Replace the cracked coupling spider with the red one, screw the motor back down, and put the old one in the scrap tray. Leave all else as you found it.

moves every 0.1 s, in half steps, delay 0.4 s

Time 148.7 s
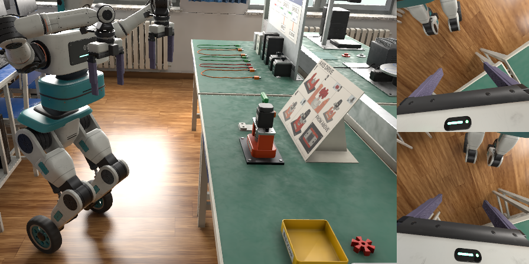C526 R422620581500600500548500588128e357564545 L464617661500600500548500588128e457562735

hold
R500496500 L500496500
R500484500e500484500 L500484500e500484500
R500470500e500468500 L500470500e500468500
R500458500e500458500 L500458500e500458500
R500450500e500456502 L500450500e498456500
R500448500e500456502 L500450500e498458498
R500456500e500460500 L500456500e500460500
R500462500e500460500 L500460500e500460500
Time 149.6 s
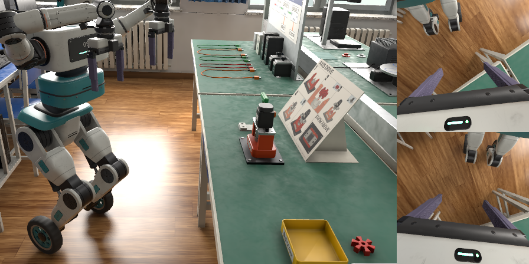C526 R422614581500600500548500588128e357558545 L464611661500600500548500588128e457556735

R500464500e500462500 L500462500e500460500
R500462500e500462500 L500464500e500462500
R500462500e500462500 L500464500e500462500
R500462500e500462500 L500462500e500462500
R500464500e500462500 L500462500e500462500
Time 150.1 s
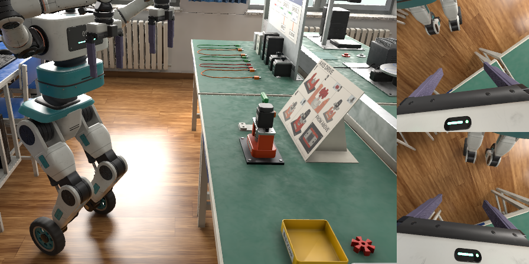C526 R422603581500600500547500588128e357549545 L464600661500600500548500588128e457547734

R500468500e500464498 L500468500e502464500
R500480500e500470496 L500480500e504470502
hold
hold
hold
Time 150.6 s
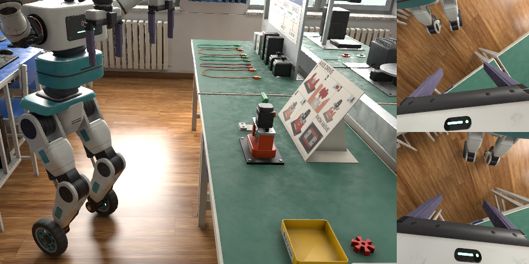C526 R422592581500600500548500588128e357538545 L464589661500600500548500588128e457536734

hold
hold
B501500499
B505500493
B512500483
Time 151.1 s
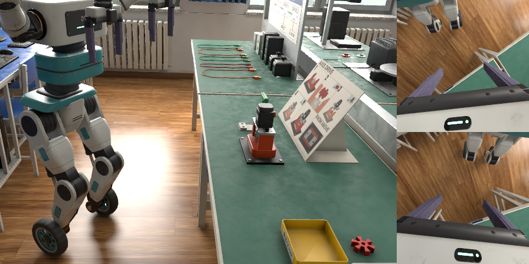C526 R422591581500600500548500588128e357535545 L464588661500600500548500588128e457533735

B519500473
L502502496 B525499464
R500500498 B531498455
B537498446
L500500496 B542498439
B546498434
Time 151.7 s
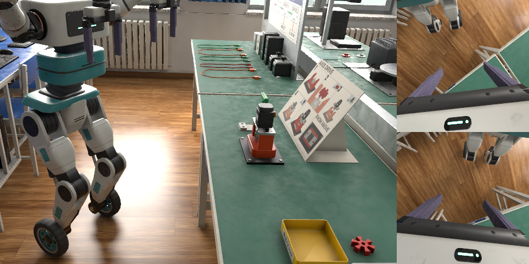C526 R422591576500600500552500586128e356535543 L467588654500600500552500586128e465532728

B550497429
R498500498 B553496425
B554496422
B555496420
B555496420
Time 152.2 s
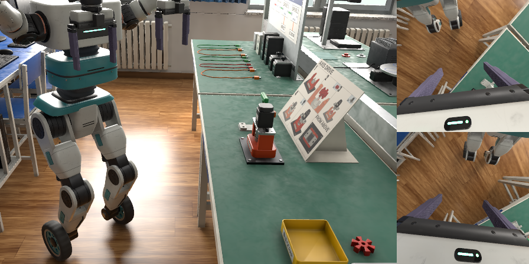C526 R418591552500600500568500573128e346535533 L479588618500600500569500573128e492532691

B554496421
B552496424
B550496427
B547497432
B543498438
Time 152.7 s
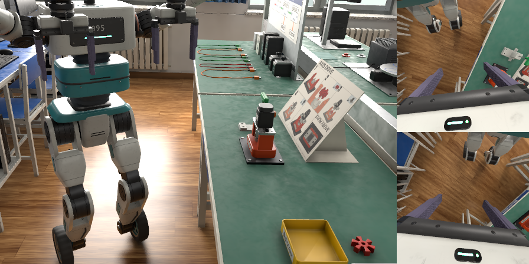C526 R405590521500600500587500550128e330535524 L482588565500600500587500549128e516532631

B538498445
B533498453
L500498502 B527499461
B520500470
R502498502 B514500480
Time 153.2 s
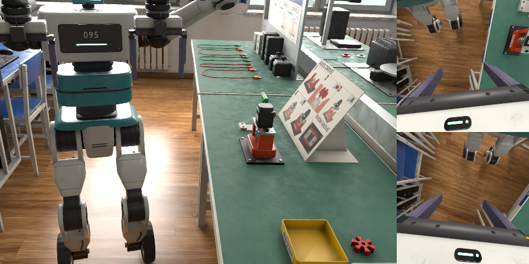C526 R385591496500600500597500525128e314535519 L472588519500600500597500524128e522532574

R502498502 B507500490
R502500500 L502500502 B502500500
B502500508
B505500514
B507500521
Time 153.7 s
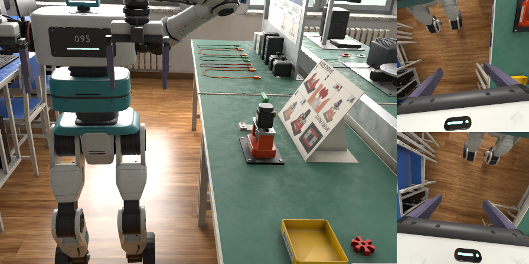C526 R373591487500600500599500511128e306535519 L462588497500600500599500511128e519532545

R502500498 B510500528
L502500502 B512500535
R502500500 B514501541
B516501548
B518501553
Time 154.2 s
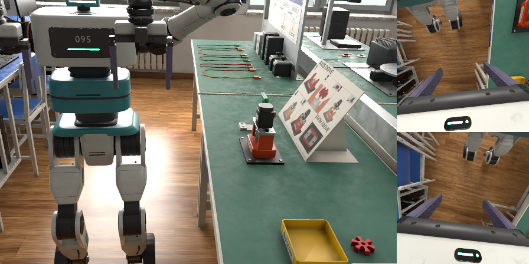C526 R378591482500600500599500516128e311535510 L467588497500600500599500516128e522533548

B519501559
B520501564
R502500500 B522501568
B524502571
L502500500 B525502575
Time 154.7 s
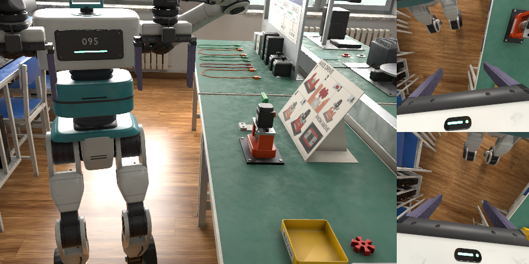C526 R397591472500600500595500531128e325535490 L482588501500600500595500531128e528533559

B525502578
B526502581
B527502582
B527502583
B527502583
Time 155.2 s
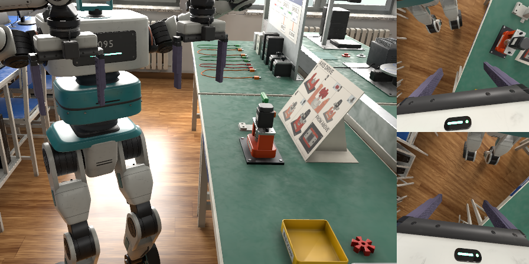C526 R431591462500600500584500555128e357535461 L506588512500600500584500554128e536533580

B527502583
B527502583
B527502581
B526502579
B525502576
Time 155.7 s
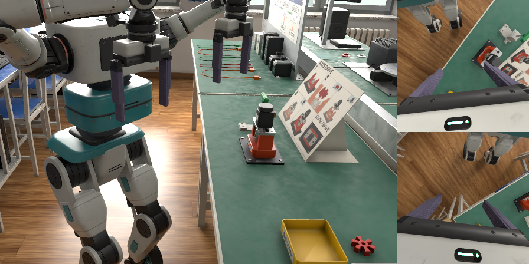C526 R478591463500600500560500580128e414535435 L531588535500600500560500580128e536533612

B524502573
B523501570
B521501566
B519501561
B518501555
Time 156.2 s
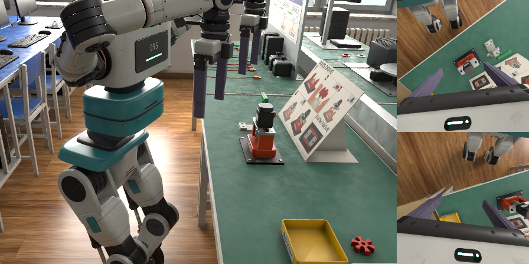C526 R514591475500600500536500593128e454535431 L545588559500600500536500593128e530533632

B516501549
L500500498 B514501544
B512500538
B511500531
R498500498 B508500524
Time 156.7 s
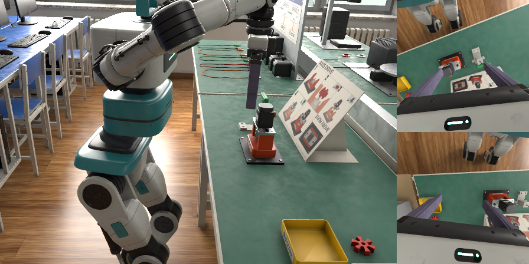C526 R543591495500600500511500599128e500534438 L552588585500600500511500599128e517533652

B506500517
R498498498 L498500498 B503500510
hold
L500500498
hold
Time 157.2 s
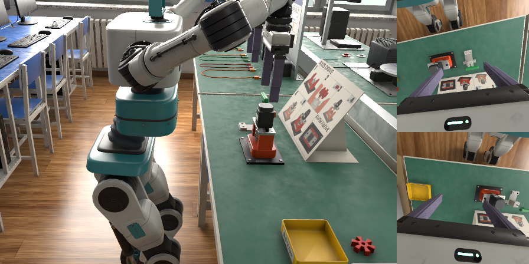C526 R554591506500600500499500600128e515535443 L553588596500600500499500600128e511533658

hold
R505510480 L512522505500500500472
R508522458 L522544509
R512532439 L531562514
R516536429 L537572516500498500500
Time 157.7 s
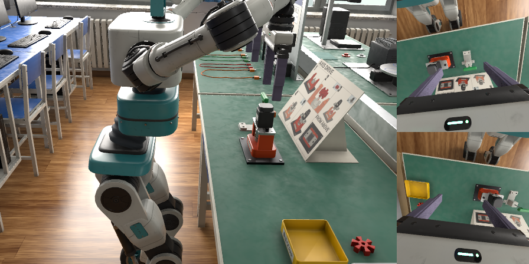C526 R555590508500600500497500600128e518535444 L552588597500600500498500600128e510533658

R516538425 L539578518e516530505
R516538423 L541578518e514528505
R514538425 L541578518500498498500e516532503
R514536427 L539576518e518532501
R514532437 L533566516e516528499
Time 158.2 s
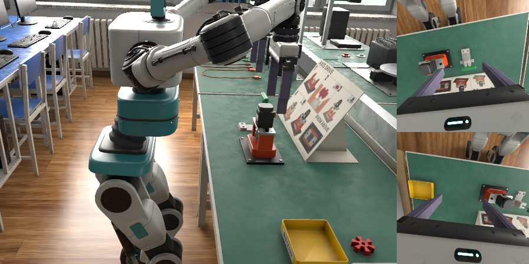C526 R558598494500600500497500600128e512543433 L560603601499600500497500600100e514540660

R511524451 L525550511e512522499
R506514472 L514528507e504510500
Le500502500
hold
hold
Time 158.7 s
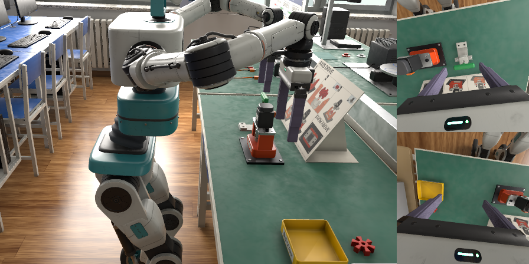C526 R562606476500600500497500600128e506550426 L569621605500600500496500600100e518547660

hold
hold
L500520498
L500540498
L500552498
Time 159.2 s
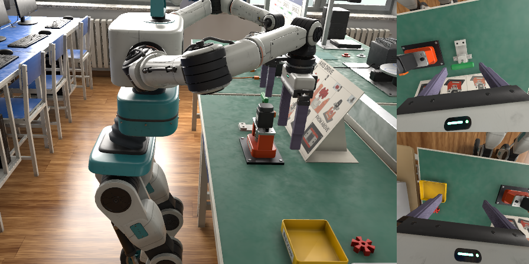C526 R562608472500600500497500600128e505551425 L571625606500600500496500600100e519548659

L500550498
L500542500
L498532500
L500518500
L500506500
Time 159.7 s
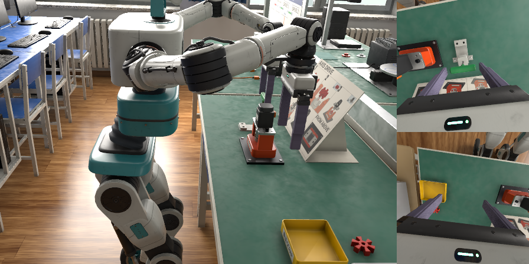C526 R562608472500600500497500600128e505551425 L571633605500600500496500600100e520551659

hold
L500500500498500500460
L500500500498500500460
L500500500500500500460
hold
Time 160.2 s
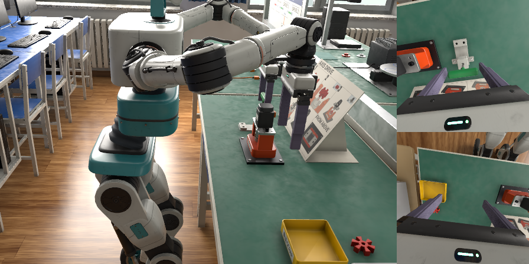C526 R562608472500600500497500600128e505551425 L571639605500600500496500600100e521554659

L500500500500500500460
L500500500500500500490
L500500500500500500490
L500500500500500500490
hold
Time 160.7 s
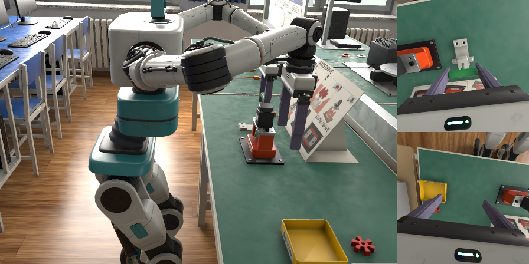C526 R562608472500600500497500600128e505551425 L571639605500600499496501600079e521555660

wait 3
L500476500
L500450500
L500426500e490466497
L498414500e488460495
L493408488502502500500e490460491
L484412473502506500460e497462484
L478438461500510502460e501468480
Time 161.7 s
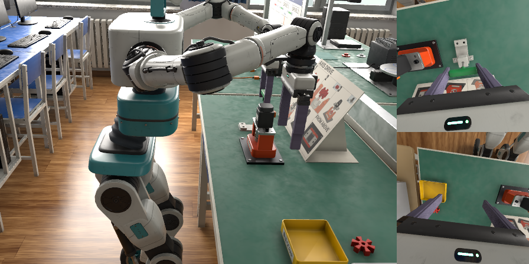C526 R562608473500600500497500600128e505551425 L571629605501600499496501600081e520551660

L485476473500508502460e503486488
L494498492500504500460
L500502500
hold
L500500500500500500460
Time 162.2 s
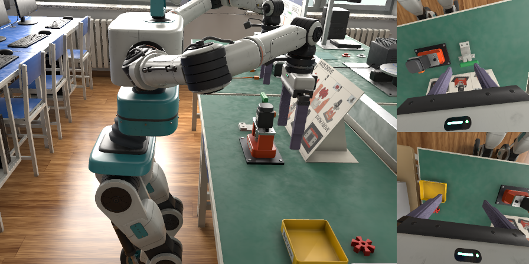C526 R562608472500600500497500600128e505551425 L567611599500600500501500600069e518542657

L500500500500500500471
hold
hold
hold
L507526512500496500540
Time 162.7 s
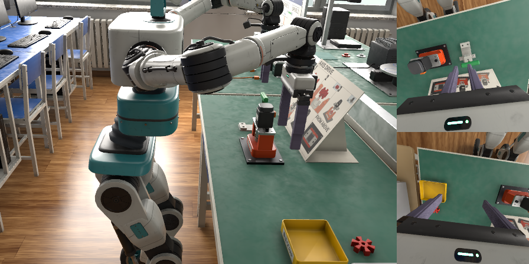C526 R562608472500600500497500600128e505551425 L567611599500600500502500600029e518542657

L515550525500494500540
L516562531500492502540
L516556527500492500540
L509534517500496500540
L502510506500498500540
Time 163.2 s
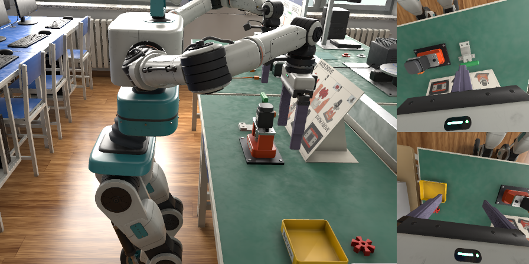C526 R562608472500600500497500600128e505551425 L568617602500600500500500600000e519545658

L500500500500500498540
L500500500500500498538
hold
hold
hold
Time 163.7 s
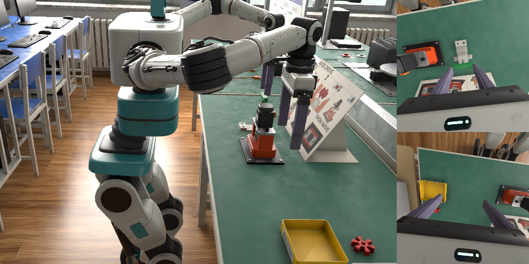C526 R562608472500600500497500600128e505551425 L570624605500600500496500600081e519549660

L500518498
L500540498
L500552500e508512496
L500550502
L500542500502500500500
L498534500
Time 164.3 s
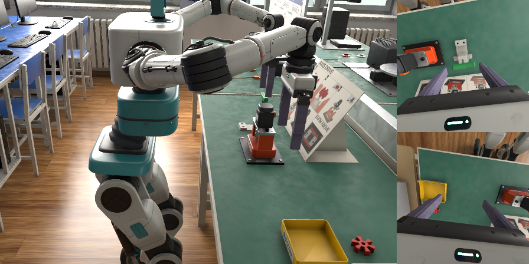C526 R562608472500600500497500600128e505551425 L571626605501600500496500600100e519549660

L500518500
L500506500
hold
L500500500500500500460
L500500500500500500460
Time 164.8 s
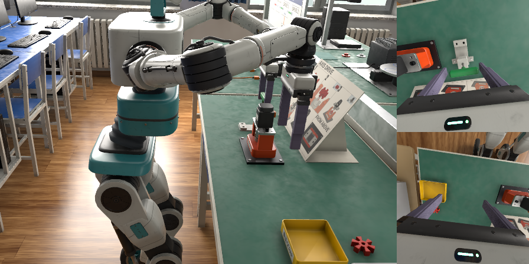C526 R562608472500600500497500600128e505551425 L571638605500600501496499600100e521553659

L500500500500500500460
hold
L500500500500500500460
L500500500500500500490
L500500500500500500490
L500500500500500500490
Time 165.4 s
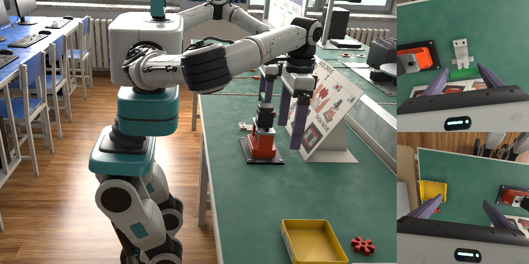C526 R562608472500600500497500600128e505551425 L571639605500600500496500600079e521554659

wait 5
L500476500
L500450500
L500426498
L498414498
L493408488500502500500
L486412471498508500500e493458486
L471430448500514502500
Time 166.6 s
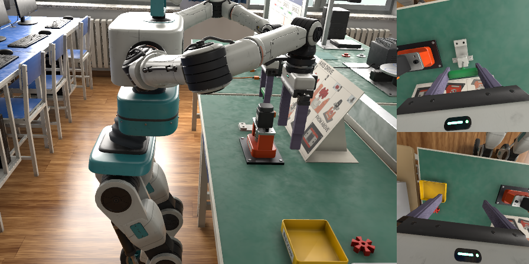C526 R562608472500600500497500600128e505551425 L571632605500600500496500600079e520552660

L458452428500520502500
L453466417500522500500
L451470415500522500500
L451478415500522502500e517474453
L453488411500522502500e519476447
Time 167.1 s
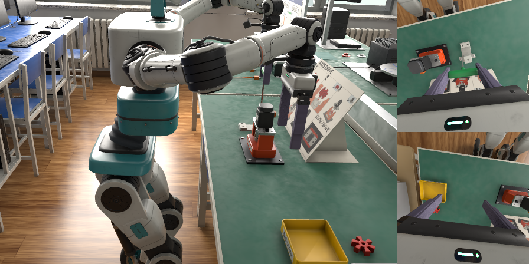C526 R562608473500600500497500600128e505551425 L566610597500600500503500600079e518542657

L459494408498524500500e523482439
L467496406498524500500e526486431
L481496403498522502500e528490421
L496496400498522502500
L514498403500524500500
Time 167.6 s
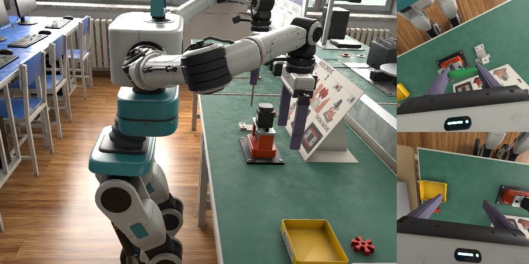C526 R562608472500600500497500600128e505551425 L552604571501600501527499596079e524534641

L529498412500526498500
L551498443498524498500
L567502476498520498500
L556514495498512500500
L534522500498506500500
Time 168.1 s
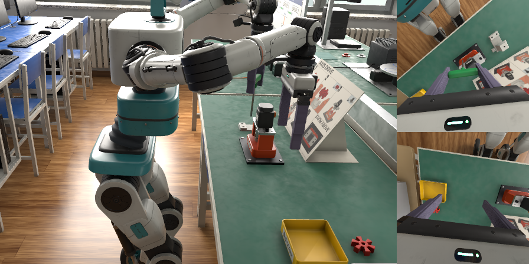C526 R562608472500600500497500600128e505551425 L551603547499600501546499589079e531533621

L514516501500502498500
hold
hold
hold
L502500502500522500500e498498502
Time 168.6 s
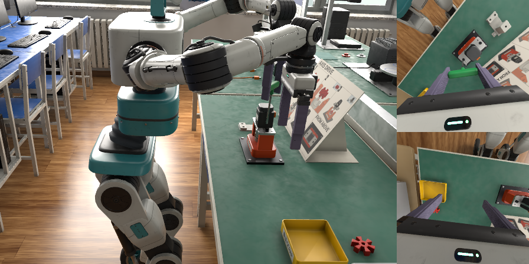C526 R562608472500600500497500600128e505551425 L563606541499600500557501582079e535540611

L504502502498544500500
L502502502498550500500
L500504502500548500500
L500510500502530500500
L500518500
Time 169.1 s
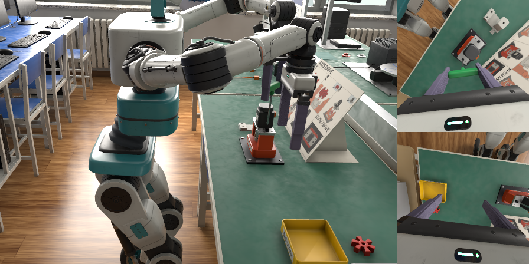C526 R562608472500600500497500600128e505551425 L563606542500600500566500575079e535540611

L500518500
L500516500
L500514500
L500514500
hold
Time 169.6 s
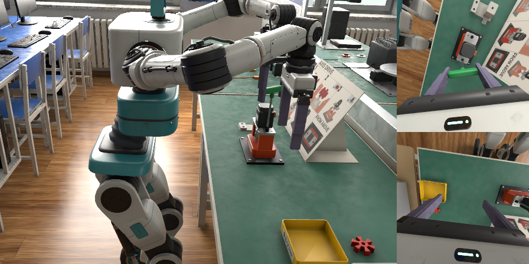C526 R562608472500600500497500600128e505551425 L564609542500600500584500554079e536543611

hold
L500500500
hold
L500500500500494500500
L500500502500458500500
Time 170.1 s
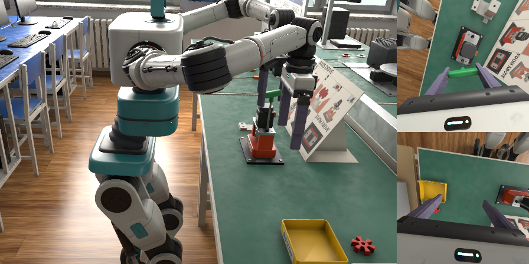C526 R562608472500600500497500600128e505551425 L564612542500600500584500554079e537544612

L500500502500418500500e492480498
L500500502500400500500
L498500500502398500500
L500500500502398500500e488476491
L500500500500398500500
L500500500500396500500
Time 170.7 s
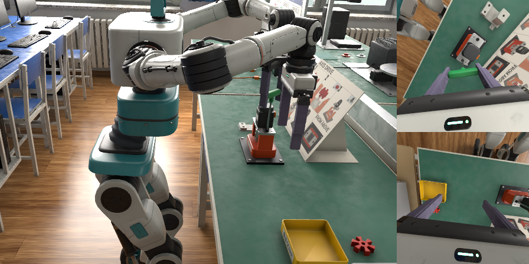C526 R562608472500600500497500600128e505551425 L564612542500600499555501584079e535541612

L498500500500398500500
L500500500500398500500e486474491
L500500500500398500500
L500500498500398500500
L500500498500398498500e483474485
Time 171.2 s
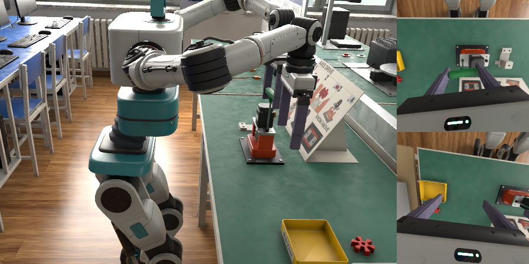C526 R562608473500600500497500600128e505551425 L563612542500600500462500592079e533536610

L500500498500398498500
L500500498500398498500
L502500498500398500500e481474481
L502500498500398500500
L500500498500398498500
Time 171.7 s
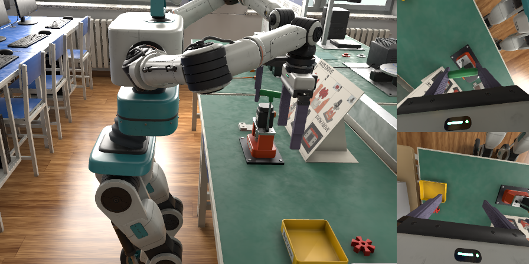C526 R562608473500600500497500600128e505551425 L563612542500600500402500521079e529529607

L500500498500398498500
L502500500500398498500
L502500500500396498500e487488485
L502500500500396498500e496496496
L502500500500398498500e500500500
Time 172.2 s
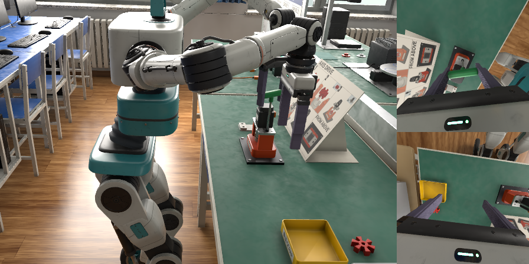C526 R562608473500600500497500600128e505551425 L563612541500600500421500438079e525524602

L504500500500398500500
L504500500500398500500e498498496
L502500500500398498500e502502502
L502500502500398498500e500500502
L502500502500396500500e500498500
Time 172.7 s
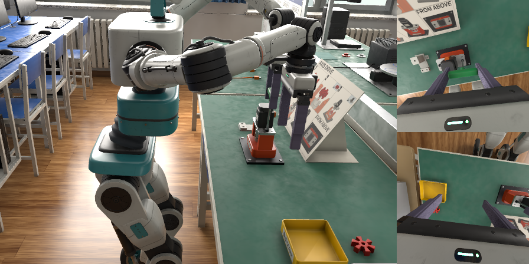C526 R562608472500600500497500600128e505551425 L563612541500600500516500401079e522521599

L502500502500396500500e502500500
L502500502500398498500
L502498502500406498500
L502492500502444498500
L502484500502494498500
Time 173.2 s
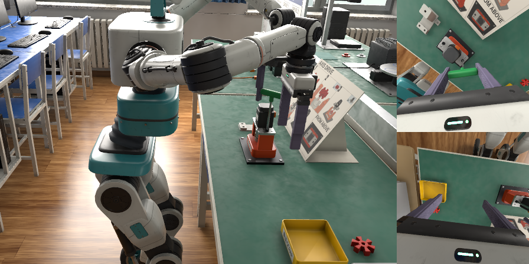C526 R562608472500600500497500600128e505551425 L564612541500600500586500449079e522521600

L500486500500548498500
L498494500500588500500
L498500500502604502500
L500500498500606500500
L500500498500606500500
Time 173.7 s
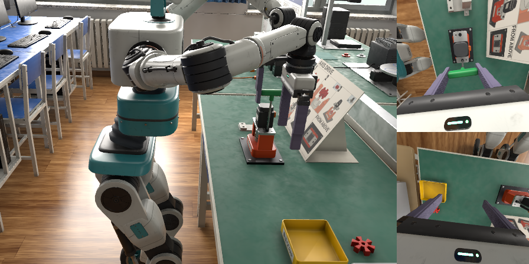C526 R562608472500600500497500600128e505551425 L564611542500600500600500508079e519519597

L498500500500608500500
L500500500500608500500
L500500500500608500500
L500500500500606500500
L498502500500606500500
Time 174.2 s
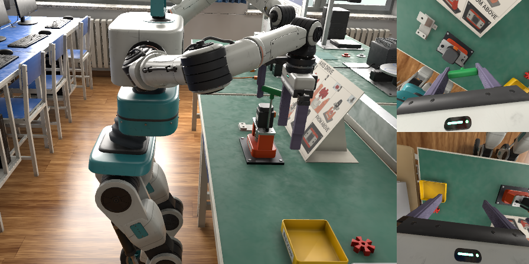C526 R562608473500600500497500600128e505551425 L563610541500600500558500418079e527526605

L498502500500608500500e513522511
L500500500500608500500
L500500500500608500500
L500502500500608500500
L498500502500608500500
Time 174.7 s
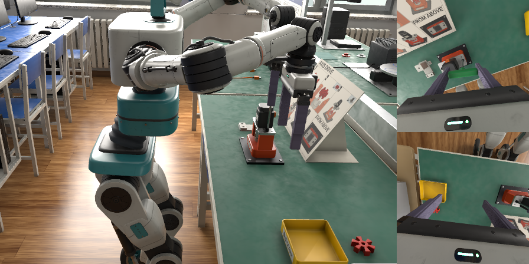C526 R562608472500600500497500600128e505551425 L563610541500600500461500408079e531533609

L500500502500608500500e508516506
L500500502500608500500
L500500500500608500500
L500502500500608500500
L500500500500608500500
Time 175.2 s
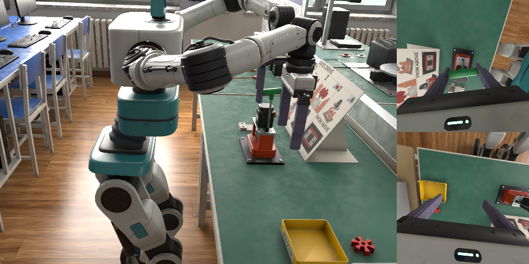C526 R562608472500600500497500600128e505551425 L563610542500600500401500486079e535539611

L500500500502608500500e502506500
L500500500502608500500
L500500500500608500500
L502502500500608500500
L502500500500608500500e504514500
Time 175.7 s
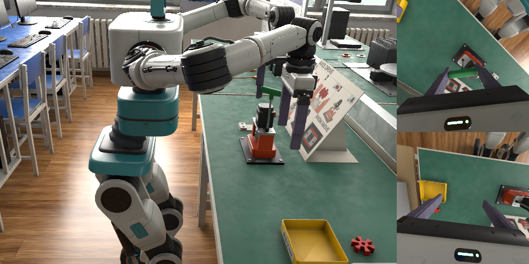C526 R562608472500600500497500600128e505551425 L563610542500600499437500577079e537544612

L500500500500600500500
L500506500500562498500
L500514500
L500510500500504500500
hold
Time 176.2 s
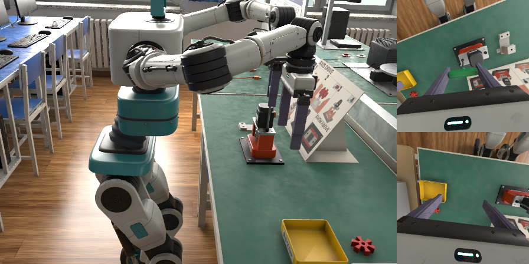C526 R562608473500600500497500600128e505551425 L564610542500600500523500597079e538548612

hold
L500500500500454500500
L500500500500408500500
L500500500500392500500e494482500
L500500500500392500500
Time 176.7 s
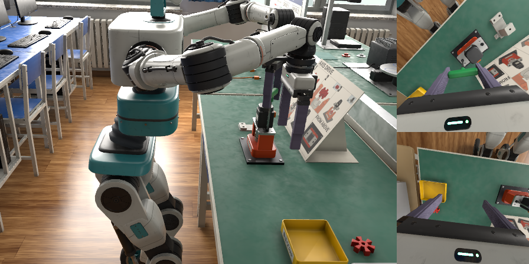C526 R562608472500600500497500600128e505551425 L564612542500600500550500587079e539550613

L500500500500394500500
L500500500500392500500e492478496
L500500500500392500500
L498500500500392498500
L498500500500392498500
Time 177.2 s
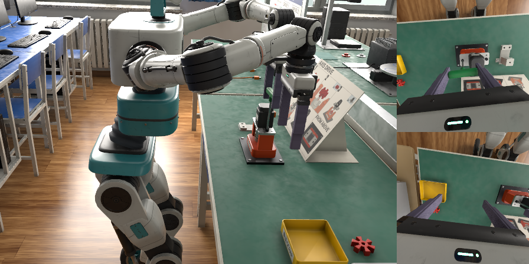C526 R562608472500600500497500600128e505551425 L563612542500600500477500597079e538547612

L500500498500392500500e488476493
L502500498500392500500
L500500498500394500500
L500500500500394498500
L502500498500392498500e486474491
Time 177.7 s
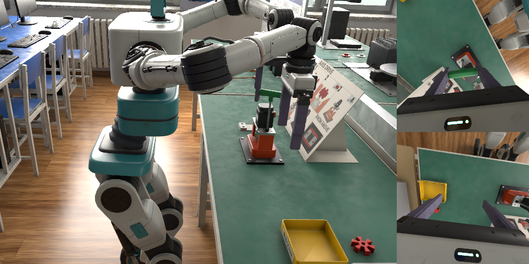C526 R562608472500600500497500600128e505551425 L563612542500600500402500522079e535540611

L502500498500392500500
L502500500500392500500
L502500500500392498500e483472487
L502500500500392498500
L502500500500392498500
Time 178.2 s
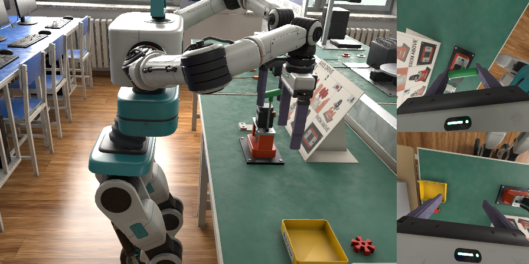C526 R562608473500600500497500600128e505551425 L563612541500600500423500436079e532535609

L502500500500392498500
L502500500500392500500e479472477
L502500500500392500500
L502500500502392498500
L502500500502392498500
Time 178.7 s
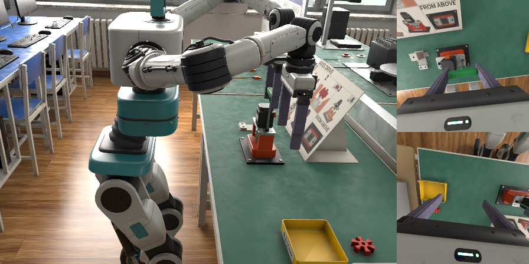C526 R562608472500600500497500600128e505551425 L563612541500600499515499401079e528528606

L502500500500392500500
L502498502500400500500
L502492500500442498500
L500484500502494498500
L502484500502548498500
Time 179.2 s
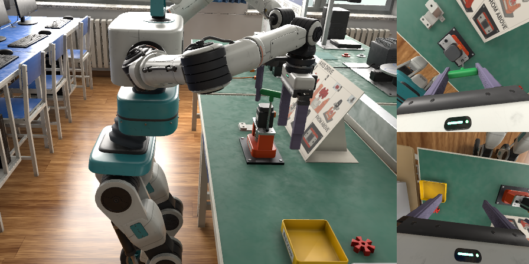C526 R562608472500600500497500600128e505551425 L563612541500600500592500462079e522522600

L500494500500588500500
L500500500500604502500
L500500500500606500500e521522521
L498500498500606500500
L498500500500608500500
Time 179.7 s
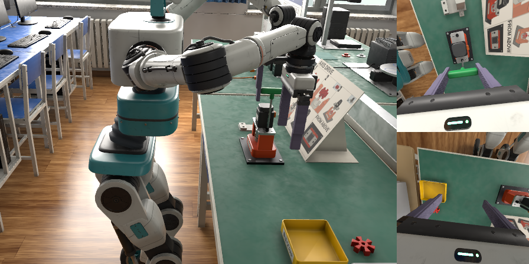C526 R562608472500600500497500600128e505551425 L564610541501600500600499491079e520519598

L500500500500608500500
L500502500500608500500
L498502500500606500500e515520513
L498500500500606500500
L498500500500608500500
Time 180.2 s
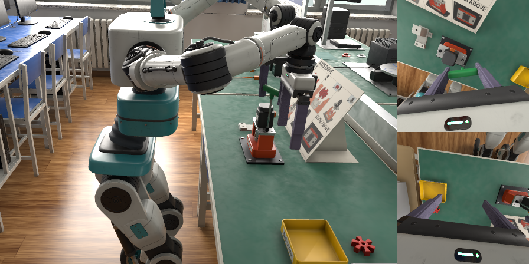C526 R562608472500600500497500600128e505551425 L563609541500600500546500411079e526526604

L500502500500608500500
L500500500500608500500
L498500502500608500500
L498500502500608500500e510518507
L500500500500608500500
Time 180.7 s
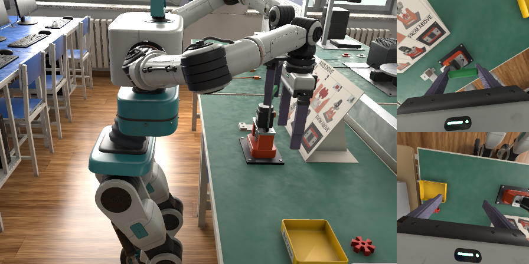C526 R562608472500600500497500600128e505551425 L563610541500600500448500414079e531532608

L500500500500608500500
L500502502500608500500
L500500502500608500500
L500500500502608500500e506516500
L502500500502608500500
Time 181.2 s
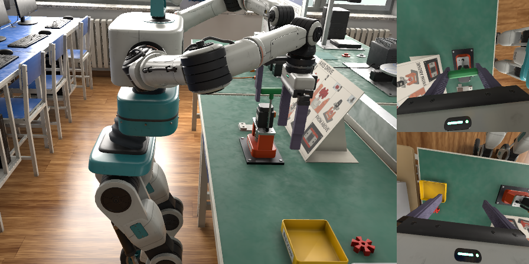C526 R562608472500600500497500600128e505551425 L563610542500600500400500500079e534539611

L502500500500608500500
L500502500500608500500
L500500500500608500500
L500500500500608500500e504510498
L502502498500600498500
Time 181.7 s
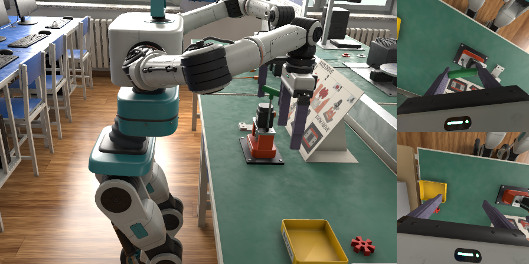C526 R562608472500600500497500600128e505551425 L563610542500600500457500590079e537546612

L500508500500562498500
L500512500
L500508500
L500502500502500500500
hold
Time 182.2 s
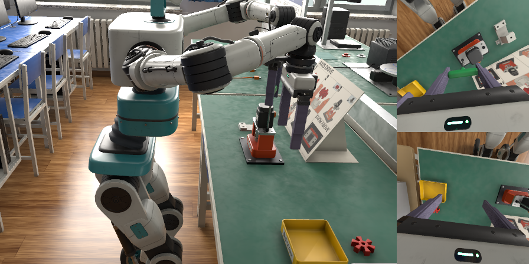C526 R562608472500600500497500600128e505551425 L564611542500600500549500587079e538549613

L500500500500500500500
L500500502500492500500
L500500500500454500500
L500500500500414500500
L500500500500396500500
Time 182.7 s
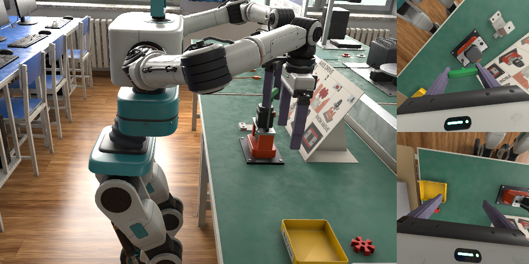C526 R562608472500600500497500600128e505551425 L564612542500600500552500585079e539550612

L500500500500392500500
L500500500500392500500e492478500
L500500500500392500500
L500500500500392500500
L500500500500392498500
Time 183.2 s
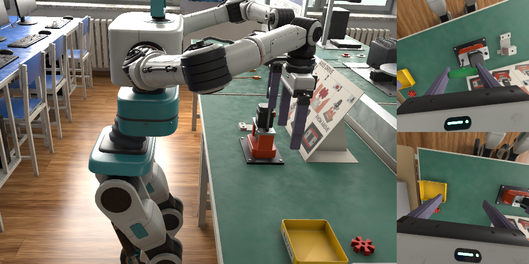C526 R562608472500600500497500600128e505551425 L563612542500600500501500600079e538548613

L500500500500392498500
L500500500500390500500e490474495
L500500498500390500500
L500500498500392498500
L500500498500392498500
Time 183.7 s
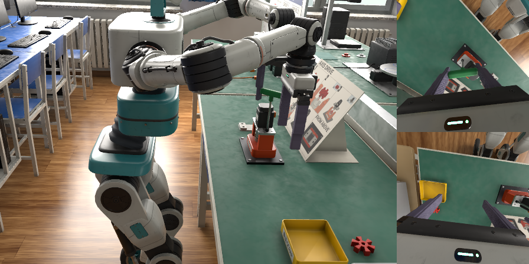C526 R562608472500600500497500600128e505551425 L563612542500600500415500553079e536543612

L502500498500392500500
L502500498500392500500e485474487
L502500498500392498500
L502500500500390498500
L502500500500390498500
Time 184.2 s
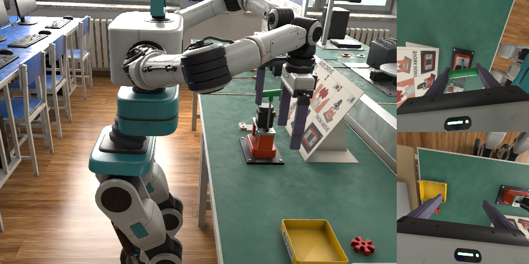C526 R562608473500600500497500600128e505551425 L563612541500600500416500445079e533536610

L502500500500392498500
L502500500500392498500e481472481
L502500500500392500500
L502500500500392500500
L502500500500392500500
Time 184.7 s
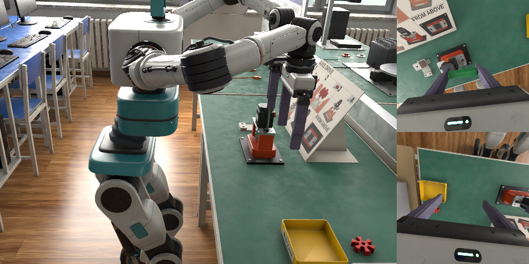C526 R562608472500600500497500600128e505551425 L563612541500600500494500400079e530531607

L502500500502392498500e476472473
L502500500502390498500
L502500500500398500500
L502492502500442500500
L502484500500494498500
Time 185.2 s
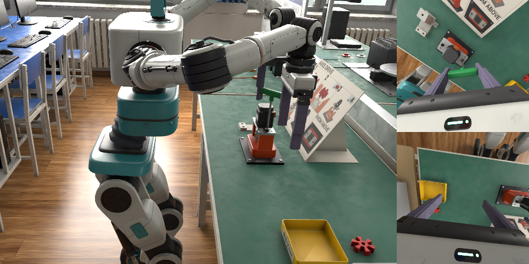C526 R562608473500600500497500600128e505551425 L564612541500600499588500452079e524523601

L500484500500548498500
L498494500500588500500
L500500500500604500500
L500500498500606500500e519522517
L498500500500606500500
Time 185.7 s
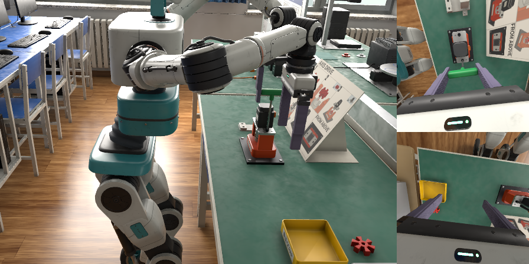C526 R562608472500600500497500600128e505551425 L564610541500600500600500504079e520520599

L500500500500608500500
L500500500500608500500
L498502500500606500500
L498500500500606498500
L498500500500608498500e513520511
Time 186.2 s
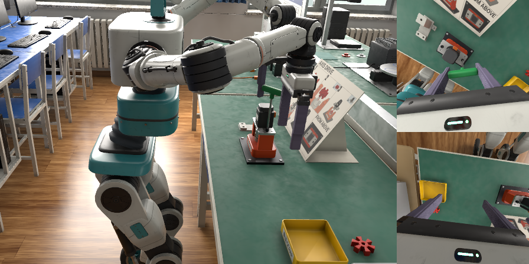C526 R562608472500600500497500600128e505551425 L563609541500600500555500416079e527527605

L500500500500608500500
L500502500500608502500
L500502502500608500500
L500500502500608500500e510518509
L498500500500608500500
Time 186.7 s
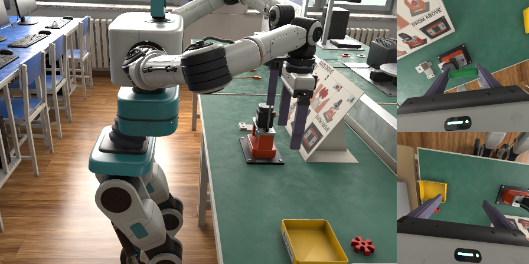C526 R562608473500600500497500600128e505551425 L563609541501600500467500406079e530532608

L500500500500608500500
L500500502500608500500
L500500502500608500500
L500500500500608500500e506516502
L500502500500608500500
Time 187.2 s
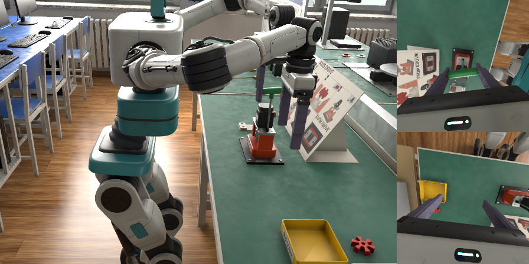C526 R562608472500600500497500600128e505551425 L563610541500600500401500489079e535540611

L502500500500608500500
L502500500500608500500
L500500500500608500500
L500500500500608498500
L502500500500608498500e504510500
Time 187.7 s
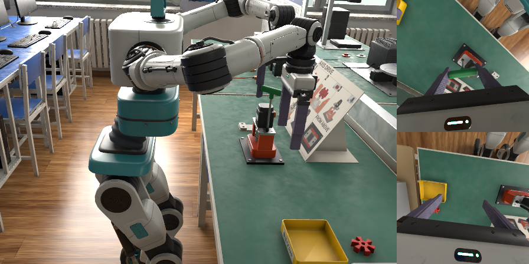C526 R562608472500600500497500600128e505551425 L563610542500600500431500573079e536544612

L502502500502600500500
L500508500502562500500
L500512500500522500500
L500510500
hold
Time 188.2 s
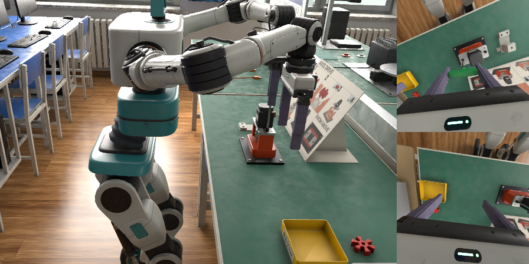C526 R562608473500600500497500600128e505551425 L564610542500600499527500596079e538549613

hold
L500500500500454498500
L500500500500408500500
L500500502500392500500
L500500500500392500500e492478500
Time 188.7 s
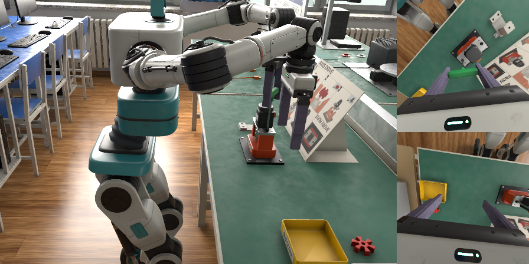C526 R562608473500600500497500600128e505551425 L564612542500600500552501585079e539551613

L500500500500392500500
L500500500502392500500
L498500500502390500500
L498500500500390498500
L498500500500392498500
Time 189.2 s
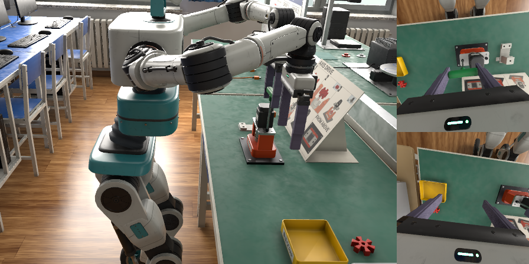C526 R562608472500600500497500600128e505551425 L563612542500600500470500595079e537547613

L500500500500392500500e490476495
L500500498500392500500
L500500498500392500500
L500500498500392500500
L502500500500392500500e488474491
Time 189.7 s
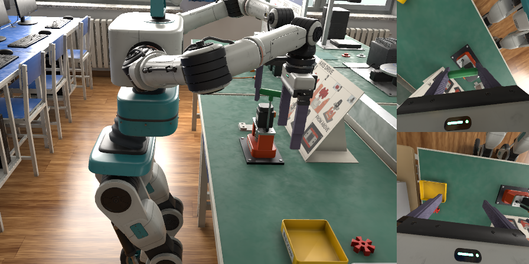C526 R562608473500600500497500600128e505551425 L563611542500600500403500523079e535541612

L502500500500392500500
L500500498500392498500
L500500498502392498500
L502500498500392498500
L502500500500390500500e483474485
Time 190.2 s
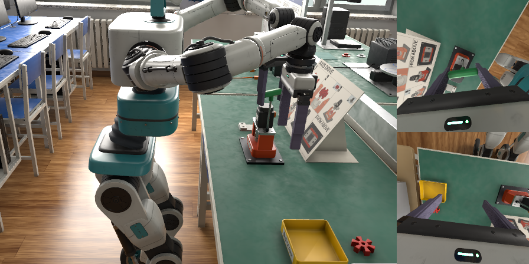C526 R562608473500600500497500600128e505551425 L563611541500600500423499437079e533537610

L502500500500390500500
L502500500500392498500
L502500500500392498500
L502500500500392500500
L502500500500392500500e477474475
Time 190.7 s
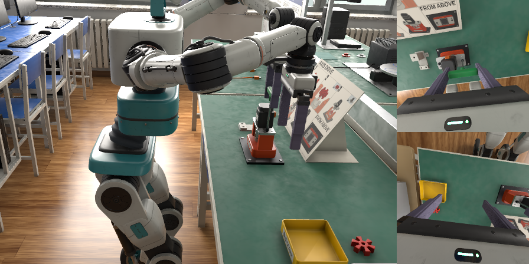C526 R562608472500600500497500600128e505551425 L563611541500600500515500401079e530530607

L502500500500392498500
L502500500500400498500
L502492500500440500500
L502484500500492500500
L500484500500548498500
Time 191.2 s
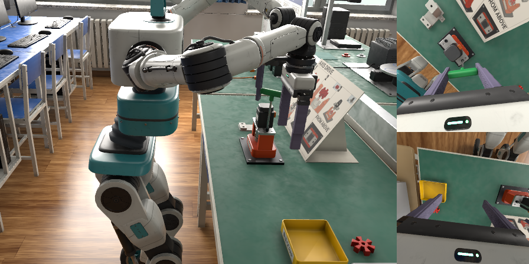C526 R562608473500600500497500600128e505551425 L564611541500600500592500461079e524524602

L500494500500588498500
L500500500502604500500
L500500500500606500500
L498500498500606500500
L498500500500608500500
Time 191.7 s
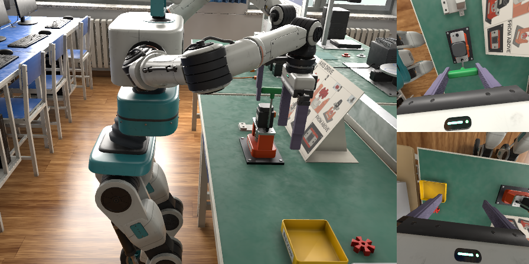C526 R562608472500600500497500600128e505551425 L564609541501600500598499482079e523522602

L500500500500608500500e515522513
L500500500500608500500
L498502500500608500500
L498502500500606500500
L498500502500606500500
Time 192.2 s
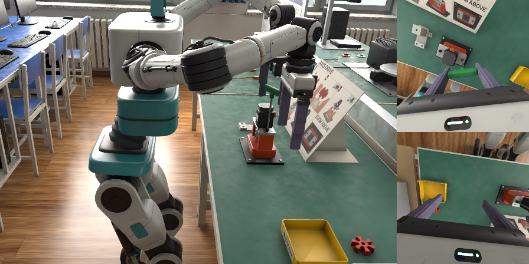C526 R562608472500600500497500600128e505551425 L563609541500600500537500407079e528529607

L500500502500608500500
L500500500500608500500e512520507
L500500500500608500500
L500500500500608500500
L500502502500608500500
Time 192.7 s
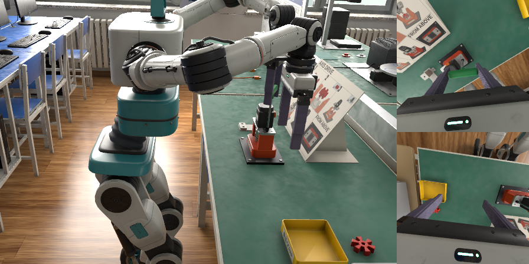C526 R562608472500600500497500600128e505551425 L563609541500600500449500414079e532534610

L500500502500608500500
L500500500500608500500e506514502
L500500500500608500500
L500500500500608500500
L502502502500608500500
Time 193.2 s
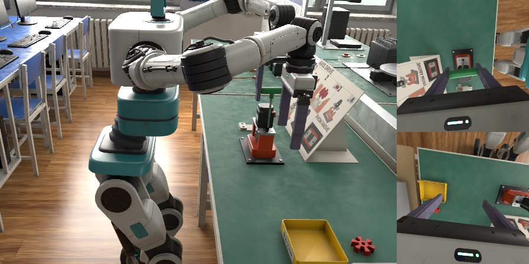C526 R562608472500600500497500600128e505551425 L563609542500600500400500510079e536542612

L502502502500608500500
L502500500500608498500
L500500498500608498500
L500500500502608500500e502510498
L500502500502600500500
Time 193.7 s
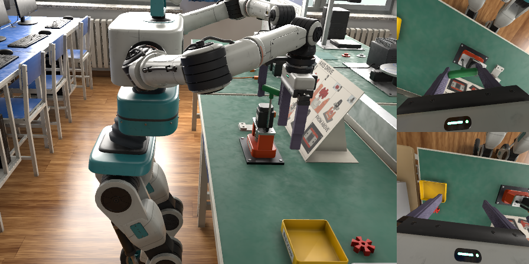C526 R562608472500600500497500600128e505551425 L563610542500600500448500585079e537546612

L500506498500562500500
L500512498500522500500
hold
hold
hold
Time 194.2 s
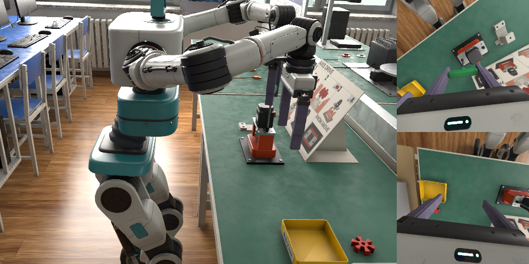C526 R562608472500600500497500600128e505551425 L564610542500600500548500587079e539551612

L500502502500454500500
L500500502500408500500
L500500502500392500500
L500500500500392500500e494480502
L500500500500392500500
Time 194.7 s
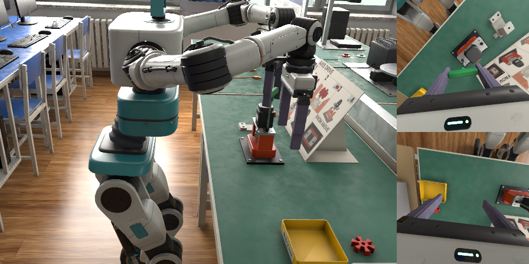C526 R562608472500600500497500600128e505551425 L564611542500600500548500588079e539551612

L498500500500392500500
L498500500500392498500
L500500500500392500500
L500500500500392500500e490476495
L500500498500392500500
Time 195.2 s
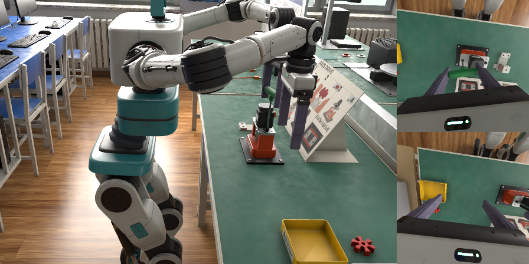C526 R562608473500600500497500600128e505551425 L563611542500600500451500587079e538546613

L500500498500392498500
L500500498500392500500
L500500498500392500500
L500500498500392500500e488474491
L500500498500392498500
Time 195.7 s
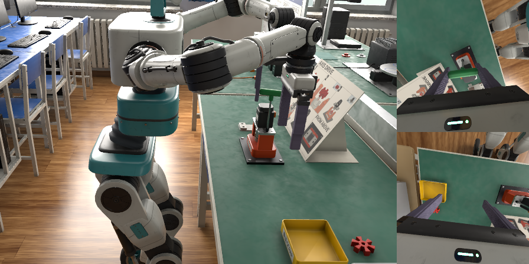C526 R562608472500600500497500600128e505551425 L563611542500600500400500504079e535541612

L502500498500390498500
L502500500500390500500
L502500500500392500500
L502500500500392498500e483472487
L502500500500392498500
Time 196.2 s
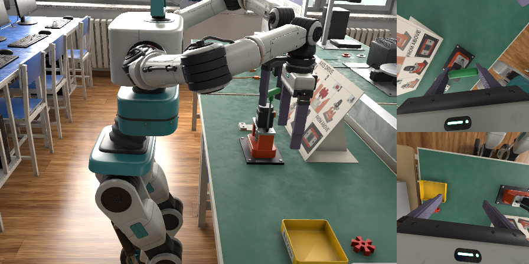C526 R562608473500600500497500600128e505551425 L563611541500600500445500416079e532535609

L502500500500392500500
L502500500500392500500
L502500500500392498500e477472477
L502500500500392498500
L502500500500390500500
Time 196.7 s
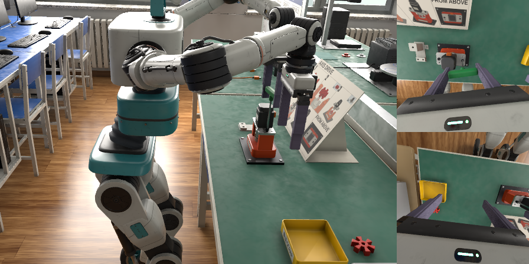C526 R562608472500600500497500600128e505551425 L563611541500600499544500410079e528529606

L502500500500398500500
L502492500502442500500
L502486500502494498500
L500486500500548498500
L498494500500588500500
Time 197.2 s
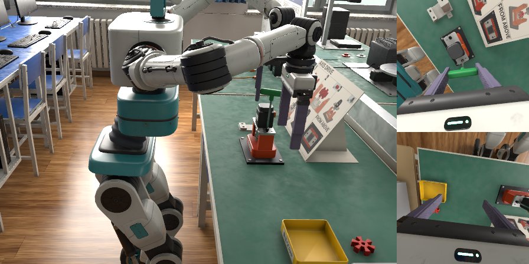C526 R562608472500600500497500600128e505551425 L564611542500600499600500491079e523522601

L500498500500604500500
L500500498500606500500
L498500500500606500500e519522517
L500500500500606500500
L500500500500608500500
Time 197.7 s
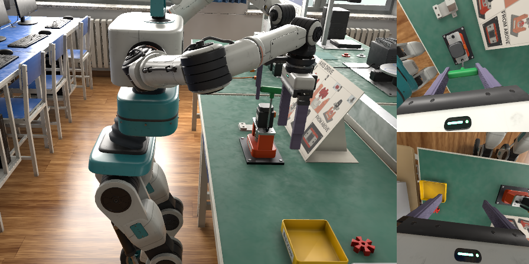C526 R562608473500600500497500600128e505551425 L564609541500600500593500462079e525524604

L500500500500608500500
L498500500500608500500
L498502500500608500500e512520509
L498502502500608500500
L498500502500606500500
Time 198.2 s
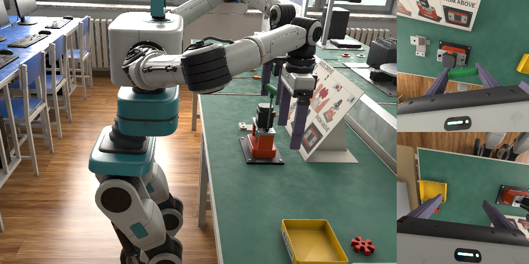C526 R562608472500600500497500600128e505551425 L564609541500600500527500404079e529530607

L500500502500606500500
L500500500500608500500
L500500500500608500500
L500500500500608500500e508516504
L500502502500608500500
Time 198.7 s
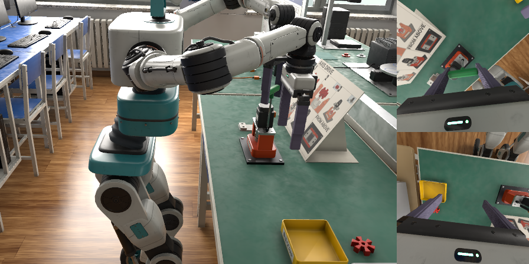C526 R562608472500600500497500600128e505551425 L563609542500600500425500434079e534538611

L500500502500608500500
L502500500500608500500
L502500500500608500500
L500502500500608500500
L500500500500608498500e504512500
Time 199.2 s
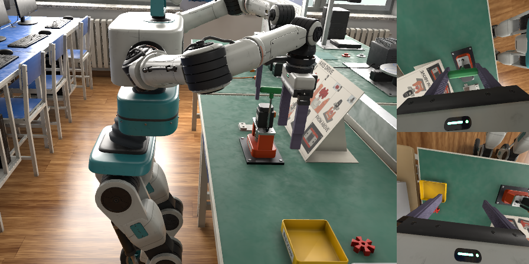C526 R562608473500600500497500600128e505551425 L563609542500600500402500520079e536542612

L502500500500608498500
L502500500502608500500
L500500500502608500500
L500502498500600500500
L500508500500562500500
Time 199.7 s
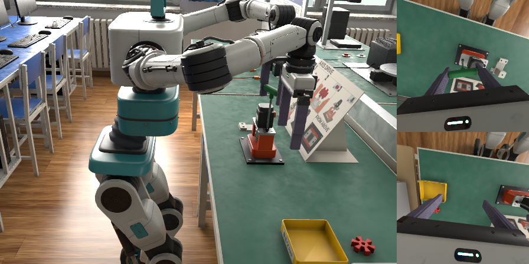C526 R562608472500600500497500600128e505551425 L563609542500600499466500594079e538547613

L500512500500522500500
L500508500
hold
hold
L500500500500454500500e496488502
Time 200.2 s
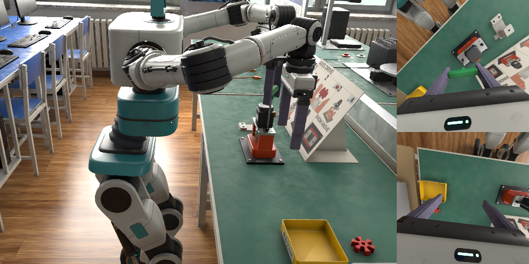C526 R562608472500600500497500600128e505551425 L564610542500600500552500586079e539552612

L500500502500410500500
L500500502500394500500
L500500500500392500500
L500500500500390500500
L500500500500390500500
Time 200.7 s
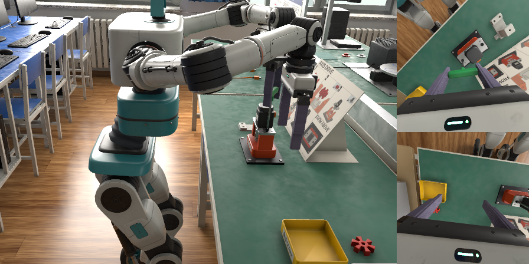C526 R562608473500600500497500600128e505551425 L564611542500600500540500592079e539551612

L500500500500392500500e492476500
L498500500500392500500
L498500498502392500500
L500500498502392500500
L500500498500392500500
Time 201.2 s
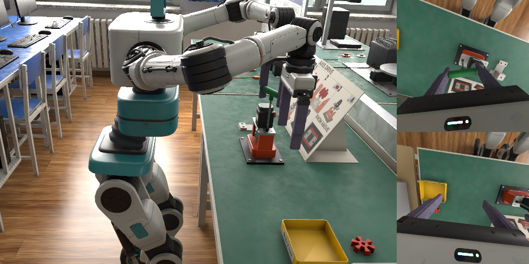C526 R562608472500600500497500600128e505551425 L563611542500600500442500582079e538548613

L500500500500392498500
L500500500500392498500e488474495
L500500498500392500500
L502500498500392500500
L502500498500392498500
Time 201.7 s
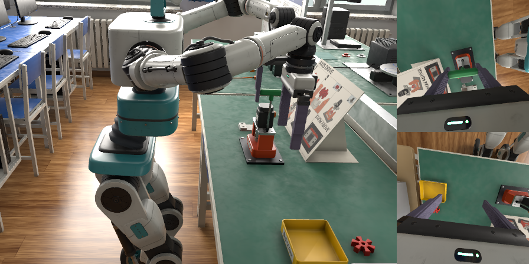C526 R562608472500600500497500600128e505551425 L563611542499600500400499493079e536542612

L502500500500392498500
L502500500500392498500e485472489
L502500500500390500500
L502500500500390500500
L502500500500392498500
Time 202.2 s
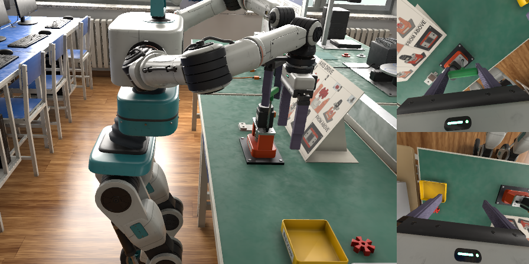C526 R562608473500600500497500600128e505551425 L563611541500600500454500411079e533536610

L502500500502392498500
L502500500502392500500e479472477
L502500500500392500500
L502500500500392498500
L502500500502398498500
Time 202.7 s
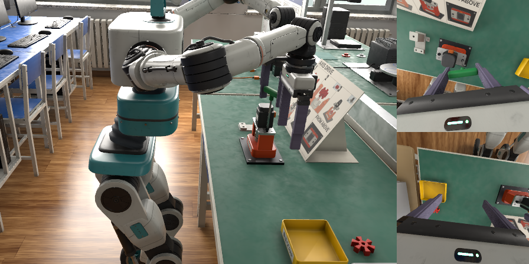C526 R562608473500600500497500600128e505551425 L563611541500600499552499415079e529530607

L502500500500436500500
hold
hold
hold
L500490500500514498500
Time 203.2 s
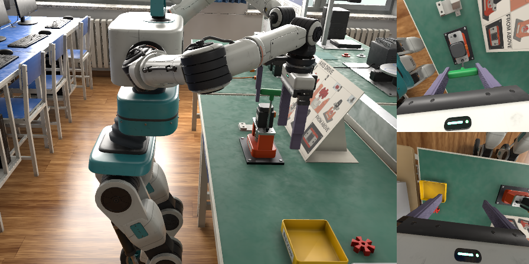C526 R562608473500600500497500600128e505551425 L564611541500600500600500499079e524523601

L500478500500532498500
L494472500500560500500
L486476501502586500500
L478484501502598500500
L468492502500600500500
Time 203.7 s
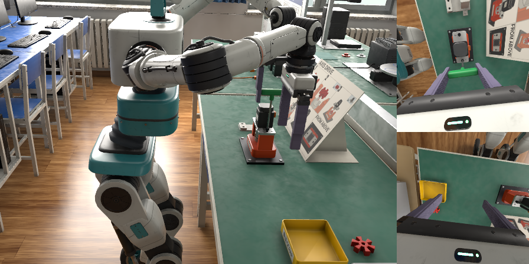C526 R562608472500600500497500600128e505551425 L564609541500600500600500501079e523522602

L464496502500602502500
L464496502500602502500
L468496506500600500500e507510524
L471496512500600500500e506510528
L477498519500600502500e510518533
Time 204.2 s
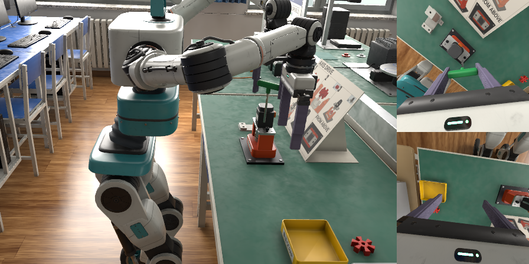C526 R562608472500600500497500600128e505551425 L559605542501600500574499433079e525524608

L485500523500602502500
L490500529500602500500
L492498534500600500500
L494498536500600500500
L498498538500602500500
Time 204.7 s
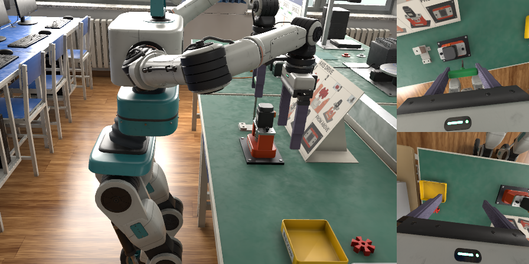C526 R562608472500600500497500600128e505551425 L551604545500600500478500402079e528529617

L498500538502602500500e504522536
L498500538502602500500e502520534
L500498536500602500500e502524534
L502498536500600500500
L504500534500600500500
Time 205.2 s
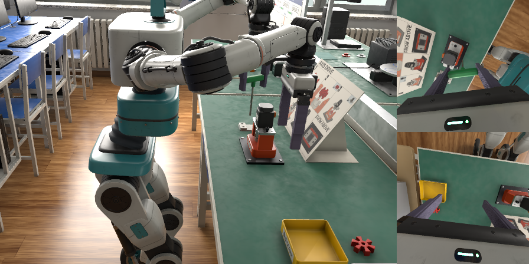C526 R562608472500600500497500600128e505551425 L549603553500600499411500454079e530535627

L508500529502602500500
L515498523502602500500
L521498517500602500500e504520508
L527500514500602500500e506518502
L533500510500602498500e508520496
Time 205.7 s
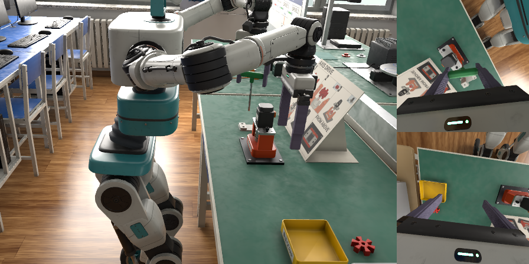C526 R562608473500600500497500600128e505551425 L549603563500600499411500546079e531542637

L536500506500602498500e510520493
L536504504500598498500e511520491
L528514504502578500500
L520522503502554500500
L512514501500528498500
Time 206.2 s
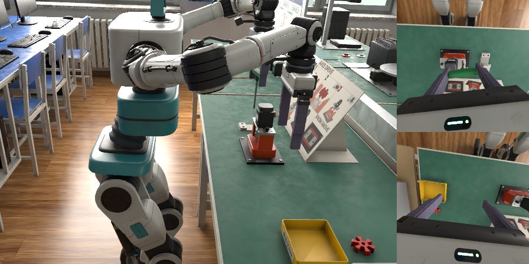C526 R562608473500600500497500600128e505551425 L556603568500600499487501599079e533549639

hold
hold
L498500500500528500500
L500502500500556500500
L500504500500564500500
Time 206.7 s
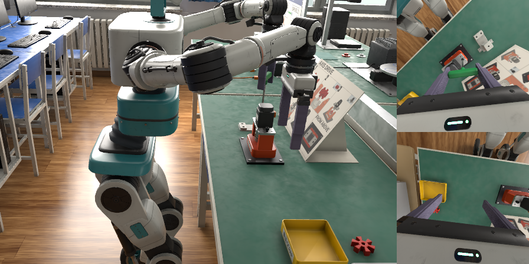C526 R562608472500600500497500600128e505551425 L563606569500600500548500588079e535554637

L500504500500560500500
L498510498500538500500
L500516500
L500518500
L500516500
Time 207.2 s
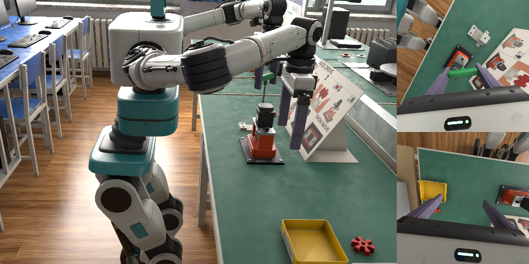C526 R562608472500600500497500600128e505551425 L563607569500600500574500568079e535556637

L500514500
L500514500
hold
hold
hold
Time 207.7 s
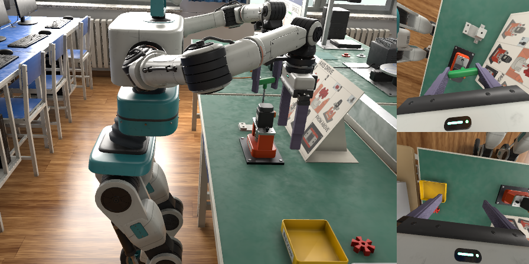C526 R562608472500600500497500600128e505551425 L562611569500600500584500554079e536558637

L500502500500458500500e498490500
L500502502500414500500
L500502502500398500500
L500502502500398500500
L500502500500398500500
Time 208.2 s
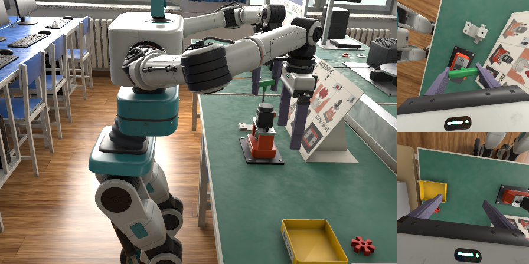C526 R562608472500600500497500600128e505551425 L562612569500600500582500558079e536559638

L500502500500398500500e496484500
L500502500500398500500
L500502500500396500500
L500502500500396500500
L500502500500398500500
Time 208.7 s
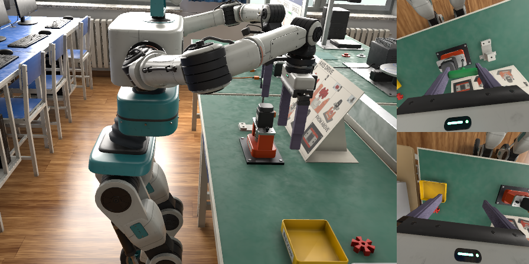C526 R562608472500600500497500600128e505551425 L562612569500600500491500600079e535555638

L500502500500398500500e496482498
L500500500500398500500
L500502500500398500500
L500502498500398500500
L500502498500398500500
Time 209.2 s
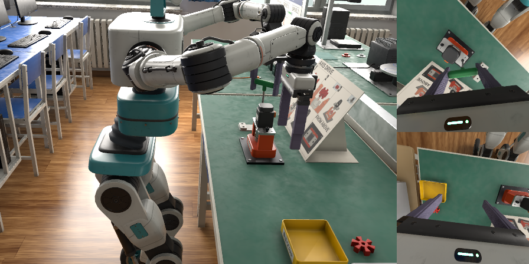C526 R562608472500600500497500600128e505551425 L562612569500600500417500556079e534553638

L500502498500396500500e494480498
L500502500500396500500
L500500498500398500500
L500500498500398500500
L502500498500398500500
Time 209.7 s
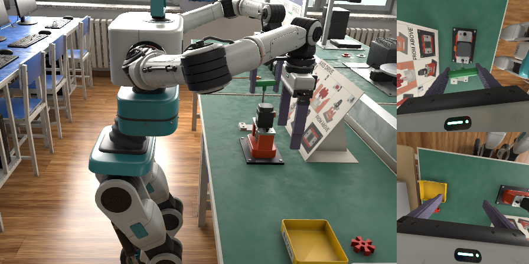C526 R562608472500600500497500600128e505551425 L562612569500600500411500454079e532547638

L502500500500398500500e492478496
L502502500500398500500
L502502500500398498500
L502502500500398498500
L502500500500398500500
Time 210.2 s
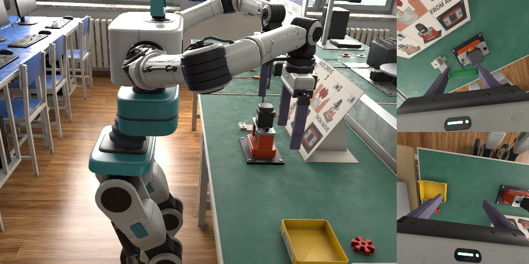C526 R562608472500600500497500600128e505551425 L562612568500600500478500403079e531544637

L502500500500396500500e489474489
L502500500502396500500
L502500500502398500500
L500500502500398500500
L500500502500406500500
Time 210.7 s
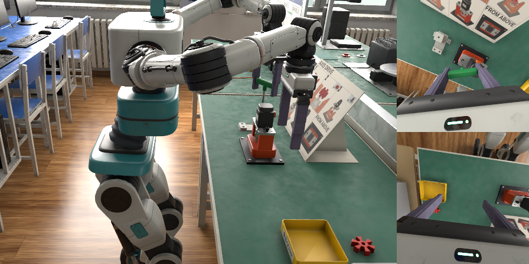C526 R562608473500600500497500600128e505551425 L562612568500600499575500434079e528537635

L500492500500444500500
L500486500502494500500
L500484500502548500500
L500494500500588498500
L500500500500604500500
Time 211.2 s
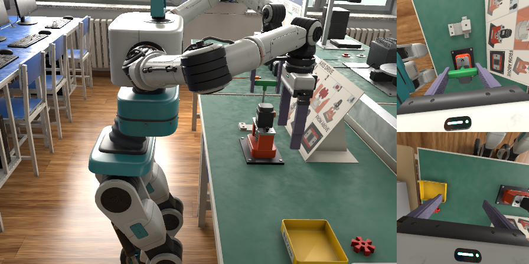C526 R562608473500600500497500600128e505551425 L562612569500600499600500508079e526532634

L500500500500608500500e510520507
L500500498500608500500
L498500500500606500500
L500500500500606500500
L500500500500608500500
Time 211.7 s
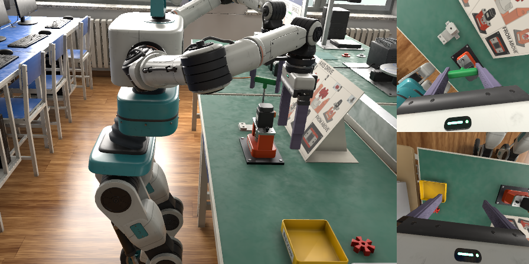C526 R562608473500600500497500600128e505551425 L562610568500600500579500439079e528535635

L500500500500608500500
L498502500498608500500e506516506
L498502500500608500500
L500500500500608498500
L500500500500608500500
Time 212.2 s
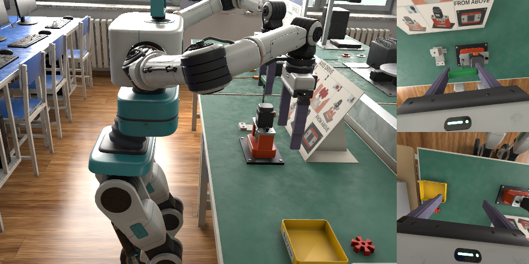C526 R562608472500600500497500600128e505551425 L562610568500600500490500401079e531542636

L500500502500608500500
L500500502500608500500
L500500502500608500500
L500500500500608500500e504512500
L500500500500608500500
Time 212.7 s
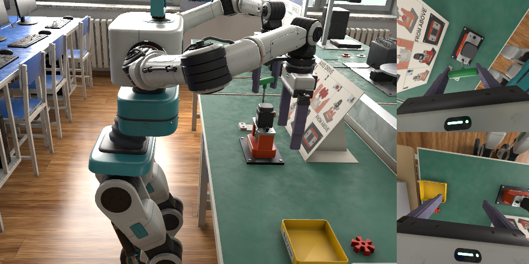C526 R562608472500600500497500600128e505551425 L562610568500600500414500448079e532546637

L500500500500608500500
L500502500500608500500
L500502500502608500500
L502500500502608500500e502508500
L500500500500608500500
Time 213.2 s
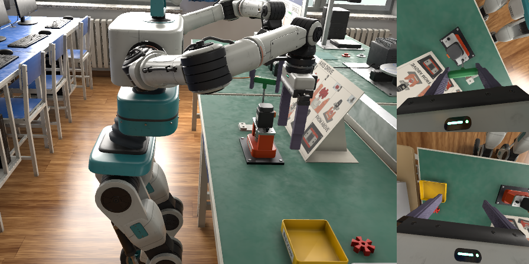C526 R562608472500600500497500600128e505551425 L562610569500600499417500555079e534552638

L500500500500608500500
L502500500500608498500
L502500500500600498500
L500508500500562500500
L500512500500522500500
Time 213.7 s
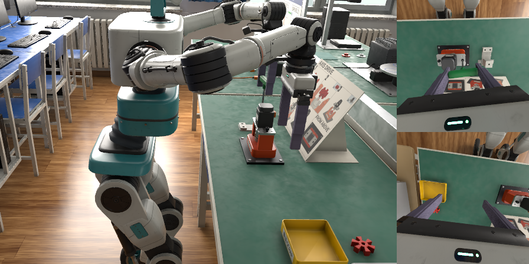C526 R562608472500600500497500600128e505551425 L562610569500600500504500600079e535556638

L500510500
hold
hold
L500502500500454500500
L500502500500408500500e496484502
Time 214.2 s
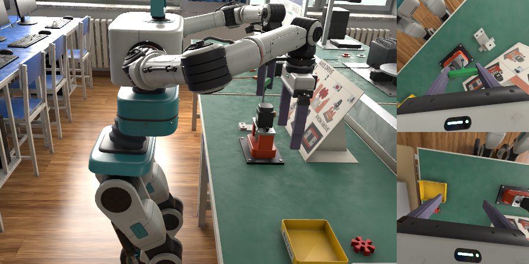C526 R562608472500600500497500600128e505551425 L562612569500600499550500587079e535558638

L500502500500392500500
L500502500500392500500
L500502500500392500500
L500502500500392500500
L500502500500390500500
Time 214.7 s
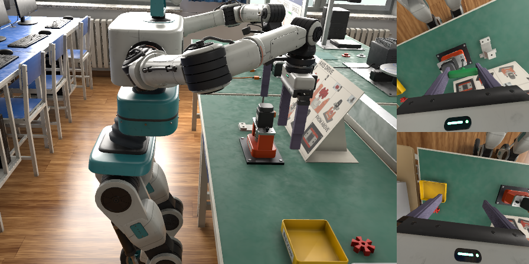C526 R562608472500600500497500600128e505551425 L562612569500600500498500600079e535556638

L500502500500390500500e494482502
L500502500500392500500
L500502500500392500500
L500502500500392500500
L500500498500390500500
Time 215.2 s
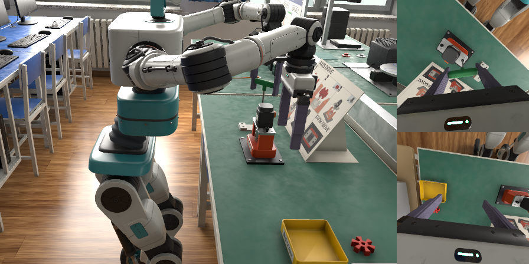C526 R562608472500600500497500600128e505551425 L562612569500600500418500558079e534554638

L500500498500390500500e494478498
L500500498500392500500
L500502498500392500500
L500502498500392500500
L500502500500392500500
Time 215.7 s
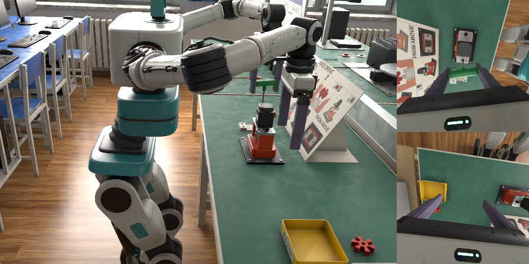C526 R562608472500600500497500600128e505551425 L562612569500600500408500460079e533550638

L502502500500392500500e490474495
L502500500500390500500
L502500500500390500500
L502500500500392500500
L502500500500392500500
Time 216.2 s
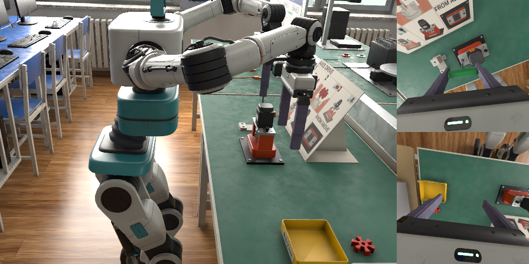C526 R562608473500600500497500600128e505551425 L562612568500600500497500400079e531543637

L502500500502392500500
L502500500502392500500
L500500500500390500500
L500500502500398498500e486472491
L500492500500442500500
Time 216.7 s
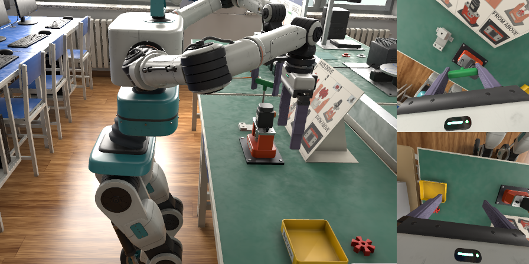C526 R562608473500600500497500600128e505551425 L562612568500600500584500446079e529537635

L502486500500494500500
L500486500502548500500
L500494500500588498500
L500498500500604500500
L500500500500606500500
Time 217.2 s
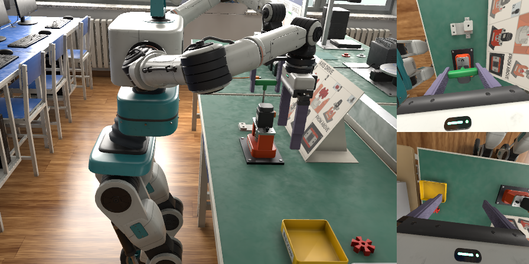C526 R562608472500600500497500600128e505551425 L562610568500600500600500507079e526532634

L500500500500606500500
L498500500500608500500
L498500500500608500500e506516506
L498502500500608500500
L500500500500608498500
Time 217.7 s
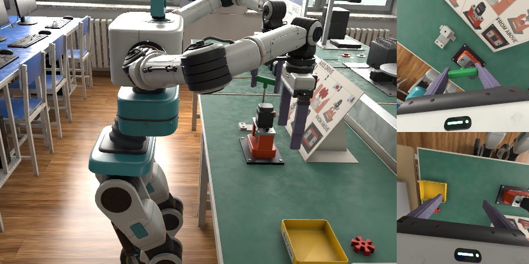C526 R562608472500600500497500600128e505551425 L562610568500600500573500432079e529537635

L500500500500608500500
L500500500500608500500
L498502500500608500500
L500500500500608500500e504514504
L500500502500608500500
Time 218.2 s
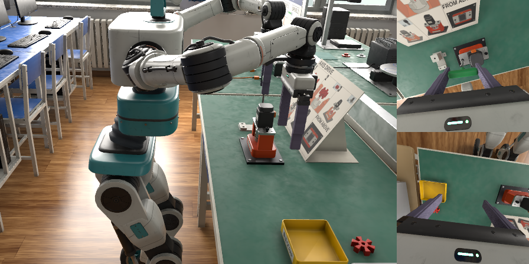C526 R562608472500600500497500600128e505551425 L562610568500600500479500402079e531543637

L500500502500608500500
L500502502500608500500
L500500500500608500500
L500500500500608500500
L500500500500608500500e502508500
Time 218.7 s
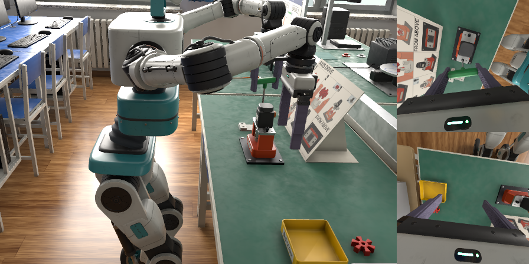C526 R562608472500600500497500600128e505551425 L562610569500600500403500477079e533549638

L500500500500608500500
L502500500500606500500
L502500500500608500500
L500502500500608498500
L500500500500608498500
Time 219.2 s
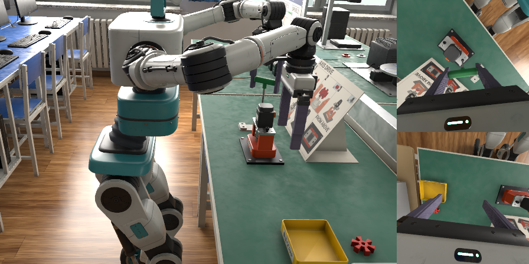C526 R562608472500600500497500600128e505551425 L562610569500600500423500563079e534553638

L500500500502608500500
L502500498502600500500e502504496
L502508500500562500500
L500512500500522500500
L500510502
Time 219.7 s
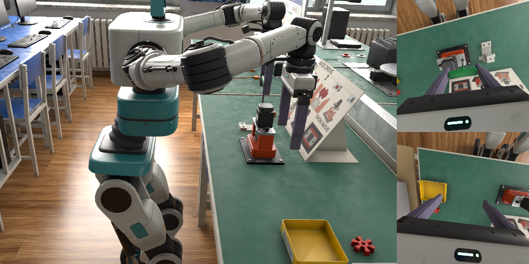C526 R562608473500600500497500600128e505551425 L562610569500600500513500599079e535557638

hold
hold
L500502500500454500500
L500502500500408500500
L498502500500392500500
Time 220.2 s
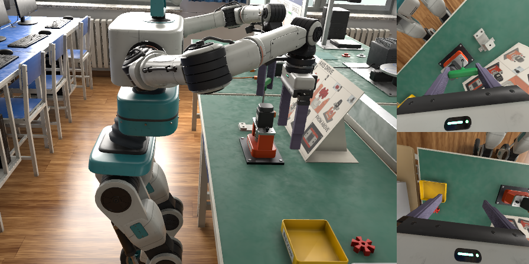C526 R562608472500600500497500600128e505551425 L562612569500600500549500587079e536558638

L498502500500392500500
L498502500500392500500
L500502500500392500500e496482500
L500502500500392500500
L500502500500392500500
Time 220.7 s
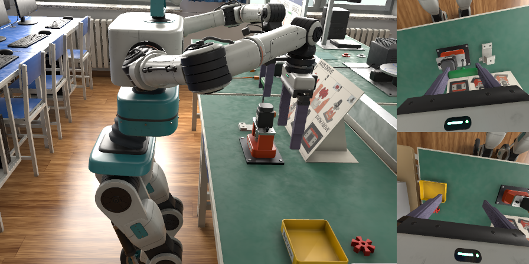C526 R562608473500600500497500600128e505551425 L562612569500600500477500597079e535557638

L500502500500390500500
L500502500500390500500
L500502500500392500500e494480500
L500502500500392500500
L500502498500390500500
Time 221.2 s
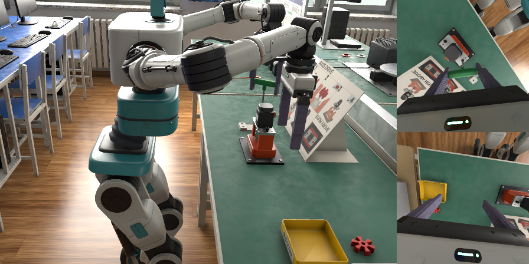C526 R562608472500600500497500600128e505551425 L562612569500600500405500530079e534553638

L500502498500392500500
L500502498500392500500
L500502498500392500500
L500502498500392500500e492476496
L502502500500390500500
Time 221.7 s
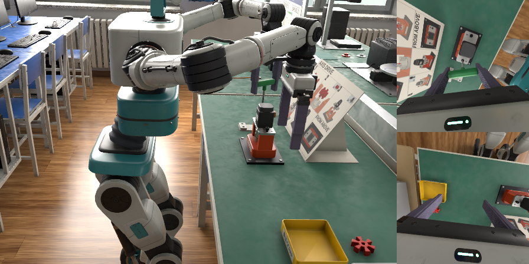C526 R562608472500600500497500600128e505551425 L562612569500600500419500442079e533549638

L502502500500390500500
L502502500500392500500
L502502500502392500500
L502500500502392500500
L502500500500390500500
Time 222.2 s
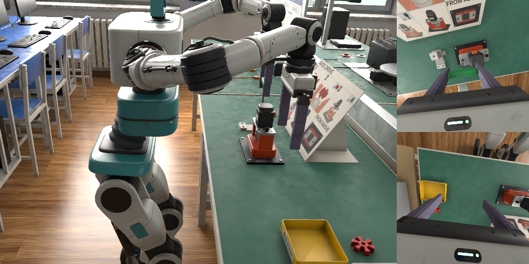C526 R562608472500600500497500600128e505551425 L562612568500600499518499402079e531543637

L502500500500390500500
L500502500500392500500e488472491
L500500500502400500500
L500492500502440500500
L500486502500492500500
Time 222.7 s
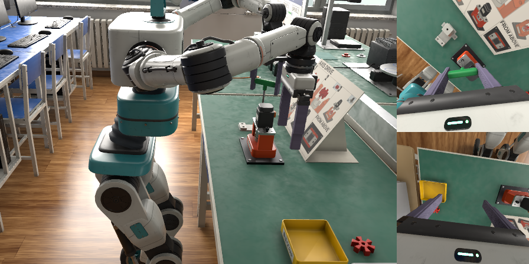C526 R562608472500600500497500600128e505551425 L562612568500600499590500456079e529539636

L500486500500548500500
L500492500500588500500
L500498500500606500500
L500500500500608500500
L500500500500608498500
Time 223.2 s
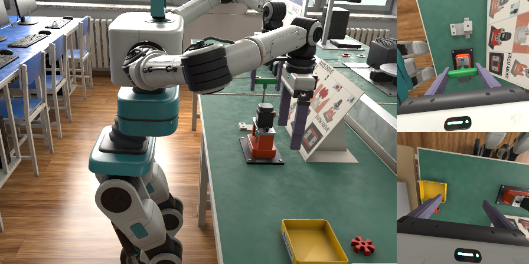C526 R562608473500600500497500600128e505551425 L562610568500600500600500495079e527534635

L500500498500608498500
L498502500500608500500e506516504
L498502500500606500500
L498500500500606500500
L500500500500608500500
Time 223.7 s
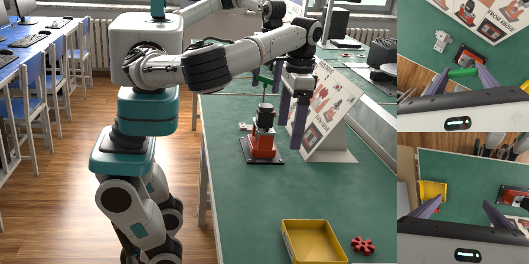C526 R562608472500600500497500600128e505551425 L562609568500600500558500418079e530540636

L500500500500608500500
L500500500500608500500
L498500502500608500500
L500500502500608500500e504512502
L500500502500608500500
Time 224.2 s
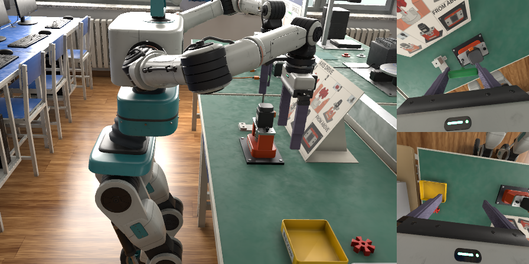C526 R562608472500600500497500600128e505551425 L562610568500600500460500408079e532545637

L500502500500608500500
L500502500500608500500
L500500500500608500500
L502500500500608500500
L500500500500608500500e502506498
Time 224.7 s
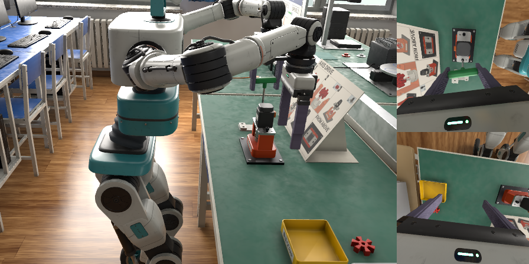C526 R562608472500600500497500600128e505551425 L562610569500600500400500496079e534551638

L500500500500608500500
L502500500500608498500
L502500500500608498500
L500500500502608500500
L500500500502608500500
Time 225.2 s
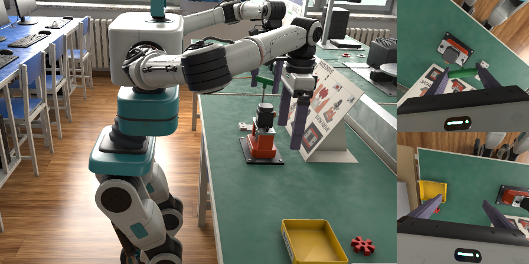C526 R562608472500600500497500600128e505551425 L562610569500600500436500577079e534554638

L502502500500600500500
L500508500500562500500
L500512500500522500500
hold
L500504500500500500500
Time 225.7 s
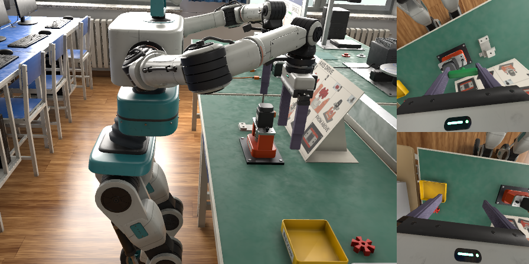C526 R562608472500600500497500600128e505551425 L562610569500600500540500591079e536559637

hold
hold
L500502500500454500500
L500502502500408500500e496486504
L500502502500392500500
L500502502500392500500
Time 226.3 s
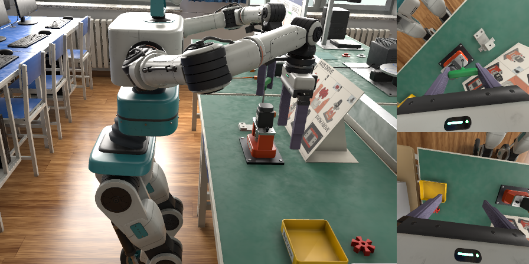C526 R562608472500600500497500600128e505551425 L562611569500600500549500587079e536560637

L500502500500392500500
L498502500500392500500
L498502500500392500500
L500502500500392500500e494482504
L500502500500392500500
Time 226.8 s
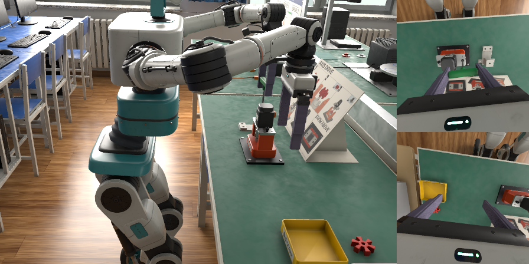C526 R562608472500600500497500600128e505551425 L562611569500600500477500597079e535557638

L500502498500390500500
L500502498500390500500
L500502498500392500500
L500502500500392500500
L500502500500392500500e494480500
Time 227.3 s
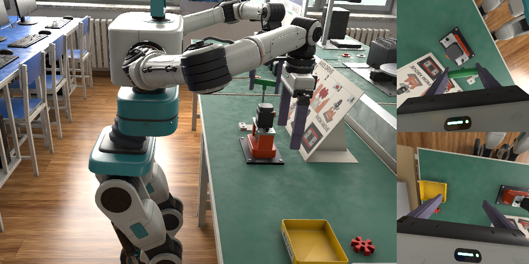C526 R562608472500600500497500600128e505551425 L562611569500600500405500531079e534553638

L500502500500392500500
L500502498500392500500
L502502498500392500500
L502502498500392500500
L502502500500390500500e492478496
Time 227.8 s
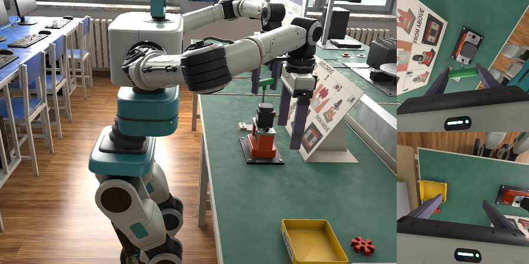C526 R562608472500600500497500600128e505551425 L562611569500600500425500434079e533550638

L502502500500390500500
L502502500502392500500
L502502500502392500500
L502502500500392500500
L502502500500392500500
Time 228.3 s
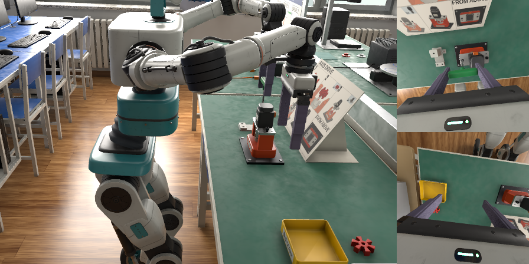C526 R562608472500600500497500600128e505551425 L562611568500600499518499402079e531545637

L500502500500392500500e490472491
L500500500502398500500
L500492500502440500500
L500486500500492500500
L500486500500548500500
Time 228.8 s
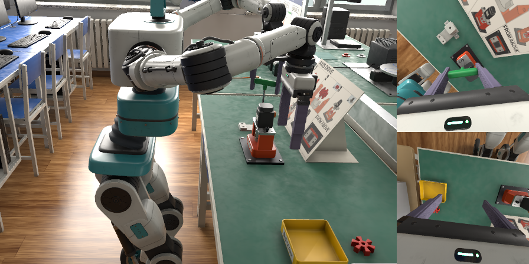C526 R562608473500600500497500600128e505551425 L562611568500600499597500474079e529538636

L500492500500588500500
L500498500500604500500
L500500500500608500500
L500500500500608498500
L500500500500608498500
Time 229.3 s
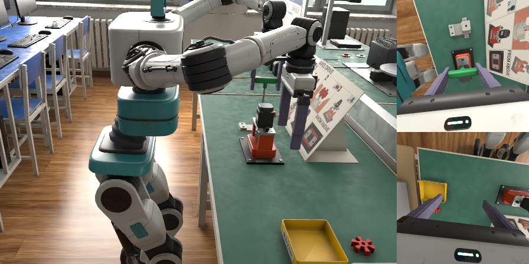C526 R562608473500600500497500600128e505551425 L562609568500600500600500495079e528536635

L498500500500608500500
L500500500500608500500
L500502500500608500500e504514502
L498502500500608500500
L498500500500608500500
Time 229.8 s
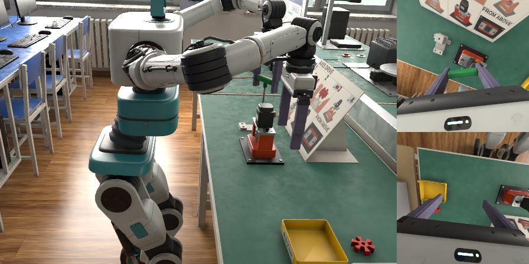C526 R562608472500600500497500600128e505551425 L562609568500600500539500408079e531544637

L500500500500608500500
L500500502500608500500
L500500502500608500500
L500500500500608500500
L500500500500606500500e504512500
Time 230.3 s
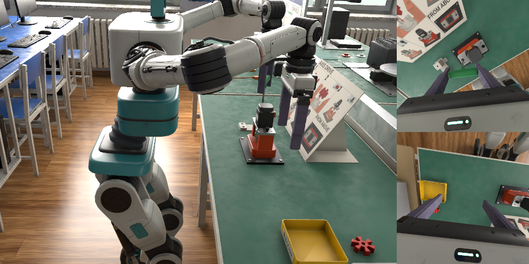C526 R562608472500600500497500600128e505551425 L562609568500600500442500419079e533549638

L500500500500608500500
L500500502500608500500
L500502502500608500500
L500502500500608500500
L502500500500608498500e502506498
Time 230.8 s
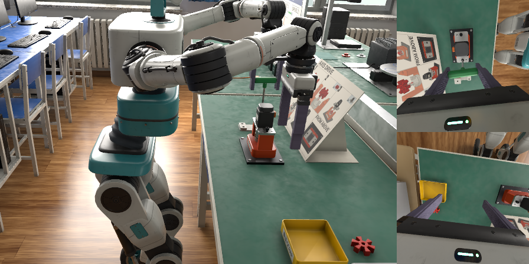C526 R562608473500600500497500600128e505551425 L562609569500600500400500497079e534552638

L502500500500608498500
L500500500500608500500
L500500500502608500500
L502500498502608500500
L500502498500600500500
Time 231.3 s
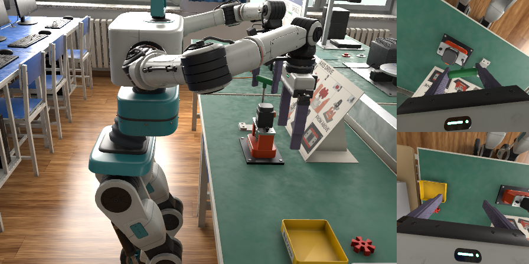C526 R562608472500600500497500600128e505551425 L562610569500600499454501589079e535557638

L500508500500562500500
L500512502500522498500
hold
L500502500500500500500
hold
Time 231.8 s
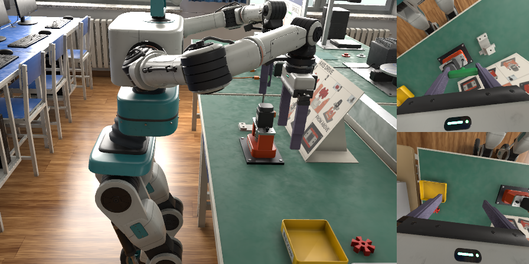C526 R562608472500600500497500600128e505551425 L562610569500600500541500591079e536560637

hold
L500502500500454500500
L500502502500408500500e496486504
L500502502500392500500
L500502502500392500500
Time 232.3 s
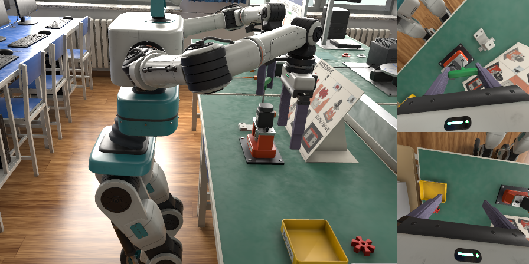C526 R562608472500600500497500600128e505551425 L562611569500600500550500587079e536561637

L500502500500392500500
L500502500500392500500
L500502500500392500500
L500502500500390500500e496484502
L500502500500390500500
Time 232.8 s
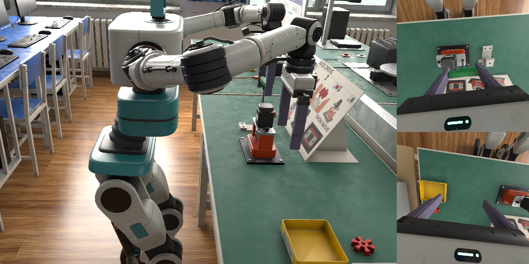C526 R562608472500600500497500600128e505551425 L562611569500600500477500597079e535558638

L500502500500392500500
L500502500500392500500
L500502498500392500500
L500502498500392500500e496484498
L500502498500390500500
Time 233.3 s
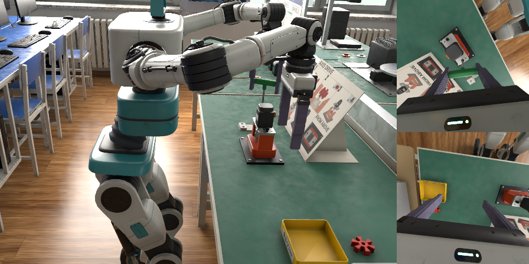C526 R562608473500600500497500600128e505551425 L562611569500600500405500531079e535555638

L500502500500390500500
L500502500500392500500
L502502498500392500500e494478498
L502502498500392500500
L502502498502392500500
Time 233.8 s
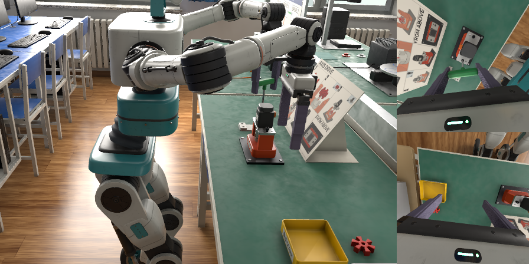C526 R562608472500600500497500600128e505551425 L562611569500600500425500434079e534551638

L502502500500392500500
L502502500500390500500
L502502500500390500500
L502502500500392500500e490476495
L502502500500392500500
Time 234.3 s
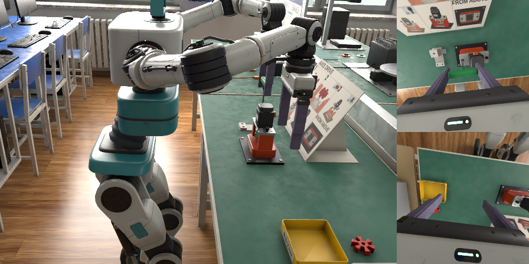C526 R562608473500600500497500600128e505551425 L562611568500600500517500401079e532546637

L502502500500392500500
L502500500500400500500
L500492500500440500500
L500486500502492500500
L500486500500548500500
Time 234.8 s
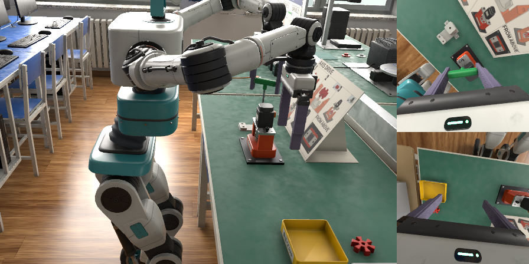C526 R562608472500600500497500600128e505551425 L562611568500600499593500464079e530540636

L500494500500588500500
L500498500500604498500
L500500500500608498500
L498500500500608500500
L498500500500608500500e506516502
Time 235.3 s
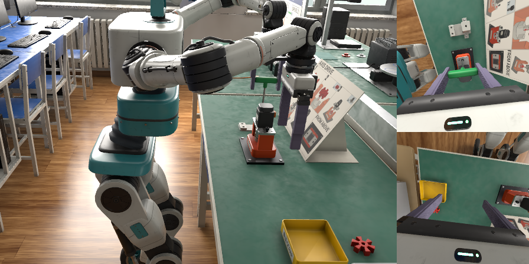C526 R562608472500600500497500600128e505551425 L562609568500600500600500494079e529538636

L500500500500608500500
L498500500500608500500
L500500500500606500500
L500502500500606500500
L500500500500608500500
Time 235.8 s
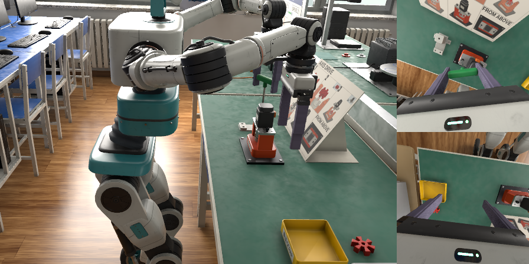C526 R562608473500600500497500600128e505551425 L562609568500600500548500412079e531544637

L500500502500608500500e502512506
L500500500500608500500
L500500500500608500500
L500500500500608500500
L500500502500608500500
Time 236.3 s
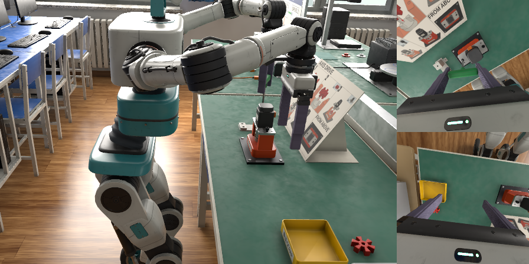C526 R562608472500600500497500600128e505551425 L562609568500600500442500419079e533550638

L500502502500608500500
L500502500500608500500
L500500500500608500500e502508500
L500500500500608500500
L500500500500608500500
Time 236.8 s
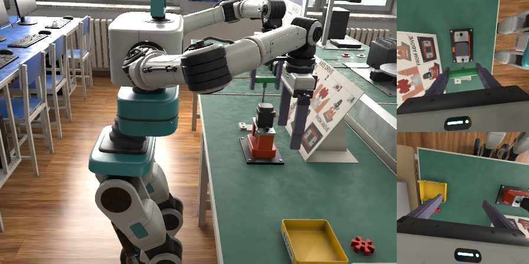C526 R562608472500600500497500600128e505551425 L562609569500600500400500507079e535554638

L502500500500608500500
L502500500500608500500
L500500500500608500500e500500500
L500500500500608498500e496484502
L502500500500600498500
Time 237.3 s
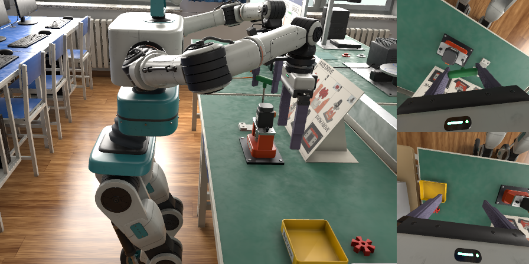C526 R562608472500600500497500600128e505551425 L562609569500600500445500584079e535557638

L500508500500562500500
L500512500500522500500
L500508500
hold
L500502500502500500500
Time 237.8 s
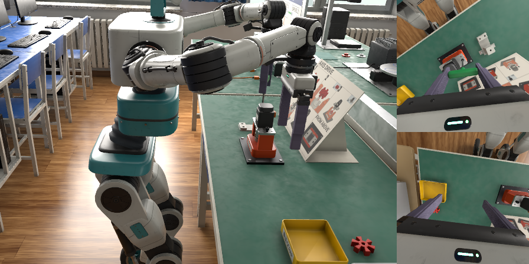C526 R562608472500600500497500600128e505551425 L562609569500600500541500591079e535557638

hold
hold
L500502502500454500500
L500502502500408500500e496486504
L500502502500392500500
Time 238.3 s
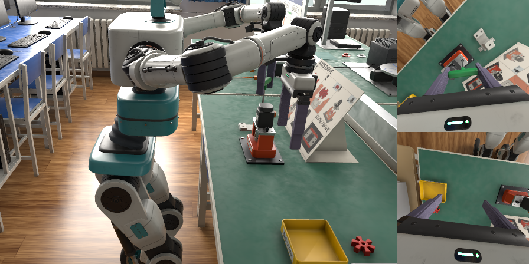C526 R562608472500600500497500600128e505551425 L562611569500600500550500587079e536558638

L500502500500392500500
L500502500500392500500
L500502500500392500500
L500502500500392500500e494482502
L500502500500390500500
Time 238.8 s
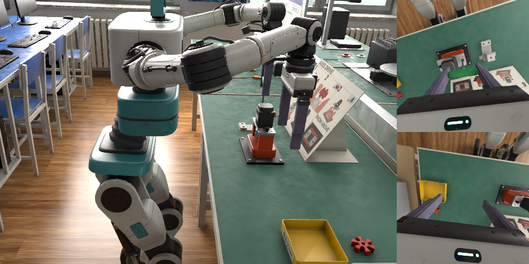C526 R562608472500600500497500600128e505551425 L562611569500600500488500599079e535556638

L500502500500390500500
L500502500500392500500
L500502500500392500500
L500502498500390500500
L500502498502390500500e494478496
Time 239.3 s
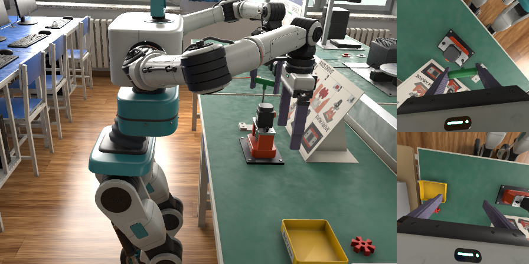C526 R562608472500600500497500600128e505551425 L562611569500600500413500550079e534552638

L500502498502392500500
L500502500500392500500
L500502500500392500500
L500502500500392500500
L500502498500390500500e492476494
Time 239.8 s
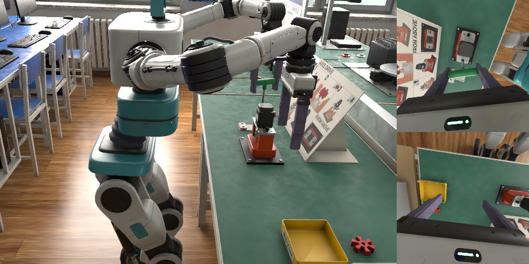C526 R562608473500600500497500600128e505551425 L562611569500600500413500451079e533548638

L502502500500390500500
L502502500500392500500
L502502500500392500500
L502502500502392500500
L502502500502390500500e491472489
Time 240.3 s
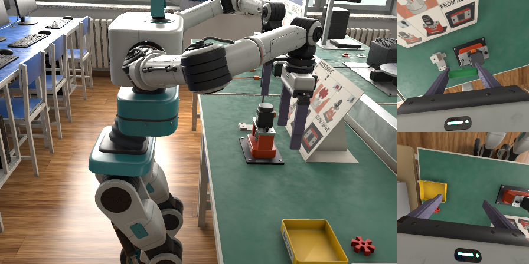C526 R562608472500600500497500600128e505551425 L562611568500600499497499400079e531543637

L502502500500390500500
L502502500500392500500
L502502500502400500500
L500502500502436500500
hold
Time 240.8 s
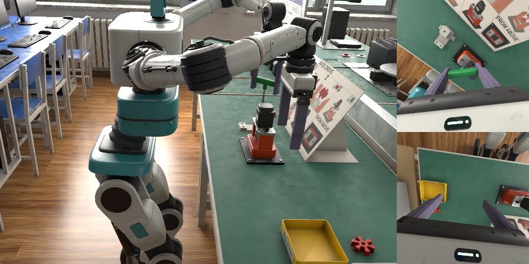C526 R562608472500600500497500600128e505551425 L562611568500600500590500456079e528536635

hold
hold
L500490500500514500500
L500478502500532500500
L502474504500562500500
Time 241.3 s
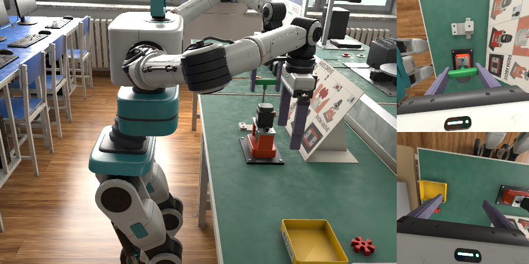C526 R562608472500600500497500600128e505551425 L562611568500600500599500513079e527533634

R500502502500508500460 L502478508500590500500
R499512518500544500460 L503486518500602500500
R500524534500580500460 L505494526500602500500
R500528540500598500500 L504498530500602500500e498520528
R500528540500602500461 L506500532500602500500e496518528
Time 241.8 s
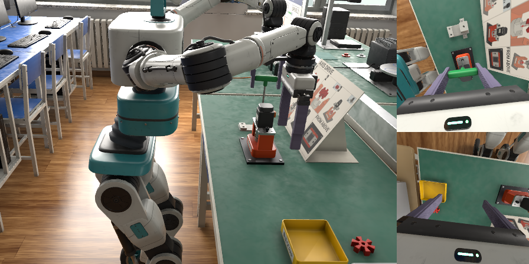C526 R562608472500600500497500600128e505551425 L563607569500600500599500488079e527533635

R498528540500602500500 L506502532500602500500e496522528
R500528540502602500500e517490517 L506504530500602500500
R500528540502604500500e517486519 L506504530500604498500
R500526538500596500500e519488519 L506504530500604498500
R499516524500560498500e511494513 L504508532500602500500
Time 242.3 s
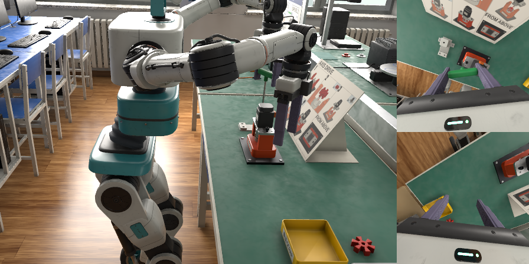C526 R562614480500600499563501578088e509550428 L564605576500600500546500411079e527539641

L506510530500602500500
R500500500 L506510530502602500500
L506508528502604500500
L506512528500604500500
L508514531500602500500e493518520
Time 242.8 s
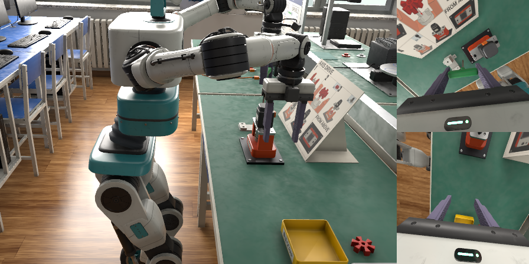C526 R562621490500600499600500505072e514547433 L565607584500600499453500412079e526546648

L508512531500602500500e491514520
L506512528500602500500e493514516
L506512528500604500500
L506512530502604500500
L508512531502602500500
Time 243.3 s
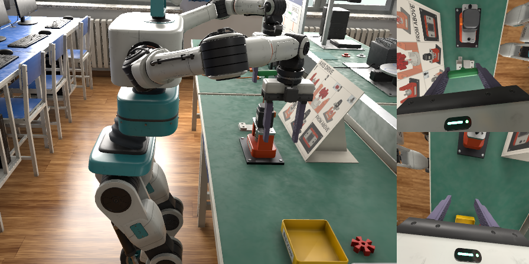C526 R562621490500600500600500505072e514547433 L567610592500600500401500490079e525552654

L508512529500602500500
L506514528500602500500
L507512526500596500500e489512515
L503506518500560498500e491502510
L502502506500522498500
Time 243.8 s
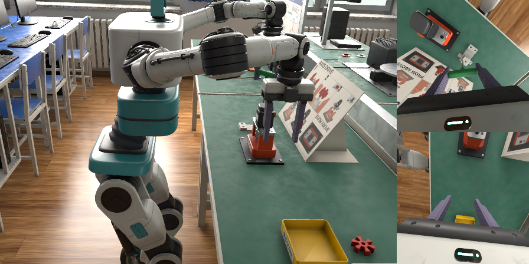C526 R562621490500600500600500505072e514547433 L569613600500600500435500576079e523557658

hold
hold
L500522498
L498542498
L498544500
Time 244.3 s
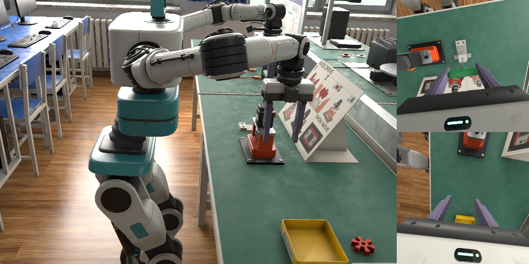C526 R562621490500600500600500505072e514547433 L571616606500600500496500600079e521560662

L500536500
L500530500
L500530500
L500538500
L500548500
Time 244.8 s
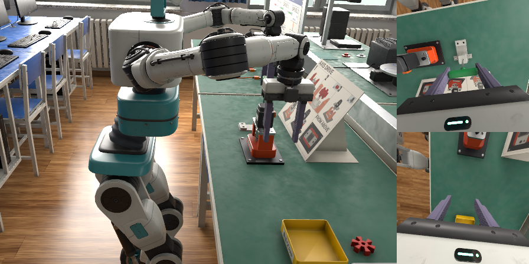C526 R562621490500600500600500505072e514547433 L571622606501600500496500600079e521563662

L500548500
L498544500
L500526500
hold
hold
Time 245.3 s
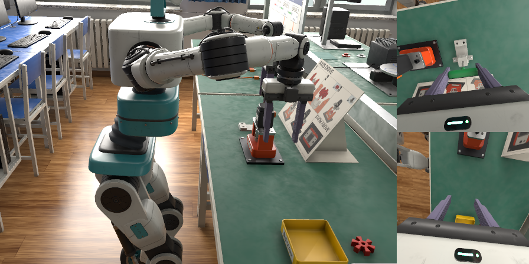C526 R562621490500600500600500505072e514547433 L571634606500600500496500600079e521569663

hold
L500500498500502500517
hold
L500500500500500500500
hold
hold
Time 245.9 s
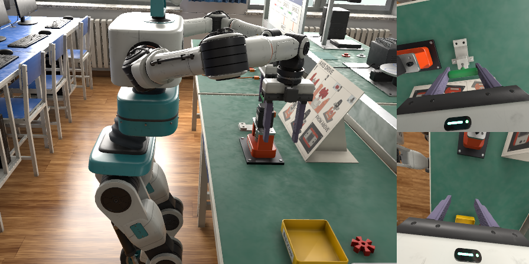C526 R562621490500600500600500505072e514547433 L571639606500600500496500600079e521570663

hold
L500486500
L500462500
L499442488500500500476
L496432470e515464479
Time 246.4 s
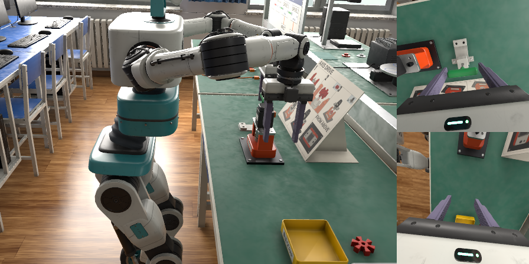C526 R562621490500600500600500505072e514547433 L571639606501600500496500600096e521570663

L491434447e524462467
L488446427e533468454
L487456417
L487460415
L487464413
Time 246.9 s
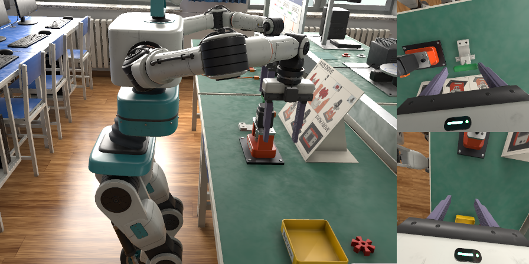C526 R562621490500600500600500505072e514547433 L570626601501600500496500600096e523565661

L487472409
L487484409
L487500409
L487508415
L490510429
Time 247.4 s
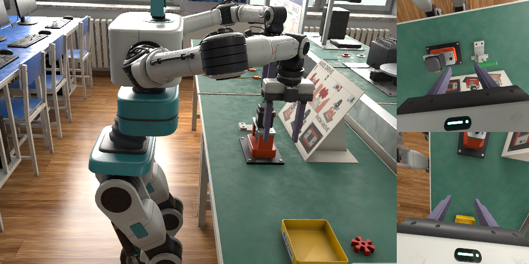C526 R562621490500600500600500505072e514547433 L566614576500600500496500600072e533557643

L493508454
L497504480
hold
hold
L500500500
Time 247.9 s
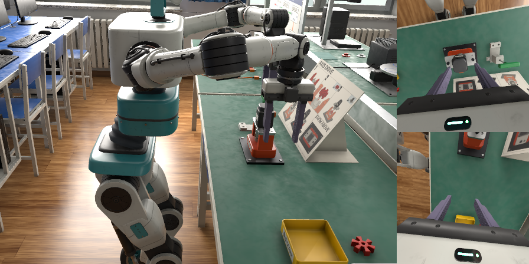C526 R562621490500600500600500505072e514547433 L563615556500600500496500600072e539556626

L500512500500500502500e500500500
L500534500
L502552500
L502562500
L500556500
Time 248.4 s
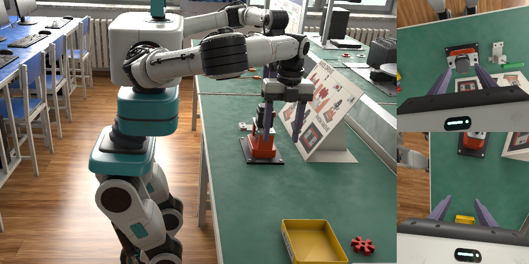C526 R562621490500600500600500505072e514547433 L563615555500600500496500600072e539556626

L500546500
L500528500
L500512502
L500502500
hold
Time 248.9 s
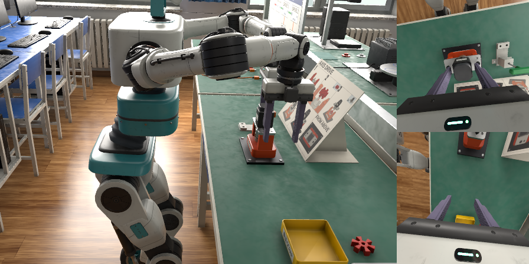C526 R562621490500600500600500505072e514547433 L563629555499600500496500600072e540562626

L500500500500500500460
L500500500500500500460
L500500500500500500460
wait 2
L500500500500500500460
L500500500500500500490
L500500500500500500490
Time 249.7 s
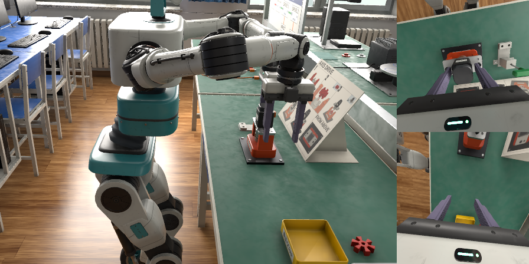C526 R562621490500600500600500505072e514547433 L563632555500600500496500600066e540564627

L500500500500500500490
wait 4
L500486500
L500472500
L500450500
R498498504 L500436502
R499504526 L497418512
R499512552 L492418530
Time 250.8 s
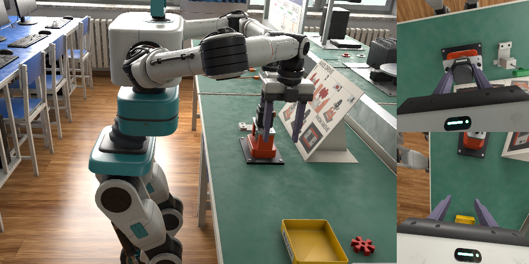C526 R562621490500600500600500505072e514547433 L563631555499600500496500600054e540563626

R500516574 L485444559
R499518588 L479476585
R499520596 L475492595e463500590
R499520596e548490573 L474494597e457502588
R501520596e544494577 L475492595e453504583
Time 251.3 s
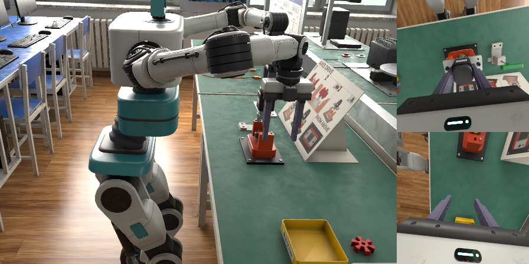C526 R562622496500600500600500505072e517546436 L562615558499600500496500600054e538556629

R499520596502500500500e540500578 L475492595e447508579
R499520596 L475494595e444512575
R499520596 L475492593e438510573
R499522594 L475492593e434510566
R499524590 L477494593e430514562
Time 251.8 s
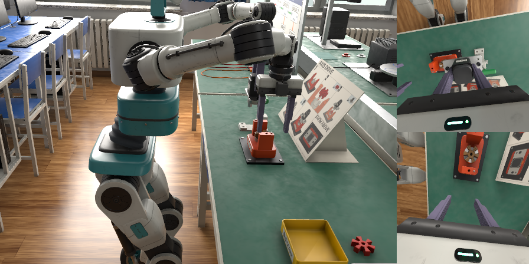C526 R563627521500600499600500505072e531544455 L556612583500600499496501600054e528556652

R500520578 L479494583e435510550
R501516560 L482492569
R500510532 L488492537
hold
hold
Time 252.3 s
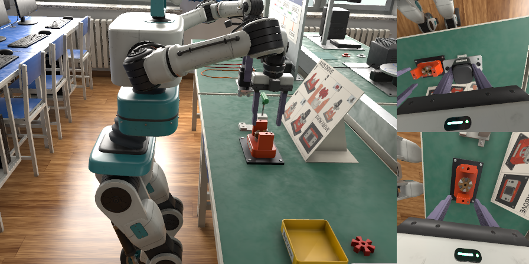C526 R563634549499600499600501504072e540548482 L549612611500600499496501600054e507561674

L500494498
hold
hold
R500518500500502500500
R500538498
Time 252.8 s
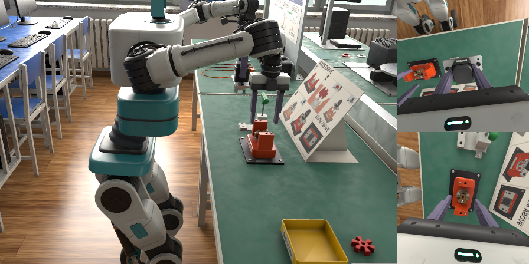C526 R563636555500600500600500504072e541549486 L547612618499600500496500600054e503562676

R500548498
R498546500
R498538500
R500528500
R500514498
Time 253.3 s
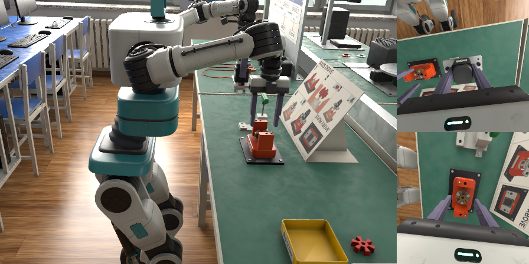C526 R563641555500600500600500504072e542552487 L547612618499600500496500600054e503562676

hold
R500500500
R500500500500500498460
R500500500500500500460
R500498500500500500460
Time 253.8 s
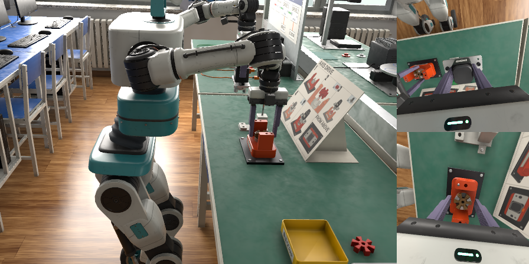C526 R563649555500600500600500504072e543556487 L547612618499600500496500600054e503562676

hold
R498500500500500500460
R498500500500500500490
R498500500500500500490
R500500500500500500490
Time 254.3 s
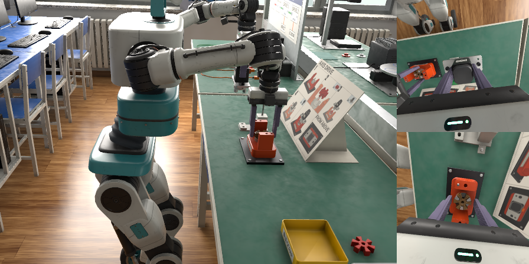C526 R563649555500600500600500504058e543556487 L547612618499600500496500600054e503562676

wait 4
R500480500
R500458498
R500434494
R505422484
R515438455
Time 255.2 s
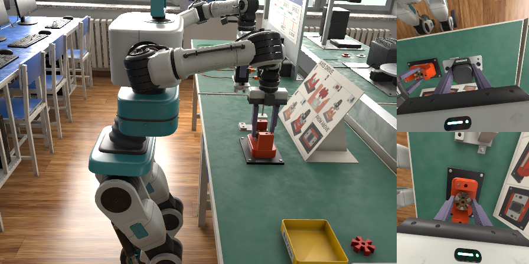C526 R563649555500600500600500504053e543556488 L547612618499600500496500600054e503562676

R526462421e486478433
R532482402e484490423
R534496398e482500423
R534512400
R534522402
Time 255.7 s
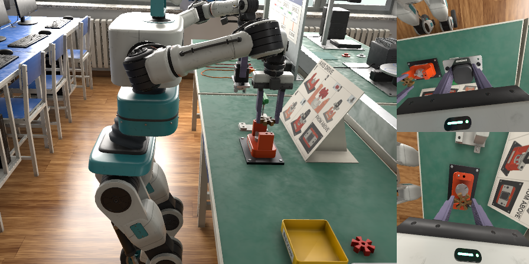C526 R565632548500600500600500504053e541548481 L547612618499600500496500600054e503562676

R532530402
R534530404
R534532404
R534532404e479518455
R532532404
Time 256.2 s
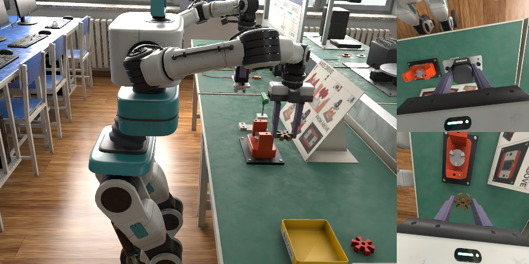C526 R575635518500600500600500504053e535551457 L547612618499600500496500600054e503562676

R534530404
R534532404
R534532404
R531534406
R529538412
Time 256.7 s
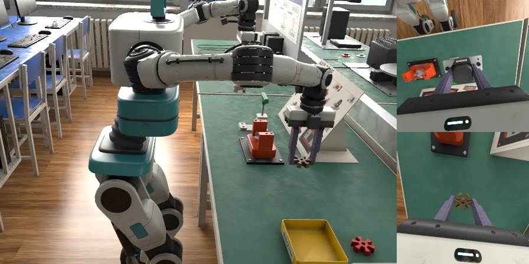C526 R584644492499600500600501504053e529557445 L547612618499600500496500600054e503562676

R522550437
R512558465e504522502
R505552486
R502538498
R500522502500500498500
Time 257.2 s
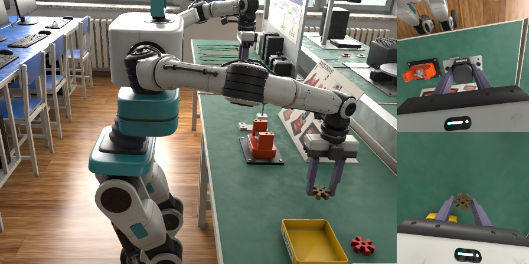C526 R592653470499600500600501503053e526563440 L547612618499600500496500600054e503562676

R500506500
hold
hold
R500498500500500500519
hold
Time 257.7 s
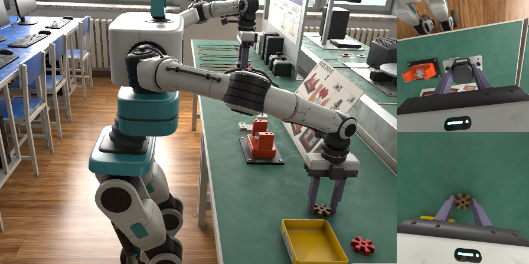C526 R593664467500600500600500504053e528568441 L547612618499600500496500600054e503562676

hold
hold
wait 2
R500496500
R500474500
R500452494500498500503
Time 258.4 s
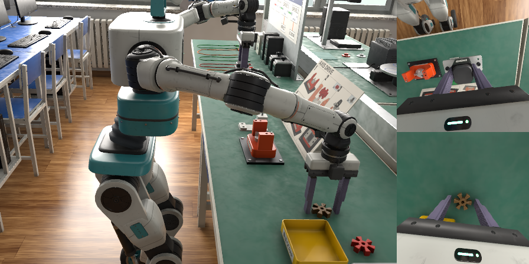C526 R593664467500600500600500503072e528568441 L547612618499600500496500600054e503562676

R512444469498486500500
R523448441494472500500
R532462422492464500500
R537476414492460498500
R539492412492460498500
R537502412492460498500
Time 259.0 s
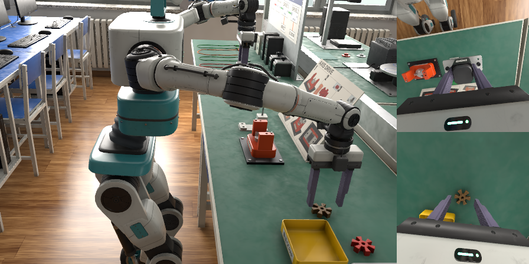C526 R594655464500600499600500508072e527565440 L547612618499600500496500600054e503562676

R532506424494466498500
R527504441494472496500
R516502467496484498500
hold
hold
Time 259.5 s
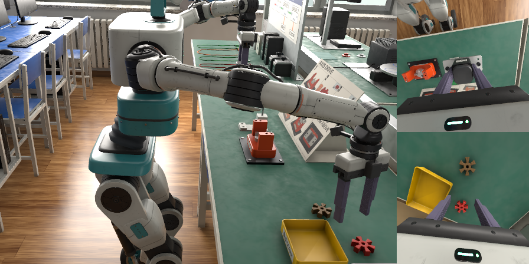C526 R603650442503600493590500543075e528567441 L547612618499600500496500600054e503562676

R500500500498500498500
R500500498
hold
R500502500
R502518496
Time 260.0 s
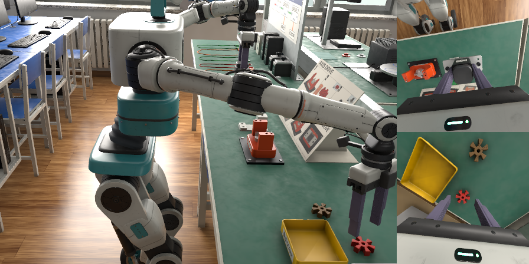C526 R607650434505600492584500554075e530570443 L547612618499600500496500600054e503562676

R504538492
R504548492
R504546494
R502538496
R500528496
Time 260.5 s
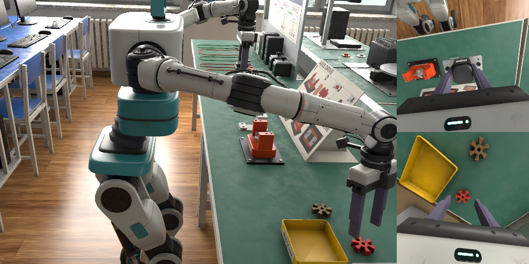C526 R607652433506599491584500554075e530570443 L547612618499600500496500600054e503562676

R500516498
hold
hold
hold
R500500498500500500460
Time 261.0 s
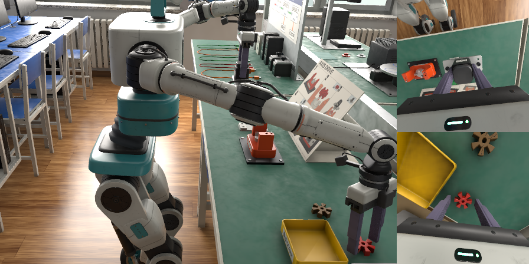C526 R608663432505599491584500554075e532577447 L547612618499600500496500600054e503562676

R500500498500500500460
R498500500500500500460
hold
R500498500500500500460
R500500500502500500490
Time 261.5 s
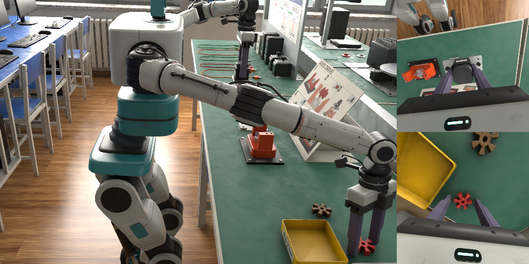C526 R608664431506599491584500554075e532578447 L547612618499600500496500600054e503562676

R500500500502500500490
R498500500500500500490
hold
hold
hold
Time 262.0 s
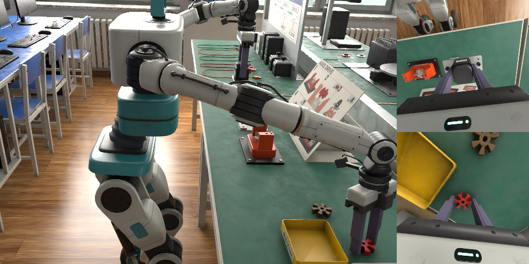C526 R608664432505599492584500554053e532578447 L547612618499600500496500600054e503562676

hold
hold
R500472504
R495444514500502500500
R484434539500506500500e480442473
R472442567500510500500
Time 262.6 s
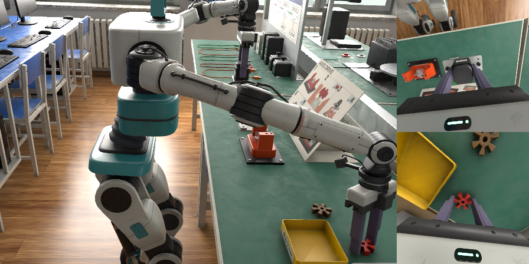C526 R608664432505599491584500554053e532578447 L547612618499600500496500600054e503562676

R465454586500512500500
R463466594502512502500
R462474596502512502500
R462478596502514502500
R462478596502514500500
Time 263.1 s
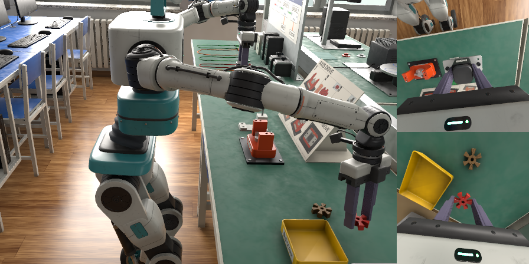C526 R604650443506599491587500550053e528567442 L547612618499600500496500600054e503561676

R462478598502512500500e509474519
R462480598502512502500e513472527
R462480598502512502500
R462478596500512500500
R462478596500512500500
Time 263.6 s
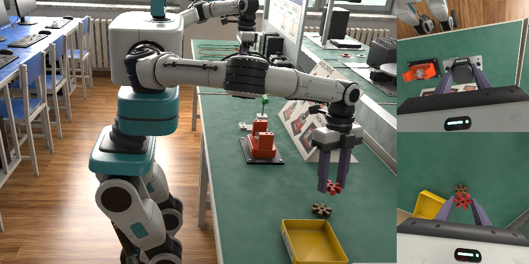C526 R595643469505599490592499539053e527560441 L547612618499600500496500600054e503561676

R462478598502512502500
R462478598502512502500
R462480596500512500500e521478553
R462480596500512500500e519476557
R462480596502512500500e518480563
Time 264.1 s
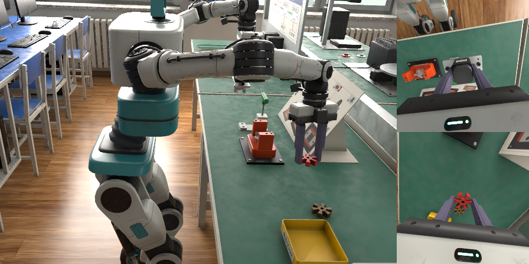C526 R585638496503599490596500528053e531553449 L547612618499600500496500600054e503562676

R462482598502512500500
R462486598502512500500
R462494598500512500500
R460502598502512500500
R463508594502510500500
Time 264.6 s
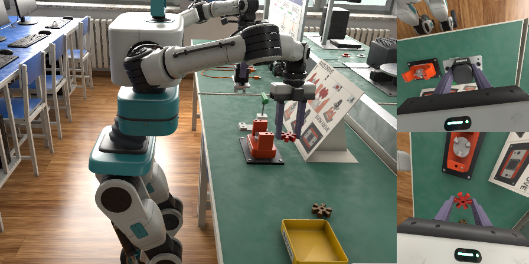C526 R575632522502599490599500517053e537548465 L547612618499600500496500600054e503562676

R469524580502508500500
R477540559500508500500
R488548531
R497542510
R500526500e502508502
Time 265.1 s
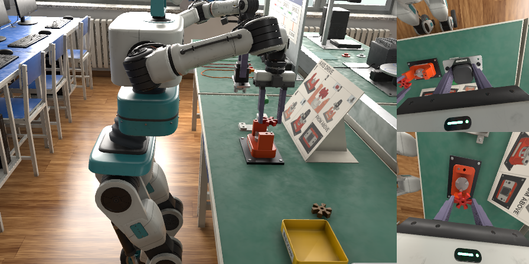C526 R565632549500599490600500506053e540547485 L547612618499600500496500600054e503562676

Re498496498
hold
hold
hold
hold
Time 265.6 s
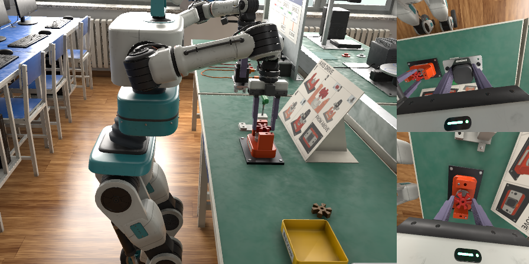C526 R563642555500599489600500503053e542552494 L547612618499600500496500600054e503562676

R500506498
R500512496500498500500
R500518498
R498522500
R498522500
R500522500502500498500
hold
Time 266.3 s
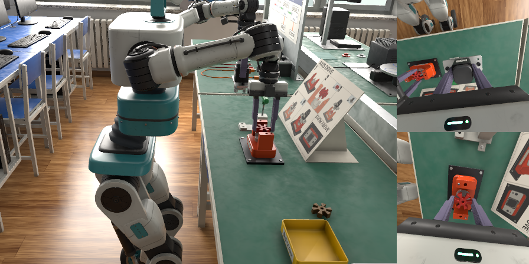C526 R563644555500599489600500504053e542552493 L547612618499600500496500600054e503562676

hold
R498500500
hold
hold
hold
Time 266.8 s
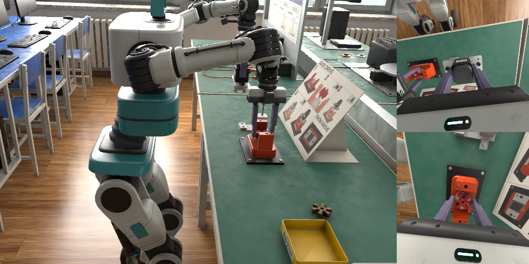C526 R563649554501599490600500504053e543555494 L547612618499600500496500600054e503562676

R500500500500500500517
hold
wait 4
R498484500
R498456500
R501434486 L503494482
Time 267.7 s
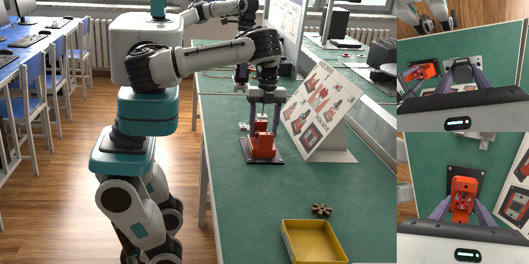C526 R563649555501599490600500504070e543555494 L547612618499600500496500600054e503562676

R500426464 L511494455
R500438438502500500500 L518494427
R501462412504500500500 L523492409
R500480398504500502500e478482399 L524492403
R500486394504500502500e472486400 L524494403
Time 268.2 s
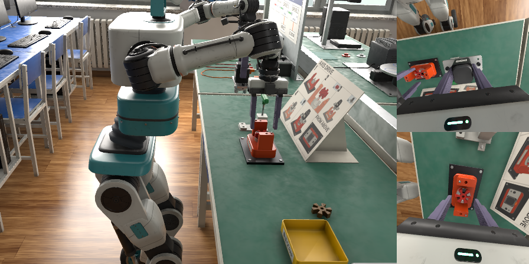C526 R563639553501600490600499504070e542551492 L548612616499600500496500600054e504561676

R498486396 L523496405
R498486396502500500500 L526494403498500498500
R500486394 L526494403e549484419
R500488394502502502500 L524494403e543484416
R500486396504500502500 L524494403e537488414
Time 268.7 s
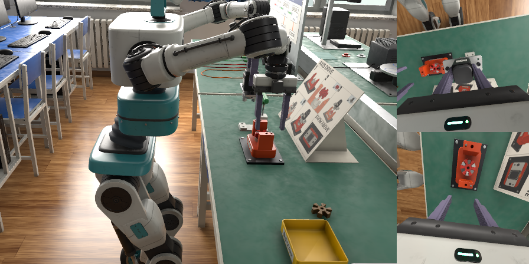C526 R563630528501600494600499504070e536544467 L554612591499600500496500600054e522558660

R498486396 L523498405e533496412
R498486394502500500500 L521514421e524504427
R500486396 L513540451e517516455
R499488406502500500500 L505554478e509524484
R501490420 L502546496e504522500
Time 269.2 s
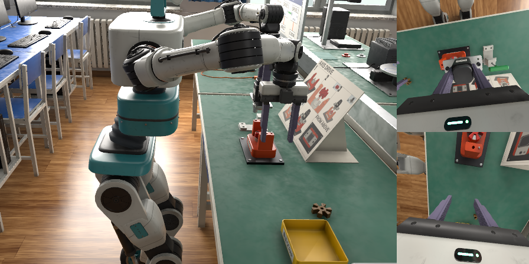C526 R562626499500600498600500504070e522546441 L561613564499600500496500600054e535555637

R499492444500502500500 L498528502e502516504
R499496476 Le500504504
hold
hold
L500494500
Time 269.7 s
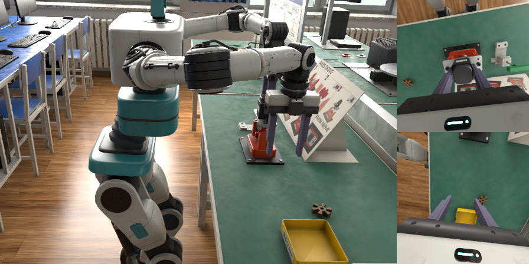C526 R562623474501600500600499504070e506552425 L563624555500600500496500600054e539560626

L500500500
L500508500
L498514500
L500514500
L500514500
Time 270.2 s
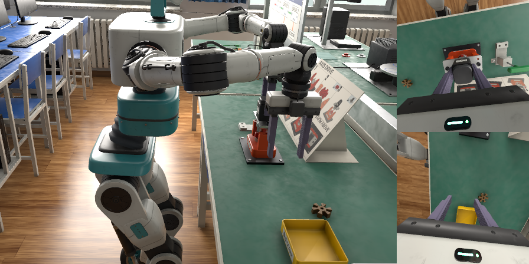C526 R562623472500600500600500504070e504552424 L563625555500600500496500600054e539561627

L500514500
L498510500
hold
hold
L500504502500500500521
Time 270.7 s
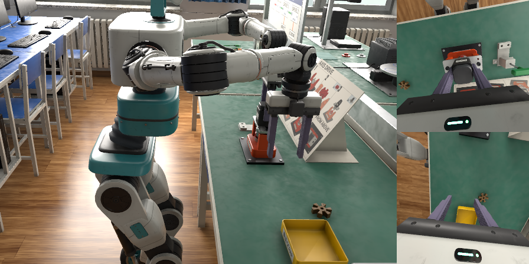C526 R562623472500600500600500504070e504552424 L563631555499600500496500600054e540563627

hold
hold
L500504500
hold
hold
L500486500
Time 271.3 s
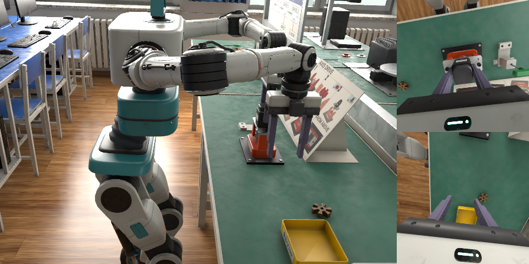C526 R562623472501600500600499504070e504552424 L563632555500600500496500600057e540564627

L500462500
L502438508500500500525
L503424522
L507430546
L510450573
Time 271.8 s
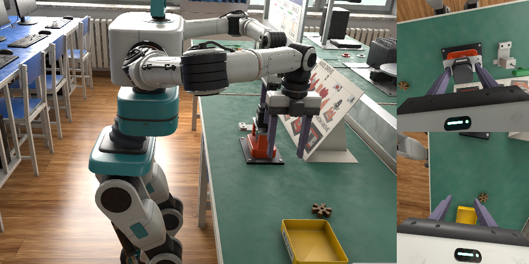C526 R562623472500600500600500504070e504552424 L563630555500600500496500600075e540564627

L513476589
L515496595e470500572
L515514595
L513526593
L513534591
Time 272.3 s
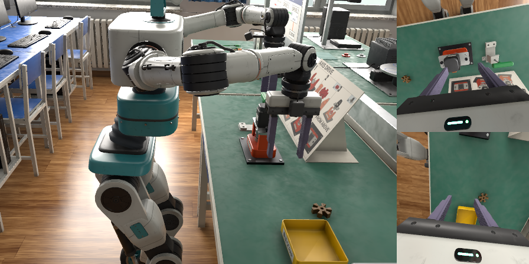C526 R562623472500600500600500504070e504552424 L565614567500600500496500600100e536556634

L513536591
L511534583
L510528569
L507518546
hold
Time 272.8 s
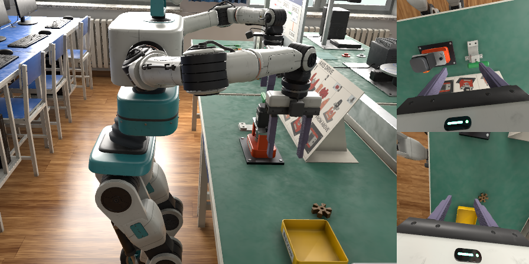C526 R562623472501600500600499504070e504552424 L569619593500600499496501600100e528560653

hold
L500500500
hold
L500512500
L500530500500502500500
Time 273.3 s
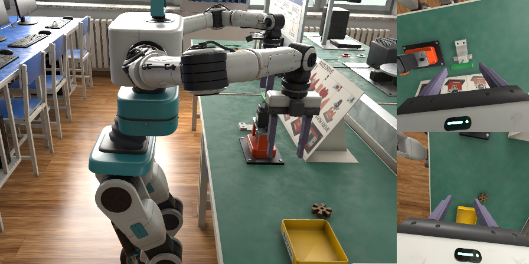C526 R562623472500600500600500504070e504552424 L571625605500600500496500600100e522564662

L500544500
L500550500
L500548500e498512504
L500538500
L500526500
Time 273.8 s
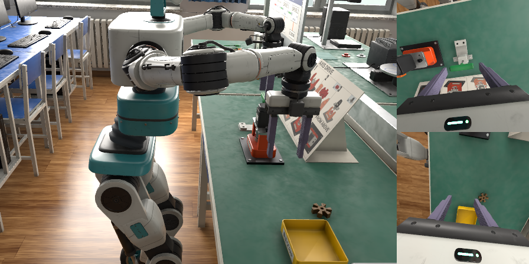C526 R562623472500600500600500504070e504552424 L571629605500600500497500600100e522566662

hold
hold
L500500500500500500460
L500500500500500500460
L500500500500500500460
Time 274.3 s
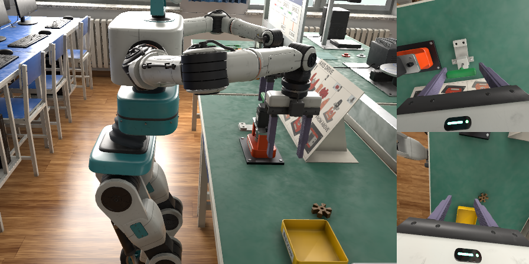C526 R562623472500600500600500504070e504552424 L571639605500600500497500600100e522569662

hold
L500500500500500500460
L500500500500500500490
L500500500500500500490
L500500500500500500490
hold
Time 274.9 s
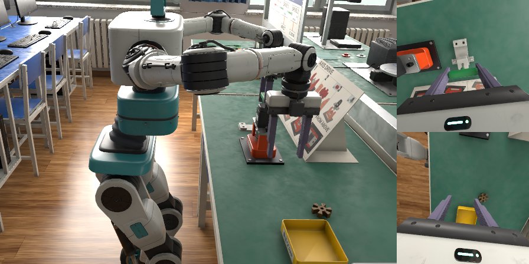C526 R562623472500600500600500504070e504552424 L571639605500600500497500600080e522569662

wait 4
L500476500
L500448500
L500422500
L498408498500496500500
L491406485500474500500
L482414469502446500500
L475438454502420502500e511458475
L469462446500404502500e511464475
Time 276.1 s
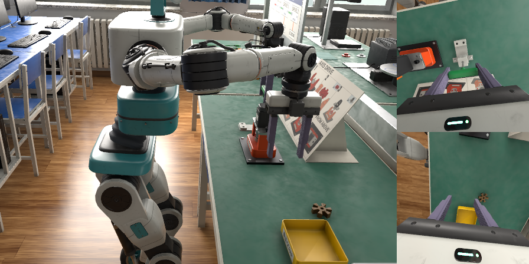C526 R562623472500600500600500504070e504552424 L571626605500600499497501600079e521564662

L467474442498398500500e511470475
L467476442498396500500e509468474
L467480442498396500500
L467482440500396500500
L465488440500394502500
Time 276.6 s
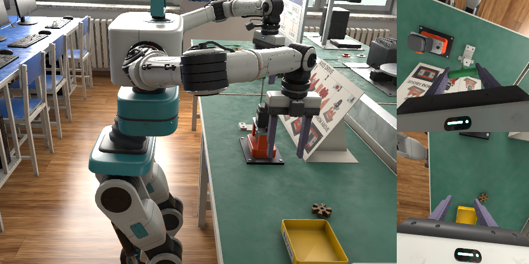C526 R562623472500600500600500504070e504552424 L565610596500600501444499583079e523555657

L467492440498394500500
L467496438498396500500e506464460
L470498436498396500500e507462454
L478496435500394500500e507464448
L488496433500394500500e507464442
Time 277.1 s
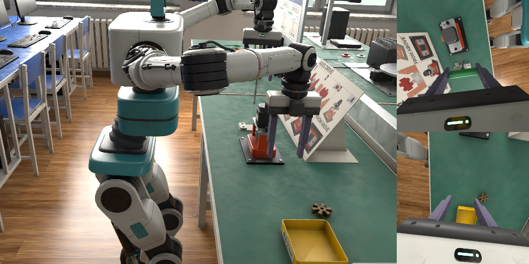C526 R562623472500600500600500504070e504552424 L555604579500600501401500489079e527545647

L496498432498396500500e506466438
L500498430498396500500e502468436
L504498432498396500500
L508496434500396500500
L519496445500396500500
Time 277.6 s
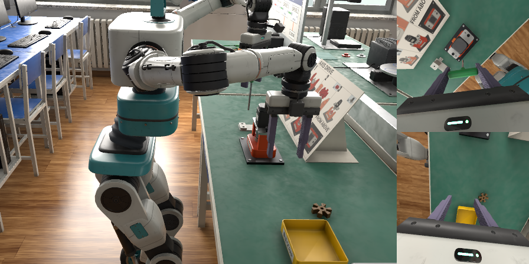C526 R562623472501600500600499504070e504552424 L549604561500600501455500411079e529535631

L532494458500396498500
R500500500 L550494475500396498500
L559496489500400498500
L548508499498426500500
L530518500498454500500
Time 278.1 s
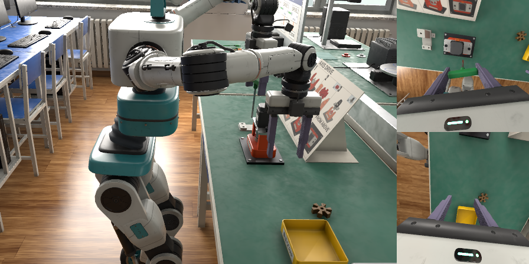C526 R562623472500600500600500504070e504552424 L551603545499600500541501409079e528529616

L514516501500478498500
hold
hold
hold
L498502500500478502500
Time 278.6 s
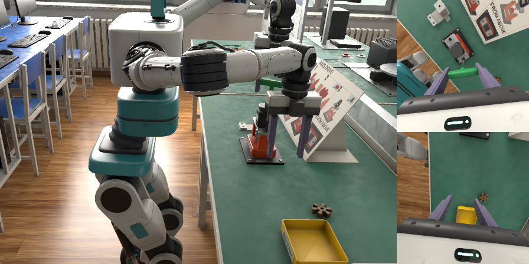C526 R562623472500600500600500504070e504553424 L563604542499600499593500463079e528529608

L498502500500456502500
L500502498500450500500
L500504498500454500500
L500510500500472500500
L498516500500490500500
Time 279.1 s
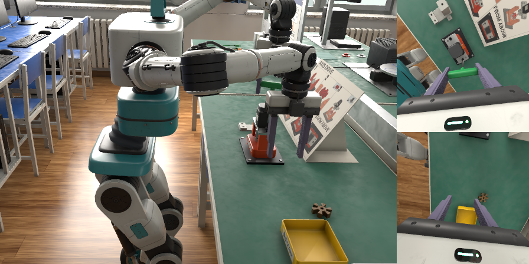C526 R562623472500600500600500504070e504553424 L563605542500600500596500472079e528528607

L498518502
L500514500
L502512500
L500514500
hold
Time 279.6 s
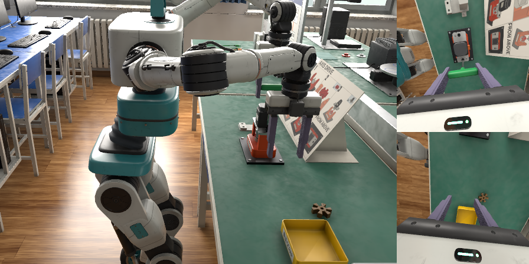C526 R562623472500600500600500504070e504553424 L563608541500600500600500504079e527527606

hold
hold
L500500500500544500500e506506502
L500500500500590500500
L500500502500606500500
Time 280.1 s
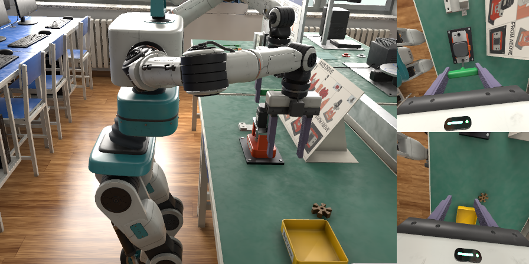C526 R562623472500600500600500504070e504553424 L563611541500600500600500504079e528528606

L500502502500606500500
L500500502500608500500
L500500500500608500500
L500500500500606500500
L500500500500606500500
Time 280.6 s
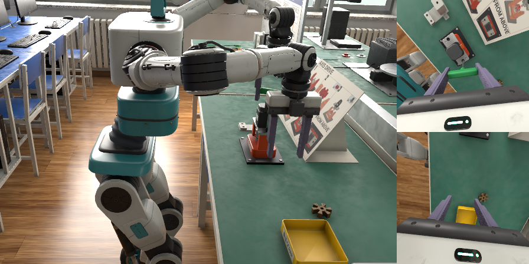C526 R562623472501600500600499504070e504552424 L563611541500600500588500452079e530531608

L500500500500608500500
L500502500500608500500e508518504
L500502500500606500500
L500502500500606500500
L502502500500608502500
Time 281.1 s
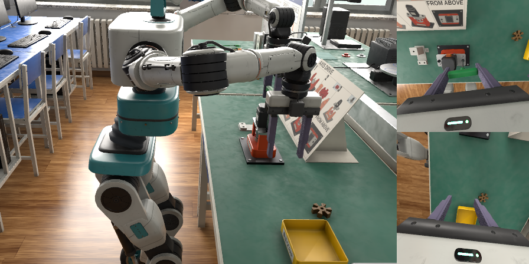C526 R562623472500600500600500504070e504552424 L563611542500600500506500400079e534538611

L502502500500608502500
L500502500498606500500
L500500500498606500500
L500500500500608500500e504512500
L500500500500608500500
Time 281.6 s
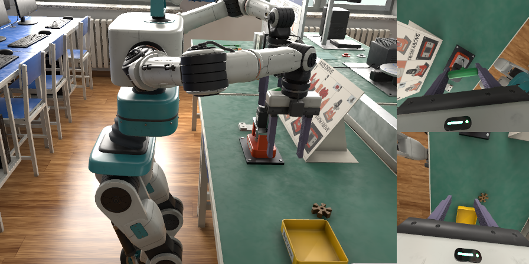C526 R562623472500600500600500504070e504552424 L563611542499600500413500451079e537545612

L498502500500606500500
L500502500500606500500
L500502500500608500500
L500502500500608500500
L498502500500606500500
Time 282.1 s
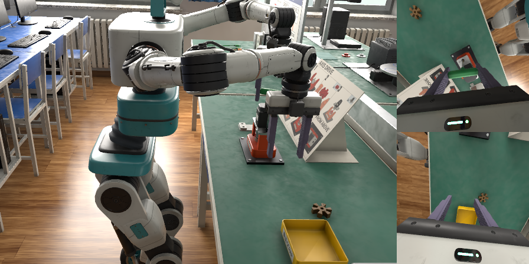C526 R562623472500600500600500504070e504553424 L563611542500600500408500539079e538548612

L498502500500606500500
L498500500500608500500e502506498
L500500500500608500500
L500500500502608500500
L500500500502600500500
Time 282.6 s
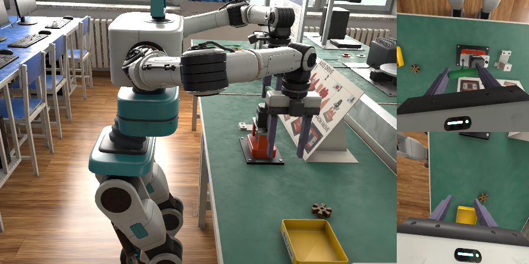C526 R562623472501600500600499504070e504553424 L563611542500600499494501600079e540554613

L498492500500558500500
L500486502500508500500
L500484500500454500500
L500492498500412500500
L500500500500394500500
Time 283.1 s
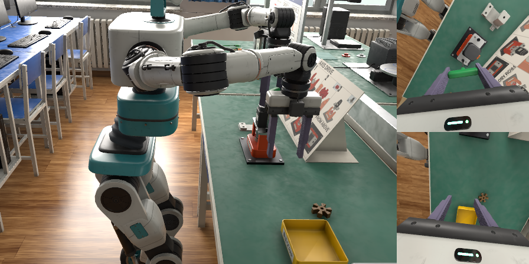C526 R562623472500600500600500504070e504552424 L563611541500600500574500567079e540555612

L500500500500394502500
L500500500500394502500e496482500
L500500500500392500500
L500500500500392500500
L500500500500394500500
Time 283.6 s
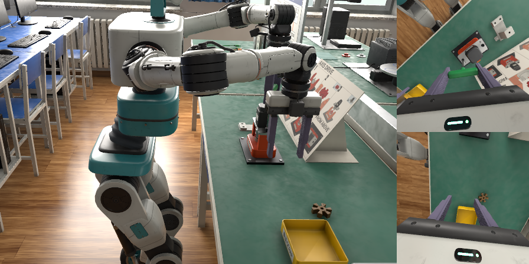C526 R562623472500600500600500504070e504552424 L563609542500600500526500597079e539553612

L500500500500394500500
L500500500500392500500
L500500500500392500500
L500500500500392500500
L500500500500392500500e492480500
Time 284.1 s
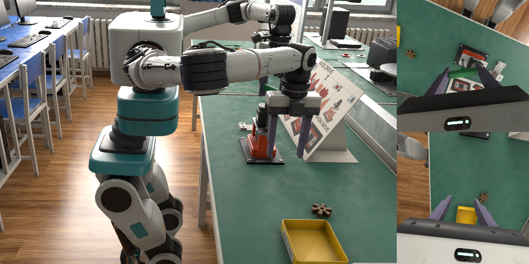C526 R562623472500600500600500504070e504552424 L563609542500600500432500573079e538549612

L500498500500392500500
L500500502500392500500
L500500500500394500500
L500500500500394500500
L500500500500392500500e488474495
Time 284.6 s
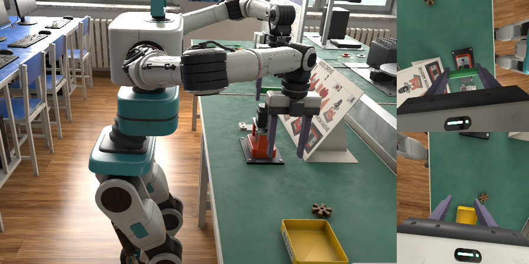C526 R562623472500600500600500504070e504552424 L563609542500600500401500490079e537545612

L500500500500392500500
L500498500500392500500
L500500500500392500500
L500500500500392500500
L498500500500392500500
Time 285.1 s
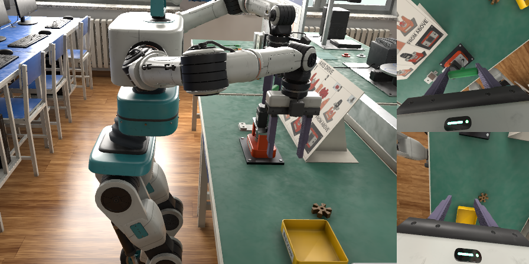C526 R562623472500600500600500504070e504552424 L563609542500600500466500406079e534538611

L498500500500394500500
L500500500500394500500
L500500500500400502500e483474483
L500506500500438502500
L500510500500478500500
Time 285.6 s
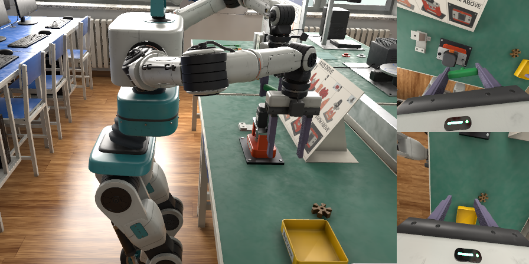C526 R562623472500600500600500504070e504552424 L563610542500600500554500416079e532534610

L500510500
hold
hold
hold
L500500500500546500500
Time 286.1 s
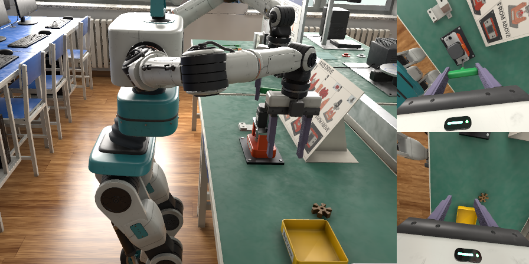C526 R562623472500600500600500504070e504553424 L563611542500600499595500469079e529529607

L500500500500590500500
L500500500500606500500
L500500502500608500500
L500500502500608500500
L500500502500608500500
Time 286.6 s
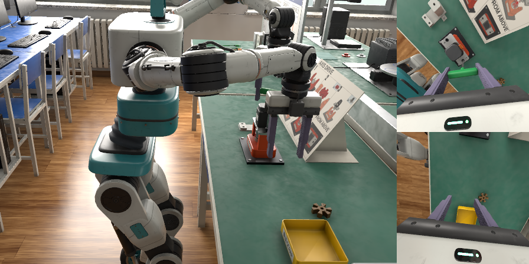C526 R562623472501600500600499504070e504553424 L563611541500600500585500448079e529530608

L500500500500608500500
L500500500500608500500
L500500500500610500500
L500502500500608500500
L500502500500608500500e508516504
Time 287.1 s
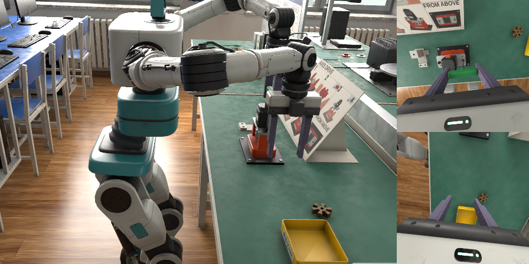C526 R562623472500600500600500504070e504553424 L563611542500600500490500401079e534539611

L502502500500608502500
L500502500500608502500
L500502500500608500500
L500500500500610500500
L500500500500610500500
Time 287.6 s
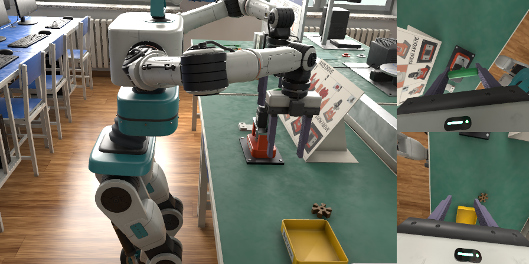C526 R562623472501600500600499504070e504552424 L563611542500600500414500449079e536543612

L500500500500608500500
L500500500500608500500e502508500
L500500500500608500500
L500502500500608500500
L500502500500608500500
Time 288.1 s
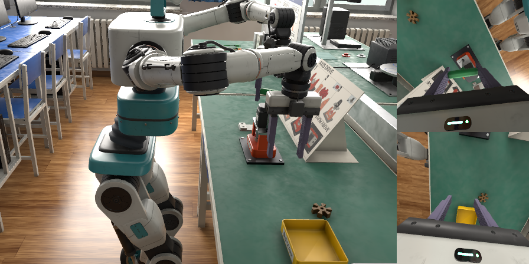C526 R562623472500600500600500504070e504552424 L563611542500600500412500547079e538549612

L500502500500610500500
L498502500500610500500
L498502500500608500500
L500500500500608500500
L500500500502600500500
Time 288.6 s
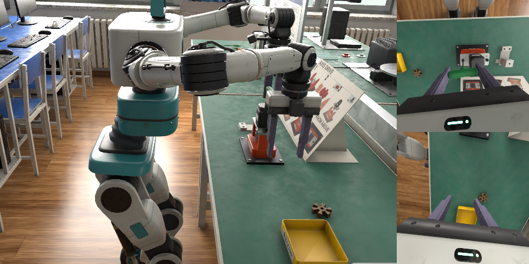C526 R562623472501600500600499504070e504552424 L563611541500600500505501600079e540553613

L500492500502560500500
L498486500500508500500
L500484502500452500500
L500492500500412500500e496482500
L500498500500396500500e496482500
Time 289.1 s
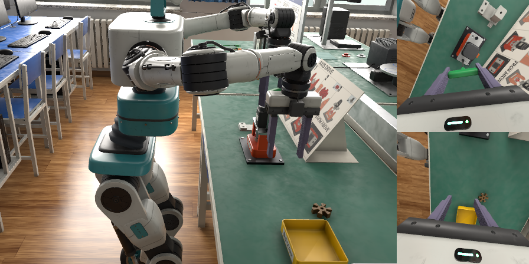C526 R562623472500600500600500504070e504552424 L563611541500600500580500560079e540556612

L500500500500394500500
L500500500500394500500
L502500500500394502500
L500500498498392502500
L500500500500392500500
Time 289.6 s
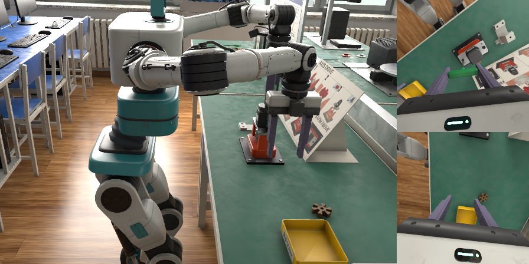C526 R562623472500600500600500504070e504552424 L563609542500600500527500596079e539553612

L500500502500392500500e494480502
L500500500500392500500
L500500500500394500500
L500500500500394500500
L500500500500392500500
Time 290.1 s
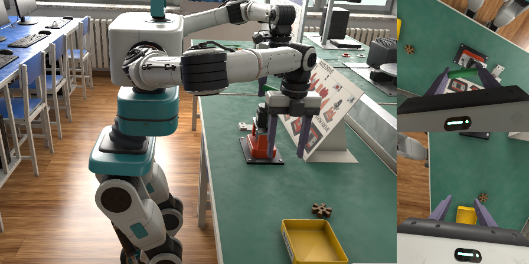C526 R562623472500600500600500504070e504552424 L563609542500600500433500574079e539550612

L500500500500392500500
L500500500500392500500e490476497
L500500500500392500500
L498500500500392500500
L498500500500394500500
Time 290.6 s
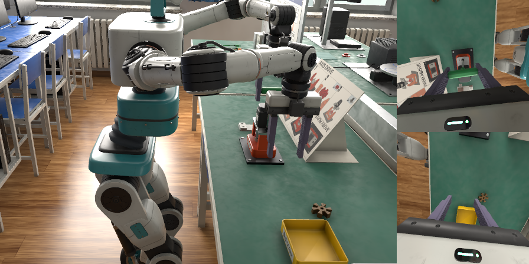C526 R562623472500600500600500504070e504552424 L563610542500600500402500481079e537545612

L500500500500394500500
L500500500500392500500
L500498500500392500500
L500500500500392500500
L500500500500392500500e485472489
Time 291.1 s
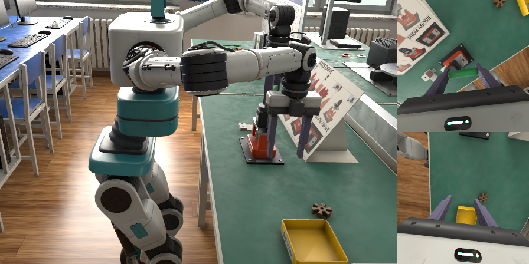C526 R562623472500600500600500504070e504553424 L563610542500600500464500407079e535539611

L500500500500392502500
L498500500500392502500
L500500500500400500500
L500506500502438500500
L500512500
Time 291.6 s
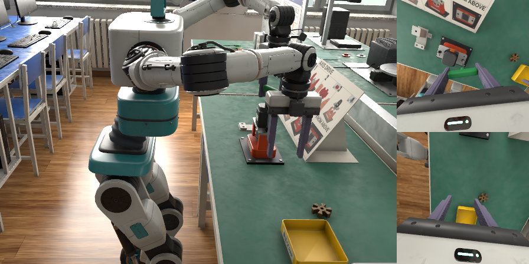C526 R562623472500600500600500504070e504552424 L563610542500600500561500421079e531533609

L500510500500498500500
hold
hold
hold
L500500500500546500500
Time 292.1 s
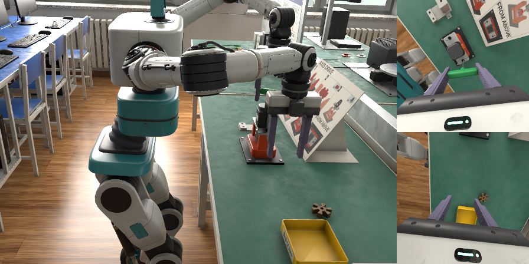C526 R562623472500600500600500504070e504552424 L563612541500600500595500468079e529530607

L500500500500590500500
L500500502500606500500
L500500502500608500500
L500500502500610500500
L500500500500608500500e512520507
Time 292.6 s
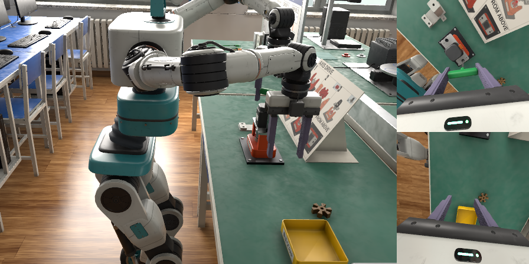C526 R562623472500600500600500504070e504552424 L563612541500600500584500446079e530531608

L500500500500608500500
L500500500500608500500
L502500500500608500500
L502500500500608502500
L500502500500608500500
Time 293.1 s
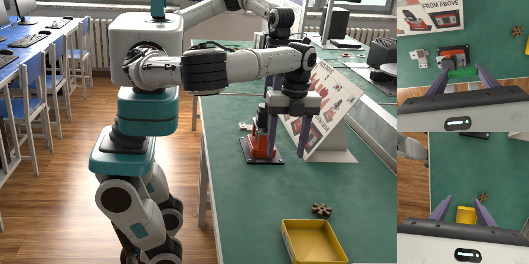C526 R562623472501600500600499504070e504552424 L563612542500600500498500400079e534537611

L500502500498608500500e506514504
L500502500498608500500
L500502500500608500500
L500500500500608500500
L500500500500608500500
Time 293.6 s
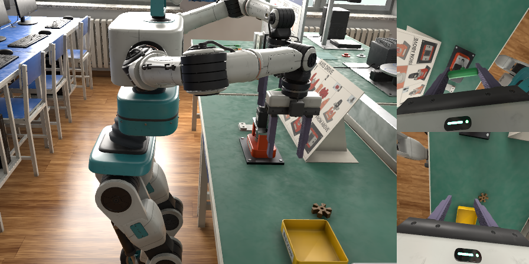C526 R562623472501600500600499504070e504552424 L563612542500600500409500459079e537544612

L500500500500608500500
L500500500500610500500
L500502500500610500500
L500502500500608500500
L500502500500608500500
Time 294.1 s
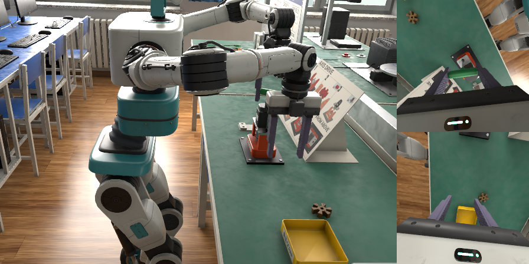C526 R562623472500600500600500504070e504552424 L563612542500600500412500548079e538548613

L498502500500608500500e502506498
L498502500500608500500
L498502500500608500500
L500500500502608500500
L498500500502602500500
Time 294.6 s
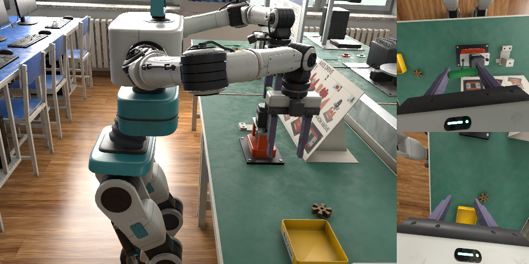C526 R562623472501600500600499504070e504552424 L563612542500600499506501600079e540553613

L498492500500560500500
L500486500500508500500
L500484500500452502500
L500494500500412500500
L500500500500396500500
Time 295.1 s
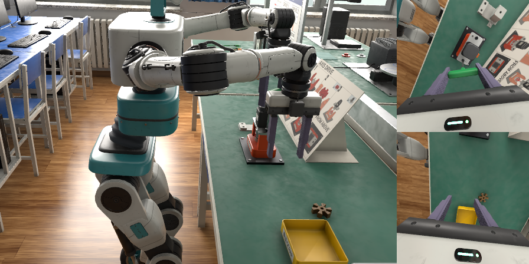C526 R562623472500600500600500504070e504552424 L563612541500600500579500561079e540555612

L500500500500394500500
L500498500500394502500e494480502
L500500500500392502500
L502500500500392500500
L502500500500394500500
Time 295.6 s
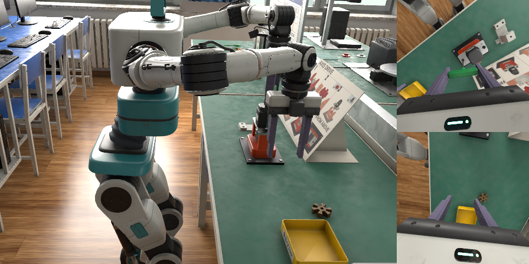C526 R562623472500600500600500504070e504552424 L563610541500600500528500596079e540553612

L500500500500394500500
L500500500500392500500
L498500500500392500500
L500500500500392500500
L500498500500392500500
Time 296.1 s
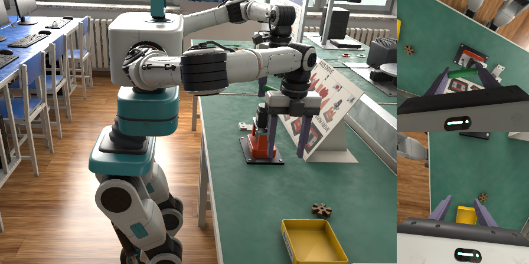C526 R562623472500600500600500504070e504552424 L564610542500600500433500575079e538549612

L500500500500392500500e490476499
L500500500500392500500
L500500500500394500500
L500500500500394500500
L498500500500392500500
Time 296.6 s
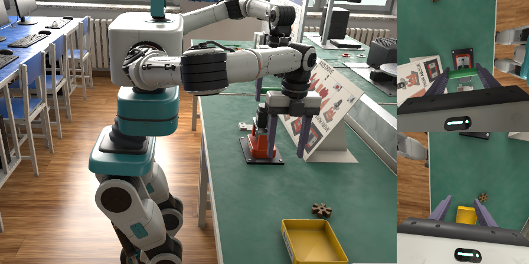C526 R562623472500600500600500504070e504552424 L563610542500600500402500482079e537545612

L500498500500392500500
L500500500500392500500
L500500500500392500500e486474491
L498500500500392500500
L500498500500392500500
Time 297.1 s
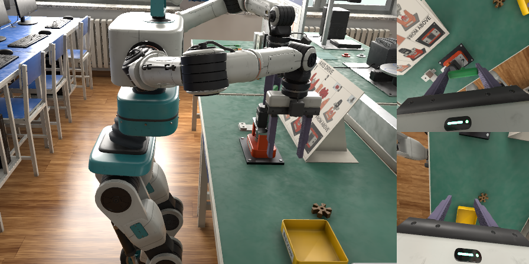C526 R562623472500600500600500504070e504552424 L563610542500600500464500407079e535539611

L500500500500394500500
L500500500500394502500
L498502500500400502500
L500506500500436500500
L500512500
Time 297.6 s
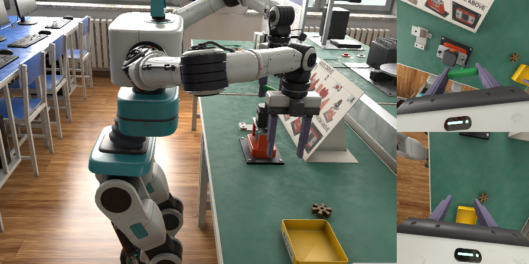C526 R562623472500600500600500504070e504553424 L563610542500600500568499427079e530532609

L500508500
hold
L500500500500500500500
hold
L500500500500506500500
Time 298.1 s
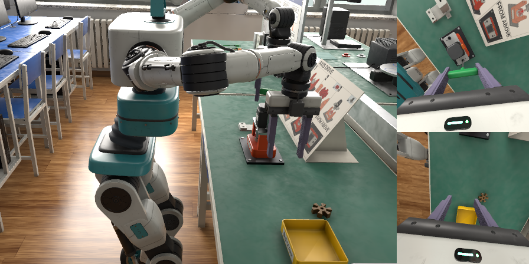C526 R562623472500600500600500504070e504553424 L563612542500600500594500467079e529530607

L500500500500544500500
L500500500500586500500
L500500500500606500500
L500500502500608500500e513520511
L500500502500608500500
L500500502500608500500
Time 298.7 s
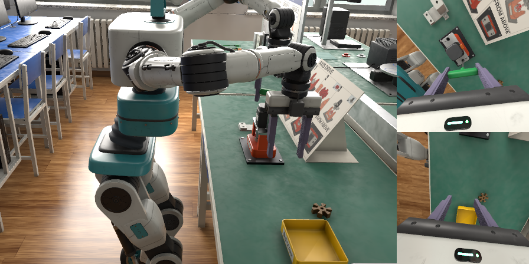C526 R562623472501600500600499504070e504553424 L563612541500600500584500446079e531532608

L500500500500608500500
L500500500500608500500
L502500500500608500500
L502500500500608500500
L500500500500608500500e506516504
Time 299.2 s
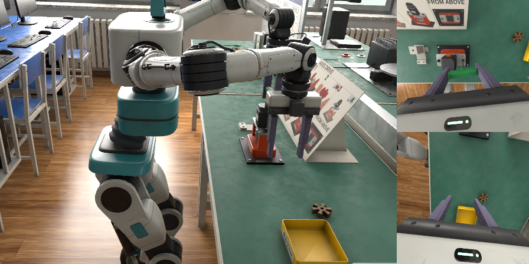C526 R562623472501600500600499504070e504552424 L563612542500600500498500400079e534538611

L500500500500608500500
L500500500500608500500
L500500500500608500500
L500500500500608500500
L500500500500608500500
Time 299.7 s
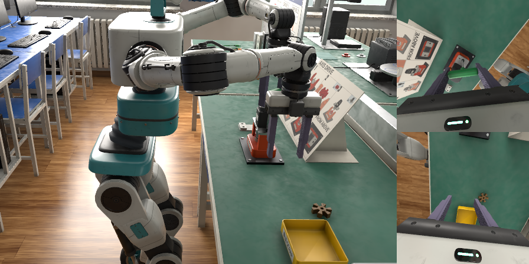C526 R562623472500600500600500504070e504552424 L563612542500600500419500441079e536543612

L500500500500608502500
L500500500500608502500e504512498
L500502500500608500500
L498502500500610500500
L498502500500610500500
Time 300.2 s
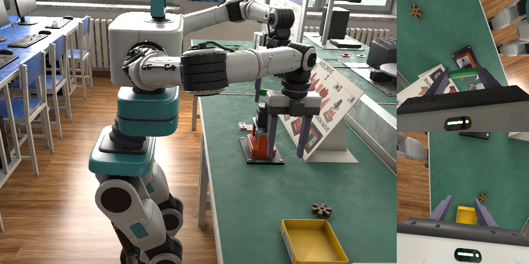C526 R562623472500600500600500504070e504552424 L563612542500600500408500538079e538548612

L500502500500608500500
L500502500500608500500
L500502500500608500500
L498500500500608500500
L498500500500600500500
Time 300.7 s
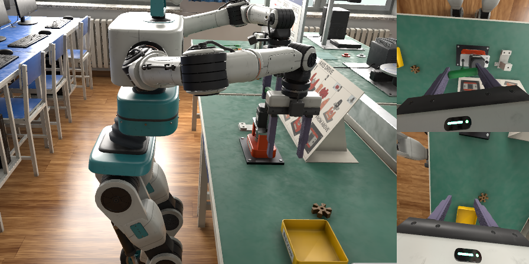C526 R562623472501600500600499504070e504552424 L563612541500600500496500600079e540553613

L498492500502560500500
L500486500502508500500e496486496
L500484500500452502500e496482498
L500492500500412500500e496484502
L500498500500396500500
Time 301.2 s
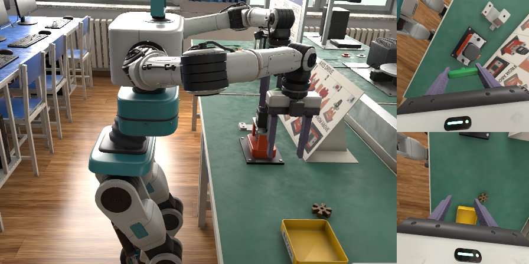C526 R562623472500600500600500504070e504552424 L563612541500600499575500566079e540556612

L500500500500394500500
L502500500500394500500
L502500500500394500500
L500500500500392500500
L500500500500392500500
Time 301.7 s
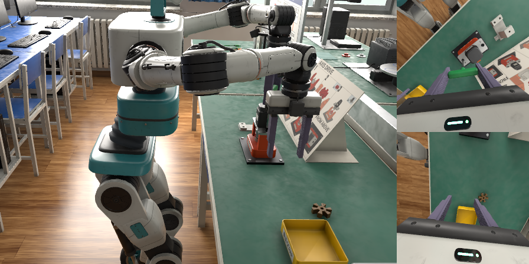C526 R562623472500600500600500504070e504552424 L563610541500600500537500593079e539552612

L500500500498394500500e494480502
L500500500498392500500
L500500502500392500500
L500500500500392500500
L500500500500392500500
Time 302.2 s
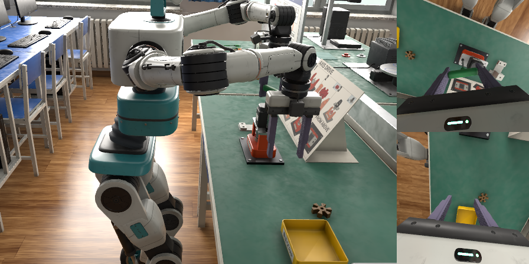C526 R562623472500600500600500504070e504552424 L563610541500600500433500575079e538548612

L500500500500394500500
L498500500500394500500
L498500500500392500500e490476497
L500500500500392500500
L500498500500392500500
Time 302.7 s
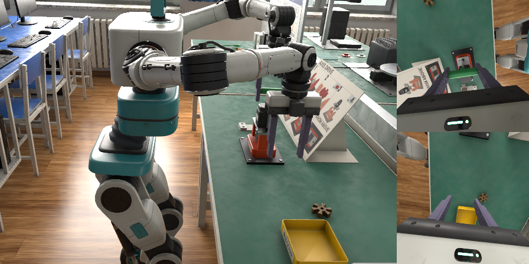C526 R562623472500600500600500504070e504552424 L563610542500600500400500492079e537545612

L500500500500392500500
L500500500500392500500
L500500500500392500500e486474493
L500500500500394500500
L498500500500394500500
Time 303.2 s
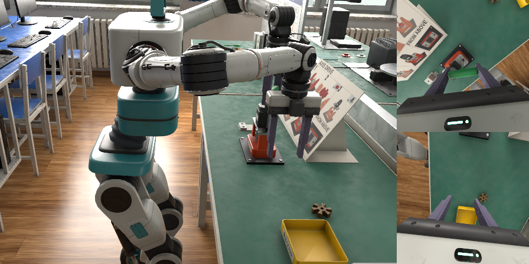C526 R562623472501600500600499504070e504552424 L563610542500600500454500411079e535539611

L500500500500392500500
L500500500500392500500
L500500500500400502500
L500506500500438500500
L500512500500478500500
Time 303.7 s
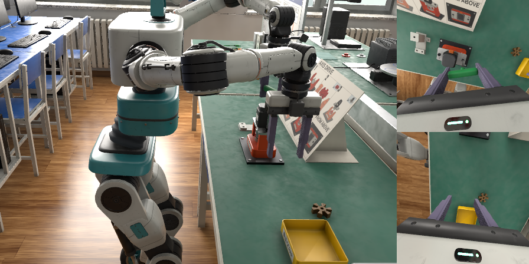C526 R562623472500600500600500504070e504552424 L563610542500600500552500414079e531533609

hold
hold
hold
L500500500500546500500
L500500500500590500500e510516509
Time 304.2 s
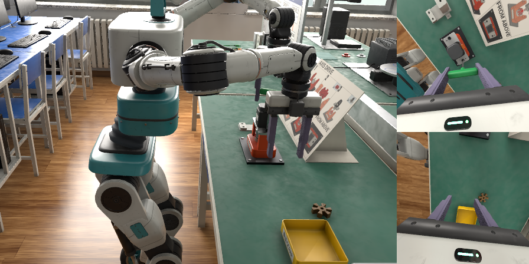C526 R562623472500600500600500504070e504552424 L563612542500600500594500467079e529529607

L500502500500606500500
L500502502500608500500
L500502502500608500500
L500500502500608500500
L500500500500608500500
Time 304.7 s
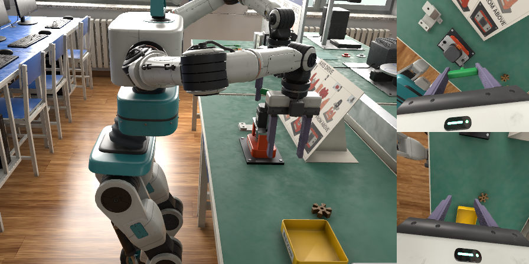C526 R562623472500600500600500504070e504552424 L563612541500600500578500438079e530531608

L500500500500608500500
L500500500500608500500
L500502502500608500500
L500502500500608500500e508518504
L502502500500608500500
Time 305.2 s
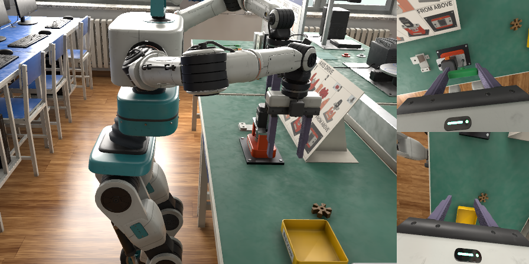C526 R562623472500600500600500504070e504552424 L563612542500600500488500401079e534538611

L502502500500608502500
L500502500500608500500
L500502500500610500500
L500500500500610500500
L500500500500608500500e504512500
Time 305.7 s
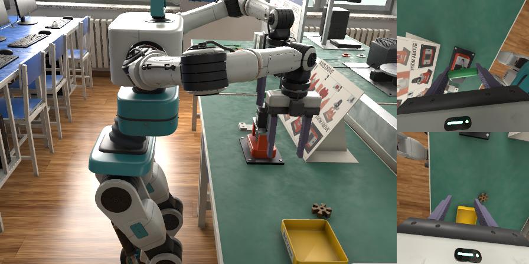C526 R562623472501600500600499504070e504552424 L563612542500600500405500468079e537545612

L500500500500608500500
L500500500500608500500
L500500500500608500500
L500500500500608500500
L500502500500608500500
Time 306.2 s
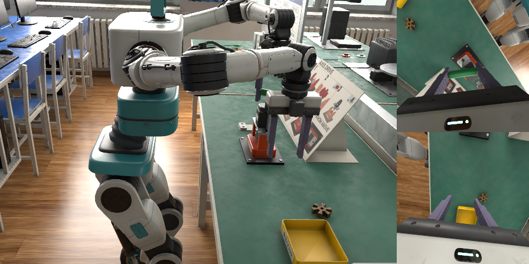C526 R562623472500600500600500504070e504552424 L563612542500600500424500565079e539550613

L498502500500608500500
L498502500502608500500e502508496
L498500500502608500500
L500500500500600500500
L500492500500558500500
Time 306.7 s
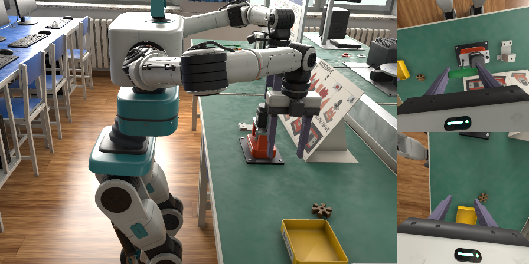C526 R562623472500600500600500504070e504552424 L563612542500600499506501600079e540553613

L500486500500508500500
L500484500502454500500
L500492500500412500500
L500500500500396500500
L500500500500394500500e494480502
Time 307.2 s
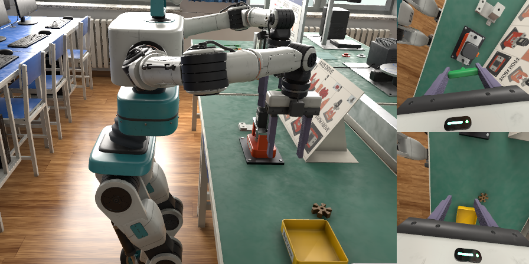C526 R562623472500600500600500504070e504552424 L563612541500600500580500560079e540556612

L500500500500392500500
L500500500500392500500
L500500500498394500500
L500500500498394500500
L500500500500392502500
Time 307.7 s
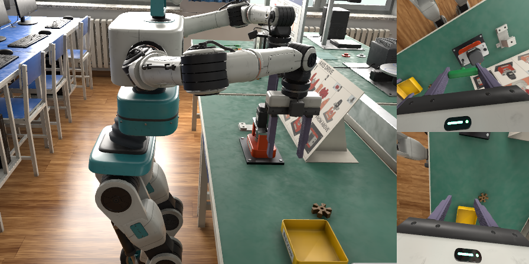C526 R562623472500600500600500504070e504552424 L563610542500600500518500598079e539552612

L500500500500392502500
L500500500500392500500
L500500502500392500500e492478500
L500498502500392500500
L500500500500394500500
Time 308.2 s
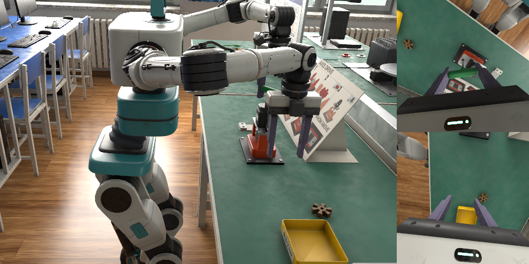C526 R562623472500600500600500504070e504552424 L563610542500600500426500567079e538548612

L500500500500394500500
L500500500500392500500
L500500500500392500500
L498500498500392500500
L500500500500392500500e488472491
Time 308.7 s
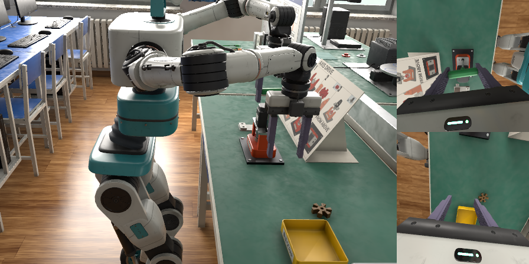C526 R562623472500600500600500504070e504553424 L563610542500600500404499472079e536543612

L500500500500392500500
L500498500500394500500
L498500500500394500500
L500500500500392502500
L500500500500392502500
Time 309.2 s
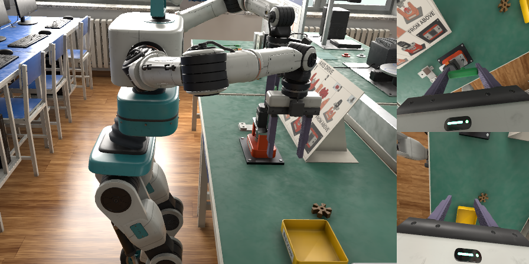C526 R562623472500600500600500504070e504552424 L563611542500600500474500403079e534538611

L500500500502392500500
L500500500502400500500e481472483
L500506498500438500500
L500512500500478500500
hold
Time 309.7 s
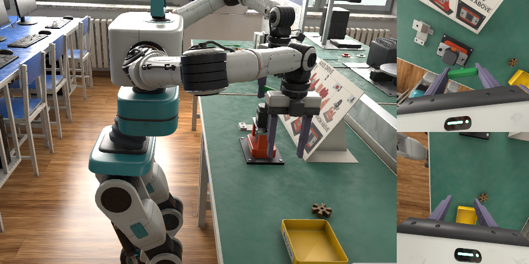C526 R562623472500600500600500504070e504552424 L563611542500600499569500427079e531532609

hold
L500500500
hold
L500500500500508500500
L500500500500546500500
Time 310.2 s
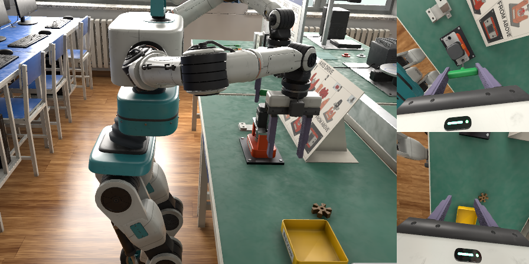C526 R562623472500600500600500504070e504552424 L563612541500600500595500468079e528528606

L500500502500586500500
L500500502500604500500
L500500502500606500500
L500500502500608500500
L500500502500608500500
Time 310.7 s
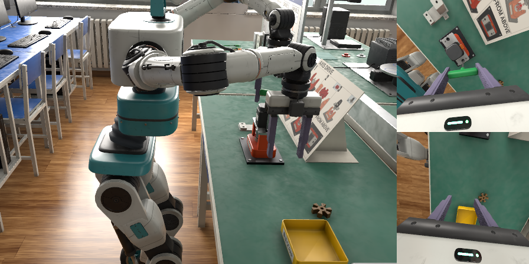C526 R562623472500600500600499504070e504552424 L563612541500600500589500454079e529530607

L500500500500608500500
L500500500500608500500
L500500500500608500500
L500500500500608500500e508518504
L500500500500608500500
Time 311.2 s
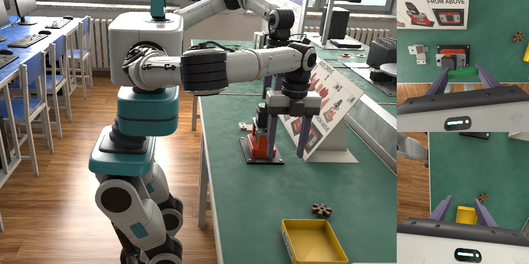C526 R562623472500600500600500504070e504552424 L563612542500600500509500400079e533537610

L500500500500608500500
L500500500500608500500
L500500500500606502500
L500500500500606502500e504514504
L500500500500608500500
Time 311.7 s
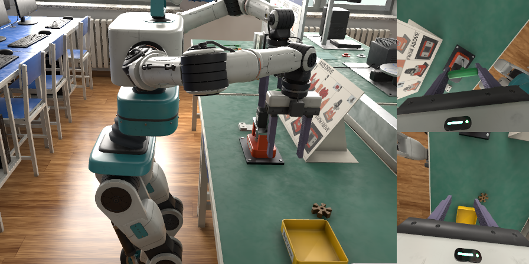C526 R562623472500600500600500504070e504552424 L563612542500600500414500449079e537544612

L500500500500608500500
L500500500500608500500
L500500500500608502500
L500502500500608500500
L498502500500608500500
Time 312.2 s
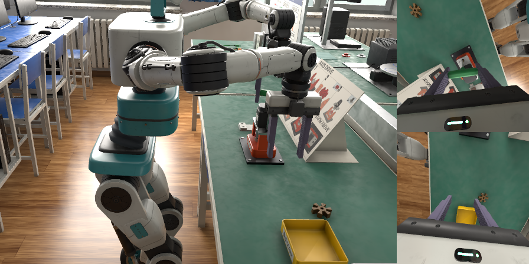C526 R562623472500600500600500504070e504552424 L563612542500600500412500547079e538548612

L498502500500608500500
L500500500500608500500e502508498
L500500500500608500500
L498500500500608500500
L498500500500600500500
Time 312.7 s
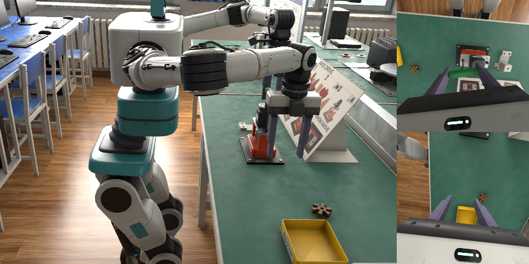C526 R562623472501600500600499504070e504552424 L563612541500600500494500600079e540553613

L498492500
L500486500502498500500
L500484500502452500500
L500486502500422500500
L500500500500410500500
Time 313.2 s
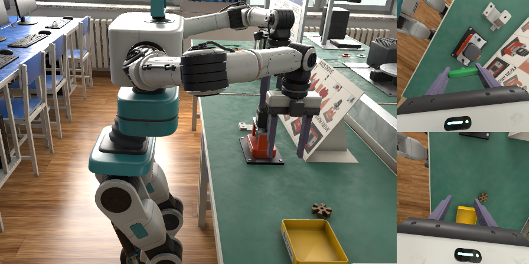C526 R562623472500600500600500504070e504553424 L563612541500600500577500564079e540555612

L500502500500408500500e496486502
L500502500500408500500
L500502500498416500500
L500508500500448500500
L500512500500482500500
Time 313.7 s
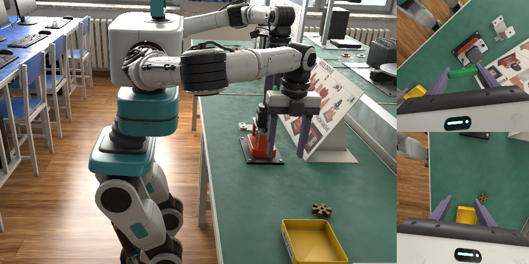C526 R562623472501600500600499504070e504552424 L563610542500600500537500593079e540553612

L500510500
hold
hold
hold
L500500500500528502500
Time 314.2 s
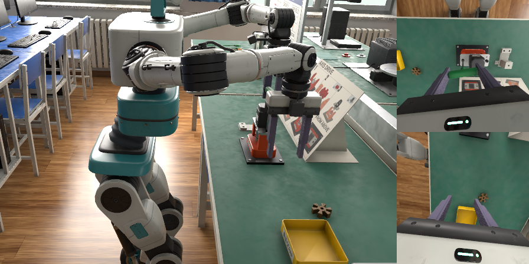C526 R562623472500600500600500504070e504553424 L563612541500600500480500598079e539551612

L500500500500554500500
L498500500500566500500
L500500500500566500500
L500500500500544500500
hold
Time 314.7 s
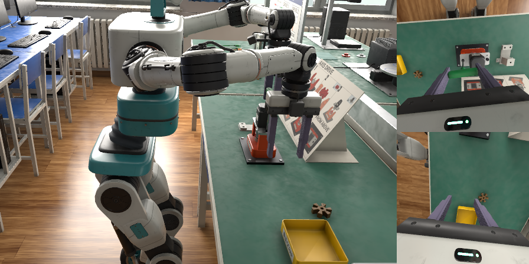C526 R562623472500600500600500504070e504553424 L563613541500600500498500600079e539553613

hold
L500490500500492500500
L498478500500474500500
L496462500500442500500e492468498
L492464500500416500500e490464499
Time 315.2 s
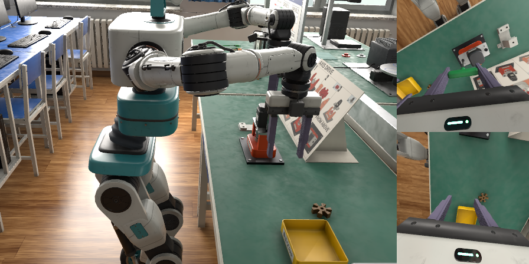C526 R562623472500600500600500504070e504553424 L563613541500600500527500596079e540554612

L482476501500406500500
L470486502500404502500
L464490502500402502500
L462494504500402500500
L463496508500402500500
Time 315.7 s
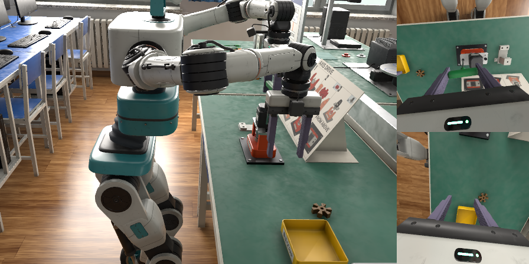C526 R562623472500600500600500504070e504552424 L561606541500600500470500595079e538547612

L469496514500402502500e485470519
L477498521500402502500e483468523
L482498527500402502500
L490498533500402500500
L494498538500402500500
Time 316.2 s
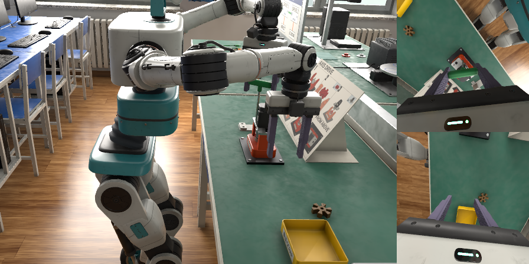C526 R562623472500600500600500504070e504552424 L552604543500600500409500542079e536542616

L498498540500402500500
L498498542500402502500e474472533
L498498542500402502500
L498498542502402500500
L502498538502402500500
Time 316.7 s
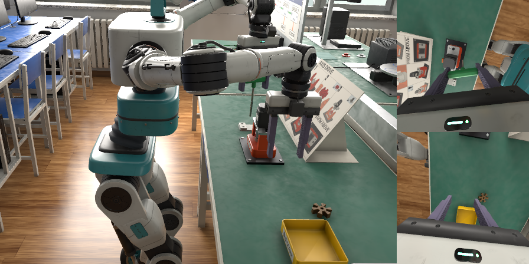C526 R562623472500600500600500504070e504552424 L549604553500600499417500444079e530534626

L506496534500402500500
L512496531500404500500
L519496525502404500500e478474501
L527496518502402502500e483474489
L533496512502402500500
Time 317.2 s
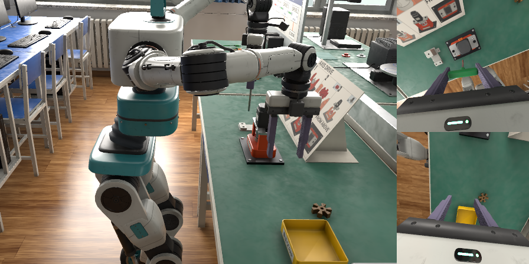C526 R562623472500600500600500504070e504552424 L549603563500600499496499400079e523527634

L538496508500402498500
L538498504500406498500
L530508504500428500500
L522520501500452500500
L512516501500476500500
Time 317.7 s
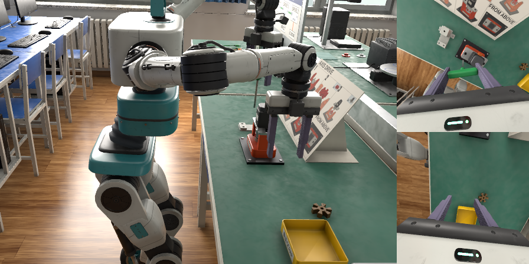C526 R562623472500600500600500504070e504552424 L557602568500600500577500437079e519521631

hold
hold
L498500500500500500500
L500500500
L500500500500496500500
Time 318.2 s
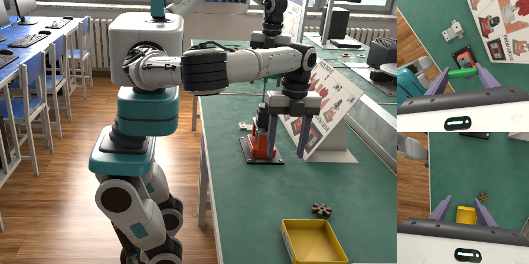C526 R562623472500600500600500504070e504552424 L562605568500600500596500472079e519521628

L500500500500480500500
L498502500500462500500
L498502500500454500500
L500504500500456500500
L500510500500474500500
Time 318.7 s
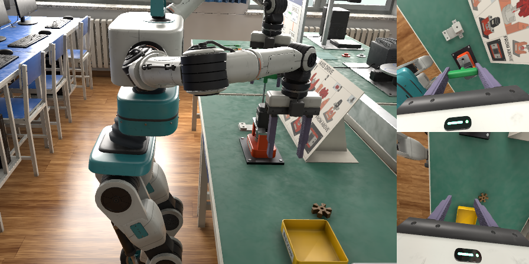C526 R562623472500600500600500504070e504552424 L562605568500600500597500475079e519520628

L500516500
L500518500
L500516500500500500500
L500514500
L500514500
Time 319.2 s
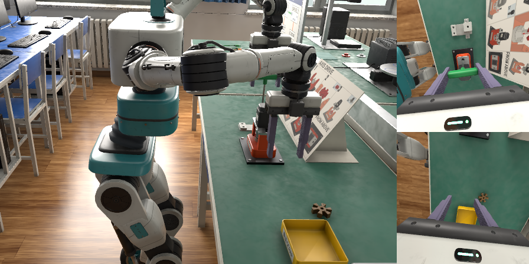C526 R562623472500600500600500504070e504552424 L562607568500600500600500508079e518518626

hold
hold
hold
L500500500500544500500
L500500500500588500500e513520517
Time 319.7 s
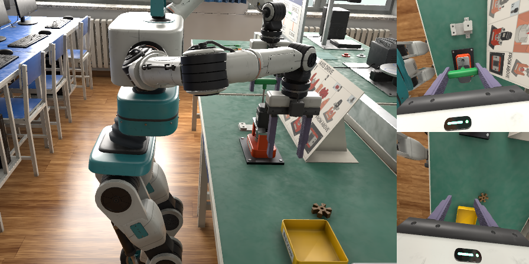C526 R562623472500600500600500504070e504552424 L562611568500600500600500508079e519519625

L500502502500604500500
L500502502500604500500
L500502502500604500500
L500502500500604500500
L500502500500606500500
L500502500500606500500e511524513
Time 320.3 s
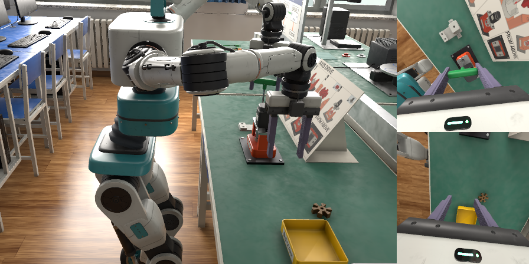C526 R562623472500600500600500504070e504552424 L562611568500600500590500457079e521523628

L500502502500604500500
L500502500500604500500
L500502500500606500500
L500502500500606502500
L500502500498604502500e510520509
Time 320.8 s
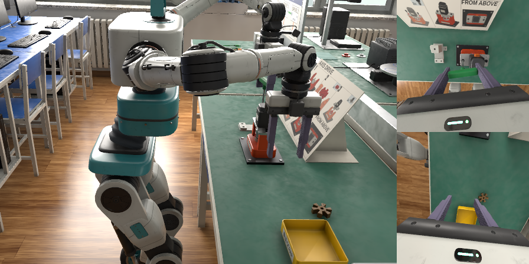C526 R562623472501600500600499504070e504552424 L562611568500600500512500401079e526531633

L500502500498604500500
L500502500500604500500
L500502500500606500500
L500502500500606500500
L500502500500604500500e506518502
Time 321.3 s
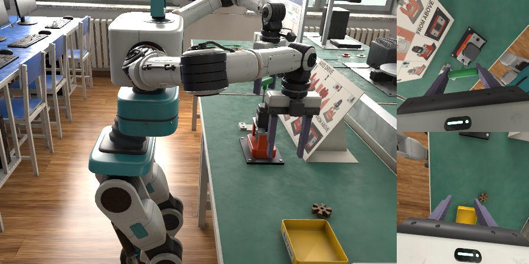C526 R562623472501600500600499504070e504552424 L562611569500600500424500435079e529537636

L500502500500604500500
L500502500500606502500
L500502500500606500500
L498502498500604500500e506514500
L498502498500604500500
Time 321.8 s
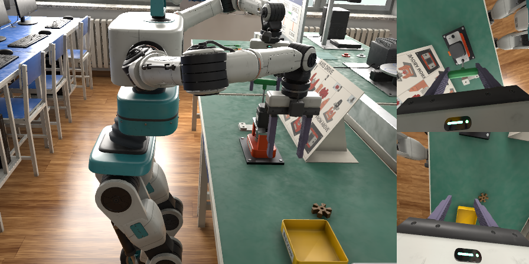C526 R562623472500600500600500504070e504552424 L562611569500600500404500529079e531543637

L498502498500606500500
L500502500500606500500
L500502500500606502500e504512498
L500502500500604502500
L498500500500596500500
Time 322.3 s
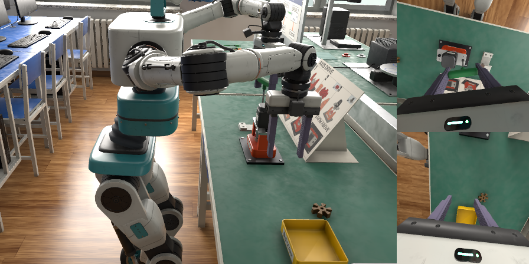C526 R562623472501600500600499504070e504552424 L562611568500600500481500598079e533549638

L498492500500558500500
L498486500500508500500
L498484500500452500500
L500492500502412500500
L502500500500396502500e494480500
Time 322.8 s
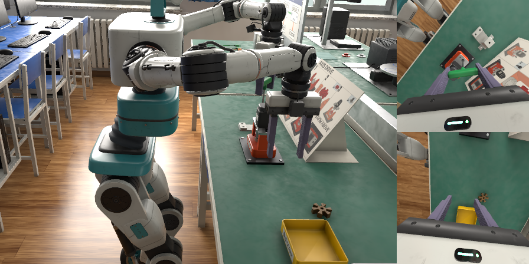C526 R562623472500600500600500504070e504553424 L562611568500600499563501577079e534552638

L502500498500394500500
L500500500500392500500
L500500500500392500500
L500500502500392500500
L500500500498394500500e492478500
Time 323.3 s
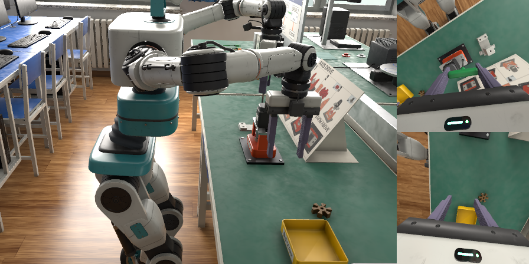C526 R562623472500600500600500504070e504552424 L562609568500600500521500598079e533549637

L500500500498394500500
L500500500500392500500
L500500500500392500500
L500498500500392500500e490476495
L500498502500392500500
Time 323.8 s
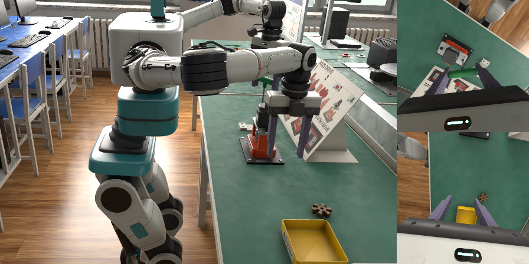C526 R562623472500600500600500504070e504552424 L562609568500600500422500562079e531544637

L500500500500392500500
L500502500500394500500e488476493
L500500500500394500500
L498498500500392500500
L498500500500392500500
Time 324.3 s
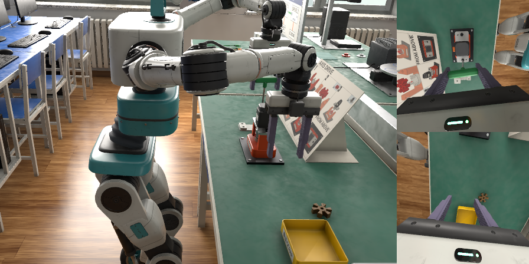C526 R562623472500600500600500504070e504552424 L562609569500600500403500475079e529539636

L500500500500392500500e487472489
L500500500500392500500
L500500498500392500500
L500500500500394500500
L500500500500394500500e483468483
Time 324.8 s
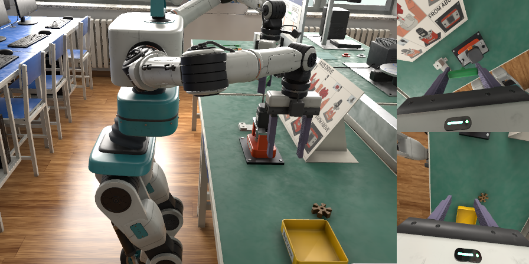C526 R562623472500600500600500504070e504553424 L562609569500600500470500404079e527533634

L500500500500392500500
L500500500500392500500
L500500500500400500500
L498506500500438500500
L500512498500478500500
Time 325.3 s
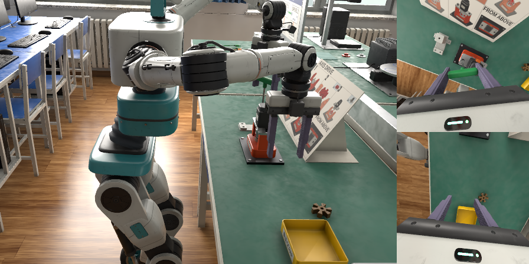C526 R562623472500600500600500504070e504552424 L562610568500600500573500432079e522523629

L500510500
hold
hold
L500500500500546500500
L500500500500592500500
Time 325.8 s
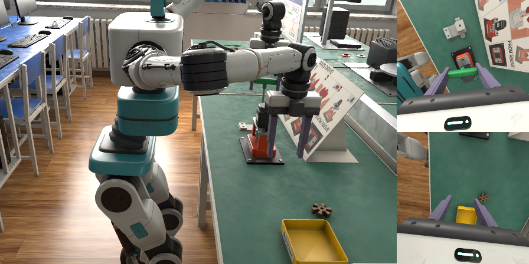C526 R562623472500600500600500504070e504552424 L562611568500600500599500484079e520520626

L500502502500608500500
L500502502500608500500e515528519
L500502500500608500500
L500502500500608500500
L500502500500610500500
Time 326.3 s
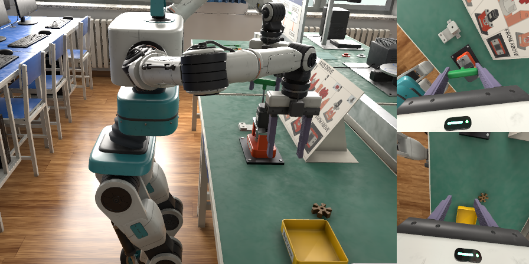C526 R562623472500600500600500504070e504552424 L562611568500600500582500443079e523525630

L500502502500610500500e511524513
L500502502500608500500
L500502500500608500500
L500502500500608502500
L502502500500608502500
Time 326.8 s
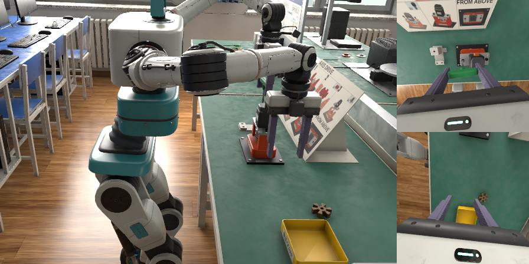C526 R562623472501600500600499504070e504552424 L562611568500600500504500400079e526531633

L500502500500610500500e508520506
L500502500500610500500
L500502500500608500500
L500502500500608500500
L500502500500608500500e508520504
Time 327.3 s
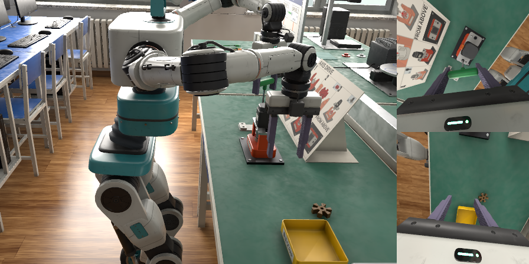C526 R562623472501600500600499504070e504552424 L562611569500600500411500454079e529539636

L500502500500608502500
L500502500500610502500
L500502500500610500500e506516500
L498502500500608500500
L498502500500608500500
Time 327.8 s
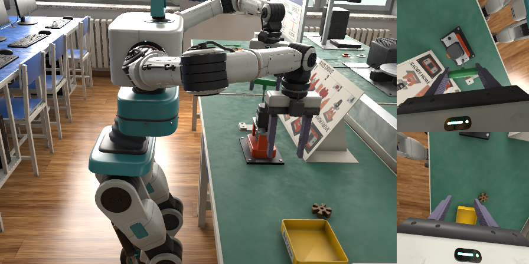C526 R562623472501600500600499504070e504552424 L562611569500600500410501543079e531544637

L498502500500610500500
L498502500500610500500e506514496
L498502500502608500500
L498500500502600500500
L500492500502560500500
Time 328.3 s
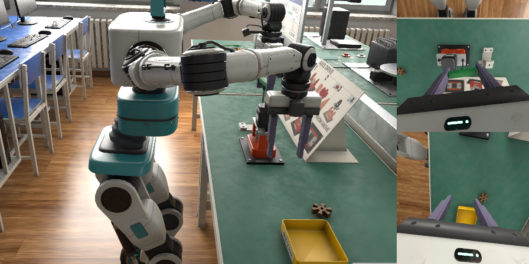C526 R562623472500600500600500504070e504552424 L562611569500600499491501600079e533549638

L500486500500508502500
L500484500500454502500
L500492500500412500500e494478498
L500498500500394500500e492476500
L500500500500392500500
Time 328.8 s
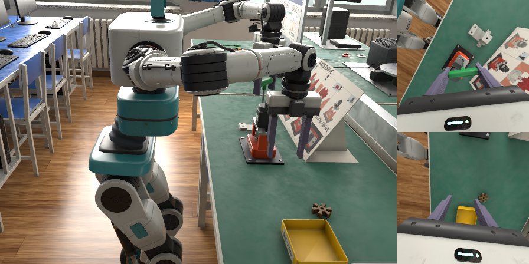C526 R562623472500600500600500504070e504552424 L562611568500600500571500571079e534553638

L500500500500394500500
L500500500500394500500
L500500500500392500500e492480500
L500500500500392500500
L500500500498392500500
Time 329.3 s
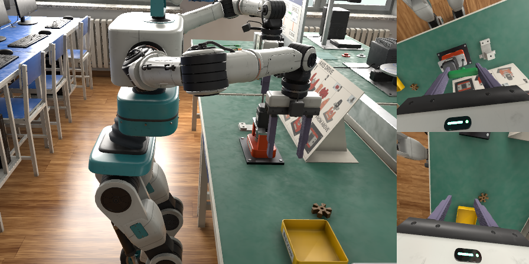C526 R562623472500600500600500504070e504552424 L562609569500600500493500600079e533547637

L502500500498392500500
L500500502500392502500e492476496
L500500500500394500500
L500500500500394500500
L500500500500392500500
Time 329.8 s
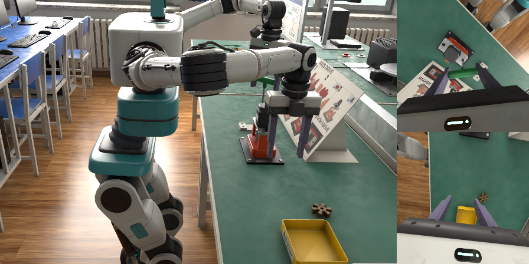C526 R562623472500600500600500504070e504553424 L562609568500600500417500555079e531544637

L500500500500392500500e488474491
L500498500500392500500
L498498500500392500500
L498500500500392500500
L500500500500394500500e487472487
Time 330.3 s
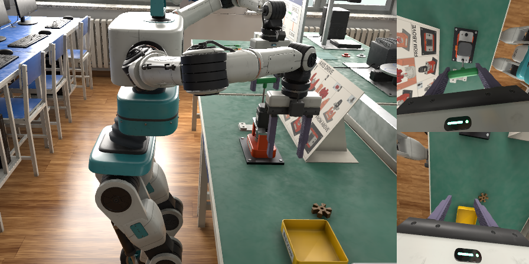C526 R562623472500600500600500504070e504552424 L562610569500600500409500458079e529538636

L500500500500394500500
L500500498500392500500
L500500498500392500500
L500500500500392500500e483470481
L500500500500392500500
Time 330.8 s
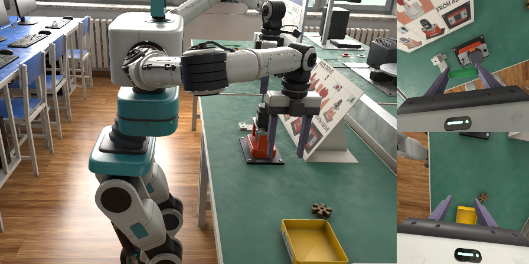C526 R562623472500600500600500504070e504552424 L562610569500600500488500401079e526531634

L500500500500392500500
L500500500500400502500
L500506500500438502500
L500512500
L498510500500498500500
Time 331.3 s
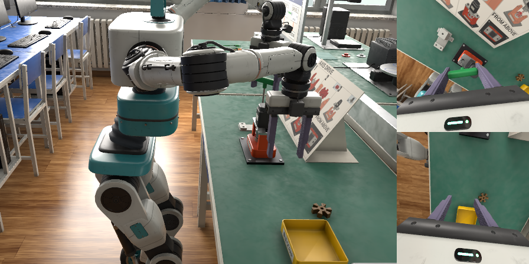C526 R562623472500600500600500504070e504552424 L562610568500600500579500438079e521523629

hold
hold
L500500500500546500500
L500502500500592500500
L500502502500606500500e517526519
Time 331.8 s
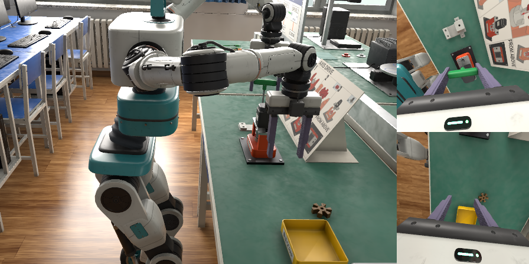C526 R562623472500600500600500504070e504552424 L562611568500600500598500482079e520521626

L500502502500606500500
L500502502500608500500
L500502502500608500500
L500502500500608500500
L500502500500608500500e513524511
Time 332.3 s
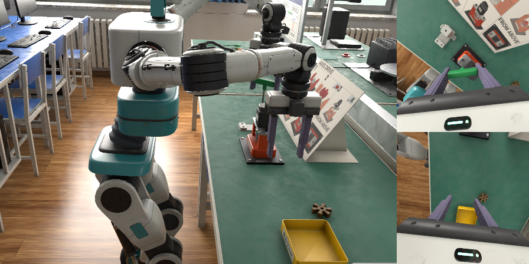C526 R562623472501600500600499504070e504552424 L562612568500600500575500434079e522524629

L500502500500608502500
L500502500500608502500
L500502500500608500500
L500502502500608500500e507522510
L500502500500608500500
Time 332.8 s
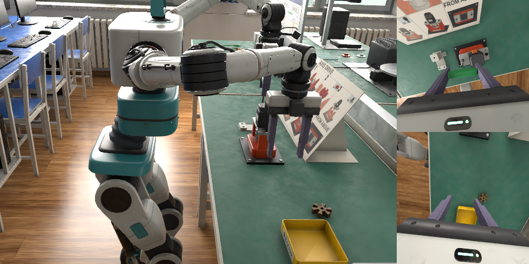C526 R562623472501600500600499504070e504552424 L562612569500600500472500404079e527533634

L500502500500608502500
L500502500500608502500
L500502500500608500500e508520504
L500502500500610500500
L500502500500610500500
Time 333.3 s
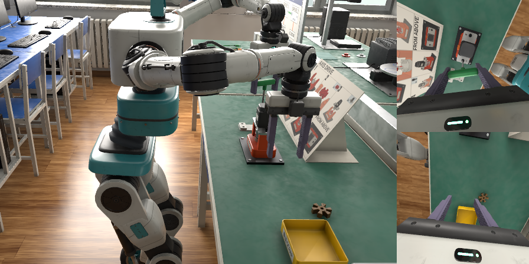C526 R562623472500600500600500504070e504552424 L562612569500600500407500464079e529539636

L500502500500608502500
L500502500500608500500e506514498
L498502500500608500500
L498502500500608500500
L500502500500608500500
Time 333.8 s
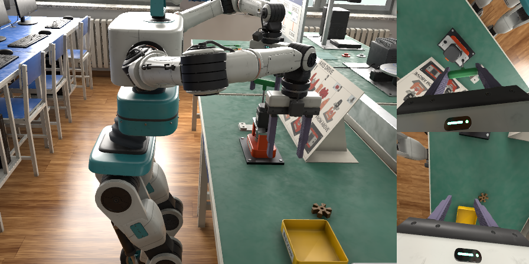C526 R562623472501600500600499504070e504552424 L562612569500600500421500562079e532545637

L500502500502608500500e506514496
L500502500502608500500
L498500500500600500500
L498492500500560500500
L500486500500508500500
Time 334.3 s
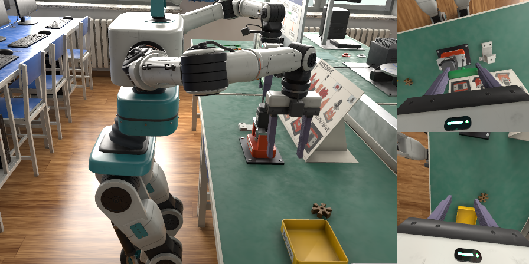C526 R562623472500600500600500504070e504552424 L562612569500600499512501599079e533550638

L500484500502452500500e496480496
L500492500502412500500e494478496
L500498498500396502500e494482500
L500500500498394502500
L500500500498392500500
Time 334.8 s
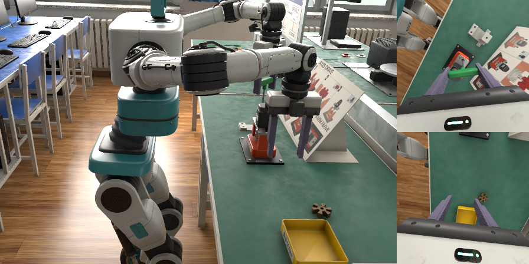C526 R562623472500600500600500504070e504552424 L562610569500600499569500573079e534552638

L500500500500392500500
L502500500500392500500e492478498
L502500500500392500500
L500500500500392500500
L500500502500394500500
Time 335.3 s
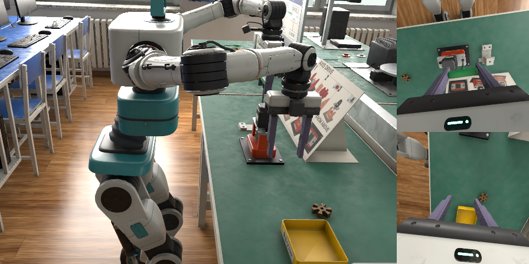C526 R562623472501600500600499504070e504552424 L562610569500600500473500596079e532547638

L500500500500394500500e490476497
L500500500500392500500
L498500500500392500500
L498500500500392500500
L500500500498392500500e488474493
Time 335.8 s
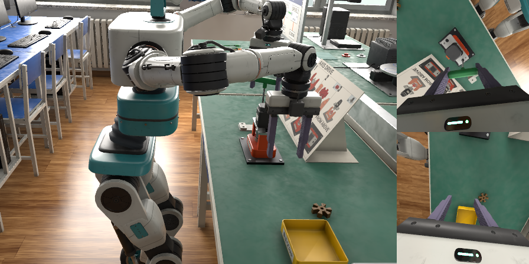C526 R562623472500600500600500504070e504552424 L562610569500600500407500537079e531543637

L500500500500392500500
L500498500500394500500
L500500500500394500500
L500500500500392500500e485470487
L498500500500392500500
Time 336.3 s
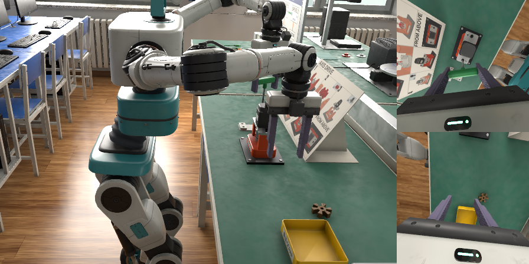C526 R562623472500600500600500504070e504552424 L562610569500600500420500440079e528536636

L498498500500392500500
L500500500500392500500
L500500500500392500500
L500500500500394500500e483470477
L500500500500394502500
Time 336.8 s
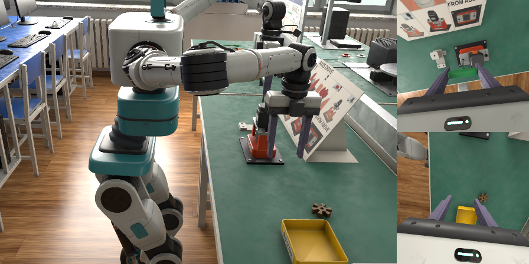C526 R562623472500600500600500504070e504552424 L562610569500600500509500400079e524529633

L500500500500400502500
L500506500500438500500
L500512500500478500500
L500510500
hold
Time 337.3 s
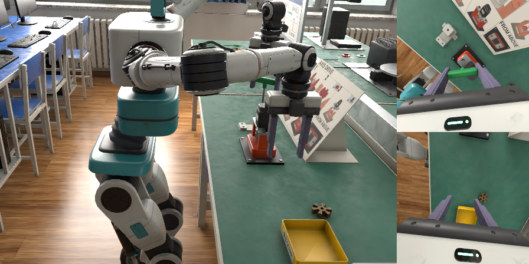C526 R562623472501600500600499504070e504552424 L562610569500600500590500455079e520521628

hold
L500500500500546500500
L500502500500592500500
L500502500500606500500
L500502502500606500500e515526519
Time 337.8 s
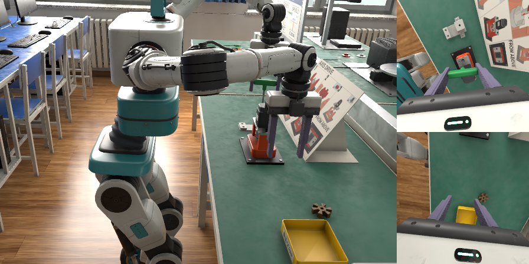C526 R562623472500600500600500504070e504552424 L562612568500600499598500482079e519520626

L500502502500608500500
L500502502500608500500
L500502500500608500500
L500502500500608500500
L500502500500608500500e511524511
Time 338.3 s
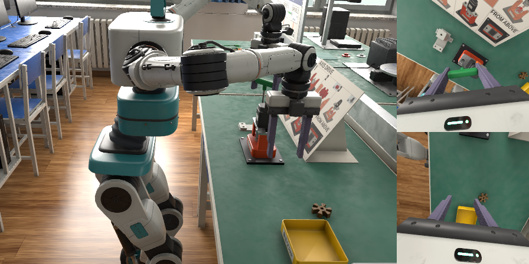C526 R562623472500600500600500504070e504552424 L562612568500600500552500415079e524527631

L500502502500608500500
L500502500500608500500
L500502500500608502500
L500502500500608502500e510522507
L500502500500608500500
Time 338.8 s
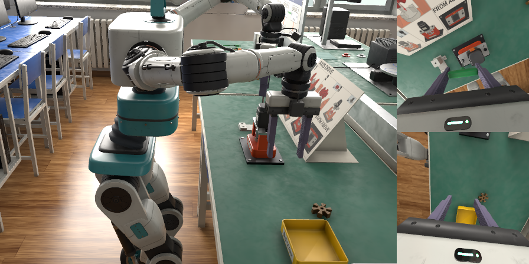C526 R562623472501600500600499504070e504552424 L562612569500600500454500411079e527534635

L500502500500608500500
L500502500500608500500
L500502500500608502500e506518506
L500502500500608502500
L500502500500608500500
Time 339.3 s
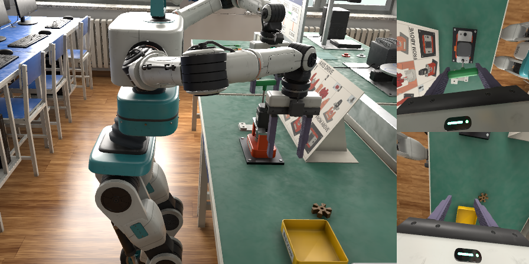C526 R562623472501600500600499504070e504552424 L562612569501600500400501493079e530541637

L500502500500608500500
L500502500500608500500
L498502498500608500500e504512500
L498502498500608500500
L498502498502608500500
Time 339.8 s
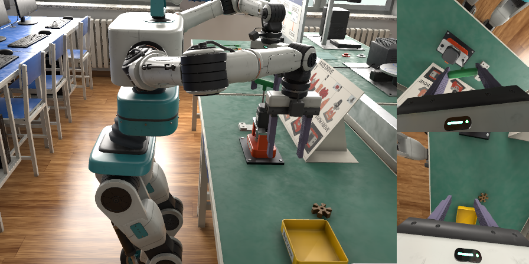C526 R562623472501600500600499504070e504552424 L562612569500600500434500575079e532546638

L498502500500610500500
L500500500500602502500
L500492500500558502500
L498486500500508500500
L498484500500454500500e494478500
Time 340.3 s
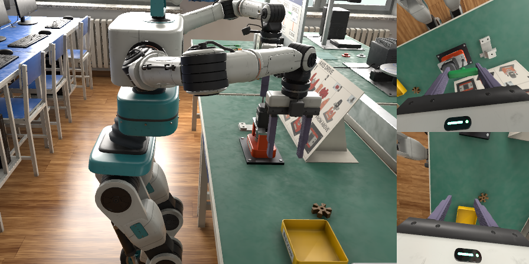C526 R562623472500600500600500504070e504552424 L562612568500600500530500595079e533550638

L500492500500412500500e494476498
L502498500500394500500e494480498
L502500500500392500500
L500500500500392502500
L500500500500392500500
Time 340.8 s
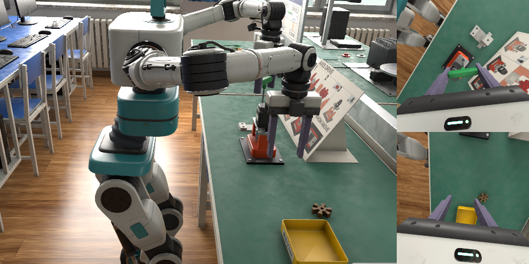C526 R562623472501600500600499504070e504552424 L562610568500600500550500586079e533549638

L500500500500392500500e492478500
L500500500498394500500
L500500500498394500500
L500500502500392500500
L500500500500392500500e490476493
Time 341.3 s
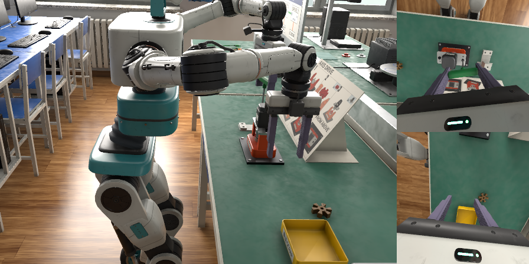C526 R562623472500600500600500504070e504552424 L562610569500600500462500592079e532546637

L500500500500392500500
L500500500500392500500
L500500500500392500500e490476493
L500500500500394500500
L498500500500394500500
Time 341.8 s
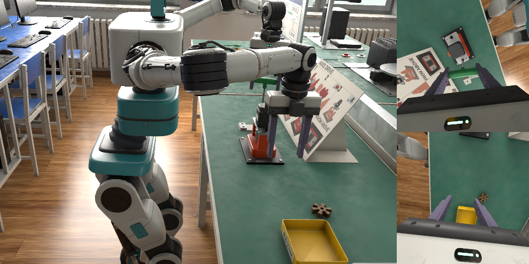C526 R562623472500600500600500504070e504553424 L562610569500600500400500506079e529539636

L498500500500392500500e486474491
L500500500500392500500
L500498500500392500500
L500500500500392500500e487472487
L500500500500392500500
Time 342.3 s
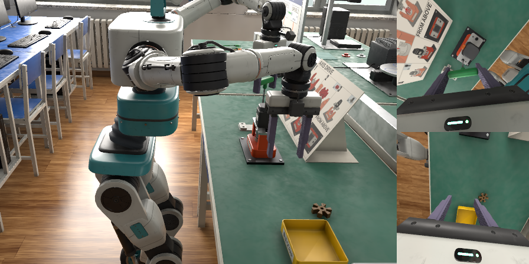C526 R562623472501600500600499504070e504552424 L562610569500600500434500425079e527535635

L498500500500394500500
L498500500500394500500e483470481
L500500500500392500500
L500498498500392500500
L500500498500400500500
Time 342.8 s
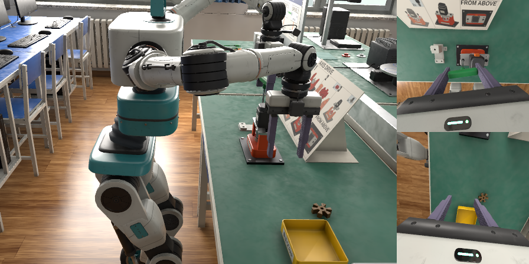C526 R562623472501600500600499504070e504552424 L562610569500600500531500405079e524527631

L500506500500438500500
L500512500
L500510500500498502500
L500504500
L498500500500500500500
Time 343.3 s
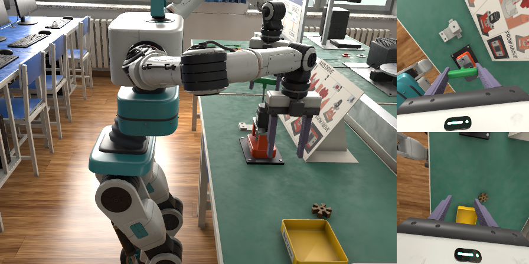C526 R562623472500600500600500504070e504552424 L562610568500600500597500474079e519520626

hold
hold
L500500500500546502500
L500502500500590500500e515522519
L500502502500606500500
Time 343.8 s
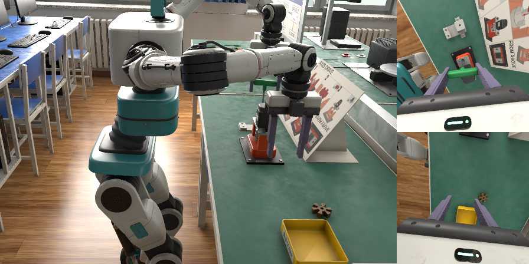C526 R562623472500600500600500504070e504552424 L562612568500600500599500483079e519519625

L500502502500608500500
L500502502500608502500
L500502502500608502500
L500502502500608500500
L500502500500610500500e511524513
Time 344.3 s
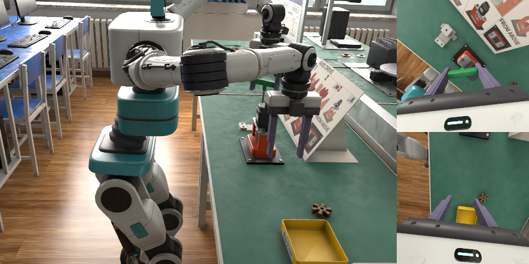C526 R562623472501600500600499504070e504552424 L562612568500600500576500435079e522523628

L500502500500608500500
L500502500500608500500
L500502500500608500500
L500502500500608502500
L500502500500608502500e508522508
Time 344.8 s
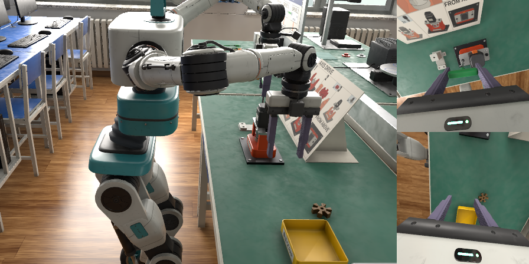C526 R562623472501600500600499504070e504552424 L562612569500600500483500401079e526531633

L500502500500608500500
L500502500500610500500
L500502500500610500500
L500502500500608502500e508518504
L500502500500608502500
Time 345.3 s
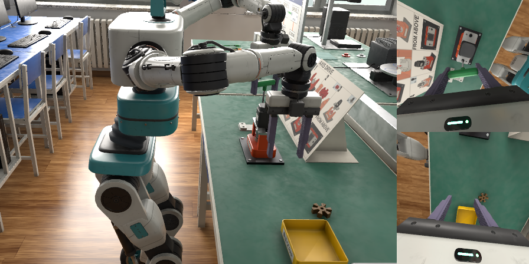C526 R562623472500600500600500504070e504552424 L562612569500600500407500463079e529538636

L500502500500608500500
L500502500500608500500
L500502500500608500500e506516500
L500502500500608500500
L498502500500608500500
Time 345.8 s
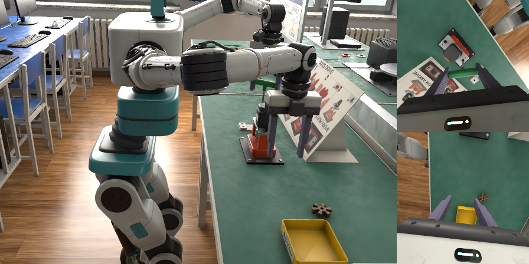C526 R562623472501600500600499504070e504552424 L562612569500600500420500561079e531544637

L498502498500610500500
L498502498502610500500e504512498
L498500500502600500500
L500492500500558500500
L500486500500508502500
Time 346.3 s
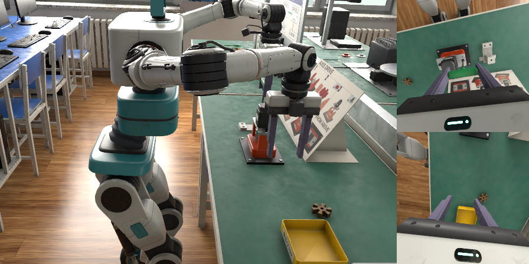C526 R562623472500600500600500504070e504552424 L562612568500600499521501598079e533551638

L500484500500454502500
L500494500500412500500
L500498500500394500500e494480500
L500498500500392500500
L500500500500392500500
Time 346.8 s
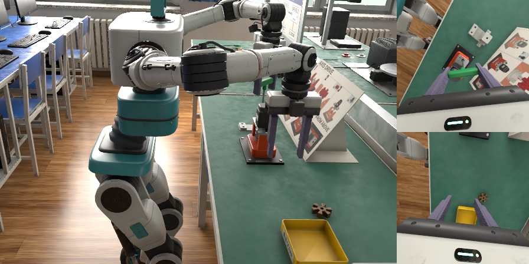C526 R562623472500600500600500504070e504552424 L562611568500600500568500573079e534551638

L500500500500394500500e492480498
L500500500500394500500
L500500500498392500500
L502500500498392500500
L500500502500392502500e492476496
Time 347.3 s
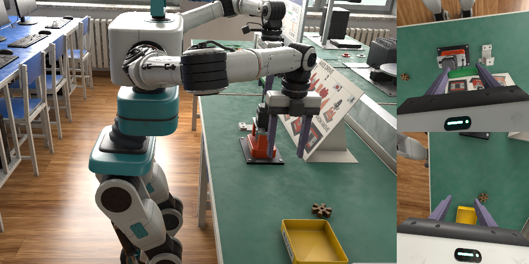C526 R562623472500600500600500504070e504552424 L562610568500600500472500596079e532546637

L500500500500392502500
L500500500500392500500
L500500500500394500500
L500500500500394500500e488474493
L500500500500392500500
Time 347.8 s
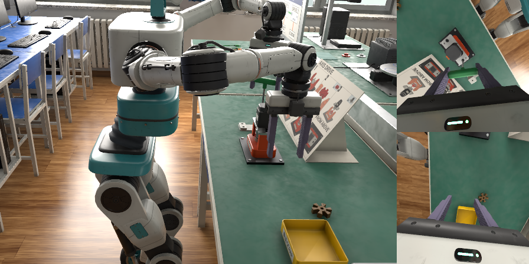C526 R562623472501600500600499504070e504552424 L562610569499600500407500536079e530542637

L498498500500392500500
L498500500500392500500
L500500500500392500500e487472487
L500500500500392500500
L500498500500394500500
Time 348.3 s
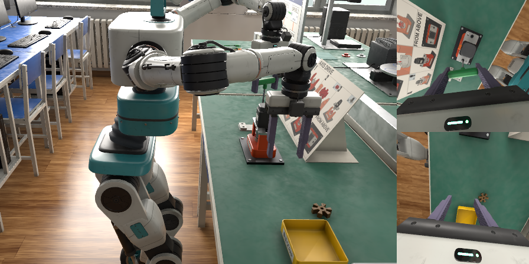C526 R562623472500600500600500504070e504552424 L562610569500600499427499432079e527534635

L498500500500394500500
L500500500500392500500e483470479
L500500500500392502500
L500500498500392502500
L500500498500392500500
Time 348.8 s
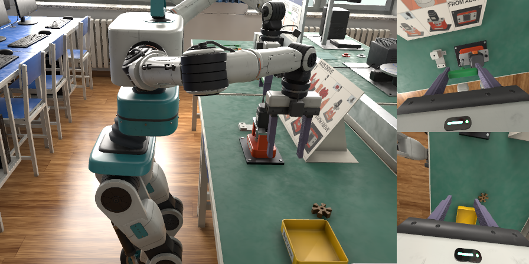C526 R562623472500600500600500504070e504552424 L562610569500600499510499400079e524528633

L500500500502400500500
L500506500500438500500
L500512500
L498510500500498500500
hold
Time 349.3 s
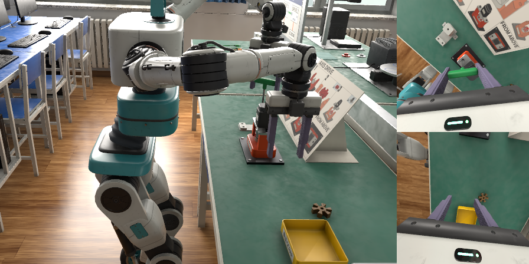C526 R562623472500600500600500504070e504552424 L562611568500600500594500466079e519520625

L500500500
hold
L500500500500508502500
L500500500500544502500e508508506
L500500500500586500500
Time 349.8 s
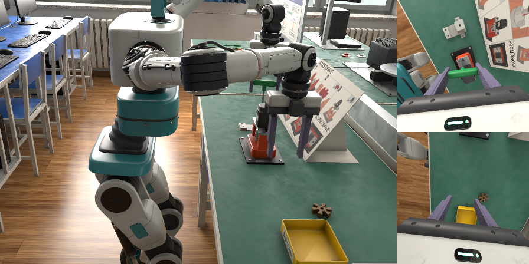C526 R562623472501600500600499504070e504552424 L562612568500600500599500483079e519519625

L498502500500604500500
L500502502500608500500
L500502502498608500500
L500500502498608502500
L500500500500608500500
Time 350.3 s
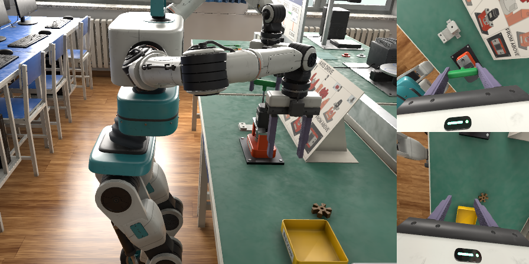C526 R562623472501600500600499504070e504552424 L562612568500600500587500451079e521521626

L500500500500608500500e511524513
L500502500500608500500
L500502500500608500500
L500502500500608500500
L500502500500608500500e509522511
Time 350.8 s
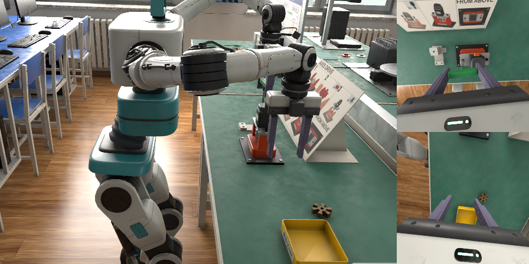C526 R562623472500600500600500504070e504552424 L562612569500600500504500400079e525530633

L500502500500608502500
L500502500500608502500
L500502500500608500500
L500500500498608500500e506518506
L500500500500608500500
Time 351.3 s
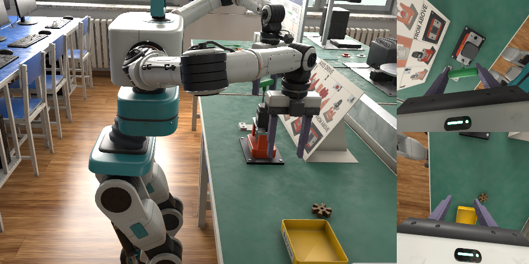C526 R562623472501600500600499504070e504552424 L562612569500600500411500454079e529538636

L500502500500608500500
L500502500500608500500
L500502500500608502500
L500502498500608500500e506514500
L498502498500608500500
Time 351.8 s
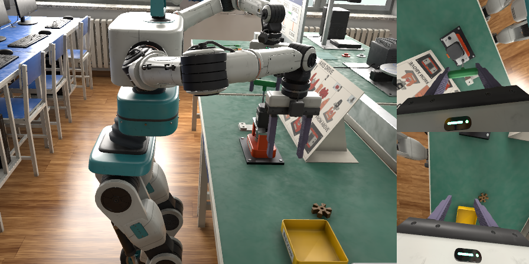C526 R562623472500600500600500504070e504552424 L562612569500600500409500542079e531542637

L498502500500610500500
L498502500500610500500
L498502500500608500500
L500500500500598500500e504510496
L500492500
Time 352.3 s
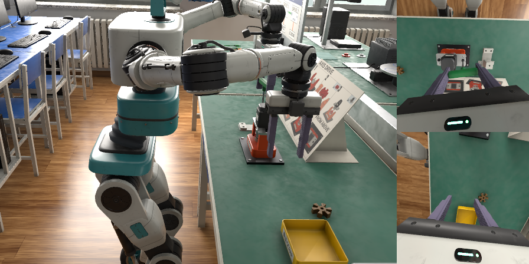C526 R562623472501600500600499504070e504552424 L562612568500600500499500600079e533549638

L500486500500498500500
L498484500500452500500
L500486500500422500500
L500500500500410500500
L502504500500408502500e494482498
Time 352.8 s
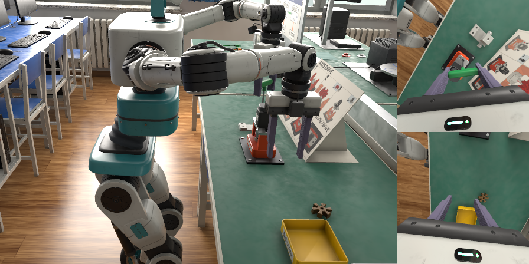C526 R562623472500600500600500504070e504552424 L562612568500600500566500575079e534551638

L500502500500408502500
L500500500500414500500
L500508500500446500500
L500512500
L500510500500498500500
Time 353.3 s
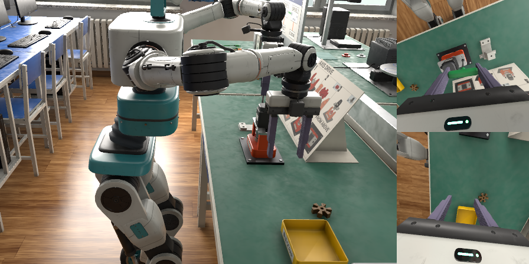C526 R562623472500600500600500504070e504553424 L562611569500600500497500600079e532547637

hold
hold
L500500500500534500500
L500500500500568500500
L500500500500582500500
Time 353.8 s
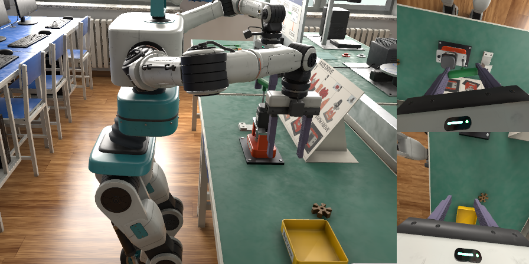C526 R562623472500600500600500504070e504552424 L562612568500600500465500594079e532547638

L498500500500578500500e504508498
L498500500500552500500
hold
hold
hold
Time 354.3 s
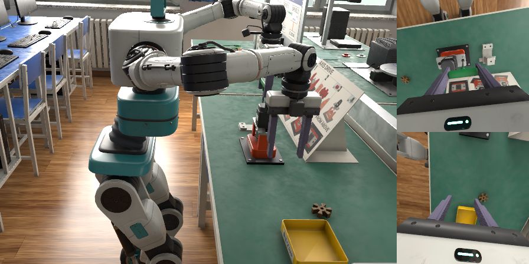C526 R562623472500600500600500504070e504553424 L562612568500600500503500600079e533549638

L498490500500492500500
L498478502500482500500
L500462508500482500500
R502502500500502500505 L505462520500486500500
R518516497500516500500 L511478549500488500500
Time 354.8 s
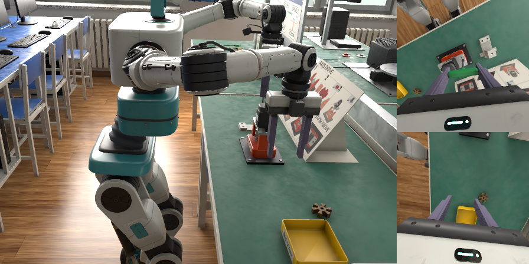C526 R562623472500600500600500504070e504552424 L562612568500600500522500597079e533549638

R536532494500534500500 L516496575500490500500
R551546491500550500500 L519514589500490500500e471512560
R561556489500560500500 L521526591500488500500e469516560
R567560488500564500500 L521532587500488500500
R567560488500566498500 L519534583502490502500
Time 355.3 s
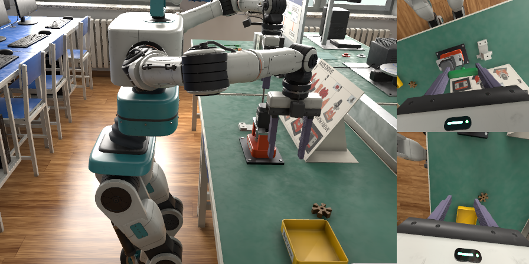C526 R564625472500600500600500499070e505553425 L563606574500600500509500600079e531547641

R565560488500566498500e544516535 L516532573502492500500
R565558488500564498500 L513524557502492500500
R557548489500554498500 L508514533
R545538491500542498500
R524520495500524498500
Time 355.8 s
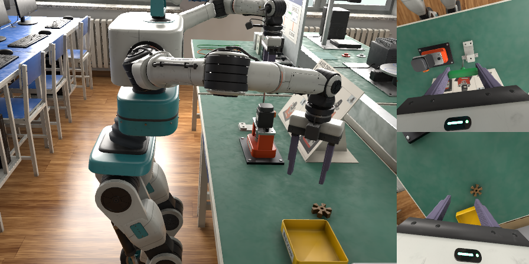C526 R580639469499600500584501446075e517556432 L569612598499600499499501600079e523552657

R508506498
hold
R500500500
L500504500
L500522500498500498500
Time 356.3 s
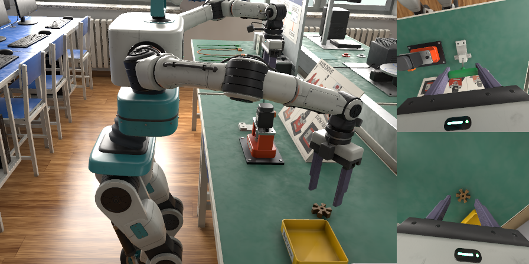C526 R592651467499600501553501415075e526561440 L571616605499600500496500600079e520555661

L500542500
L500544500
R500504500 L500536500
R500520500 L500528498
R500536500498498500500 L498530500
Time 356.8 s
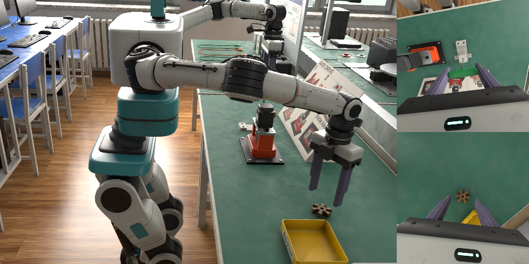C526 R593651467500600500553500415075e526561440 L571619605500600500496500600079e520557662

R500546500 L500538500e502508500
R500546500 L500548500
R502538500 L500548500
R500528500 L500544500
R500516500 L500526500
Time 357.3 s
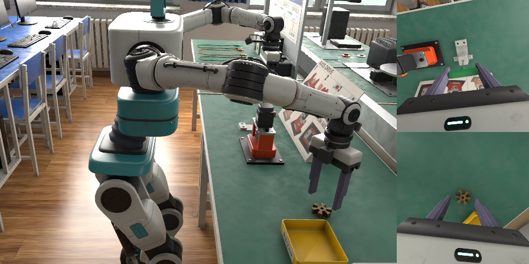C526 R593656467500600500554500416075e527564441 L571629605500600499496501600079e521560662

hold
hold
hold
R500498500500500498460 L500500500500500500517
R500500500500500498460
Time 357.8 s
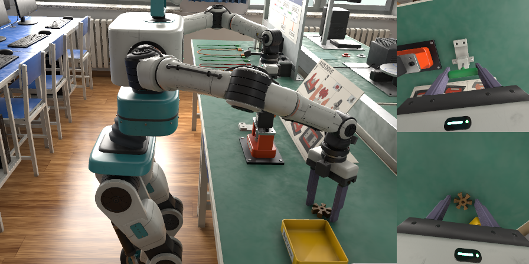C526 R593664467500600499554500416075e528567442 L571639605500600499496501600079e521564662

R500500500500500500460
R500500500500500502460
R500500500500500500490
R500500500500500500490
R500500500500500500490
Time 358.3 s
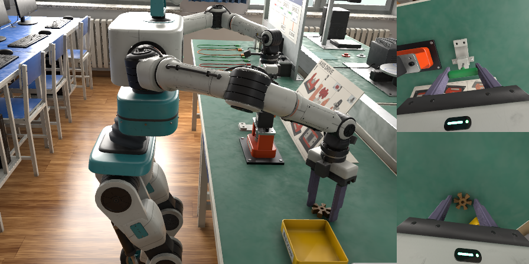C526 R593664467501600499554499416054e528567441 L571639605500600499496501600092e521564662

hold
hold
hold
hold
hold
R500476500 L500476500
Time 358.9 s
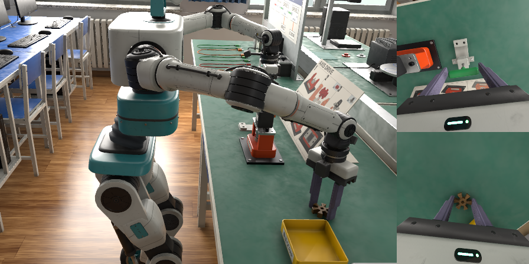C526 R593664467500600499554499416053e528567442 L571639605500600499496501600096e521564662

R498452496500502500500 L500452500
R489442477500510500500 L500430500
R479446455500520500500 L500422502
R470458434502528500500 L500428500
R464472426502532502500 L500444500
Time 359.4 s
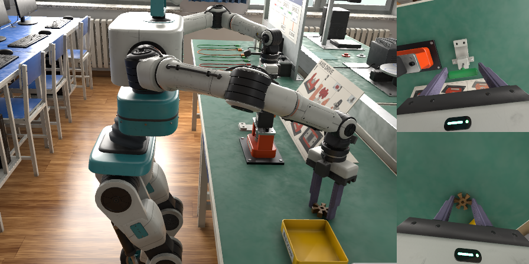C526 R593662467500600499554499416053e528566441 L571637605500600499496501600096e521563662

R462484420500532502500 L500468500
R463492418498532502500
R464496420500532500500
R464498422500530500500
R470498432500526500500
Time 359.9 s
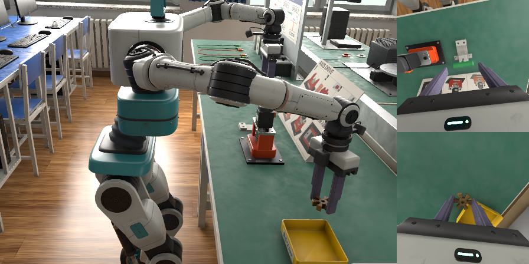C526 R587650454501600500536500407053e517561431 L571619605501600499496501600096e520557662

R477498449498520500500
R488498471498510502500
hold
R500500500
R500500500500500500500
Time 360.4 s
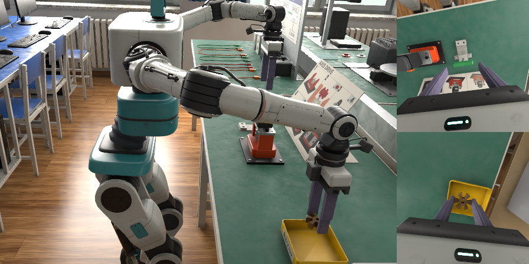C526 R577648433501600500508500400053e504563422 L571618605500600499496501600096e520556661

R500504500
R502524502
R502544502
R502554500e506530500
R502552500e504530500
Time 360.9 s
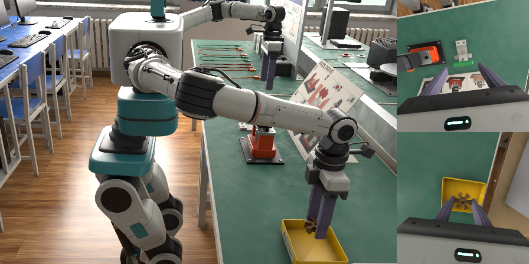C526 R575648429500600499504499400053e502563421 L571618605500600499496501600096e520556661

R500544498e506518502
R502530500e506506502 Le498490498
R500516500
hold
hold
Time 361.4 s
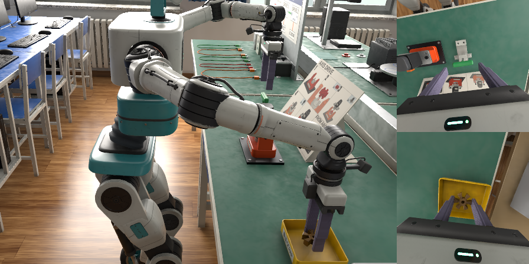C526 R575659429500600500504500400053e505568421 L571618605500600499496501600096e520556661

hold
R500502500500500500515
hold
hold
hold
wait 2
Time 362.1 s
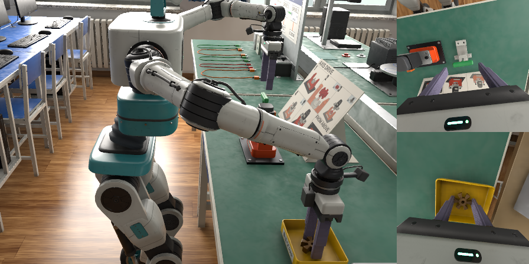C526 R576663429500600499504499400053e505569422 L571618605500600499496501600096e520555661

R500494500
R500478500
R500456500
R496434500
R490418501500500500540
R476412501500500500540
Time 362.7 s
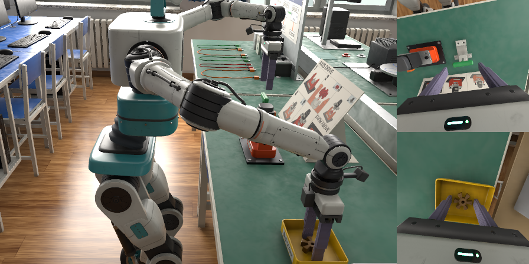C526 R575663429500600500504500400068e505569422 L571618605500600499496501600096e520555661

R464414498500500502540
R460422498502500502540
R462434498500500502540
R476460499500500502526
hold
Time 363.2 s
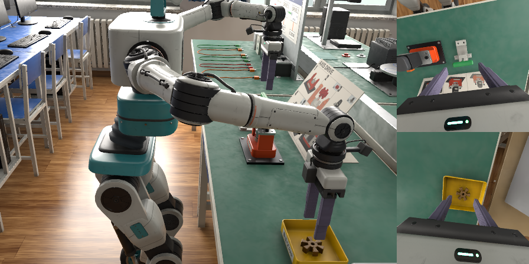C526 R572642429501600499504499400070e496565418 L571618605500600499496501600096e520555661

hold
hold
hold
hold
hold
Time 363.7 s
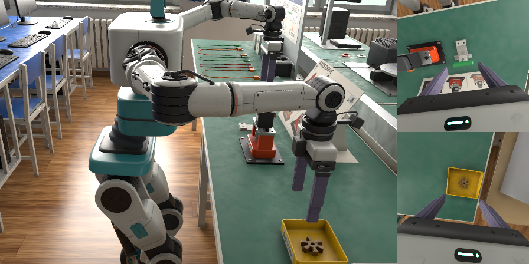C526 R565631429501600500504500400108e491564416 L571618605500600499496501600096e520555661

hold
hold
hold
hold
hold
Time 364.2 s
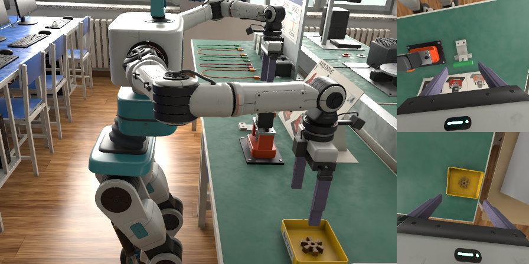C526 R565631429500600500504500400128e491564416 L571618605500600499496501600096e520555661

hold
hold
hold
hold
hold
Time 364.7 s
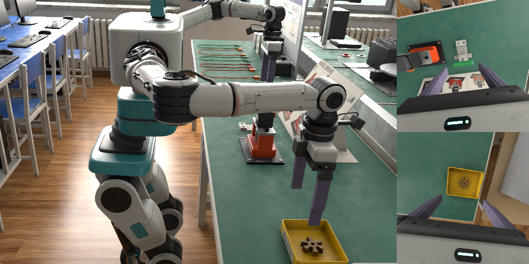C526 R565631429500600500504500400128e491564416 L571618605500600499496501600096e520555661

done
